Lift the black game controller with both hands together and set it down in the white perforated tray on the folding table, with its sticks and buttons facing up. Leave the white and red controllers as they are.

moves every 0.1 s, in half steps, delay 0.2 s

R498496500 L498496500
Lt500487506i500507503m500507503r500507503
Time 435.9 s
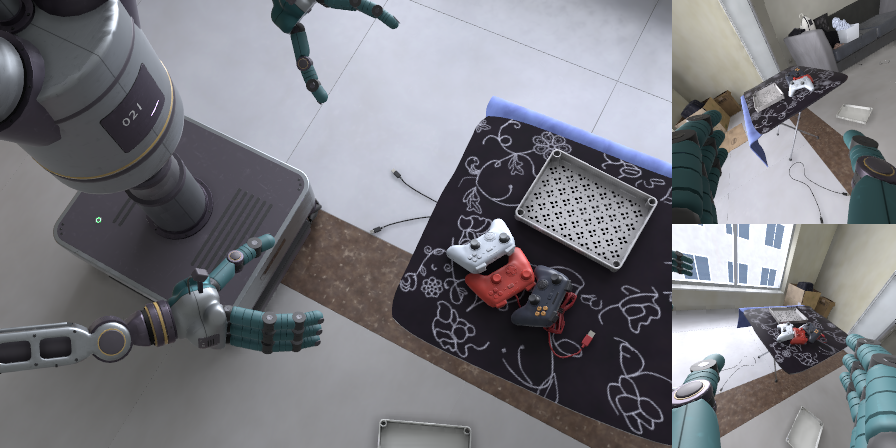C569 R438857348586535537546475415202t500381732i537616735m500616735r463616735e266774305 L470877491568533434427538443202t500620732i537383734m500383734r463383734e421747593

R498498500 Lt500440517i500522509m500522509r500522509
L498498500t500388511i500572516m500572516r500572516
Lt500351484i500587512m500587512r500587512
Lt500368463i500582503m500582503r500582503
Lt500414462i500544498m500544498r500544498
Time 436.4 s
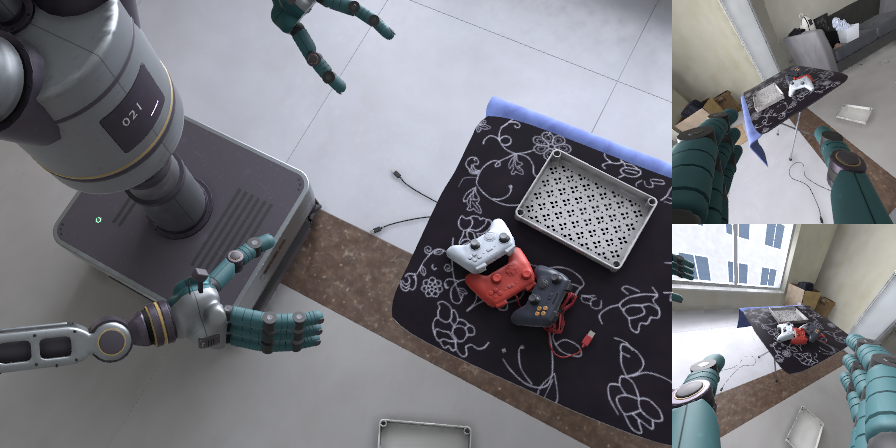C569 R438857348586535537547475415202t500381732i537616735m500616735r463616735e266774305 L470877491568533434427538443056t500525748i537441751m500441751r463441751e421747593

Lt500457473m500522497
Lt500467478m500527497
Lt500471479m500528498
Rt500512505i500494503m500494503r500494503 Lt500474480m500528498
Rt500550516i500470511m500470511r500470511 Lt500474479m500532497
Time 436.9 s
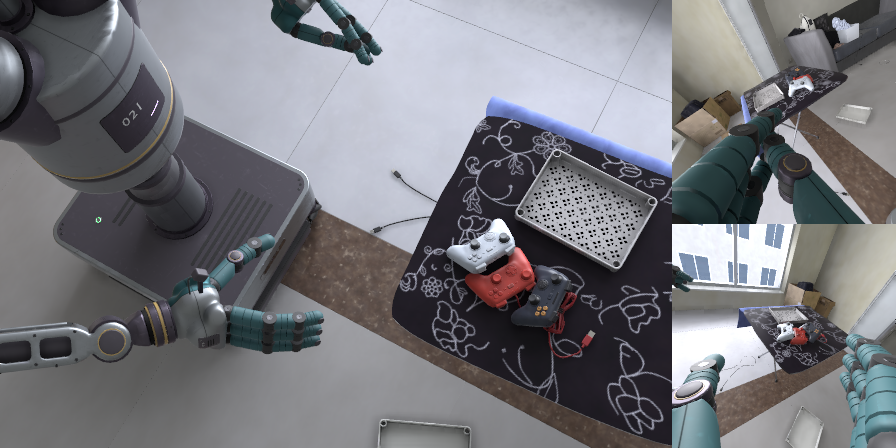C569 R438857348586535537546475415202t500381732i537616735m500616735r463616735e266774305 L470877491568533434427538443000t500471731i537485749m500451753r463485749e421747593

Rt500603513i500435516m500435516r500435516 Lt500472477m500531497
Rt500643490i500421512m500421512r500421512 Lt500470475m500529498
Rt500641462i500428504m500428504r500428504 Lt500472477m500528497
Ri500457499m500457499r500457499 Lt500472476m500528498
Lt500470474m500527498
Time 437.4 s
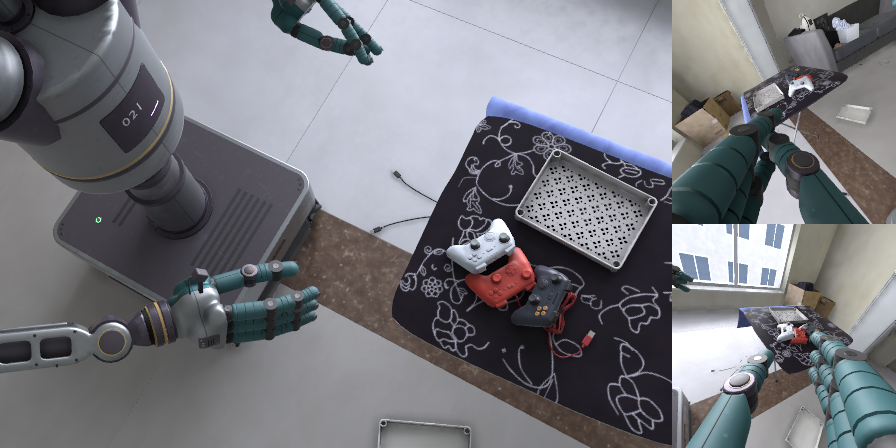C569 R438857348586535537547475415030t500490745i537549751m500549751r463549751e266774305 L470877491568533434427538443000t500474731i537485749m500452753r463485749e421747593

Rt500529480i500490498m500473498r500490498 Lt500471475m500519499
Rt500528479m500472499 Lt500471475m500516499
R508494500500502500500t500524482m500468498 L508492490t500470474m500524498
R524490499500504502500t500527478i500499500m500470498r500499500 L523486475500498502500t500467472m500515499
R546486498502508504500t500529476m500479499 L546478452500496506500t500467472m500525498
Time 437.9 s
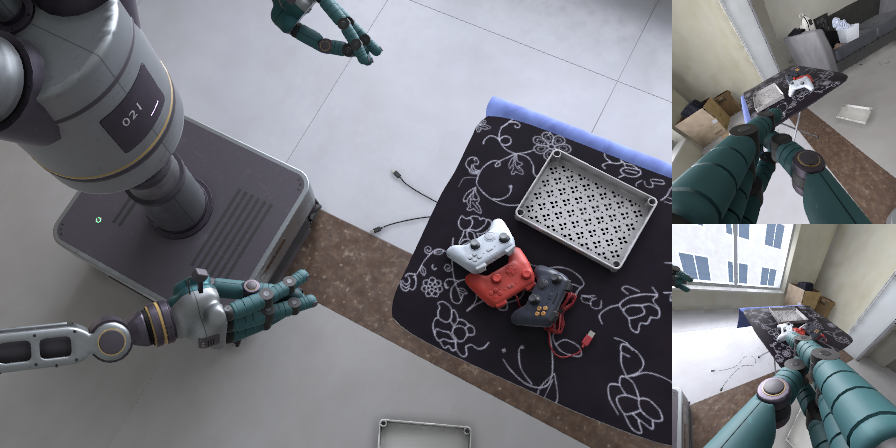C569 R438857348586535537546475415000t500531730i537515748m500553753r463515748e266774305 L470877491568533434427538443000t500475730i537485749m500453753r463485749e421747593

R564482497502512506500 L563470432500496508500t500471475m500517499
R574480497502514506500t500532473m500479499 L573464423500496508500t500471475m500526498
R578478495502516506500t500530474m500482499 L573462421502496510500t500467472m500517499
R576476495500516506500t500531472m500481499 L573462423502496510500t500470475m500526498
R576476495500514506500t500531472m500483499 L573460421500496508500t500467472m500517499
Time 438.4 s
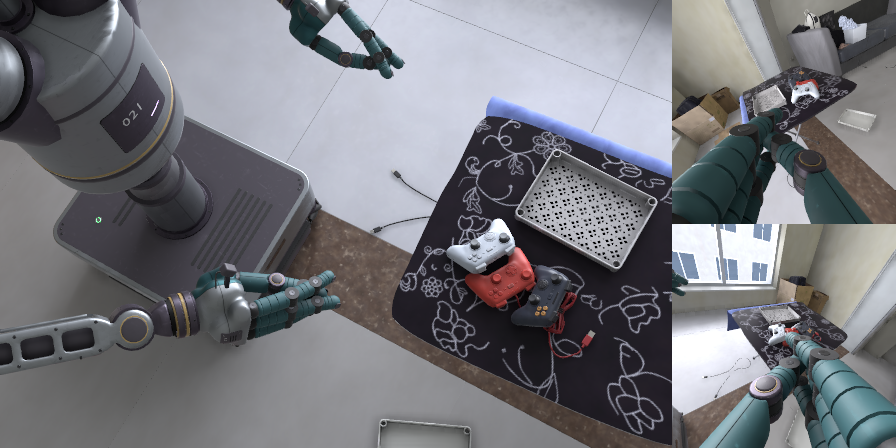C569 R453854347588538530540478411000t500527731i537515749m500550753r463515749e277773300 L484871476568536436427533441000t500475729i537485749m500453753r463485749e429744588

R578476495500514506500t500533469m500483499 L573462421500496508500t500468474m500525498
R578478495502516506500t500528475m500485499 L573462421500494508500t500467473m500516499
R578478497502516506500t500533470m500483499 L573462421500494508500t500468474m500525498
R576476497502514506500t500528475m500485499 L571462421502496508500t500468473m500517499
R578476495500514506500t500530474m500485499 L573460421502496508500t500469474m500526498
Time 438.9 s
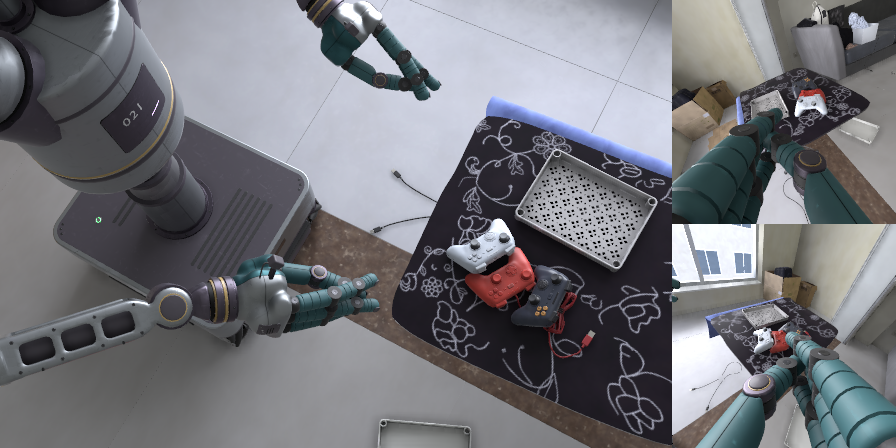C569 R475849345588543519528482406000t500525730i537515749m500548753r463515749e302769294 L505862454567542439427526437000t500474729i537485749m500452753r463485749e448736573

R578476495500516506500t500532473 L575460421500494508500t500468473m500517499
R578478497500516506500t500530475e592488500 L573462421500494508500t500469474m500526498
R576478495502514506500t500532473e592486504 L573462421500496508500t500468473m500517499
R576476495502514506500t500531475e592484508 L573460421502496508500t500469474m500526498
R578474495500514506500t500530475e594480510 L575460421502494506500t500468473m500516499
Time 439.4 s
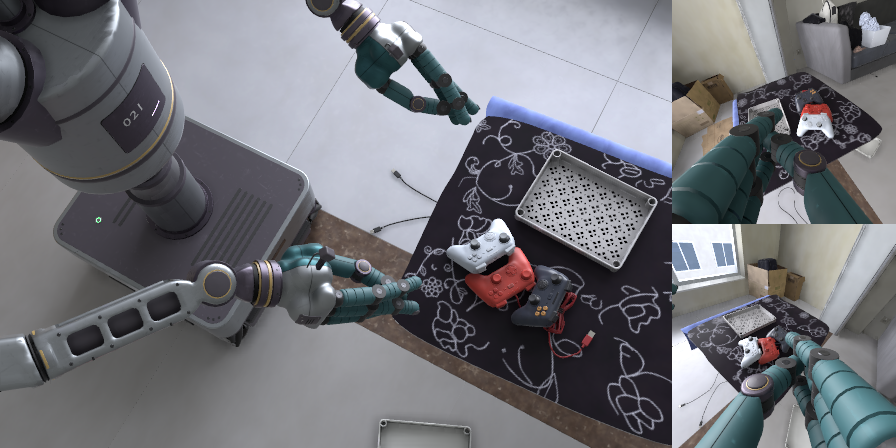C569 R494845344587548509519485403000t500524730i537515749m500548753r463515749e321765292 L522855436566547441427521435000t500475729i537485749m500452753r463485749e459729559

R578476497500514506500t500529476 L573458419502494506500t500469474m500526498
R578478495500516506500t500530475 L571462421502496508500t500468473m500517499
R578476495502516506500t500529476 L573458421502496508500t500469474m500526498
R578476497502516506500t500530475e595480528 L573460423500494508500t500468473m500516499
R578476495500514506500t500529476e593480532 L573460421500494508500t500469474m500526498
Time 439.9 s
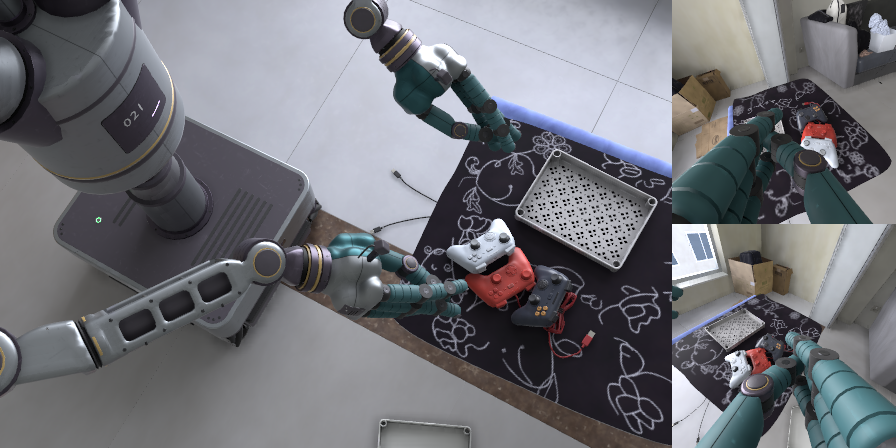C569 R515841342585552500508487401000t500524730i537515749m500548753r463515749e344760294 L542847415565551444428516432000t500474729i537485749m500452753r463485749e470720539

R576476497500514506500t500530475e589478534 L573460421502494510500t500468473m500517499
R576474495500516506500t500529476e589476538 L573458421502494510500t500469474m500526498
R576476495502516506500t500530475e590478544 L571458421502494508500t500468473m500517499
R574476497502516506500t500529476e584478545 L569462427502494506500t500469474m500526498
R568478497500514506500t500530475e578482547 L563464432502494506500t500468473m500517499
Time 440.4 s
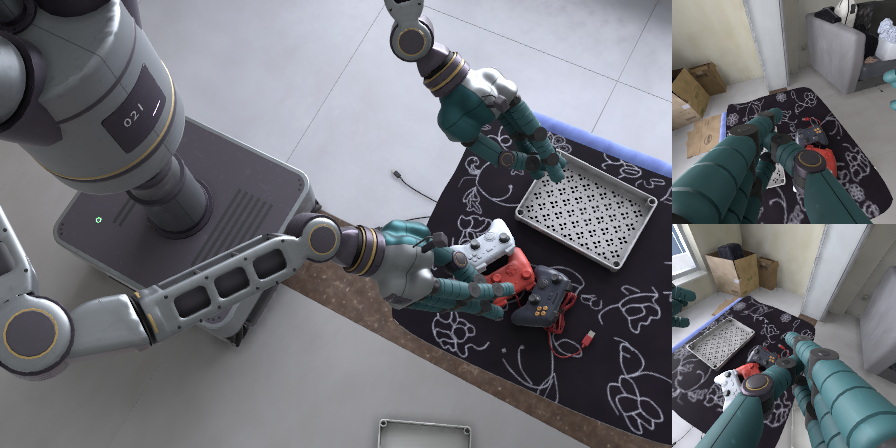C569 R535836341581558490496489401000t500524730i537515749m500548753r463515749e366753301 L561838394562557446430509429000t500474729i537485749m500452753r463485749e476710517

R552480498500512504500t500529476 L550470448502496506500t500469474m500526498
R536484497500508502500t500530475 L533476465t500468473m500517499
R516490499t500529476 L517484483502498500500t500469474m500526498
R504494498t500530475 Lt500468473m500517499
Rt500529476 Lt500469474m500526498
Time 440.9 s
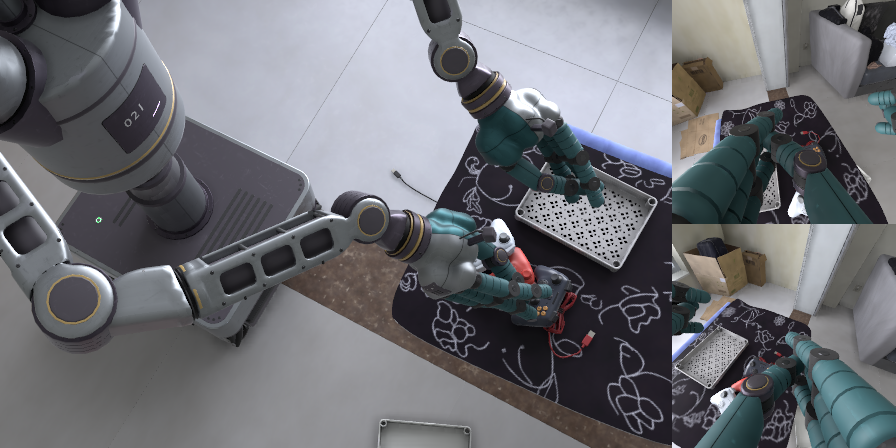C569 R550832340577562484487490401000t500524730i537515749m500548753r463515749e383747311 L574832380560560448431506428000t500474729i537485749m500451753r463485749e478704496

Rt500530475 Lt500468473m500517499
Rt500529476 Lt500469474m500526498
Rt500530475 Lt500468473m500517499
Rt500529476 Lt500469474m500526498
R496494498t500530475 L496494502t500468473m500517499
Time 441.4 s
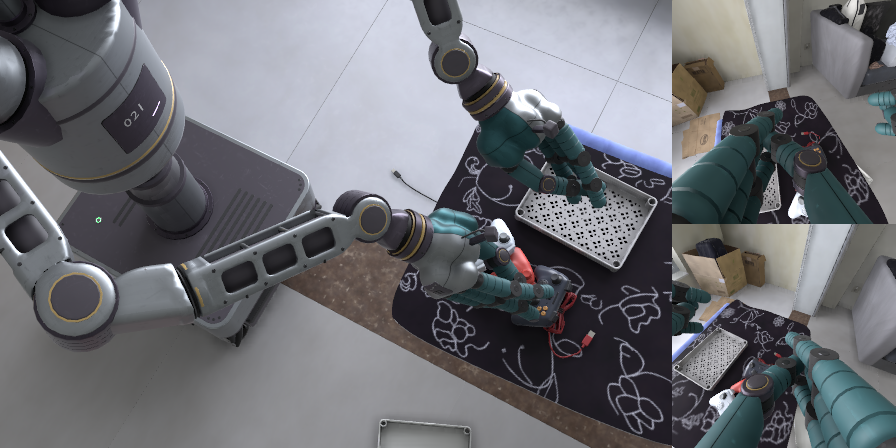C569 R550832340577561483487490401000t500524730i537515749m500548753r463515749e384748311 L574832380561560448432506427000t500474729i537485749m500452753r463485749e478703494

Rt500529476 Lt500469474m500526498
R496494500t500530475 Lt500468473m500518499
Rt500529476 Lt500469474m500527498
Rt500530475 Lt500468473m500518499
Rt500529476 Lt500469474m500526498
R496502500t500530475 L498502500t500468473m500517499
R496512500t500529476e508518506 L498512500t500469474m500526498e502522492
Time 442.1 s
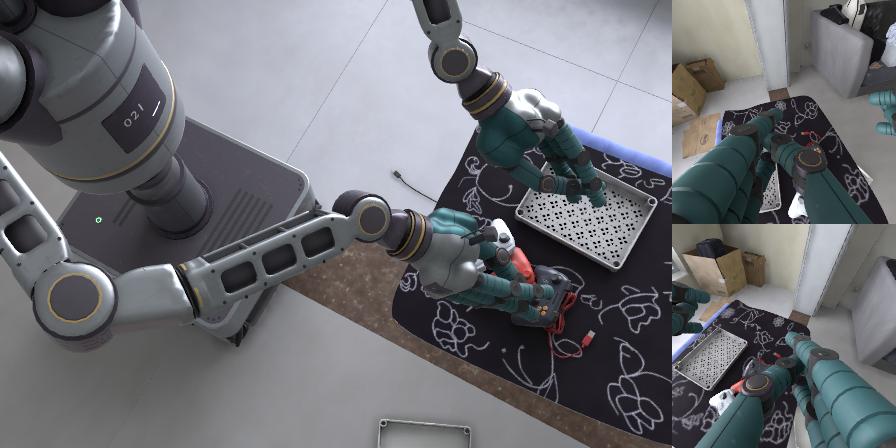C569 R550832339577561483487490401000t500524730i537515749m500548753r463515749e384747311 L574832380561560448432506427000t500474729i537485749m500451753r463485749e478703495

R498524500t500530475e508532506 L498524500t500468473m500517499e502536492
R498536500t500529476e508542506 L496536500t500469474m500526498e500546494
R498542500t500530475e506550506 L498542500t500468473m500517499e502554494
R496542500t500529476e506548506 L498542500t500469474m500527498e502554494
R496538500t500530475e506546506 L498536500t500468473m500518499e502550494
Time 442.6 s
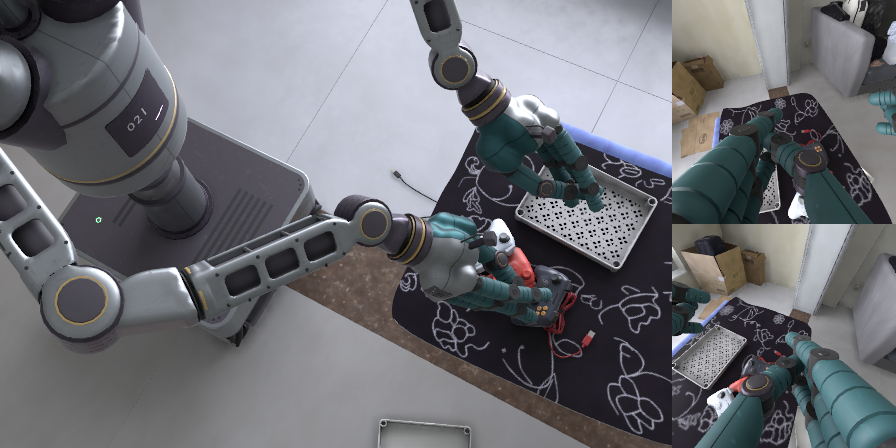C569 R550839339577561483487490401000t500524730i537515749m500548753r463515749e384752311 L574839380561560448432506427000t500474729i537485749m500451753r463485749e478708494

R498532498t500529476e506540504 L496532502t500469474m500527498e502546494
R498534498t500530475e506542506 L496534500t500468473m500517499e500546494
R498534500t500529476e508542506 L498534500t500469474m500526498e502546492
R496532500t500530475e506540506 L498530500t500468473m500517499e500544492
R496534500t500529476e506540504 L498532500t500469474m500527498e500546494
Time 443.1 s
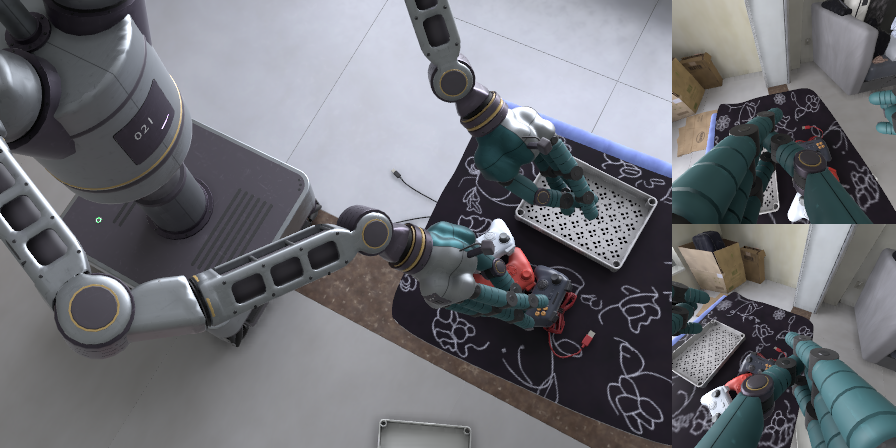C569 R550849339577561483487490401000t500524730i537515749m500548753r463515749e384763312 L574849380561560448432506427000t500474729i537485749m500451753r463485749e478719495

R496538500t500530475e506546504 L496540500t500468473m500517499e502552492
R498540500t500529476e508548506 L498542500t500469474m500527498e502552492
R500532500t500530475e506542506 L498532500t500468473m500517499e500546494
R498534500t500529476e506542506 L498532500t500469474m500527498e500546494
R496536500t500530475e506544506 L496536500t500468473m500517499e502548492
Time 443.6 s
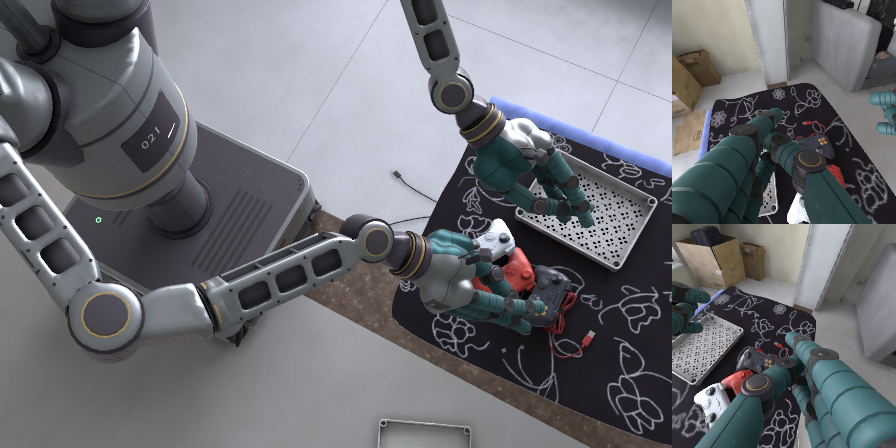C569 R550860339577561483487490401000t500524730i537515749m500548753r463515749e384773312 L574860380561560448432506427000t500474729i537485749m500451753r463485749e478729494

R496530500t500529476e506540504 L498530500t500469474m500527498e500542492
R498534500t500530475e506542504 L498534500t500468473m500517499e500546492
R498538500t500529476e508546504 L496538500t500469474m500527498e500550492
R498548500t500530475e506554506 L498546500t500468473m500517499e502558492
R498540500t500529476e506550506 L500540500t500469474m500527498e502552494
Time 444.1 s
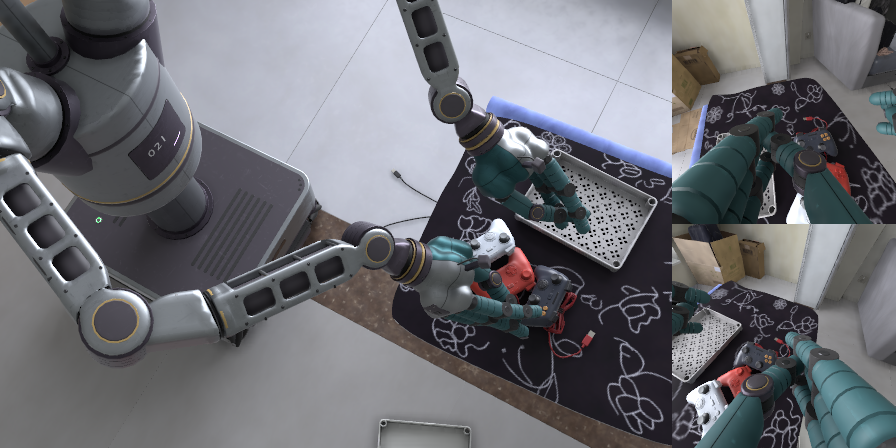C569 R550871339577561483487490401000t500524730i537515749m500548753r463515749e384785312 L574870380561560448432506427000t500474729i537485749m500451753r463485749e478741494

R496532500t500530475e506542504 L498532500t500468473m500517499e502546494
R498530500t500529476e506540504 L498530500t500469474m500527498e500544494
R496538500t500530475e506546504 L496538502t500468473m500518499e500548492
R498540500t500529476e506548504 L498538500t500469474m500527498e500550492
R498528500t500530475e506542504 L498528500t500468473m500518499e500542494
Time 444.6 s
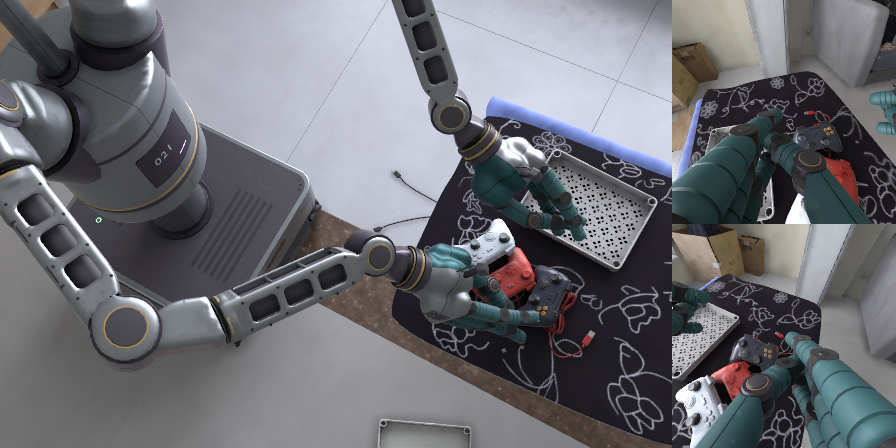C569 R550881339577561483487490401000t500524730i537515749m500548753r463515749e384796311 L574881380561560448432506427000t500474729i537485749m500451753r463485749e478752494

R498516500t500529476e506528504 L498516500t500469474m500527498e500528494
Rt500530475e506514504 Lt500468473m500518499
Rt500529476 Lt500469474m500527498
Rt500530475 Lt500469473m500518499
Rt500529476 Lt500470474m500527498
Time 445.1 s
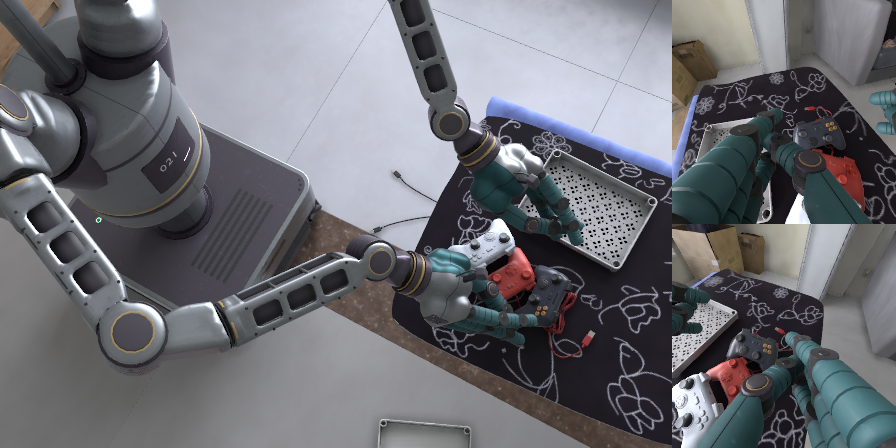C569 R550886339578561483487490401000t500524730i537515749m500548753r463515749e384801311 L574886380561560448432506427000t500474729i537485749m500451753r463485749e478757495

Rt500530475 Lt500469473m500518499
R498500500t500529476 L498498500t500470474m500527498
R508506500t500530475 L500508494t500469473m500518499
R518516501t500529476 L505520486t500470474m500527498
R530530499t500530475 L511536478t500469473m500518499
R534538499t500529476 L515542475t500470475m500527498
R534542497t500530475 L513546473t500469473m500518499
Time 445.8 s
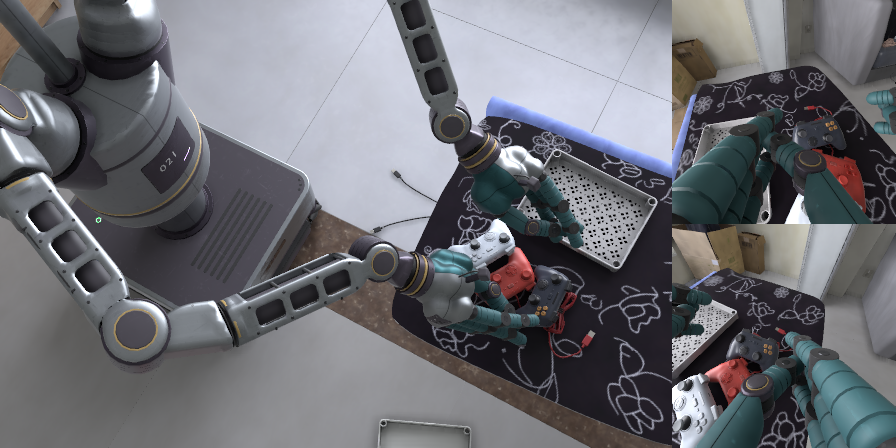C569 R552889339577561483487490401000t500524730i537515749m500548753r463515749e387803314 L575889378561560448432506427000t500473728i537485749m500451753r463485749e479761492

R534544499t500529476e532540541 L513546473t500470475m500527498
R530544497t500530475e530542541 L511546472t500469473m500518499
R526542503t500529476e528540541 L509542474t500470474m500527498
R518530503t500530475 L505530478t500469473m500518499
R512518504t500529476 L501516484t500470475m500527498
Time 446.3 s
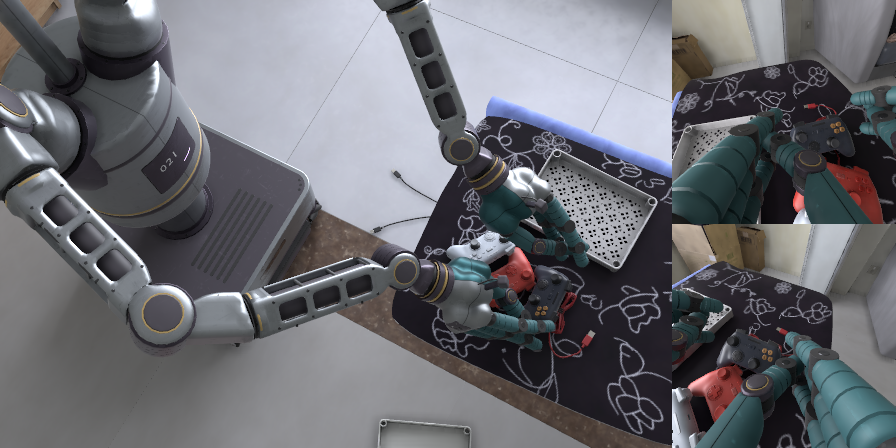C569 R561900339577562484487490401000t500524730i537515749m500548753r463515749e393809321 L579901372560561448432506427000t500473728i537485749m500450753r463485749e480772485

R506506506t500530475 L496506488t500469473m500518499
R504498510t500529476 L494498490500498500500t500470475m500527498
R504492508t500530475 L494494492t500469473m500518499
R504492508t500529476 L492492492t500470475m500528498
R502492506t500530475 L494492492t500469473m500518499
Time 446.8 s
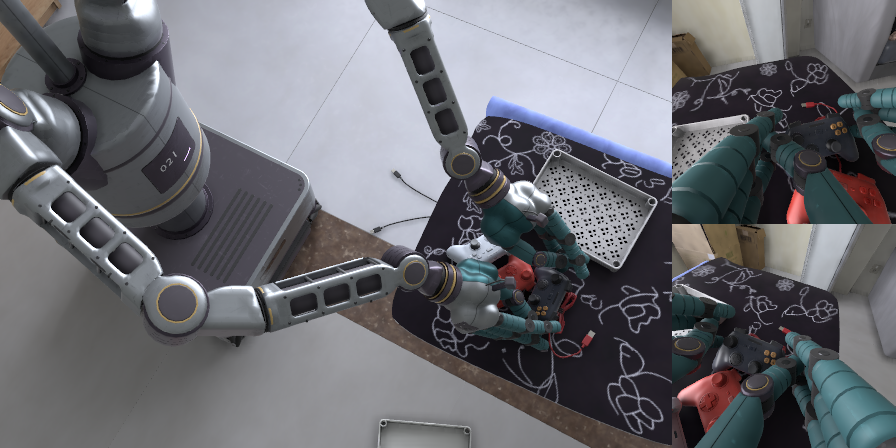C569 R565905340577561483487490401000t500524730i537515749m500548753r463515749e396813326 L580906368561560448432506427000t500473728i537485749m500450753r463485749e480778481

R502492508t500529476 L494490492t500470475m500527498
R504492508t500530475r500499500 L494492490t500469473m500517499
R504492508t500529476 L492492490t500470475m500528498
R504492510t500530475r500496499 L492492490t500469473m500518499r500504499
R504490510t500529476r500493499 L492490490t500470475m500528498r500506499
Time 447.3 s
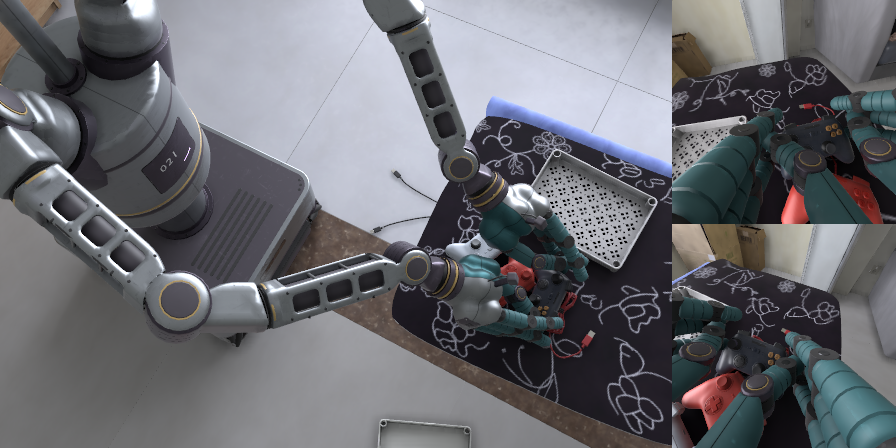C569 R566904342577561483487490401000t500525730i537515749m500548753r463519750e398812328 L579905366561561449432506427000t500473728i537485749m500450753r463482749e480777478

R506488512t500530475r500492498 L492490488t500469473m500517499r500508498
R506488510t500529476r500489498 L490488488t500470475m500528498r500511498
R506484510t500530475r500490498 L492486488t500469474m500517499r500514497
R504480508t500529476r500487497 L492480488t500470475m500528498r500516497
R506472506t500530475 L494474488t500469474m500517499r500517496
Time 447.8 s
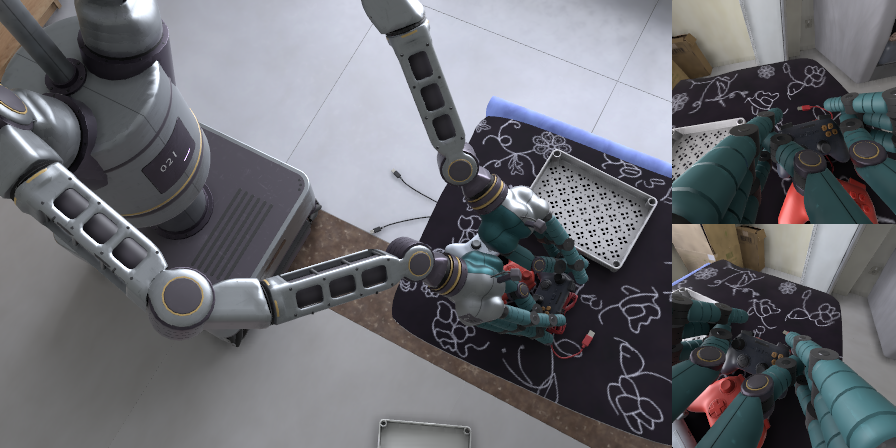C569 R567903343577561483486489402000t500525730i537515749m500548753r463523751e399811329 L579904365561561449433507426000t500473728i537485749m500450753r463476751e479775477

R508464506t500529476r500484496e506490504 L496464488t500470475m500528498r500518496
R512444512t500530475r500482496e512480504 L502446490t500469474m500517499r500521495
R517428519t500529476r500479495e516466507 L508428496t500470475m500528498r500521495
R522416539t500530475r500478494e525458515 L513420519t500469474m500517499r500522494
R526420559t500529476r500477494e529464525 L516422541t500470475m500528498r500523494
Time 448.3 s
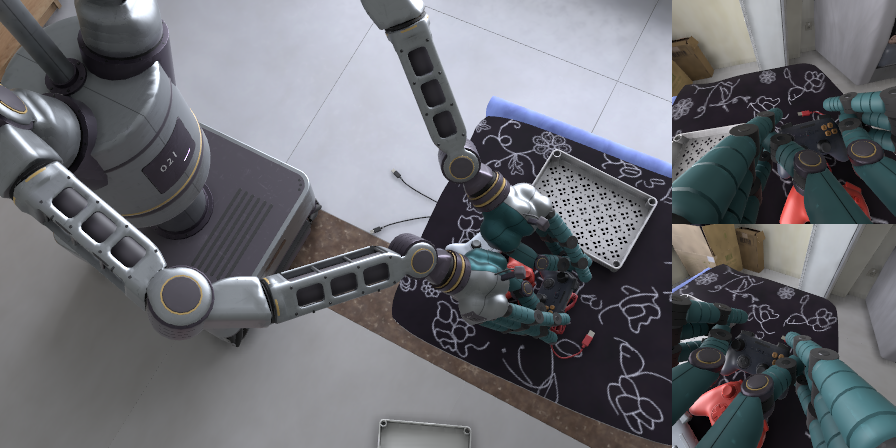C569 R569897343577561482486489402000t500525730i537515749m500548753r463523750e400808328 L580897364562560450433507426000t500473728i537485749m500450753r463477751e479769476

R527436581502500498500t500530475r500477493e536478539 L519438563496504502500t500469474m500518499r500524493
R524454593502502498500t500529476r500478494e542488550 L519454573t500470475m500528498r500525493
R522472603502502498500t500530475r500477493e542500556 L519476583496506502500t500469474m500518499r500525493
R520480605502502498500t500529476e540510560 L515484585t500470475m500528498r500524493
R518486607504502498500t500530475r500479494e539514564 L513490587496506502500t500469474m500518499r500524493
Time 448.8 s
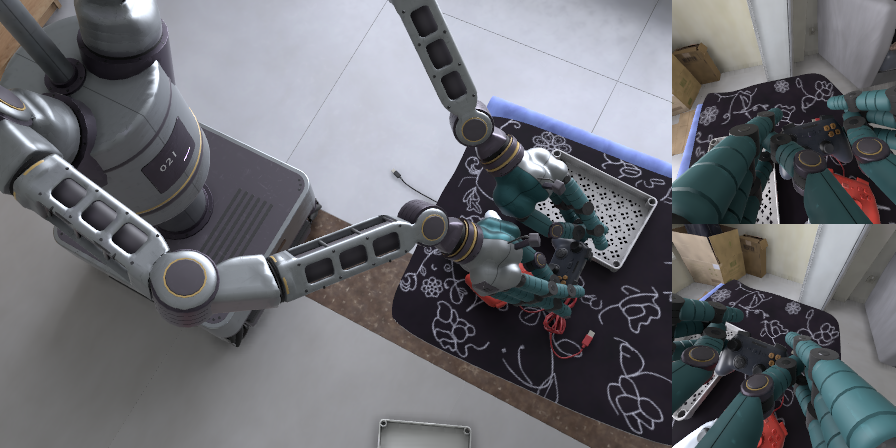C569 R575880357576562481485488402000t500525730i537515749m500548753r463516749e408798335 L587881380562560449432508427000t500473728i537485749m500450753r463482749e478756491

R516492609504502496500t500529476r500480494e537516566 L510496588496506502500t500470475m500528498
R516500607502502496500t500530475r500480494e535518569 L512502589t500469474m500518499r500523493
R514508607502502496500t500529476r500481495e537522576 L511508586496504504500t500470475m500528498
R514512607t500530475e535524577 L509514586496504504500t500469474m500518499
R512516605t500529476e531526577 L509520584496504502500t500470475m500528498
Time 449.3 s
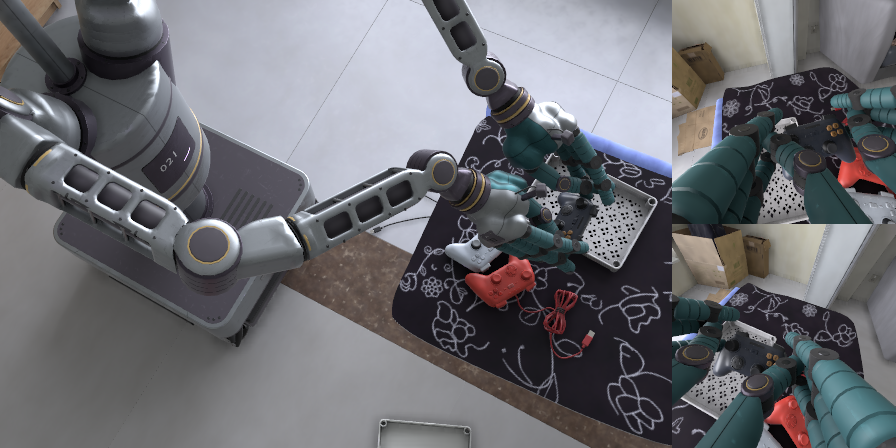C569 R578880378576562479482488402000t500525730i537515749m500548753r463513748e415799347 L592880403560560448430508429000t500473728i537485749m500450753r463486748e477758509

R510524596502500498500t500530475r500483495e527530579 L505530578t500469474m500518499r500519494
R509530582t500529476r500484495 L503532564t500470475m500528498
R506528560t500530475r500485495 L500530542496502502500t500469474m500518499
R504520540t500529476r500486496 L497524520t500470475m500528498r500517495
R501510522t500530475r500488496 L492512500t500469474m500518499r500516495
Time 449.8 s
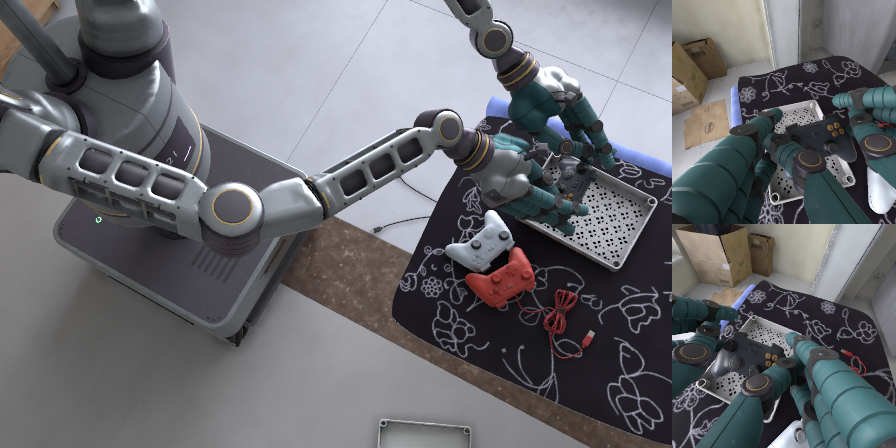C569 R582887401575562477481488403000t500525730i537515749m500548753r463511748e423805367 L596888427559561447429507430000t500473728i537485749m500450753r463488748e474769529

Rt500529476r500489496 L492502494t500470475m500528498
Rt500530475r500488496 L492494490t500469474m500518499r500515495
R500492510t500529476r500489497 Lt500470475m500528498
Rt500530475 Lt500469474m500518499r500513496
Rt500529476r500489497 L492496490t500470475m500528498
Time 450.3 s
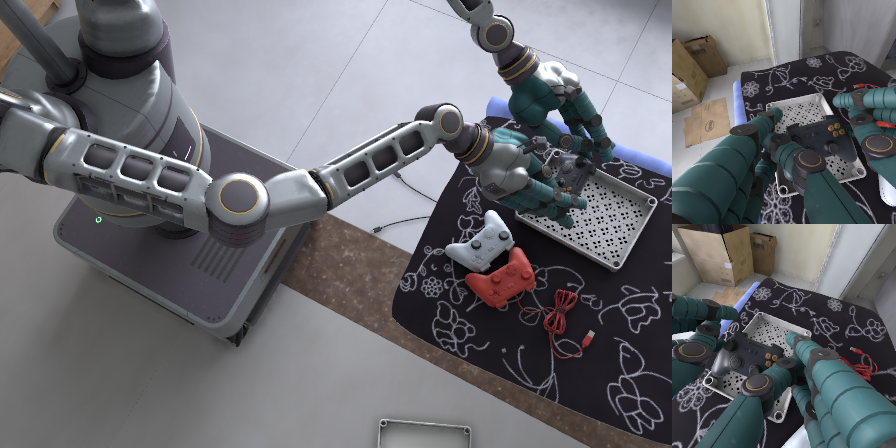C569 R582890404576561477481488403000t500525730i537515749m500548753r463512748e424806369 L597891429559561446429507430000t500473728i537485749m500450753r463489748e473772531

R498504508t500530475 L488506492t500469474m500518499r500511497
R494514508t500529476 L486516491t500470475m500528498
R492528510t500530475 L486530491t500469474m500518499r500511497
R492534508t500529476 L486538491t500470475m500528498r500511497
R494534508t500530475r500488497 L486536491t500469474m500518499
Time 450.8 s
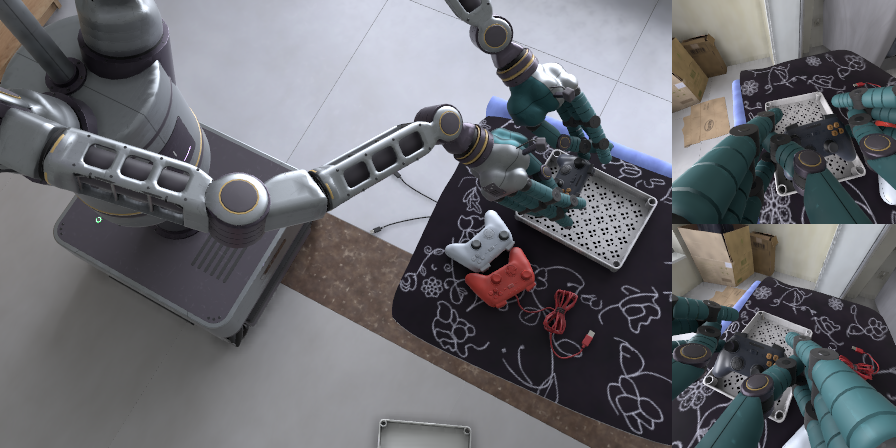C569 R582892404576562478481488403000t500525730i537515749m500548753r463514749e423807369 L596893429558561446429507430000t500473728i537485749m500450753r463488748e473773531

R498528508t500529476 L490530492t500470475m500528498r500511497
R504520504t500530475r500489497 L496524490t500469474m500518499
R508520498t500529476 L504522488t500470475m500528498
R508518496t500530475 L507520486t500469474m500518499r500511497
R508516496t500529476 L507516486t500470475m500528498
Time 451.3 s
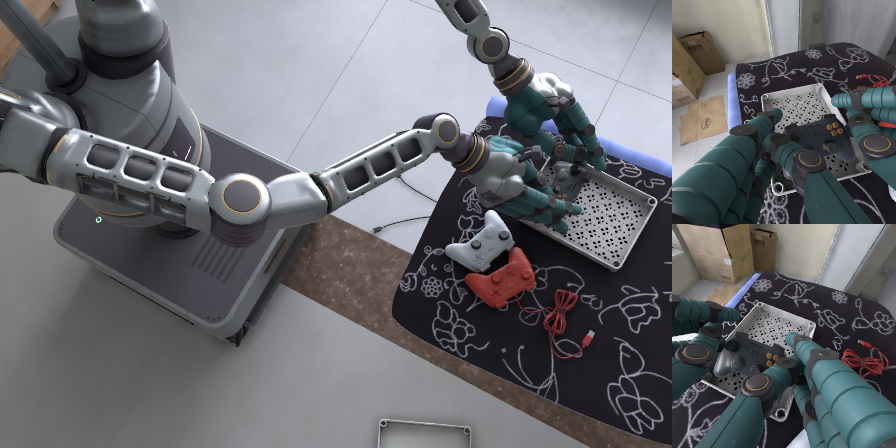C569 R581900404576561478481488403000t500525730i537515749m500548753r463514749e423811371 L596902429558561446428507430000t500473728i537485749m500450753r463486749e474782531

R506510496t500530475 L502514488t500469474m500518499
R506510498t500529476r500491497 L502512490t500470475m500528498
R504508498t500530475e497522520 L500510492t500469474m500518499r500510497
R502508500t500529476r500493498 L500510492t500470475m500528498
R498502498t500530475r500494498 L500504496t500469474m500518499r500509498
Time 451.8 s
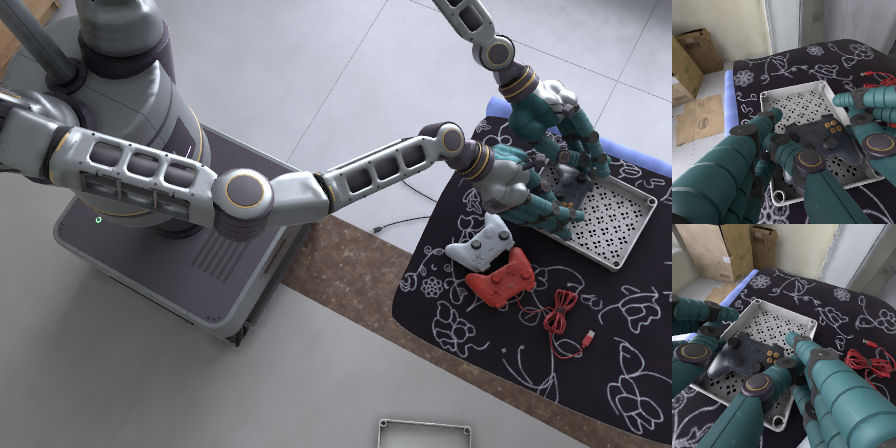C569 R584906402576562478481488402000t500525730i537515749m500548753r463512748e423814375 L598907427558561446428506431000t500473728i537485749m500450753r463487748e474788528

R496498496t500529476 L500498498t500470475m500528498r500507498
R494494492502500498500t500530475r500495499 L502494502t500469474m500518499r500506498
R496494492t500529476r500496499 L504494502t500470475m500528498
R496494490t500530475 L504494502t500469474m500518499r500502499
R498492492t500529476r500501500 L504492502t500470475m500528498
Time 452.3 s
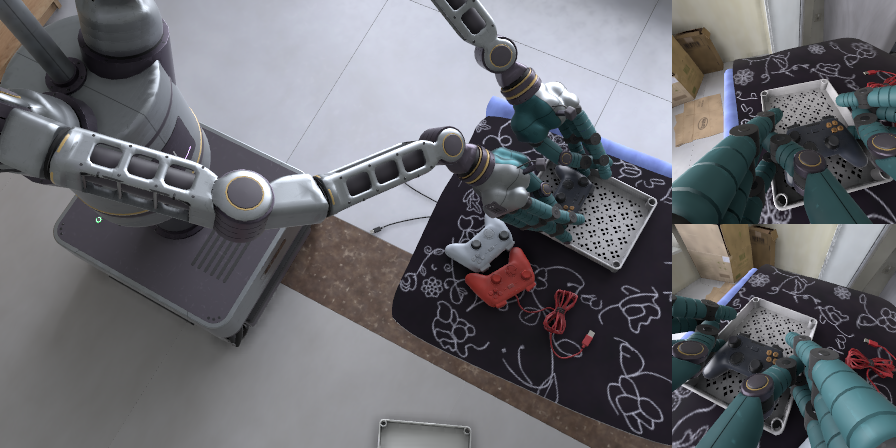C569 R584907401576561478481489402000t500525730i537515749m500548753r463509747e423816374 L600909427558560446428506430000t500473728i537485749m500450753r463491747e474791527

R500486492t500530475 L504486500t500469474m500518499r500499500
R500478492t500529476r500504501 L504476500t500470475m500528498r500498501
R494462492t500530475r500506502 L504460506t500469474m500518499r500493502
R486444489t500529476r500506502 L503444514t500470475m500528498r500493502
R472424491t500530475 L499424528t500469474m500518499
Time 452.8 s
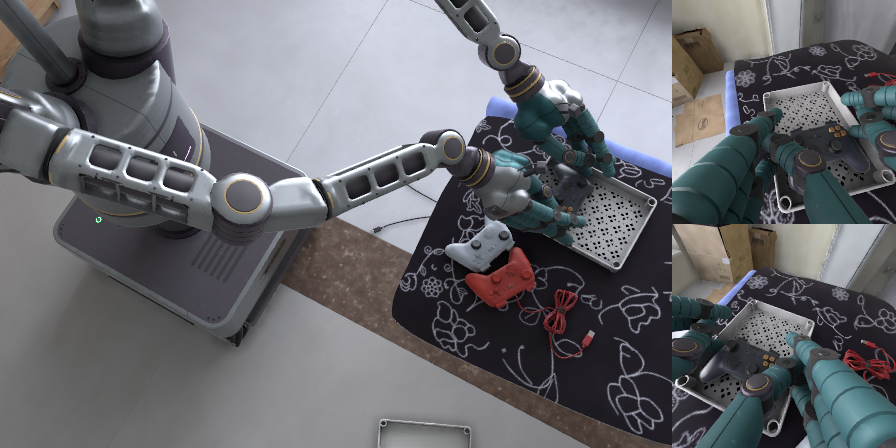C569 R584905399576561479481490402000t500525730i537515749m500548753r463509747e422815373 L601907428558560445428506430000t500473728i537485749m500450753r463493746e475790526

R458412488t500529476e487458435 L490410540t500470475m500528498
R446408494t500530475e483458431 L482406551t500469474m500518499
R440414496t500529476e483456437 L478410555t500470475m500528498
R448432500t500530475e486468455 L478432547t500469474m500518499
R462452500t500529476e491476474 L481450533t500470475m500528498
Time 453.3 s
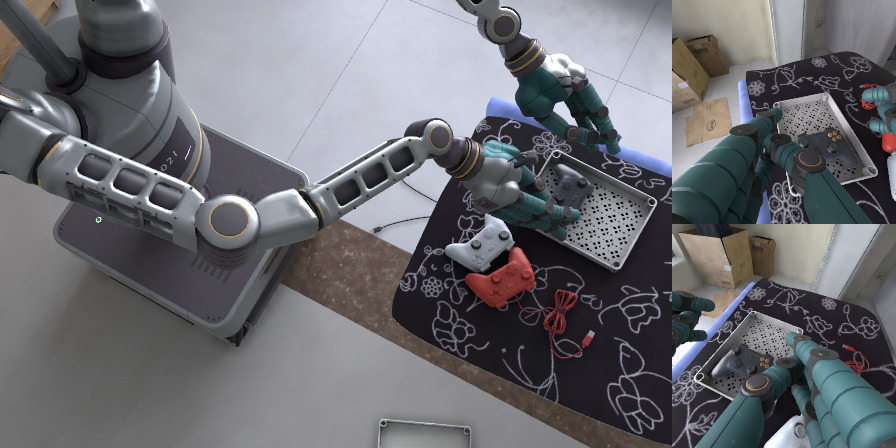C569 R576887397577560479481490402000t500525730i537515749m500548753r463514749e419805357 L600889436559560446429506430000t500473728i537485749m500450753r463486748e472773534

R480476501t500530475 L487476516t500469474m500518499
Rt500529476 L496490508t500470475m500528498
Rt500530475 Lt500469474m500518499
R498496500t500529476 L498496500t500470475m500528498
Rt500530475 Lt500469474m500518499
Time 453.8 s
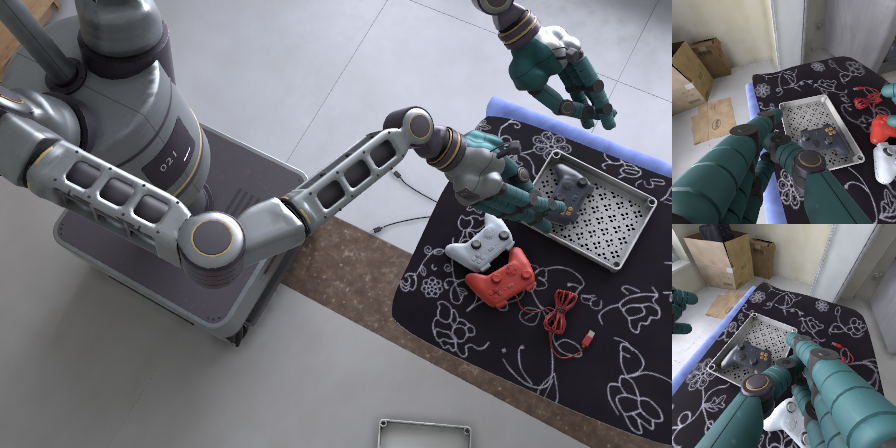C569 R568877397576561479481490402000t500525730i537515749m500548753r463514749e416799348 L597879443558561446428506430000t500473728i537485749m500449753r463486748e468763541

Rt500529476 Lt500470475m500528498
Rt500530475 L498494498t500469474m500518499
R496494498t500529476 L496492496t500470475m500528498
Rt500530475 Lt500469474m500518499
Rt500529476 L496492498t500470475m500528498
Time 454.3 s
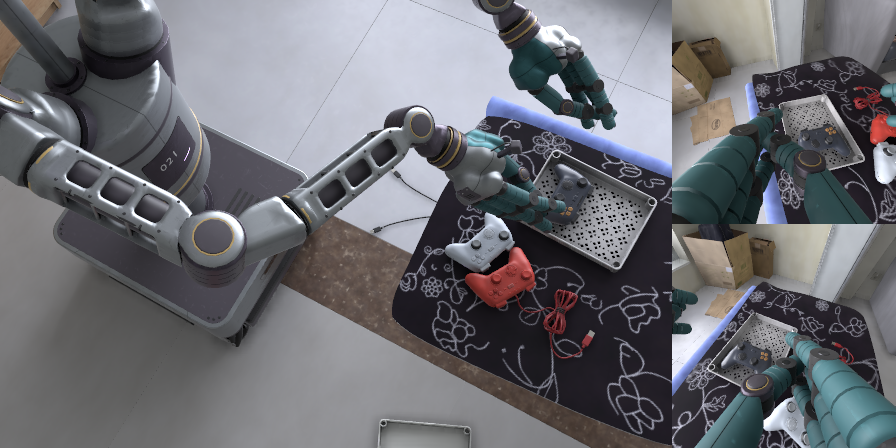C569 R568877397576561479481490402000t500525729i537515749m500548753r463514749e416799348 L597879443558560445428506430000t500473728i537485749m500449753r463486748e468764541

Rt500530475 Lt500469474m500518499
Rt500529476 Lt500470475m500529498
R494494498t500530475 L494494498t500469474m500518499
R476490493502502500500t500529476 L480490487500504500500t500470475m500528498
R455486486502506502500t500530475 L463484474502506502500t500469474m500518499
R429484479502510502500t500529476 L442482458502510502500t500470475m500528498
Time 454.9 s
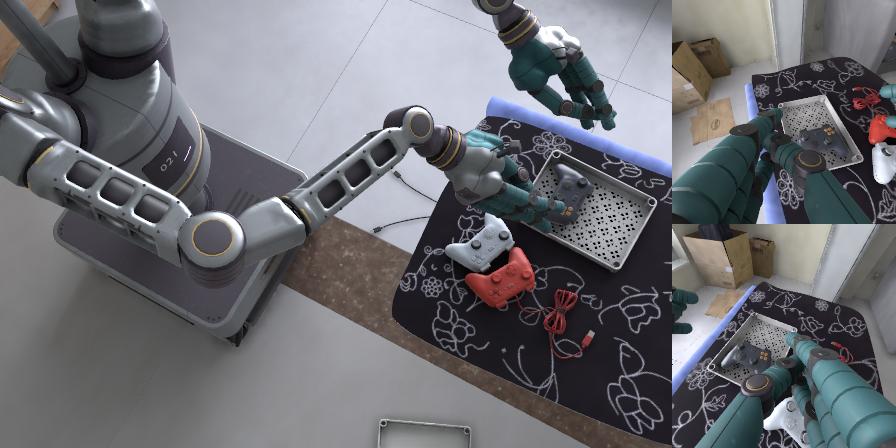C569 R568877397576561479481490402000t500525729i537515749m500548753r463514749e416799348 L596878442558561445428506431000t500473728i537485749m500449753r463486748e468763541

R413486470504514504500t500530475e474498457 L424482445504512504500t500469474m500518499
R403498468504514506500t500529476e468506453 L414498443504514504500t500470475m500528498
R405508466504514506500t500530475e470510459 L416504439504514504500t500469474m500518499
R405524470502514506500t500529476e471516465 L418520443504514506500t500470475m500529498
R409532470502516508500t500530475e473520471 L422524441504516506500t500469474m500518499
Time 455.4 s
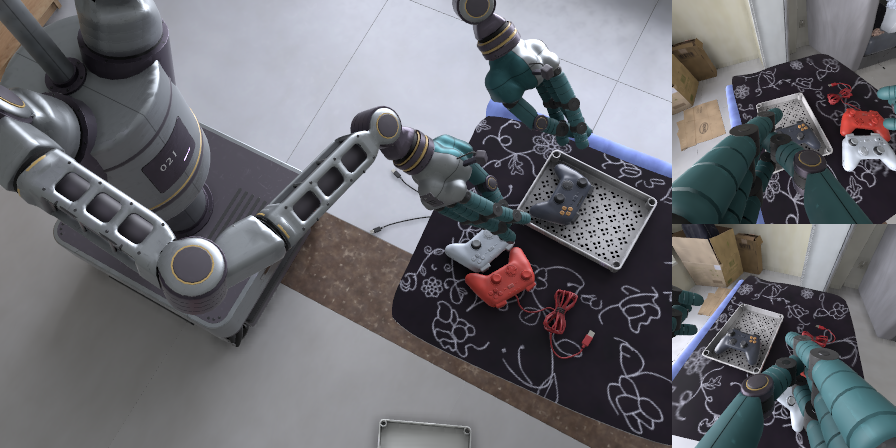C569 R548875391573563474472492404000t500525729i537515749m500548753r463514749e409797336 L579876431552563442422506437000t500473728i537485749m500449753r463486748e467755540

R411542470502516508500t500529476 L424536445504514506500t500470475m500528498
R415544473502514506500t500530475 L428542449504514506500t500469474m500518499
R423550475502512506500t500529476 L432544453504512504500t500470475m500529498
R435546479502510506500t500530475e480530487 L443538462502510504500t500469474m500518499
R455534486502508504500t500529476e486528493 L459530472502508504500t500470475m500528498
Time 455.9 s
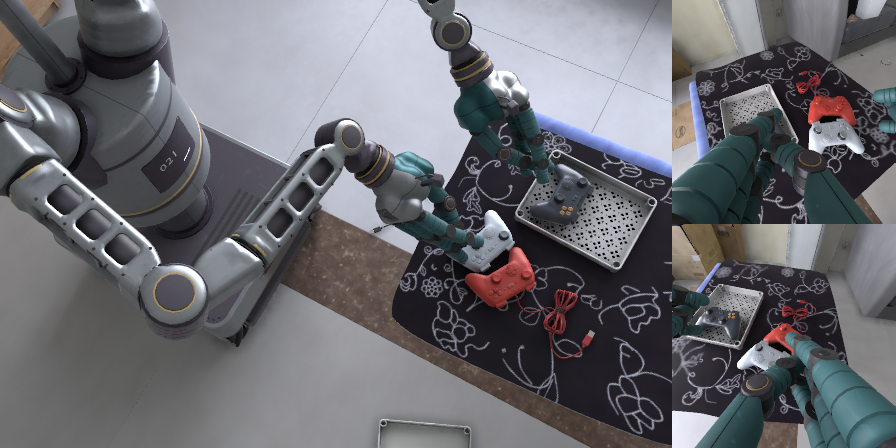C569 R525885383567567468462494408000t500525729i537515749m500548753r463514749e400802326 L560886417542567438415504447000t500473728i537485749m500449753r463486748e469754536

R468522491502506504500t500530475e494520500 L475518483t500469474m500518499
R484510495t500529476 L488506492t500470475m500529498
Rt500530475 L494498498t500469474m500518499
Rt500529476 Lt500470475m500528498
Rt500530475 Lt500469474m500518499
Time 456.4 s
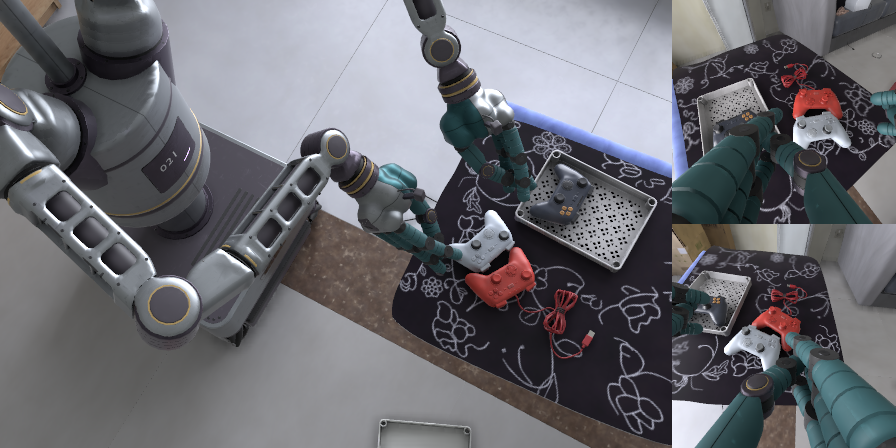C569 R517892381565568466458494409000t500525729i537515749m500548753r463514749e396807323 L552892412539568438413504451000t500473728i537485749m500450753r463486748e470757533

Rt500529476 Lt500470475m500529498
Rt500530475 L498496500t500469474m500518499
Rt500529476 L500496502t500470475m500529498
R500498500t500530475 L500498502t500469474m500518499
Rt500529476 Lt500470475m500529498
Rt500530475 Lt500469474m500518499
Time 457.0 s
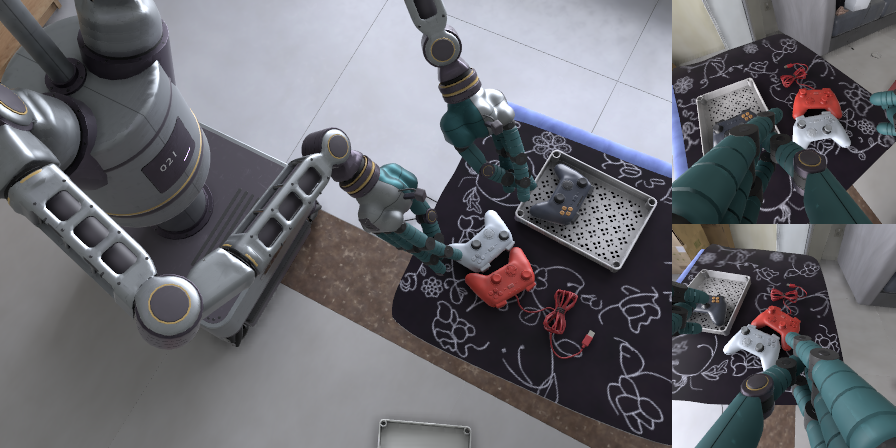C569 R517892381564569466458494409000t500525729i537515749m500548753r463514749e396807323 L552892412538568438413503451000t500473728i537485749m500450753r463486748e470757533

Rt500529476 Lt500470475m500528498
Rt500530475 Lt500469474m500518499
R506502498t500529476 L498502492500502500500t500471475m500532497
R520512495500502500500t500530475 L501516478t500470475m500518499
R536528489500504500500t500529476 L503534464500502500500t500471477m500528498
R547542488t500530475 L504548454500504498500t500470476m500518500
R545550488500502498500t500529476e515534531 L504554452t500471478m500528497
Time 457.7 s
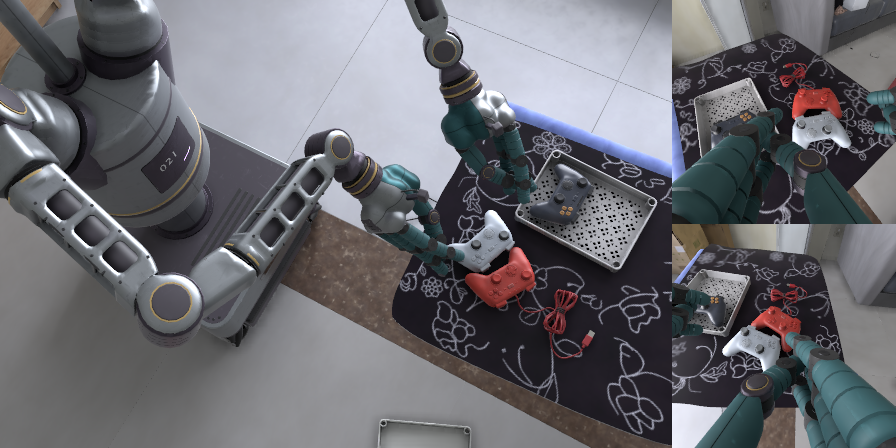C569 R519893380564569465458494410000t500525729i537515749m500548753r463514749e397807325 L553894410537568437413503452000t500473728i537485749m500449753r463486748e471759532

R538550490t500530475e511538528 L500554456t500470476m500517499
R526542493500500498500t500529476e507536524 L497544466t500472477m500528498
R514528497t500530475e503524516 L495530478t500471476m500518499
R506514500t500529476 L495514486t500471477m500528497
R504502502t500530475 L492502492t500472478m500518498
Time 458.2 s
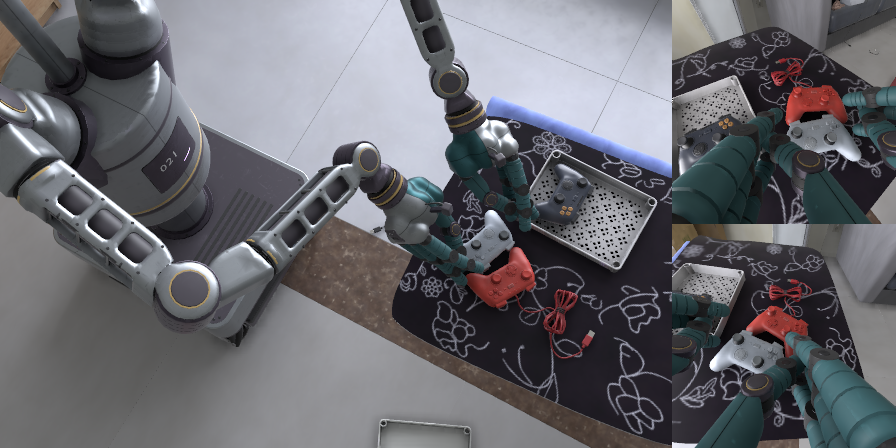C569 R530906377562569463455493411000t500525729i537515749m500548753r463514749e401814332 L554907399536568436411503454000t500472728i537485749m500448753r463486748e476773523

R504500506t500529476 L488500494t500473480m500528496
R504498508t500530475 L488498496t500474479
R504496508t500529476 L488496494t500477480m500528497
R504494508t500530475 L488494494t500479482m500529498
R504494510t500529476 L488494494t500479482m500530498
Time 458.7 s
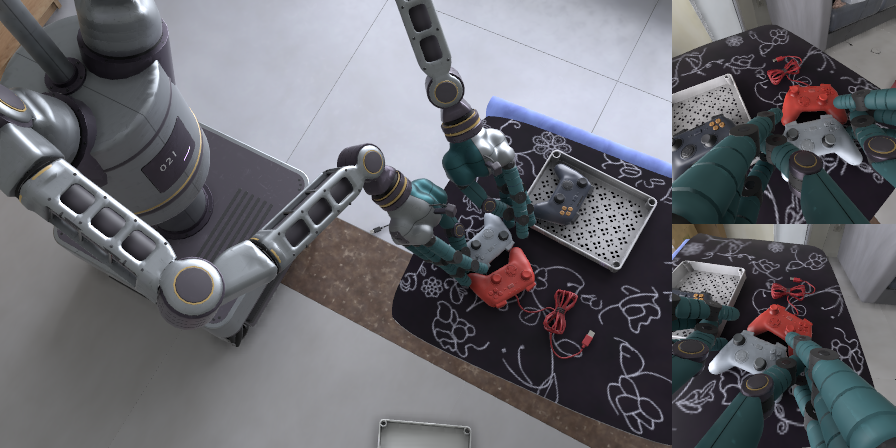C569 R532909378563569464455493411000t500525729i537515749m500548753r463516749e402816334 L553910397537568436412504453000t500465724i537485749m500448751r463484749e476774521

R504494510t500530475r500496499 L488494494m500530499r500505499
R506492508t500529476r500494498 L488492492t500482484m500529499r500507499
R504488506t500530475r500491498 L488490492t500479481m500530499r500509498
R504482506t500529476r500489497 L490484494500502502500t500481482r500512498
R502474504t500530475 L492476494t500480482r500514497
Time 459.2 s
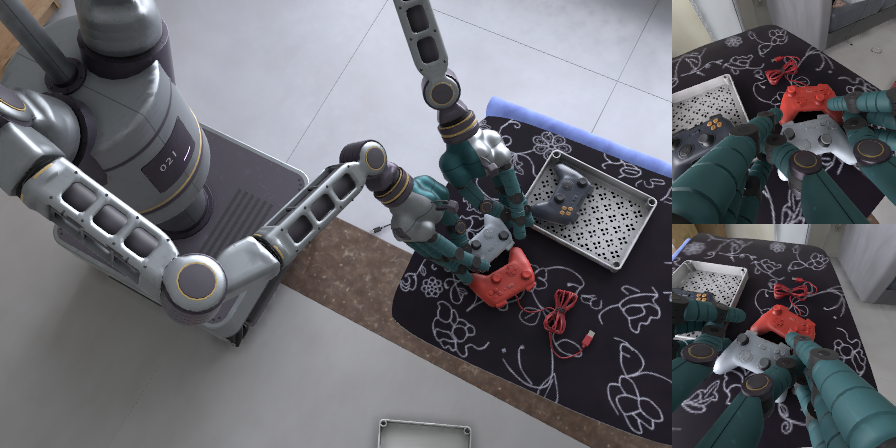C569 R532909380562569463455493411000t500525729i537515749m500548753r463522750e403815336 L551909397537568437412505453000t500466725i537485749m500446752r463478750e476773521

R500468504498502494500t500529476r500487497 L494470494496504500500t500476479m500530497r500515497
R496466506494504490500t500530475 L492468496492506496500t500478483m500529497r500514497
R494472510489506486500t500529476r500487497 L492476498484508489500t500476481m500530496r500516496
R494478508483508483500t500530475r500486497 L490482498479508485500t500474481m500519498r500516496
R494488510479508479500t500529476r500485497e520530543 L490492498475508483500t500475481m500527497r500518496
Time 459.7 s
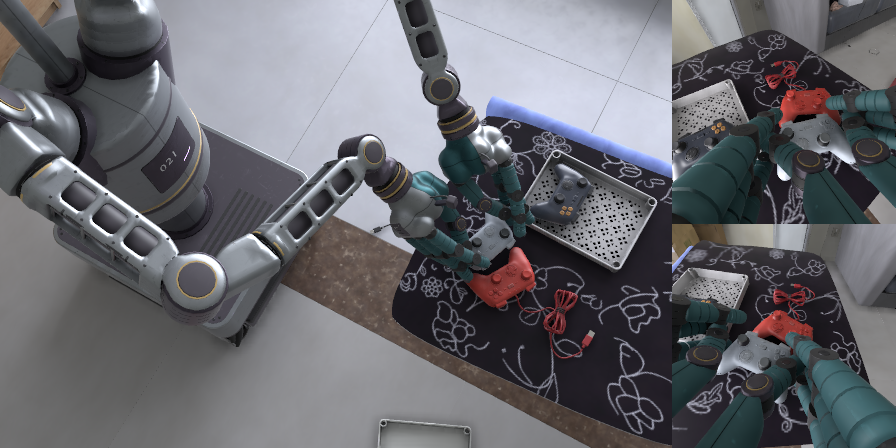C569 R532904380564567461454492411000t500525729i537515749m500548753r463522750e404813336 L551905397537566435411506455000t500470727i537485749m500446753r463478751e475771523

R494492510477508477500t500530475r500484497 L492492496473510483500t500474478m500528497r500519495
R492498508477508479500t500529476r500481496 L494498494473510483500t500480482m500530498r500520495
R496496506479508479500t500530475r500481495 L496500494473510483500r500518495
R498500502481510481500t500529476r500483496 L496504490473510485500t500483485m500530499r500518495
R502502498481510483500t500530475r500484496 L501506486475510487500t500481483r500519494
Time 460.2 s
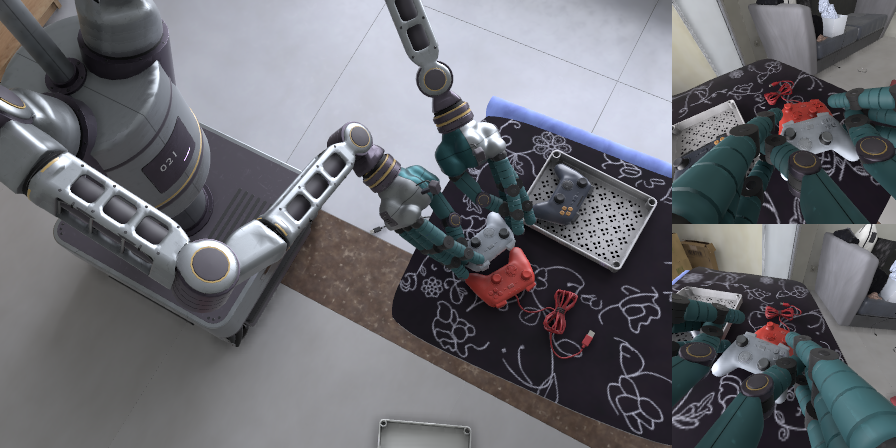C569 R530901380569548446447484417000t500525729i537515749m500548753r463520750e408818343 L551902396540549423409512460000t500464723i537485749m500446752r463483749e466802544

R502504496484510487500t500529476r500483495 L503508482478508491500t500480482e439646482
R504506496492508492500t500530475r500484495e512514539 L501510482486506495500t500475477m500525499e465590475
R502504496t500529476r500484495 L495506486t500481484m500530497e483550479
Rt500530475r500485495 L490500488496502500500t500478481r500514496
Rt500529476 Lt500478482m500525498r500513496
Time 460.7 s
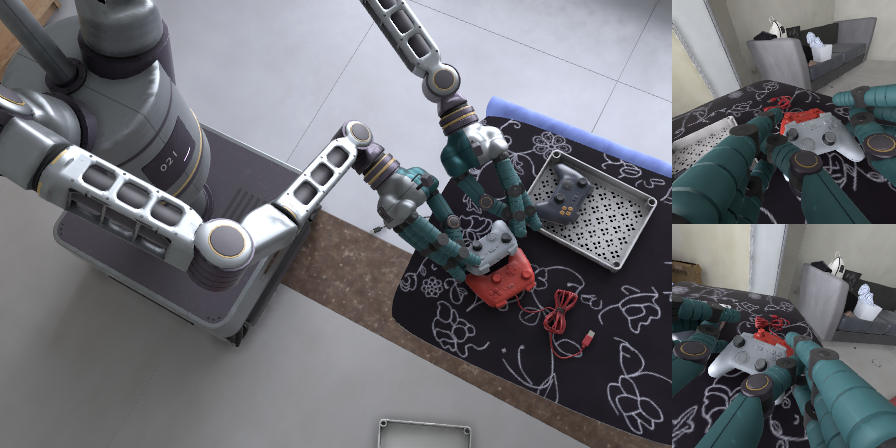C569 R529903378568532435438478425000t500525729i537515749m500548753r463514749e412824354 L554904394538532413408515465000t500466724i537485749m500445753r463488748e452835547

R504494506t500530475 Lm500529497
Rt500529476r500486496 L492494494t500483485m500529498r500513496
Rt500530475 Lt500480483
Rt500529476 Lt500476478r500513497
R504494504t500530475r500487497 L488498490t500482484m500530499
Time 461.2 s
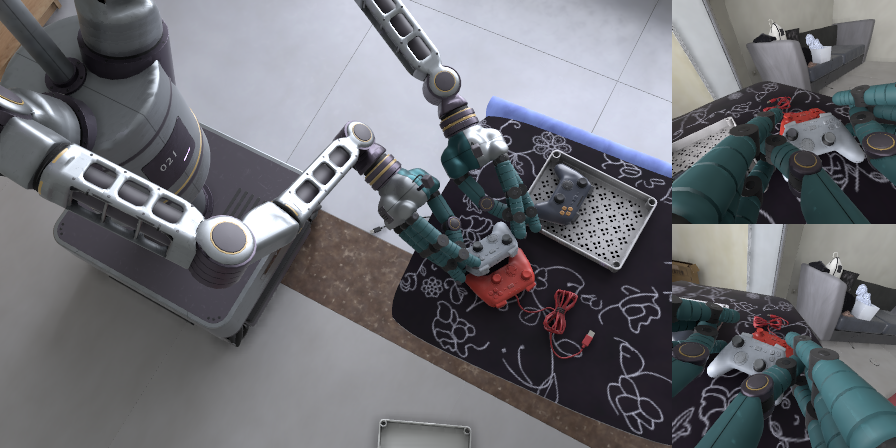C569 R530904378568532434437478425000t500525729i537515749m500548753r463513748e413824355 L554904394538531413408516465000t500465723i537485749m500447752r463486748e450837546

R506498504t500529476 L486500487t500479481
R506502504t500530475r500488497 L489504486t500479482m500529499
R504502502t500529476r500487496 L492504488t500481484m500531497
R504500500t500530475 L494502490t500479483
R502500496504498498500t500529476 L496500490500502504500t500478483
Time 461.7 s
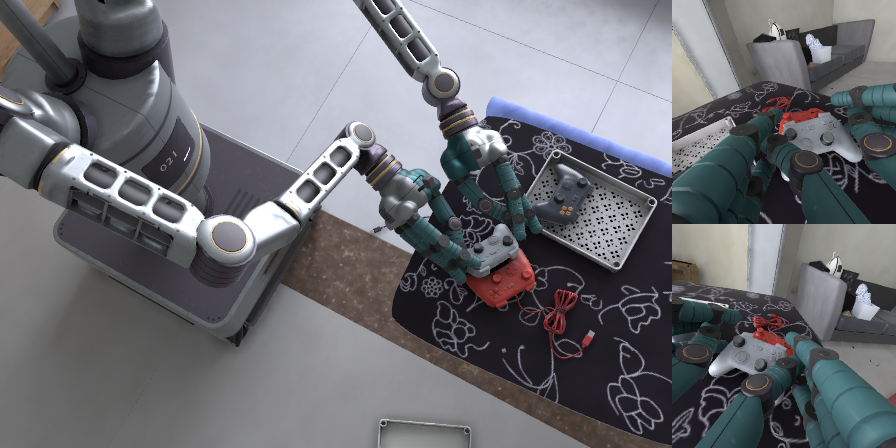C569 R530904378568532434437478425000t500525729i537515749m500548753r463515749e413824356 L553905393538531413408516465000t500467725i537485749m500444753r463484749e450838545

R502500496t500530475 L496500490t500475479r500516495
R500498494504498498500t500529476r500488497 L498500490t500482485m500529498
R500498496504498498500t500530475r500489497 L498500494502502504500t500480482m500530498
R500496494504500498500t500529476 L500500494
R500496494504500500500t500530475r500491498 L500500494502500504500t500483484m500531499
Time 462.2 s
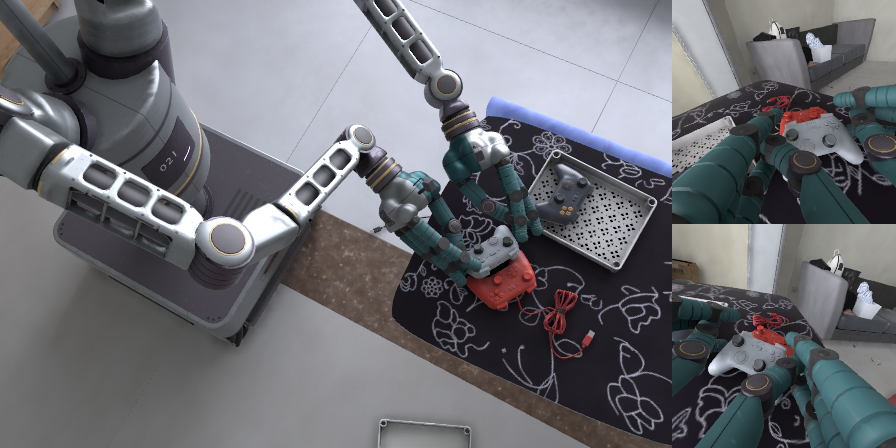C569 R530905377568533434438479425000t500525729i537515749m500549753r463512748e412824355 L555906392538532413408516465000t500464723i537485749m500446752r463487748e451838544

R498496494t500529476r500493498 L500500496t500482483r500510497
R498496496t500530475r500495499 L500498496t500480482m500529499
R496496496t500529476 L500498500t500475478m500531497r500508498
R496496496502500498500t500530475r500497499 L500498500t500480484
R494494496t500529476 L500496502t500478482r500504499
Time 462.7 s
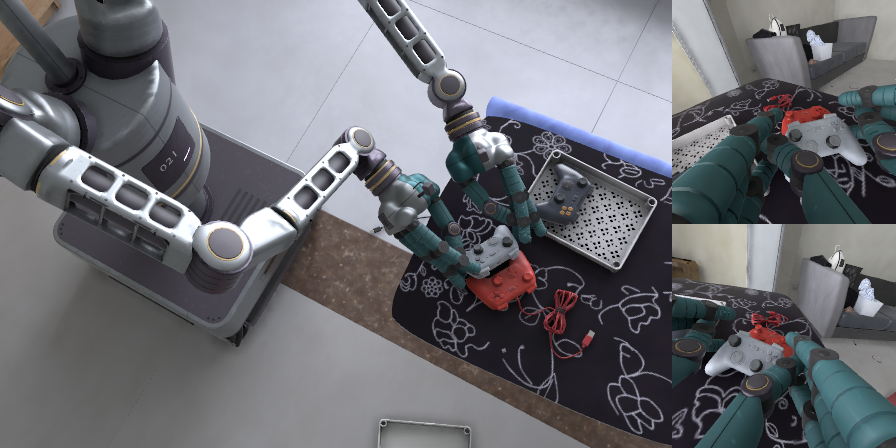C569 R529906375568535435438480424000t500525729i537515749m500549753r463508747e411823352 L556906392538534414407515465000t500467724i537485749m500445753r463492747e454835543

R494494496t500530475 Lr500501500
R494492496t500529476r500501500 L500492502t500482485m500529498r500499500
R494488498t500530475r500503501 L502488504t500481484r500498501
R494480500t500529476r500508502 L502480506t500480483r500496501
R492468502504500502500t500530475r500507502 L500468508504500502500t500476478m500530499r500494502
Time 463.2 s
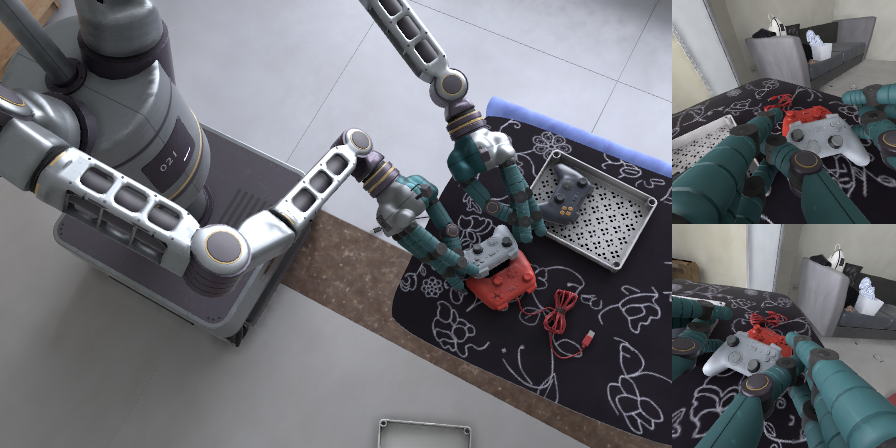C569 R528905374568535436438481424000t500525729i537515749m500549753r463506746e410823351 L557906392537534413407514466000t500465723i537485749m500447752r463493747e454835543

R488452502510500506500t500529476r500506501 L500450510510500506500t500482484r500494501
R484438501514500511500t500530475 L503434514516502509500t500479482m500529499
R482432501518502513500t500529476 L505430518520502511500t500479482m500532498e558342496
R482434501520502513500t500530475 L505430518520502513500t500481485m500532497e553342484
R482434503520502513500t500529476 L503430518521502515500t500480484e543340476
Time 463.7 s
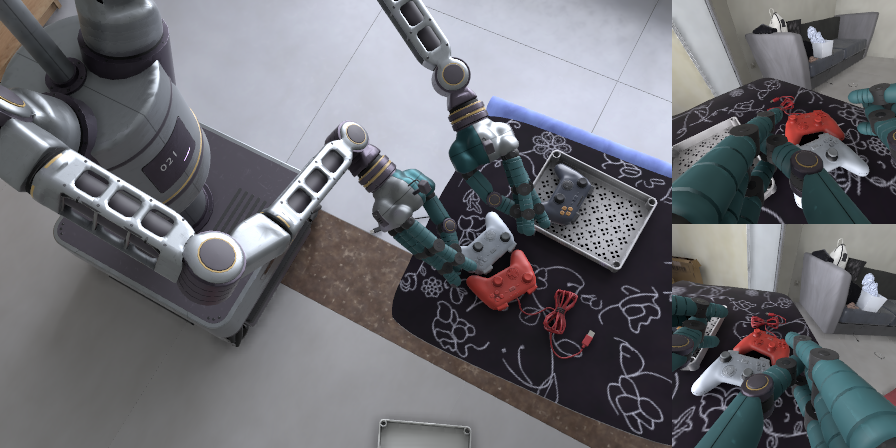C569 R526897375567541438439483423000t500525729i537515749m500549753r463514748e409817345 L557898394536539415407513466000t500466724i537485749m500444753r463487748e460819546

R480436507521502515500t500530475 L501430522523502515500t500479484m500530496e535338467
R480432511521500515500t500529476 L499428524523502517500t500476480m500529497e528342457
R482442511521500515500t500530475 L497438522523502517500t500483485e520358449
R488450508520502513500t500529476 L499446514523502515500t500481483m500530498e516380441
R492472506514502511500t500530475 L498470508e510424454
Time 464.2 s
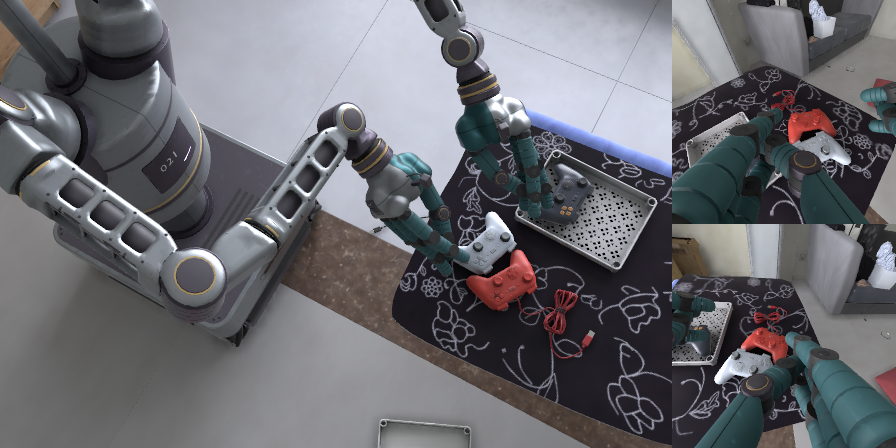C569 R521882377561560447441490420000t500525729i537515749m500549753r463515748e405806334 L557883401530558424406507468000t500463723i537485749m500446751r463485748e469779542

Rt500529476 L500484502t500484485m500531499e507472474
Rt500530475 Lt500482483m500531499e504498488
Rt500529476 L498496498502502500500t500484486e504508492
R496496500t500530475 L498494498t500480484m500528498e502508496
Rt500529476 Lt500483486m500527498
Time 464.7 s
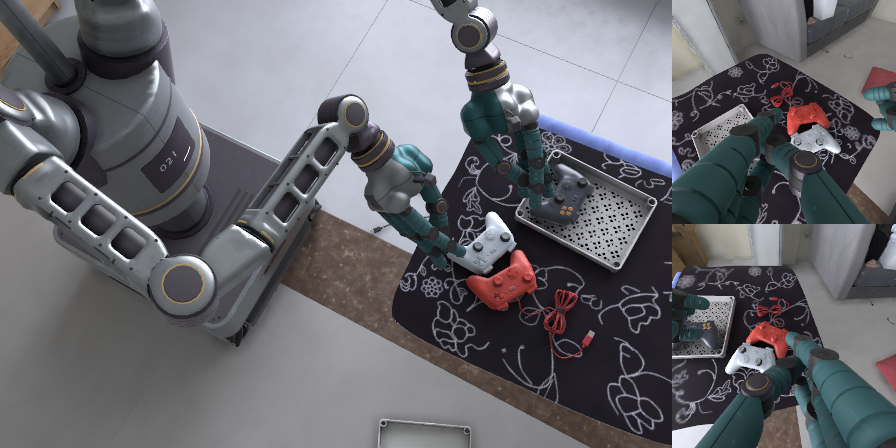C569 R519876379556569453441493420000t500525729i537515749m500549753r463515748e404802331 L557877404525567430405504469000t500465723i537485749m500445752r463485748e470761535

Rt500530475 Lt500481484m500530497
R498498498t500529476 L496498500t500480484
R502512498t500530475 L494512502500498500500t500477480m500530497
R506528498500498498500t500529476 L492528504t500482485
R510548498500494498500t500530475 L488546504500494500500t500481484m500530498
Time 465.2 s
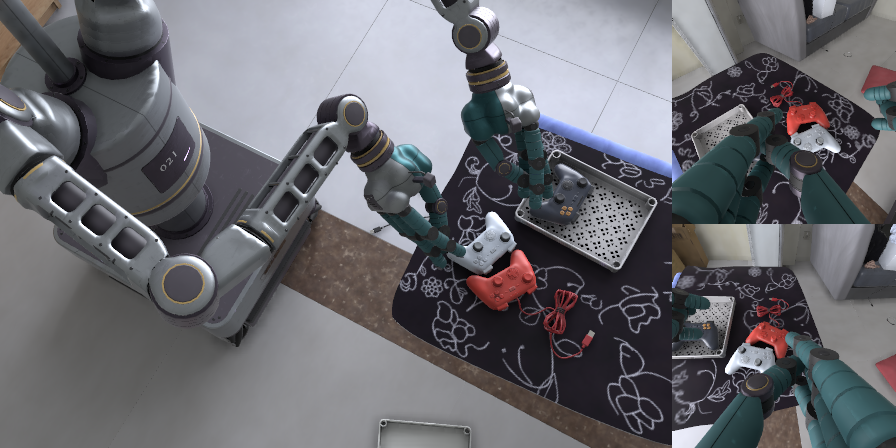C569 R519876379556568453441493420000t500525729i537515749m500549753r463515748e404803331 L557877403525568431405504469000t500464723i537485749m500446752r463485748e470761535

R514558495500490500500t500529476 L488558502500490500500t500484486
R518564491502486500500t500530475e484532491 L486562497500486500500t500481484m500530499
R520562491502482500500t500529476e479536487 L486564493500482500500t500484485
R522564491502480498500t500530475 L488562488502480500500t500481484m500531498
R524560491502480498500t500529476 L491560480502482498500t500484486m500529498
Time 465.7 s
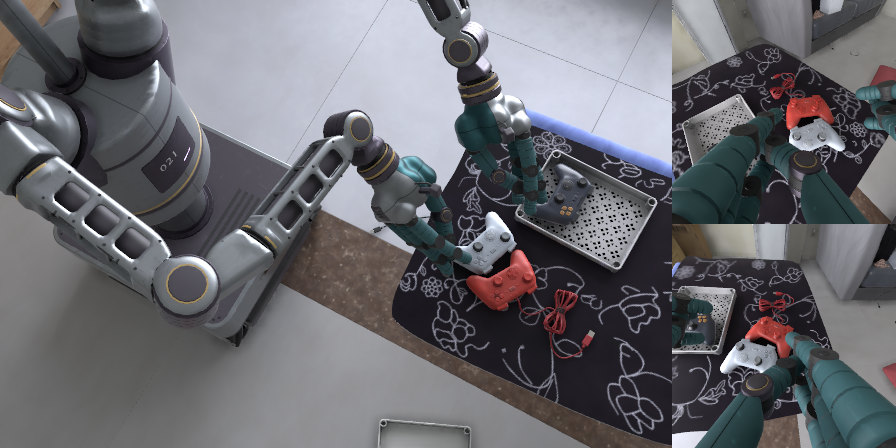C569 R524890378559569457446493416000t500525729i537515749m500549753r463515748e402809331 L555891404530567432408503462000t500464723i537485749m500444752r463485748e473766531

R526558489502486498500t500530475 L495556476504488498500t500480483m500531497
R524552493t500529476 L497554476t500477480m500529497
R518540497502496500500t500530475 L499538478502498500500t500482485m500530496
R510524498t500529476e498522508 L497526486t500481484m500530497
R506508500502498498500t500530475 L494508492t500484486m500530498
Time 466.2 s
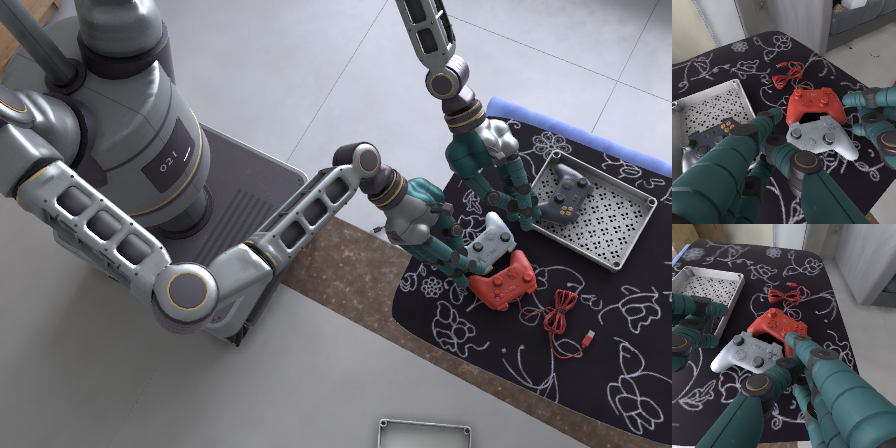C569 R530905376563569463456493411000t500525729i537515749m500549753r463515748e401814331 L555906399537568436412504453000t500464723i537485749m500446752r463485748e476770521

R504500504t500529476 L492500494t500482485m500532498
R506496506t500530475 L492496494t500484486m500531498
R504496508t500529476 L490496494t500482484m500530499
R504496508t500530475 L488496494t500484486r500501500
R504494508t500529476r500498500 L488496494t500481483m500531498
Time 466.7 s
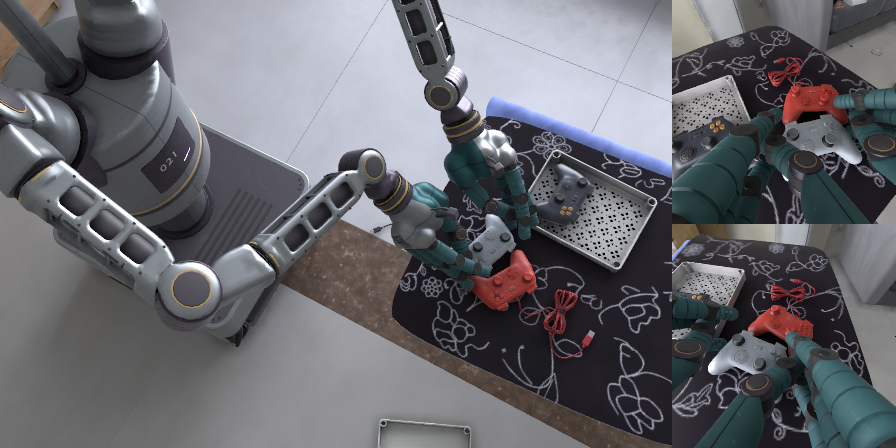C569 R533909376563569465456494410000t500525729i537515749m500549753r463515749e401817333 L554910396537568437412504452000t500463722i537485749m500446752r463484749e477772518

R506494508t500530475r500496500 L488494494t500477480m500529498r500505499
R506494510t500529476r500494499 L488494494t500482485m500528498r500507499
R504490508t500530475r500491498 L488492494t500480484m500529497r500508498
R502488508t500529476r500488497 L488490494t500483487m500531497r500511498
R502480506t500530475 L490484494t500481485m500531496
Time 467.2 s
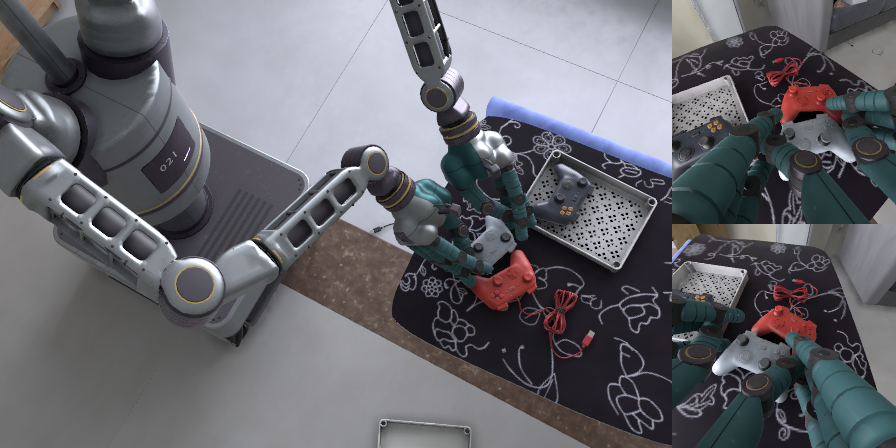C569 R534909378563569464456493410000t500525729i537515749m500549753r463522751e402816335 L552909396538568437412504452000t500464723i537485749m500445752r463479750e477770516

R502474506t500529476r500486497 L492478494t500484487m500530497r500515497
R500468506498500496500t500530475r500485497 L492472496496502498500t500482485r500518496
R496470506494502492500t500529476r500483496 L490470496492502496500t500485487m500533497r500519495
R494474508489504486500t500530475 L488478498486506489500t500483485m500533498r500519495
R492482510483506481500t500529476e511522526 L488484496481508485500
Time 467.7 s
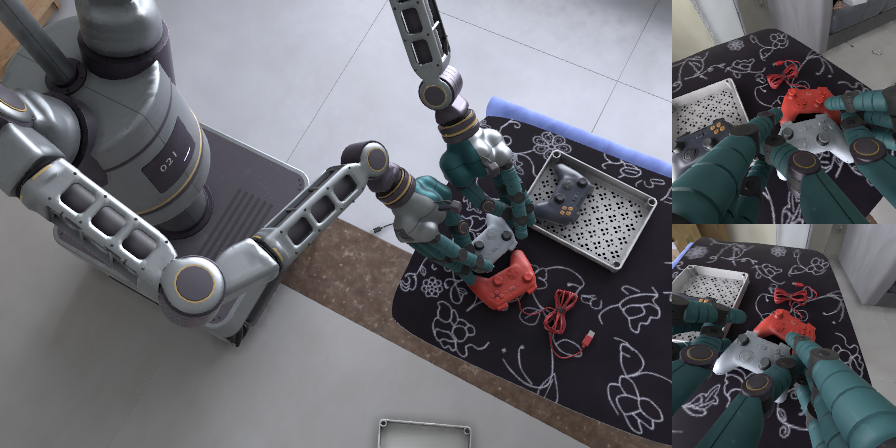C569 R534904378564568463456492410000t500525729i537515749m500549753r463521750e403814334 L552905396539567437412506452000t500462722i537485749m500446751r463478750e476767518

R494488512481508479500t500530475r500482495e515530537 L488494498477508485500t500483484m500532499r500519495
R494492512481508479500t500529476r500482495e516532541 L490494496475508485500m500531499r500519495
R494494510483508479500r500481495 L490496496475510485500t500482484r500520495
R494496510483506481500 L490498494477510487500m500528498r500521494
R496496508485506483500t500530475r500482495 L490498494479508487500t500478482m500532497r500522494
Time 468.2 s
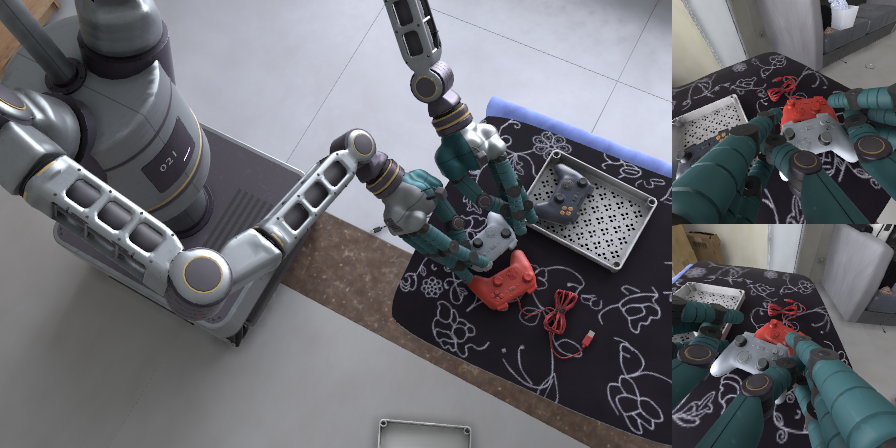C569 R531901378569552450450485415000t500525729i537515749m500549753r463517749e406819341 L551902396543552426411511456000t500465723i537485749m500444752r463481750e469793540

R498496506487506485500t500529476r500482495 L490498492480506489500t500480484m500527498r500521494
R498498508488506488500t500530475r500481495 L490500492480506491500t500483487m500530497r500521494
R498498506488506488500t500529476 L492502492480508491500t500481485m500531496
R498500504488508488500r500481494e522514549 L496506490482510491500e401688474
R498502502488510488500e528504557 L499506484482510493500t500485488r500520494e418658453
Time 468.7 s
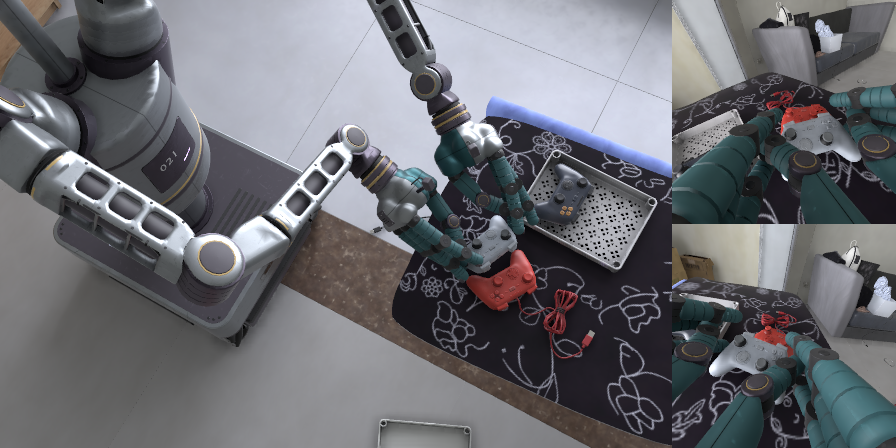C569 R530902379571537440443480420000t500525729i537515749m500549753r463516749e409823349 L552902395542537417409515461000t500463723i537485749m500445752r463484749e451832550

R500504498492510490500t500530475 L499506482486508495500t500483486m500534497e448608450
R502504498t500529476 L495510484490506498500t500486488m500531498e474560461
R502500500500504496500r500485496 Lt500486487m500535497e491528476
Lm500531499
R504494506502500498500t500530475r500486496 Lm500533498
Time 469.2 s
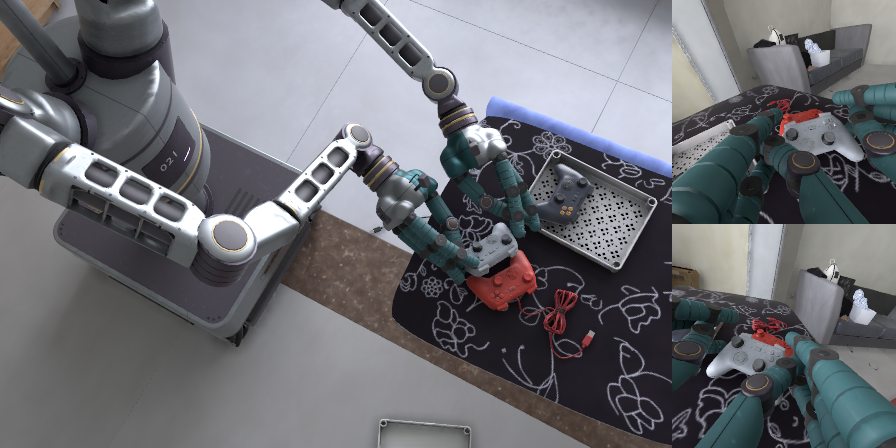C569 R529904378569528433437478426000t500525729i537515749m500549753r463512748e413825357 L553904394538528412408517466000t500462722i537485749m500445751r463487748e441852543

Rt500529476r500486496 Lt500485486m500531499r500517495
R504494504 L492496494t500484486m500531498r500516495
R504496504e506492506 L494498494
R504498504t500530475r500487496e512488512 L494500496498504504500t500480484m500529497
R504496504502500496500t500529476e513486517 L496502496t500482486m500529497r500515496
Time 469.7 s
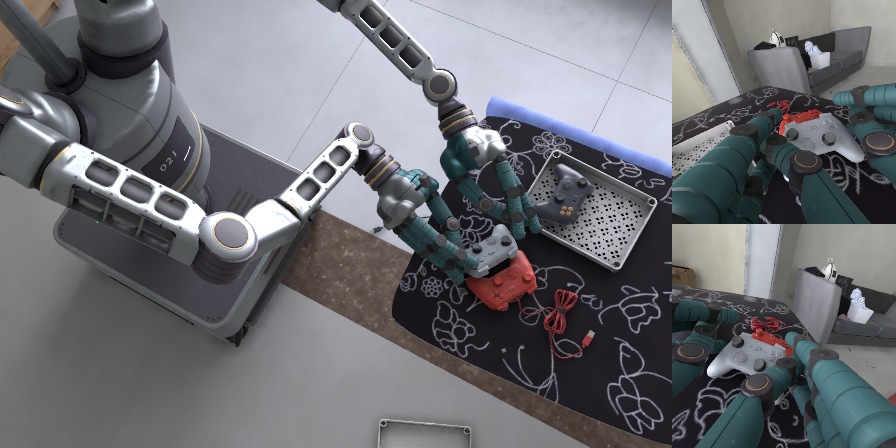C569 R529904378567528432436477427000t500525729i537515749m500549753r463513748e413825358 L553904393538527412408518465000t500465723i537485749m500445752r463487748e441853543

R502498504e513488517 L496502496500504502500m500530496r500514496
R502496504502500498500r500488497e510492512 Lt500478481m500530497r500513496
R502496504t500530475r500489497 L494498496t500481484m500530498r500513496
R502496504502500498500t500529476 L494496498498502502500t500485487m500533498r500512497
Rr500489497 Lm500533498r500511497
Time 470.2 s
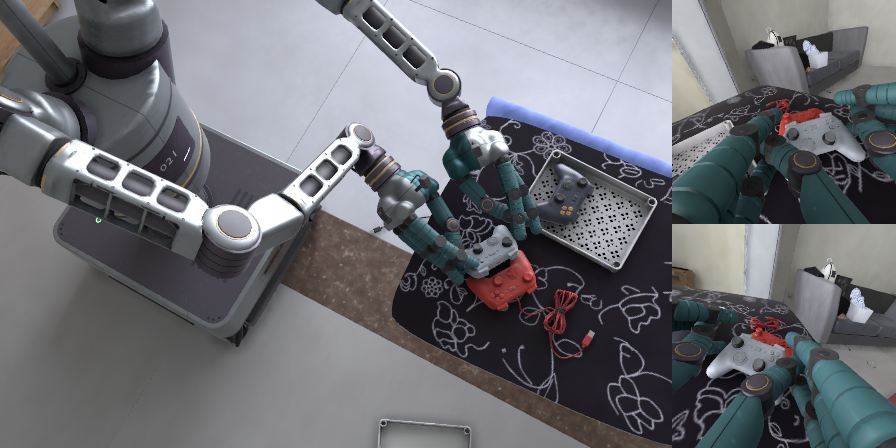C569 R529905378567528431435478427000t500525729i537515749m500549753r463512748e416821360 L554905393537527411407517467000t500462722i537485749m500446751r463488748e441853541

Lt500484486m500531498r500510497
Rr500490497 Lt500484486
Rr500490497 Lt500482484m500531498r500509497
R504494500502498498500t500530475r500491497 L494498494500500502500t500484487r500508498
R504492498504498500500t500529476 L494496494502500504500t500484486
R504492496506498502500r500492498 L496496494504500504500t500478481m500531497r500508498
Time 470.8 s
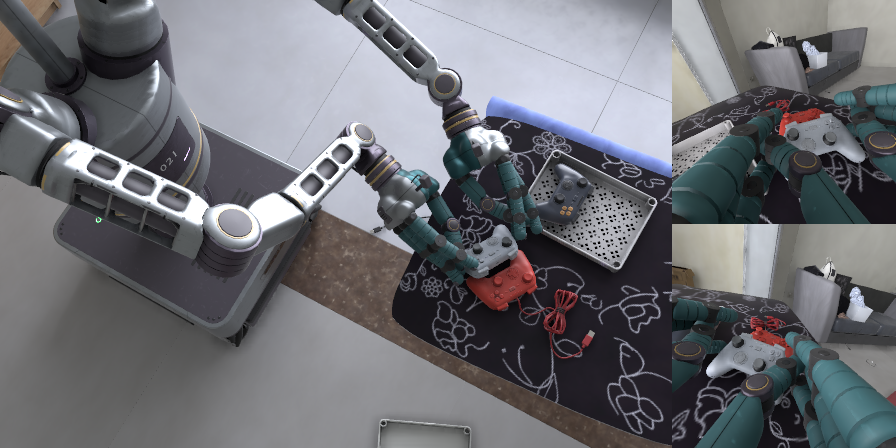C569 R529905378567528431435478427000t500525729i537515749m500549753r463512748e416821360 L554905393536527411407517467000t500463722i537485749m500445752r463488748e441854541

R504494498508498502500 L498494494506500504500t500483486
R502494498r500493498 L496496494506502506500t500481485m500531496r500508498
R502494498506500500500r500494498 L496496494t500483486m500531497
L496498496502502504500t500479481m500531497r500507498
R502496500r500495499 Lt500482484m500533497
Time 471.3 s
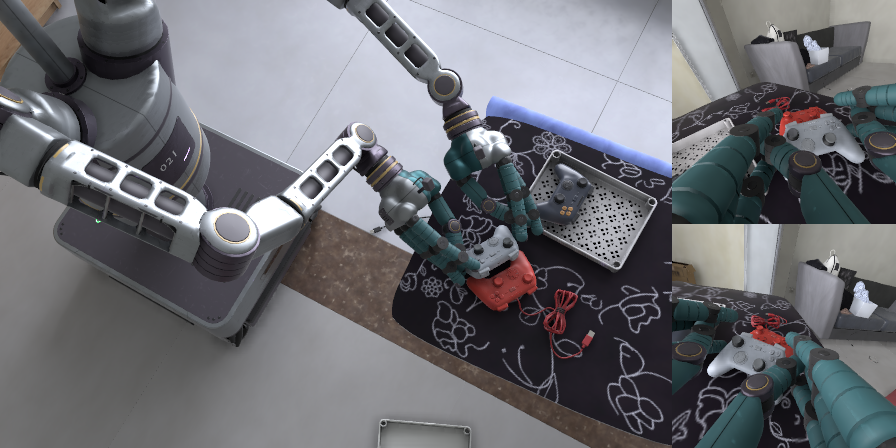C569 R529905377567533433436479426000t500525729i537515749m500549753r463512748e415820357 L555906393536532412407515467000t500462722i537485749m500446751r463487749e446847542

Lt500486487m500533498
Rr500495499 Lr500506498
Lt500479481m500533499
Lt500484486m500530499r500506498
Rr500495499 Lt500483485r500506498
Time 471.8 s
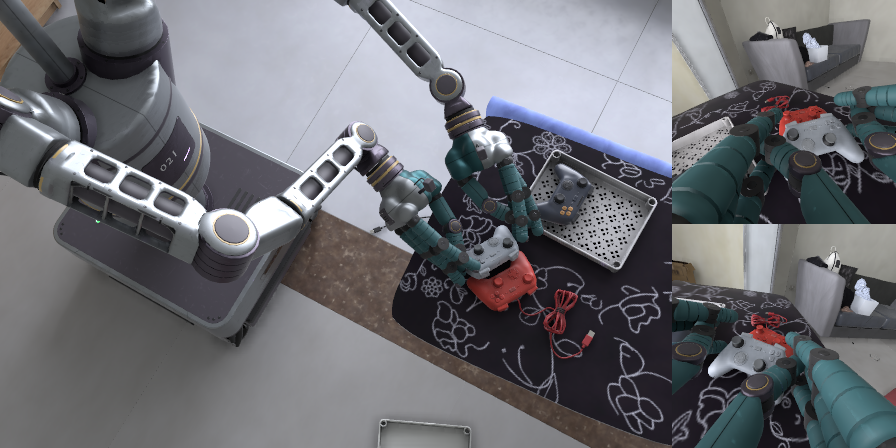C569 R530905377566534433436480426000t500525729i537515749m500549753r463513748e415820357 L555906392535533412407515468000t500463722i537485749m500446752r463487748e447846542

R498494498 Lt500478480m500532498r500505498
L496496500t500482485m500528498
Lt500480484m500532497r500506498
Rr500496499 L498496500500500500500t500483487m500529497r500505499
R498496498 Lt500481486m500531496
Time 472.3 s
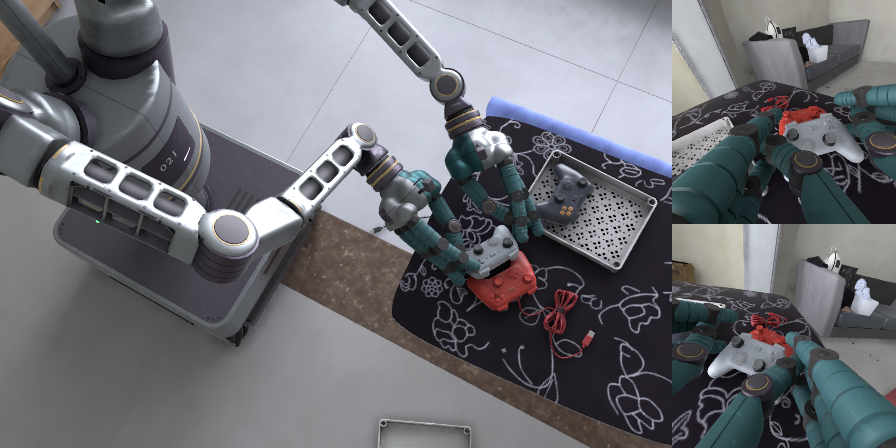C569 R529905377566534433436480426000t500525729i537515749m500549753r463513749e415819357 L555906392535533412406515468000t500464723i537485749m500444752r463487748e447846542

Rr500497499 Lt500484488
R496496498 L498496500t500483486m500531497r500506499
Rr500498499 L500496500t500486488m500534497r500505499
R496496498r500499499 Lr500504499
R496496498 L500496500t500486487m500531498r500502500
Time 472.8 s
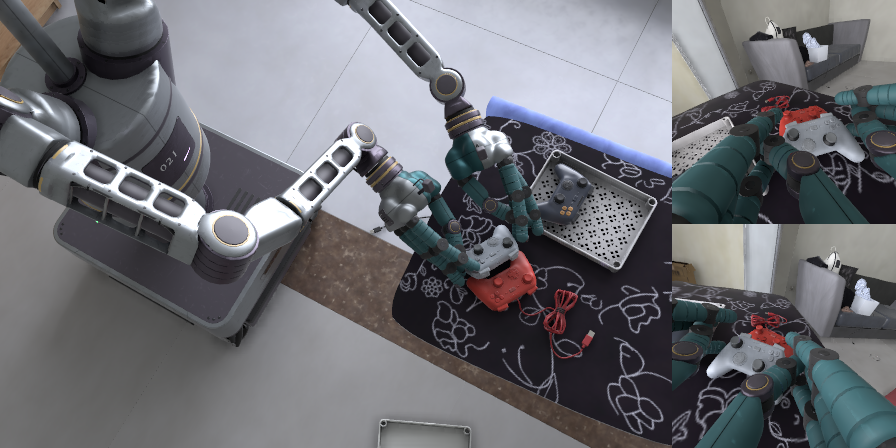C569 R529905377566534433436480426000t500525729i537515749m500549753r463512748e415819356 L555906393535533412407515468000t500461722i537485749m500445751r463488748e447846542

R496496498 L500496502m500534498r500501500
R494496498r500499500 L502496502m500533498r500500501
R492494496r500501501 L504496504t500485486m500532499r500499500
R492494496r500503501 L504494504m500531499r500498500
R492492496 L504492504t500484486r500499499
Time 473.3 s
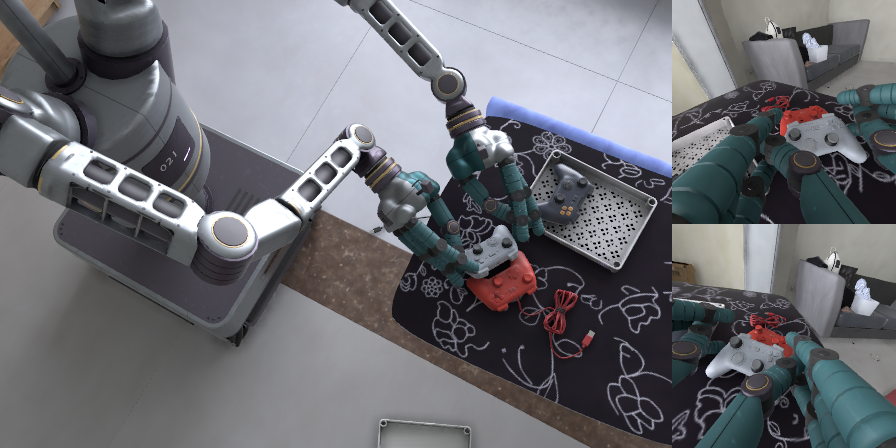C569 R529905376567534433436481426000t500525729i537515749m500549753r463512747e414819356 L556906393535533412406515468000t500463722i537485749m500446752r463489748e447846542

R492490496 L504488504t500476479m500528499r500503499
R492484496500500500500 L504482504t500481485m500531497r500490502
R492476498502500502500 L504474506502500502500t500480484m500532497e510482504
R490458500508500504500 L502458508508500504500t500483487m500527498e527448513
R488442500514500509500 L504440512514500509500t500480485m500531496e545408522
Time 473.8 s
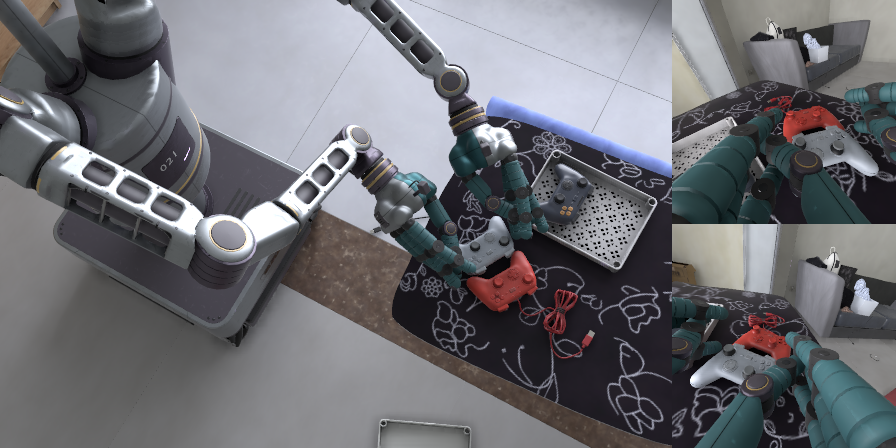C569 R527904375567534434436481426000t500525729i537515749m500549753r463514748e414818354 L557904394535532412406515468000t500464723i537485749m500443752r463499746e447845542

R484430499520502513500 L503424514520502511500t500478482e559376520
R482428499521502515500 L505424516523502513500t500483486e562362512
R480426501523502515500 L505424520523502515500t500483485m500533497e554364504
R476424505523500517500 L503422524525502517500t500484486m500532498e546364496
R476424511525500517500 L503422528527502517500m500535498e541366486
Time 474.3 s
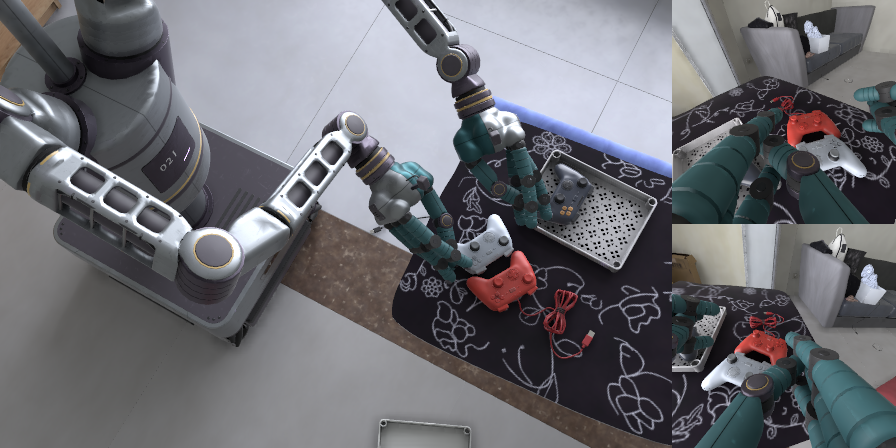C569 R524891376564547439438485423000t500525729i537515749m500549753r463514748e411808343 L558892397533545417406511469000t500461721i537485749m500445751r463494747e458821548

R480436511523502515500 L499432522525502517500t500484485m500535498
R488454508520502513500 L497450514522502513500m500533499
R494476504512502508500 L496474508514502509500t500486487m500532498
R498488500 L498488502
Lt500482485m500531497
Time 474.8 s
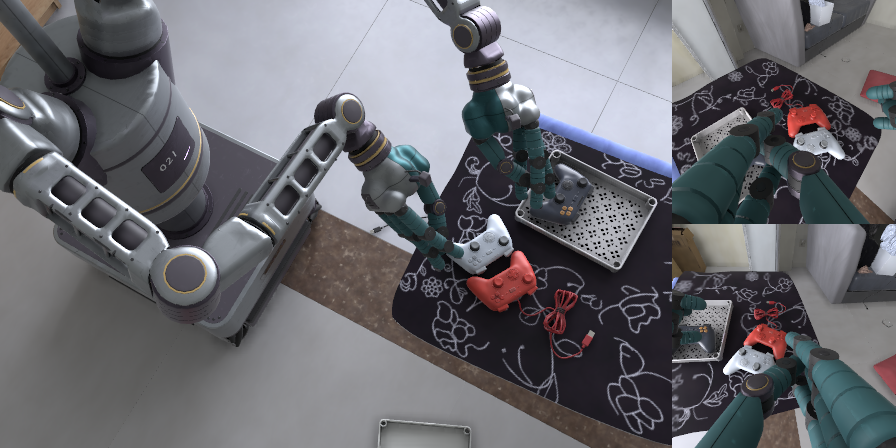C569 R518876379556566451439493421000t500525729i537515749m500549753r463515748e406797332 L559877404525565429405505470000t500462722i537485749m500444752r463494747e466788546

Lt500480484m500531497
Lt500481485m500531496
Lm500531497
L496496498t500485487
Lt500483485m500533498
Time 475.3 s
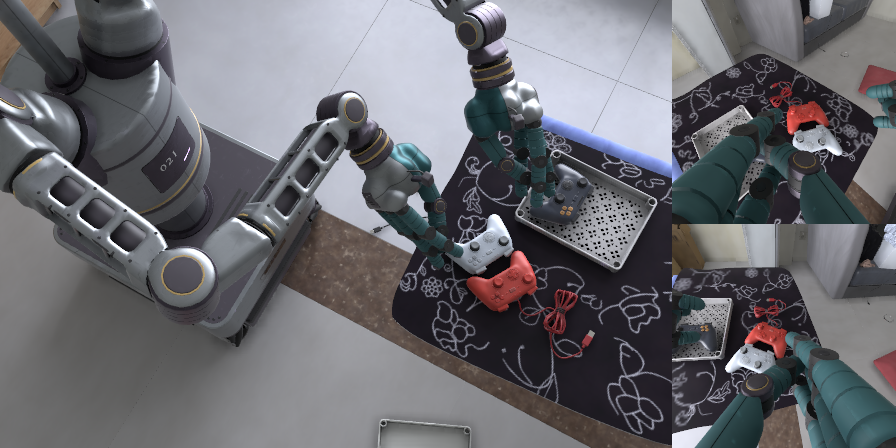C569 R518875379555568451439493421000t500525729i537515749m500549753r463515748e406796332 L559876404524568430404504471000t500462722i537485749m500445751r463494747e467786545

hold
Lm500533498
Lt500483485m500532498
hold
R508496494 Lt500483486m500532497
R527496485e502506504 Lt500485488
R549498472502500500500e506504508
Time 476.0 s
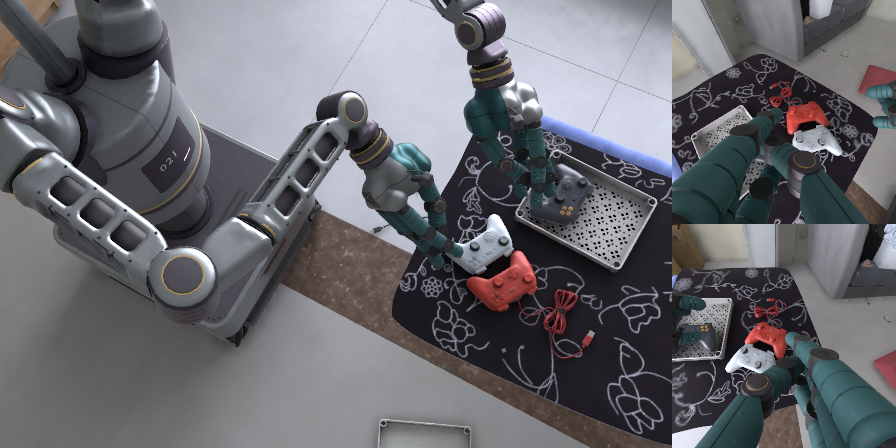C569 R518875379555568451439493421000t500525729i537515749m500549753r463515748e406796332 L558876404524568430404504471000t500462722i537485749m500444752r463494747e467786545

R566502463504500502500e508508512 Lt500483486
R576504457504498502500 Lt500485487
R578508455506498500500 Lm500531498
R578512455508498500500
R576516455510498500500e509518518 Lm500531499
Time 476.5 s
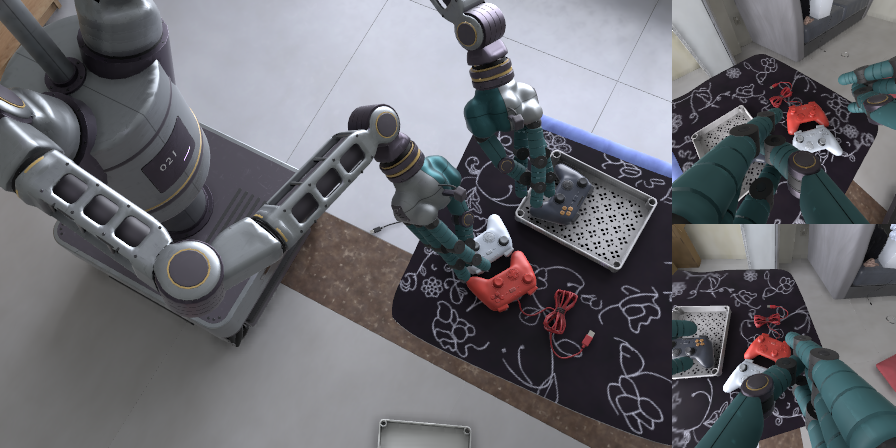C569 R534876370553570452438493422000t500525729i537515749m500549753r463515748e408796335 L559876404524568430404504471000t500462722i537485749m500445751r463494747e467785545

R576518457510496500500 Lt500485486
R574524457510496500500 Lt500485486
R572530459510496500500 Lt500484486m500529498
R568538461512498500500 Lt500483487m500531497
R559550464512498500500t500530475e522538553 Lt500479484m500528497
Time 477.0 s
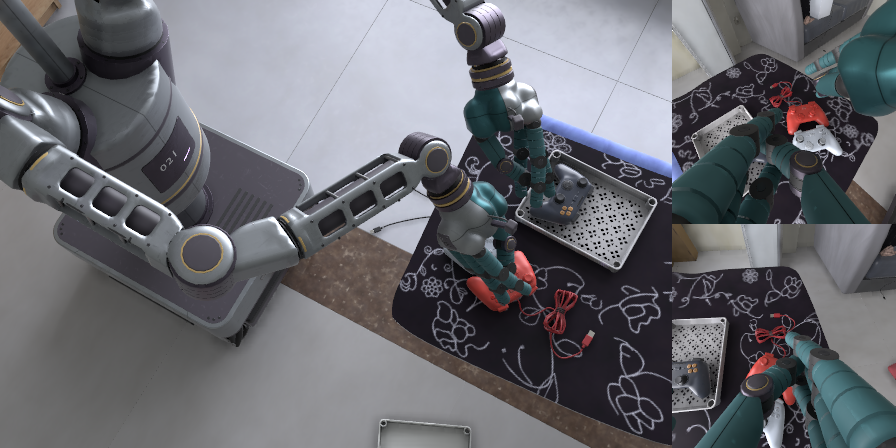C569 R556884358549577459439497421000t500525729i537515749m500549753r463515748e414799345 L558876404524568430404504471000t500465723i537485749m500445752r463494747e467785545

R551560470510498500500t500529476 Lt500483487m500530496
R535566481 Lt500483486m500531497
R520564491500498494500 Lt500485487
R506552500 Lt500483485m500533498
R498536502 Lm500533498
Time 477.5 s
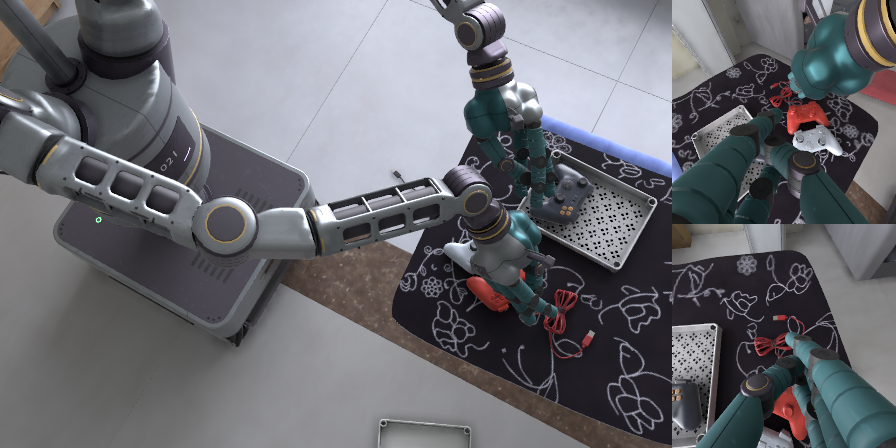C569 R567898352545582465439500421000t500525729i537515749m500549753r463515748e420805358 L559876404524568430404504471000t500462722i537485749m500445751r463494747e467785545

R494518506 Lm500532499
R492506508 Lm500531498
R492498512
R492496510t500530477m500483499 Lt500485487m500531497
R492496512t500532477m500482499 Lt500482485m500532497
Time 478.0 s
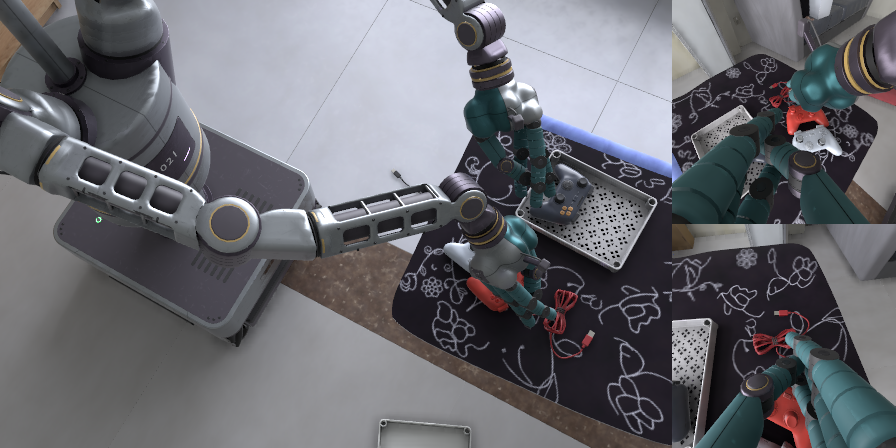C569 R567906353548580465439501420000t500525729i537515749m500549753r463515748e419810360 L558876404524568430404504471000t500463722i537485749m500444752r463494747e467785545

R494496510t500532478m500481499 Lt500479484m500531496
R496496508t500533478m500480499 Lt500482486m500531497
R496496506t500533478m500477499 Lt500485487
Rm500478499r500499500 Lt500484485m500534498
Rm500476499 Lt500486487
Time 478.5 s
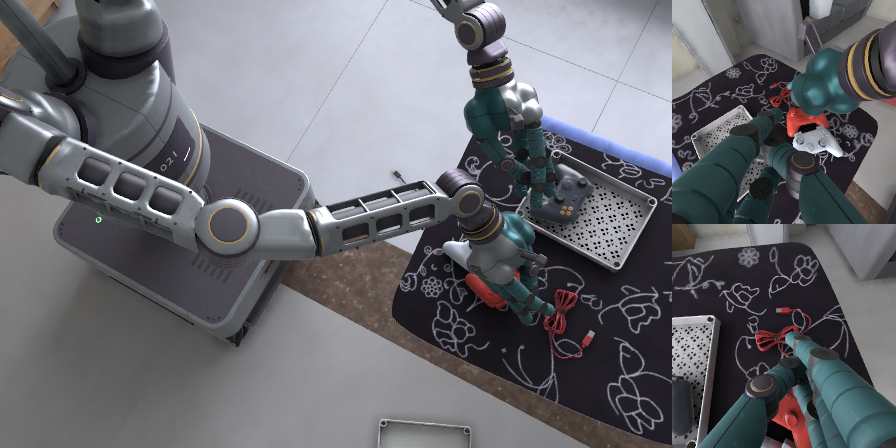C569 R567906355548580465439501420000t500529729i537515749m500552753r463515749e419810359 L558876404524568430404504471000t500461722i537485749m500444751r463494747e467786545

Rt500527481m500476499 Lt500486487
R498484500t500527481m500475499 Lm500531498
R498468498t500526482 L496498500t500485487
R490442502t500525483m500473499 L494504502500498500500m500531497
R480418507498498500500t500526483e491472466 L490516506502496500500t500485488
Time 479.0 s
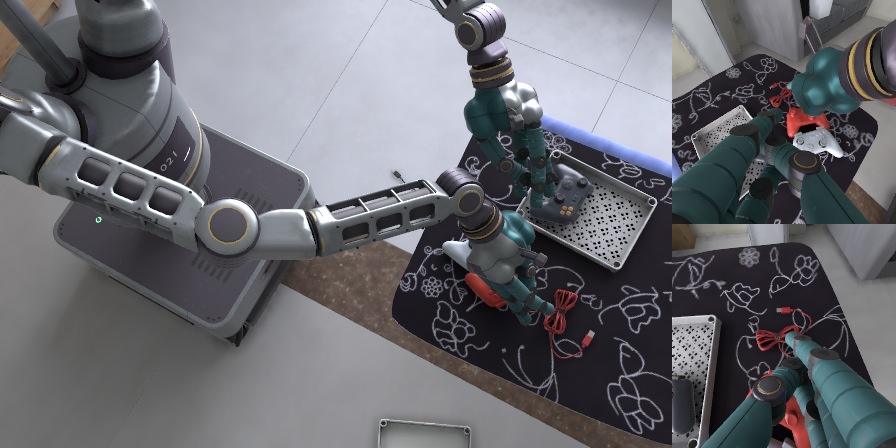C569 R567904356548580465440501420000t500532729i537515749m500556753r463515749e419808358 L558876404524568430404504471000t500463722i537485749m500445752r463494747e467786545

R463412519496496498500t500525482m500473499 L488522510502496500500t500481485
R447420528496496498500t500523483m500474499 L488528510502494502500t500484487m500530498
R434436537494496498500t500519484m500474499 L490528512502494502500t500485487m500531498
R426450543492496498500t500520483e476480455 L488528508502494502500t500485486e500506494
R418466547492496500500t500522481e477490463 L488526510502494500500t500485487m500531498e500504496
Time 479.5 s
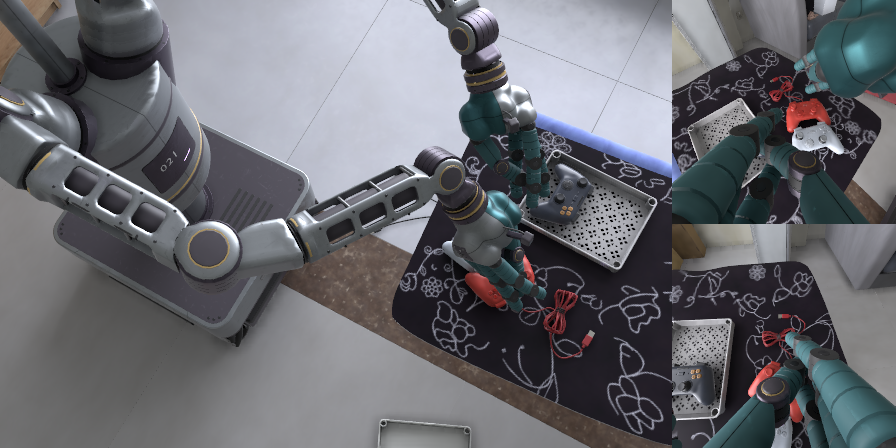C569 R558886360552578464442501419000t500532729i537515749m500557752r463515749e414801346 L557882406525569432405503468000t500463722i537485749m500445752r463494747e467785546

R414476549494496500500t500523480m500476499e479496469 L490522508502494500500
R414488549494496502500t500525479e483500477 L492518508t500484488m500531497
R414498549494496502500t500532472m500481500e487504483 L492516506502496502500t500482486
R414514549494498502500t500527476m500480499e490510490 L492518508t500482485
R414526547494498500500t500532470m500483500e494516496 L492512504502496500500m500530498
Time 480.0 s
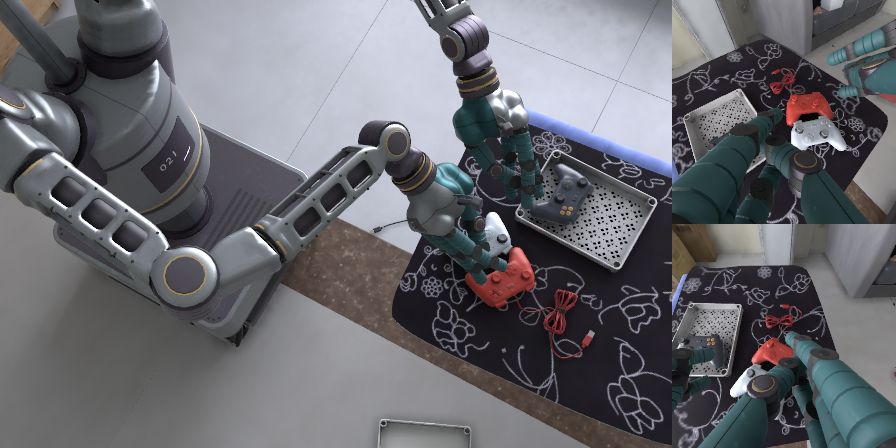C569 R537879373557573462446497416000t500528730i537515749m500552753r463515749e406798333 L555889408528569433407503464000t500463722i537485749m500446752r463494747e467784546

R422538543t500529473m500482499e496526502 L494506504t500485487
R434546537m500482499e500536510 L494502502
R453546526t500526476
R471534515t500529475
R484518507498500502500t500526477m500484500 Lt500485488m500531497
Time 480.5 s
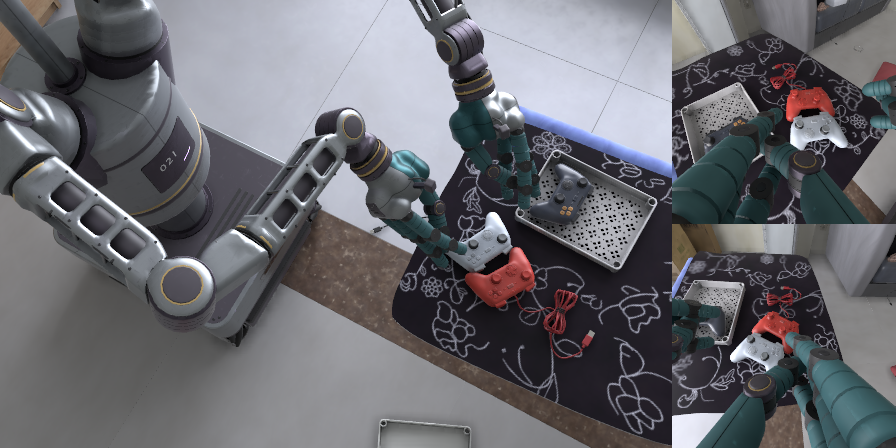C569 R518889384559571461448495415000t500528728i537515749m500552753r463515749e403804330 L554892410529570435408502462000t500463722i537485749m500445752r463494747e467782545

R492506504t500528476m500482499
R498498502500500502500t500527477m500484500 L498496500
R498496498 Lt500485487
R498496498m500483499 Lm500531498
Rt500527477m500484499
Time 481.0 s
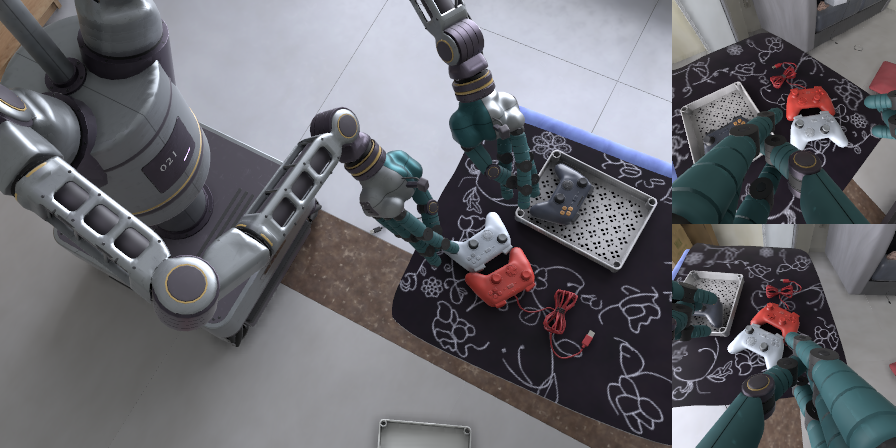C569 R516892385558571460448494415000t500527728i537515749m500550753r463515749e403805331 L554892410529570435408502462000t500463722i537485749m500446751r463494747e467782545

Rt500526478 Lt500485486m500531499
Rt500527477m500484500 Lm500531499
Rt500526479m500482499 Lt500484486m500531498
Rt500527478m500484500 Lt500483486
Rt500526478m500483499 Lt500476480m500527498
Rt500527477m500485500 Lt500482486m500528497
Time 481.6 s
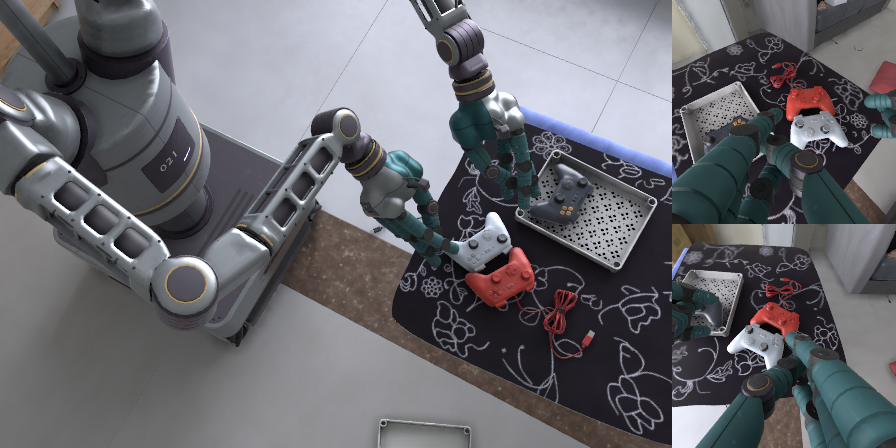C569 R516892385558571460448494415000t500527728i537515749m500551753r463515749e403805331 L554892410529570435408502462000t500465723i537485749m500445752r463494747e467782545

Rt500526478m500483499 Lt500482486m500530497
Rt500527477 Lt500478482m500532496
Rt500526478m500483499 Lt500483486m500531497
R500498498t500527478m500484500 L498498496t500482485
R512506490t500526479m500482499 L501506484500498500500t500485486m500534497
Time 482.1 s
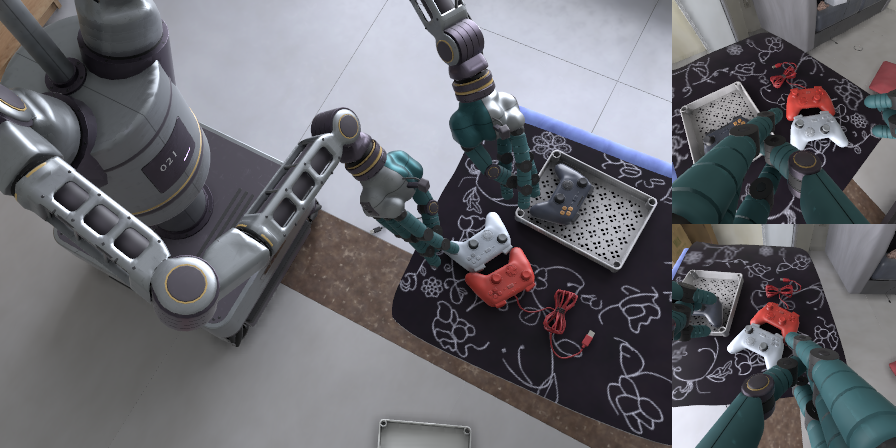C569 R516892385558571460448494415000t500527728i537515749m500551753r463515749e403805331 L554892410529570435408502462000t500461721i537485749m500445751r463494747e467782545

R525520483t500527479m500485499 L503518470t500480481m500533498
R537536475498498498500t500526480m500483500 L504536456500498498500t500484485
R541548476t500527479m500484500e500532512 L506548454498498498500t500483485m500533499
R537554479498496498500t500525480m500484499 L504554458m500532498
R527554485t500524480m500484500 L503552468e514540457
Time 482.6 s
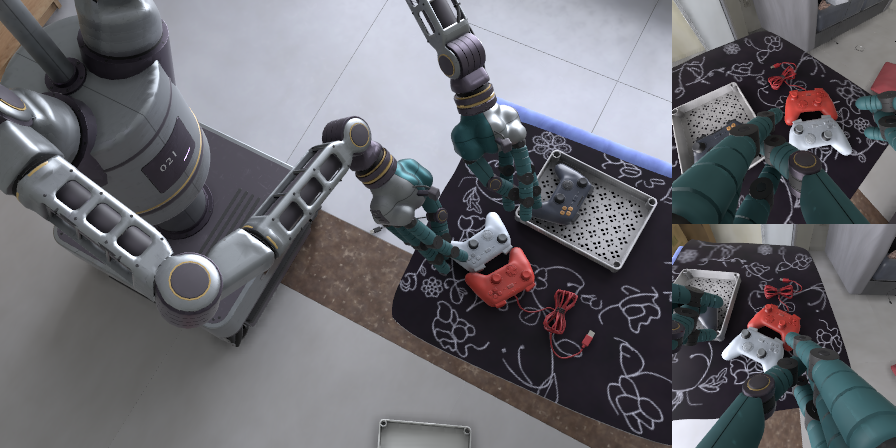C569 R522897381558571459448493415000t500529727i537515749m500551753r463515749e404806332 L555898403529570435408502461000t500462722i537485749m500445752r463494747e470785540

R516538491500498496500t500522482m500482499 L501538476500498498500t500484487m500531497e509528466
R508524496t500521482m500481500 L498524488t500482485m500532497e507516476
R504510502t500522481m500475498 L496508494t500484488e507506482
R506502504t500521482 L494500496t500482486r500491501e504502488
R506498506m500482499 L490496496t500485487r500490501e502498492
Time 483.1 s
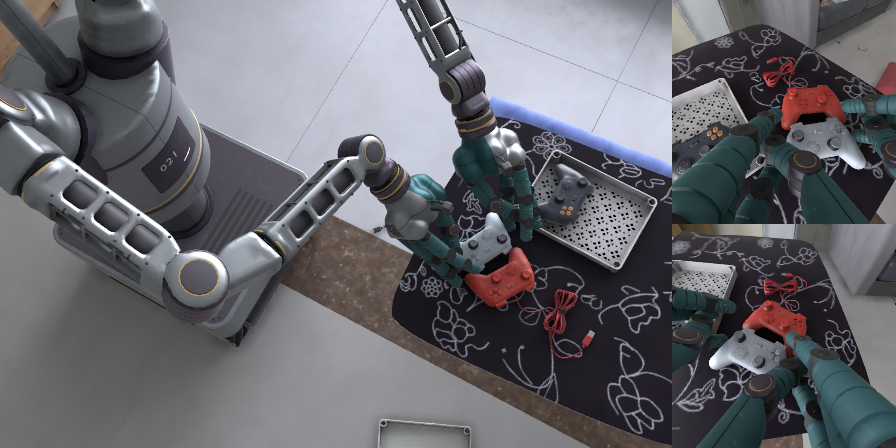C569 R528909379559570459449493414000t500532725i537515749m500552753r463515749e405814336 L556910397530569434408502460000t500463722i537485749m500445752r463494747e473793531

R506496506t500521481m500481500 L490496496t500483485m500531498r500489501e502496492
R506494508t500520482m500480500 L488496494t500485487r500489501e502496492
R506496506t500521481m500479500 L486496493m500531499r500489500e504500490
R506494506t500524479m500481499r500495499 L486494493m500532498r500490499e502502494
R504492506t500525479m500479499 L488492496500500500500t500485487r500503496e500504498
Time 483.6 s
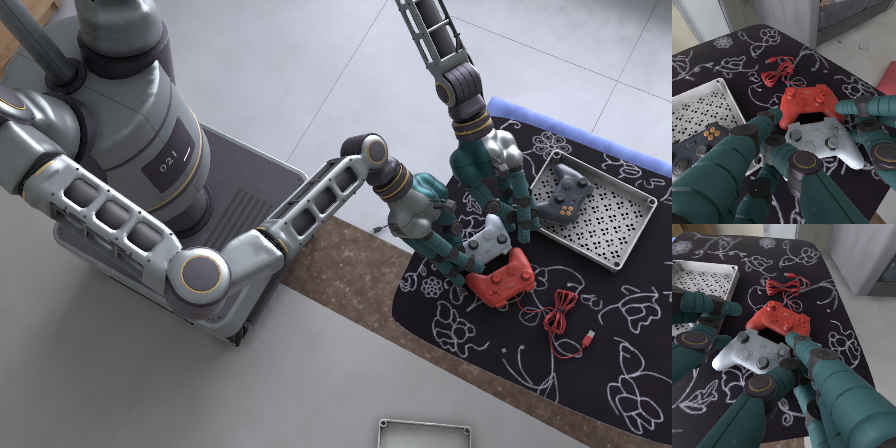C569 R530909380559570460449493414000t500531725i537515749m500555753r463519750e406814338 L554910396531569435408503460000t500463722i537485749m500444752r463488749e473790530

R502490504t500523481m500481500r500493499 L492490496m500530497r500497498e500508498
R500488502t500523481m500480499 L494486496t500484487m500531497r500500499e498506502
R498482500t500522483m500478499r500492498 L494480496t500484488m500531496r500501500e500502500
R498474502m500478498r500495499 L496474498t500485488m500531497r500505500e498502506
R496470502496500496500m500478498r500496499 L494468500494500496500t500485487r500508500
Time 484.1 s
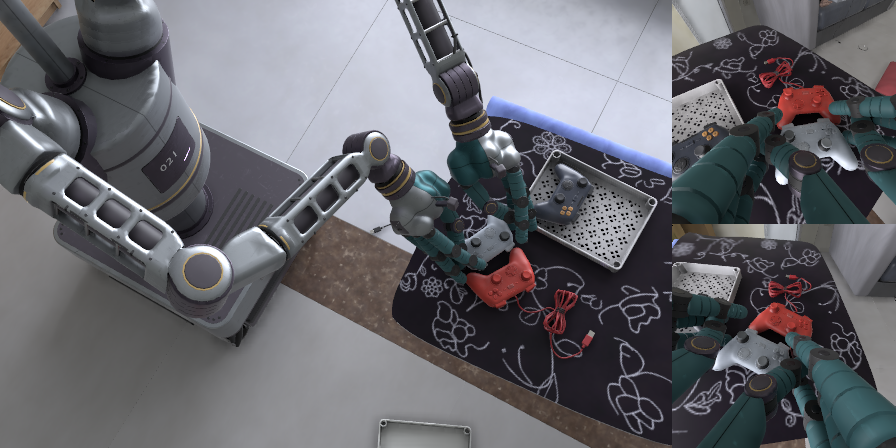C569 R531908381559570460449493414000t500534724i537515749m500555752r463517750e406813339 L553909395531569435408503460000t500463722i537485749m500446752r463476748e474787529

R496470502490500492500t500520484r500495498 L494468502488500494500m500533498r500509499
R494476504482502487500t500519484m500476499r500495498 L492474502482502489500r500510499
R494484506479502485500t500517485r500494498 L490486502480502487500t500485487m500532498r500510499
R494492508479502483500t500516486 L488494502479502485500m500531498r500510498e459618562
R494494504479504483500t500518483m500476500 L490494500479502485500t500484487r500511498e437666574
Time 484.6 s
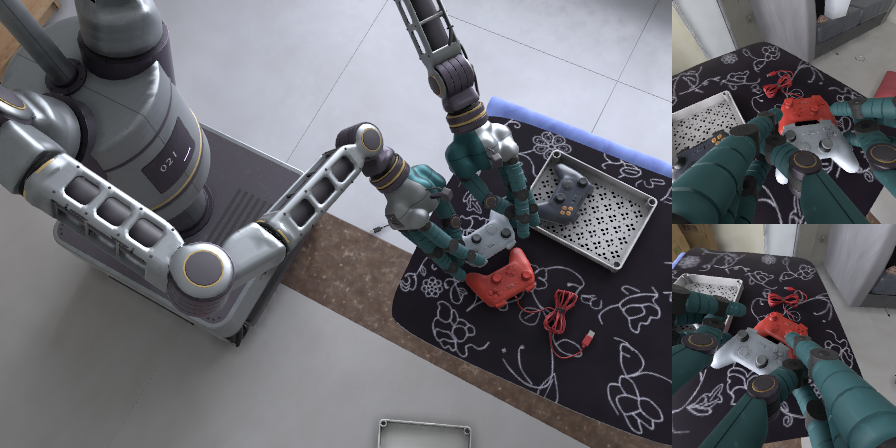C569 R530902381563563454449489415000t500536723i537515749m500555752r463515749e408811339 L553902396534562429408505460000t500463722i537485749m500445752r463478749e472786534

R496494504481504485500t500519482m500476500r500494499 L490498502479502487500m500531497r500509498e421692567
R498496506481502485500t500523479m500476499r500493499 L492496500478500487500t500484488e414690547
R498498500483502485500t500518484m500477499 L492500500478500487500t500483487r500510498e407688526
R496498502482502487500t500522482m500478499r500492498 L496500498479500487500r500511498e402684504
R496498500482504487500t500521483m500477498 L496500498479502487500t500484486r500512498e403674484
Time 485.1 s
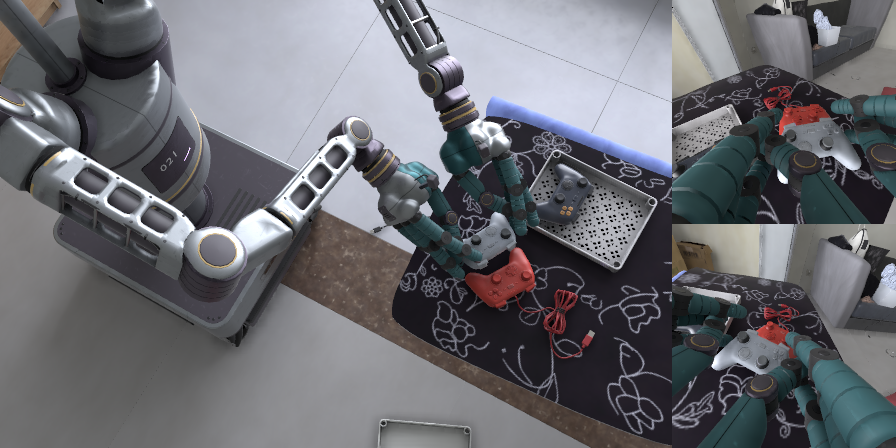C569 R529901382569546444445481418000t500535724i537515749m500556752r463517749e411814346 L553901396539546420408509461000t500463722i537485749m500446752r463480749e460817548

R500502498482504487500t500518486m500478498 L498504492478502487500t500484486m500531498r500512497
R502504494483504485500t500520485m500477498r500493498 L502506488479502487500r500512497e418644443
R504506490486504489500t500518485m500476498 L501510486484502491500t500482484m500531499e448596446
R504506492t500522481 L500508488t500483485m500532498r500510497e477548463
R502502496t500518484m500475499 L498504490496500500500t500485487e495518480
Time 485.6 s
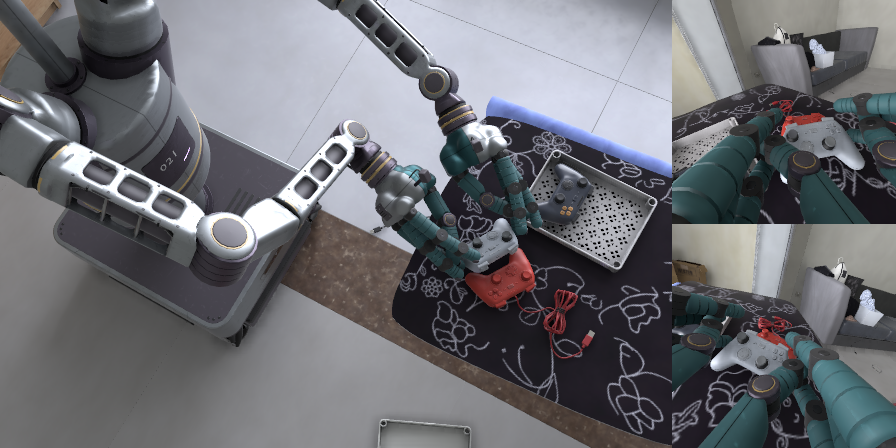C569 R529902380571530436441475423000t500537723i537515749m500555751r463515749e414819355 L554902395540528413408513462000t500462722i537485749m500444752r463485749e439853544

Rt500521480m500474499 Lt500485488m500532497e500508488
R500494500t500516485r500492498 Lt500482486m500532497
Rt500518483m500475500 Lt500481485m500531496
Rt500515486 L494496498t500482486m500531497
R500496500502498498500t500518484m500475499 L492498498500500502500t500483486
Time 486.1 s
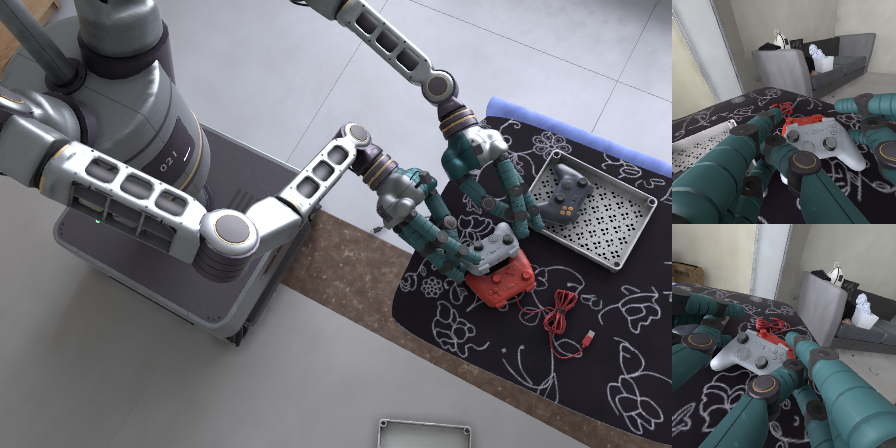C569 R529903380570528435440474424000t500537722i537515749m500556752r463515749e415821358 L555903393540525412408513462000t500462722i537485749m500445752r463486748e437858540

R498500498504498500500t500523480m500476499 L492500498502498502500t500484486m500534498r500508498
R498500496t500517486m500477498 L492500498502498502500t500484485e514480507
R498500498502498500500t500520484m500476498 L492500496m500533498e518478505
R500498500502498498500t500519485m500475497 L494500498502500504500m500532498r500507498e514486499
R500498500t500516487m500476498 L494500498t500483486e508496494
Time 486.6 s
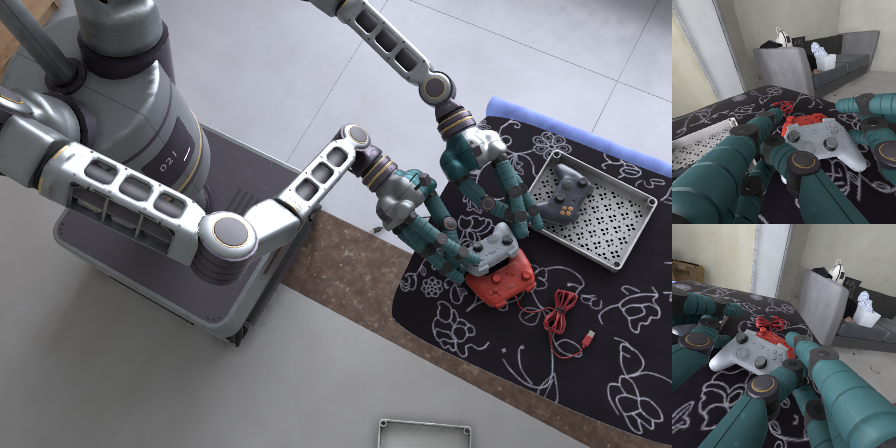C569 R529904379570530435441475424000t500537723i537515749m500555752r463514749e414821356 L555904393542527413409513460000t500462722i537485749m500444752r463487748e439855543

Rt500516486m500475499 L494498498m500532497r500506499e504500494
R500496500502498500500t500517485 Lt500484487e504502492
Rt500514487m500473499 Lt500479482
Rt500517485m500474500 Lt500482485
Rt500514486m500475500r500495499 Lt500486488r500506498
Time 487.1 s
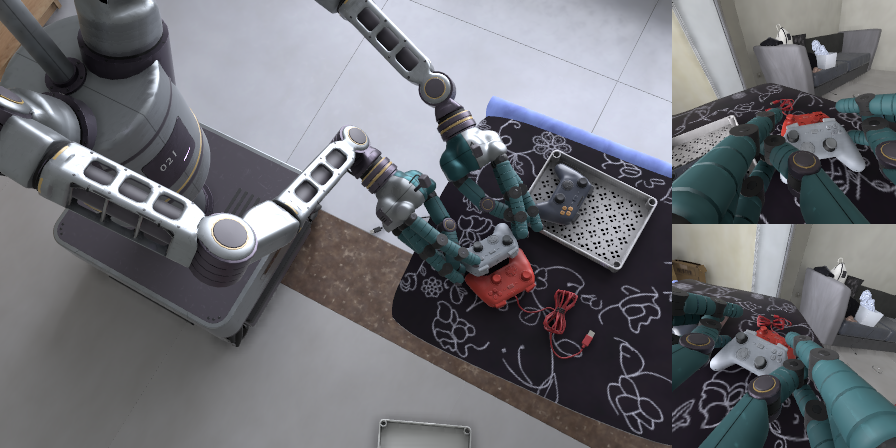C569 R529905379571531436441475423000t500538722i537515749m500556751r463513748e414821355 L555905393542528413409512460000t500462722i537485749m500445751r463485749e440853543

Rt500518484m500475499 Lt500486488m500532498
R500496500t500516486m500476499 L494496496t500486487m500532498
R498496500502500500500t500519485 L494498496
R498496498t500516487m500476498 L494498496502502502500m500531498
R500496498502500500500t500520484r500495498 Lt500485487
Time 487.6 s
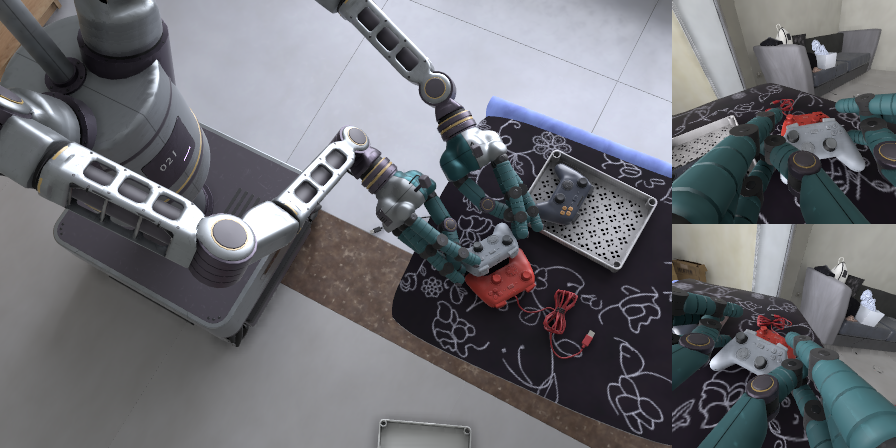C569 R529905379571531436441476423000t500536723i537515749m500556752r463514749e413821355 L555905393541528413409512460000t500463722i537485749m500445752r463485749e440853543

R500496498t500522482m500475497r500496498 L496496496t500485488m500531497
Rt500517486m500476498
R498496500t500517485r500497499 L496496498t500483487
Rt500515486m500472499r500495499
R498496498t500520481m500473499r500497500 L498496498t500483486
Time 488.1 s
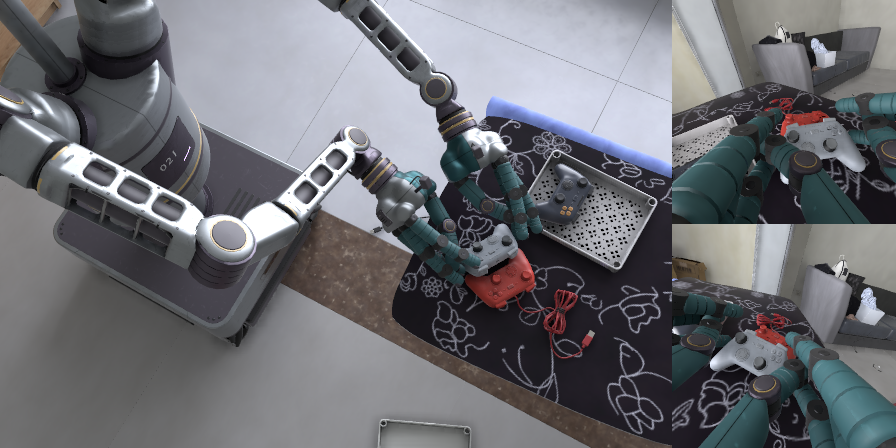C569 R529905378570532437441476423000t500539722i537515749m500556751r463513748e413820355 L555905393541529414409512461000t500463722i537485749m500446751r463485749e442852543

Rt500516485r500495499 Lm500531498
R498496498t500514487m500474499r500497500 L498496498
R496496498t500516486m500475499 L498496500t500484485
Rt500515488r500498500 L498496500t500482485r500504499
R496496496t500518485m500475498 L498496500t500485487
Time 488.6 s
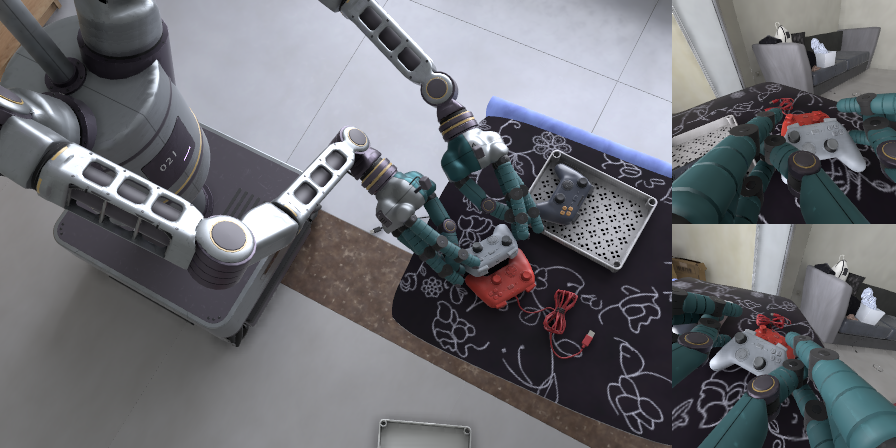C569 R529905378570532437441476423000t500537722i537515749m500556752r463513749e413820354 L555905393541529413409512461000t500462722i537485749m500444752r463487748e442852543

Rt500521482r500500499 L500496500t500485488
R496496496t500516486 L502496500t500482486m500531497r500502500
R496496494t500517485m500474499r500501500 L502496500t500480484
R494496494t500514487m500473499r500502501 L504496500t500482486m500531497r500500501
R492496494t500517485r500503501 L506494502t500485487r500497500
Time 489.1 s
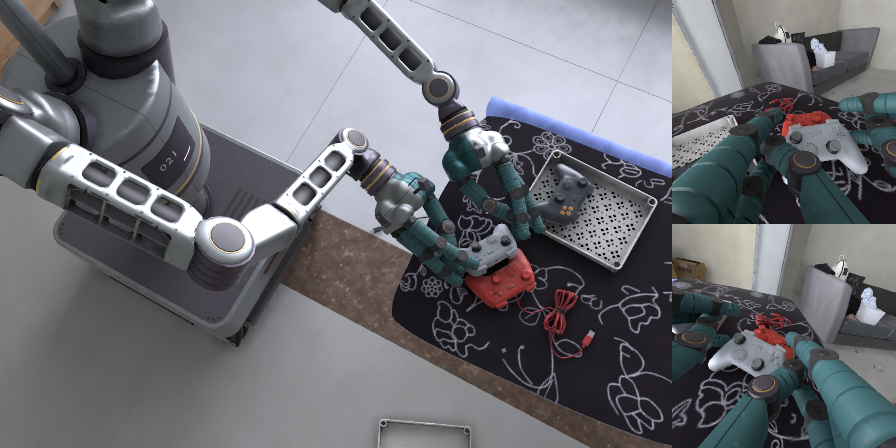C569 R528905377571532437441476423000t500538722i537515749m500556751r463512748e413820353 L556905393540529413408512462000t500462722i537485749m500445751r463489748e442852542

R492494494t500515487m500475499 L506494504t500487488m500533498r500497500
R492490494t500517486 L506492504t500486487
R492488494t500515488m500475498 L504488504t500486487r500503499
R490480498502500500500t500518485 L504478504502500500500t500485486m500531499r500491501
R490472500t500521482 L502470508t500485487m500531498
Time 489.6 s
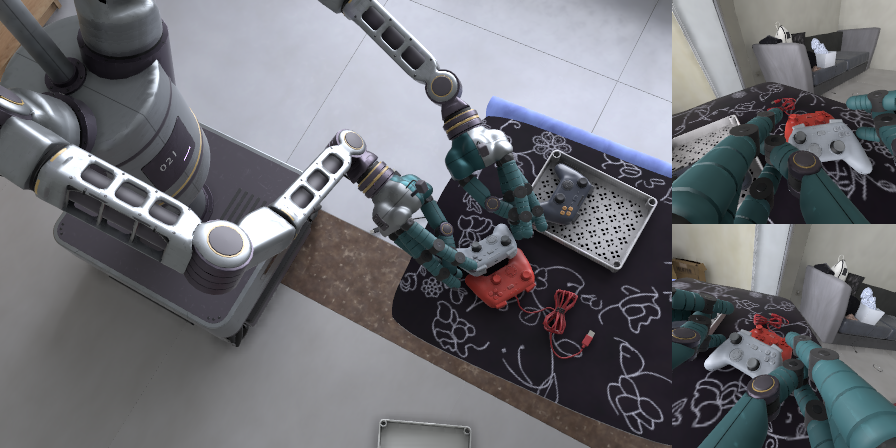C569 R527905376571532437442476422000t500538722i537515749m500556752r463515749e412820352 L557905394540529413408512461000t500463722i537485749m500445752r463495747e442852541

R490456502508500504500t500516486m500475499e495482476 L502456510508500504500e537434524
R488446502514502509500t500520482m500473499 L502444512514500509500m500530497e557394532
R486436499518502511500t500516485 L504430512518500511500t500483486m500531497e569364529
R484438503518500513500t500514488m500474499 L501432514518502513500t500483487m500530496e565356519
R484440501518500513500t500516486 L503436516520502513500t500477481m500530497e554366508
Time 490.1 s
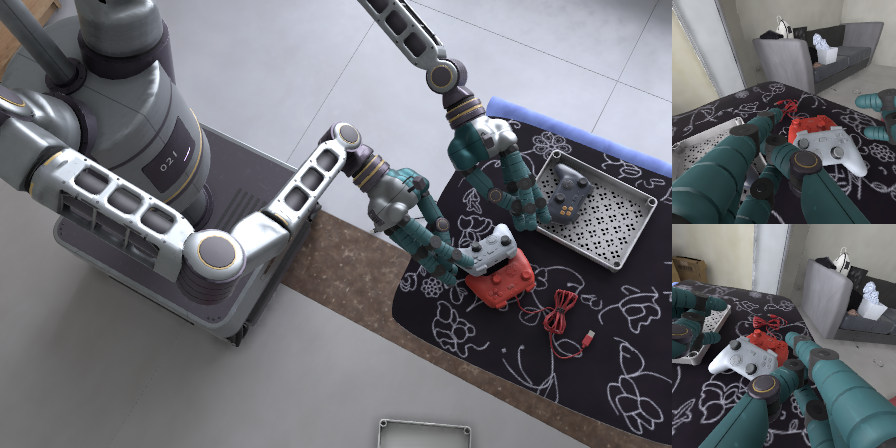C569 R524896376569539439442479421000t500539721i537515749m500557751r463515749e410815345 L558896396540536416408511461000t500464722i537485749m500446752r463495747e449839547

R484434505520502513500t500515488m500475498 L501432518521504515500t500483486m500530498e544374500
R478426509523502515500t500517486 L501424526525502517500t500486487m500533498e536374497
R477426513525500517500t500515488 L499424528527502517500t500486487m500533498e537368483
R482438509525500519500t500517486m500474498 L497438518527502517500t500485487m500531498e535378467
R492460504519502515500t500514488m500473498 L498460508521502515500t500484487
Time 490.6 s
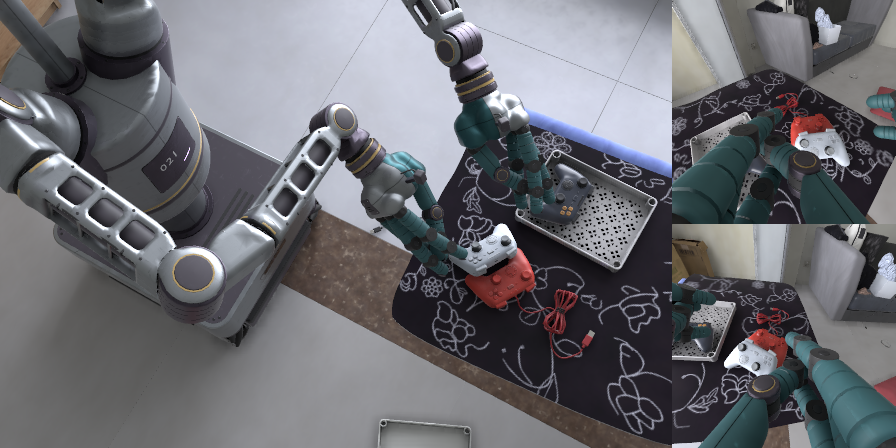C569 R519880379564557448444487418000t500538722i537515749m500556751r463515749e406803334 L559881403534555424408506462000t500463722i537485749m500445752r463495747e462802551

R496482502512502506500t500516486m500473499 L498482502t500478482m500530497
Rt500516485 L498494502504502502500
R498496500 Lm500531496
Rm500474499 Lt500486489
Rt500517486m500475499 Lt500484487m500533497
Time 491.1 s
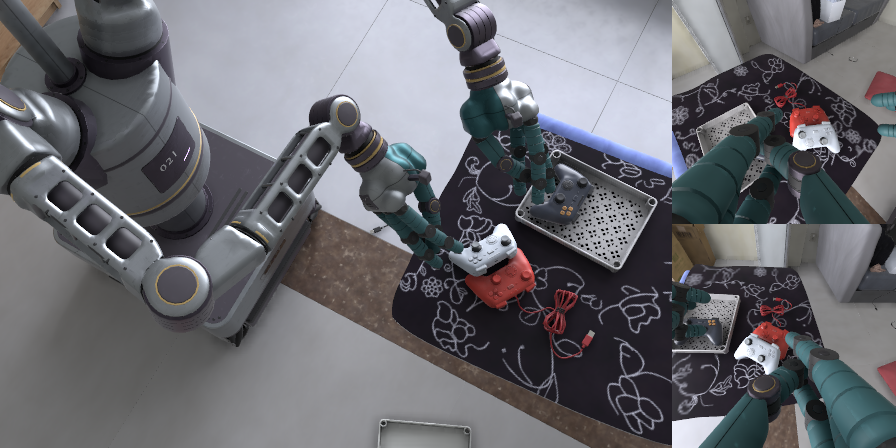C569 R518874380558568455445493417000t500538722i537515749m500556751r463515749e403798329 L559875405529567431407503464000t500462721i537485749m500445751r463495747e466782547

Rt500518485 Lt500486488m500535497
Rt500517486m500475498 Lt500483485m500531498
Rt500514489 Lt500484486m500534497
Rt500518486 L498496498m500534498
Rt500521482m500474498 Lt500484485
Rt500515487m500473498 Lm500533499
Rt500513488m500472499 Lt500483485m500532498
L496494500
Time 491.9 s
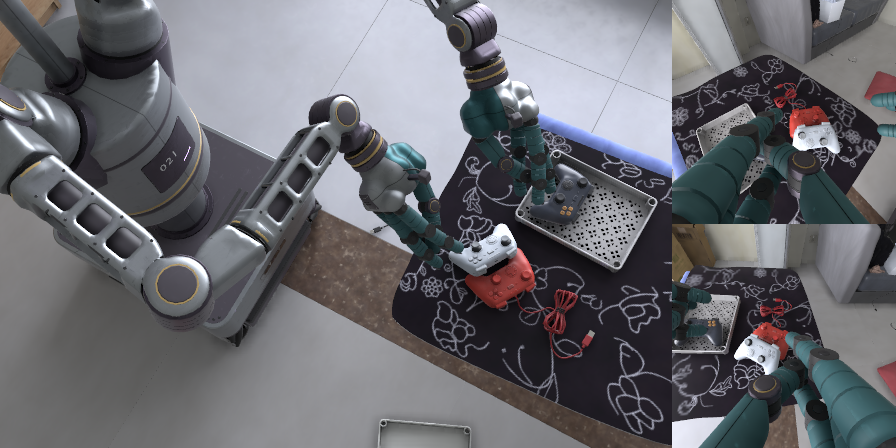C569 R518874380559568455445493417000t500540721i537515749m500557751r463515749e403798329 L559875405529567431407503464000t500462722i537485749m500444752r463495747e467783547

Lt500480484m500531497
Rm500474499 Lt500481485m500531497
Rm500475499 L498496500t500478482
Rt500517486 Lt500484487m500532497
Rm500475498 Lt500483486m500532496
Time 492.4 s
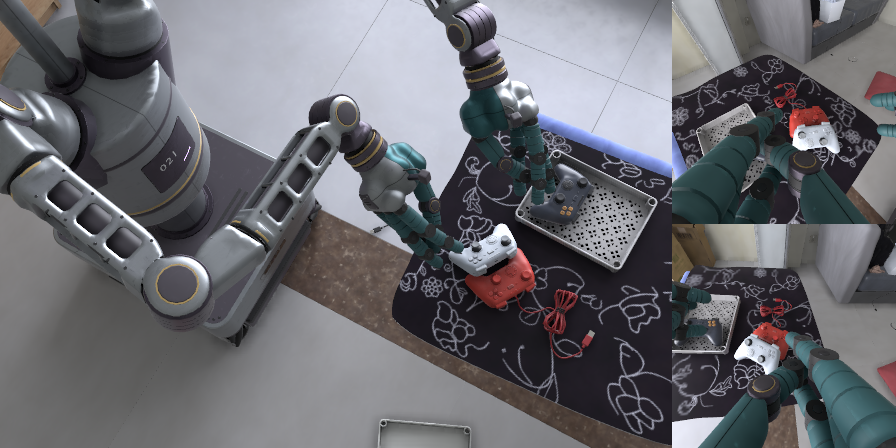C569 R518874380559568455445493417000t500538722i537515749m500556752r463515749e403798329 L559875405529567431407503464000t500462722i537485749m500444752r463495747e466782547

Rt500517487 Lt500485488
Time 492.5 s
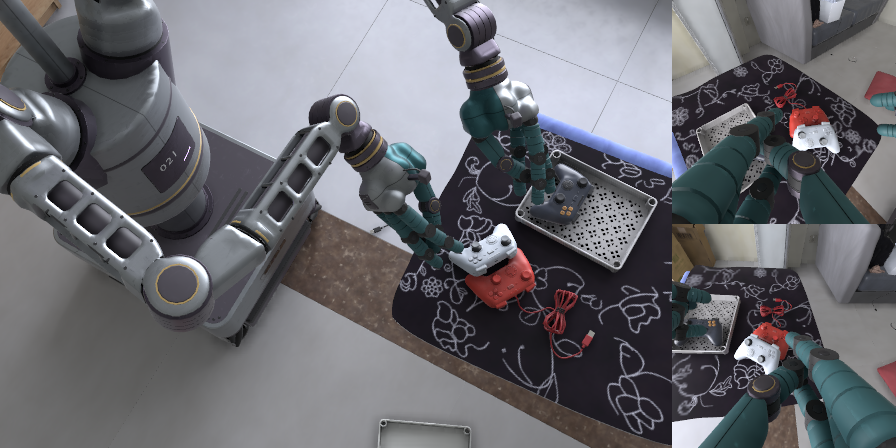C569 R518874380558568455445493417000t500538722i537515749m500556752r463515749e403798329 L559875405529567431407503464000t500461722i537485749m500444751r463495747e466782547

Lt500480483m500533496
Rt500516487m500474498 Lt500484487m500532498
Rt500515486m500472498 Lt500485487m500536497
Rt500515486 Lt500485486m500532498
Rm500472499 Lm500535498
Rt500516486m500474500
Rt500516485m500472500 Lt500484485m500534499
Rt500516486m500474499 Lt500483485m500532498
hold
Rt500515488m500475498 Lt500481484m500531497
Rt500517486m500474498 Lt500481485m500532497
Rt500515488 Lt500485488m500531496
Rt500517487m500475498 Lt500485488
Rm500474498 Lt500482486m500531497
Rt500516486 Lt500483486m500534497
Rm500472499 Lm500531498
done
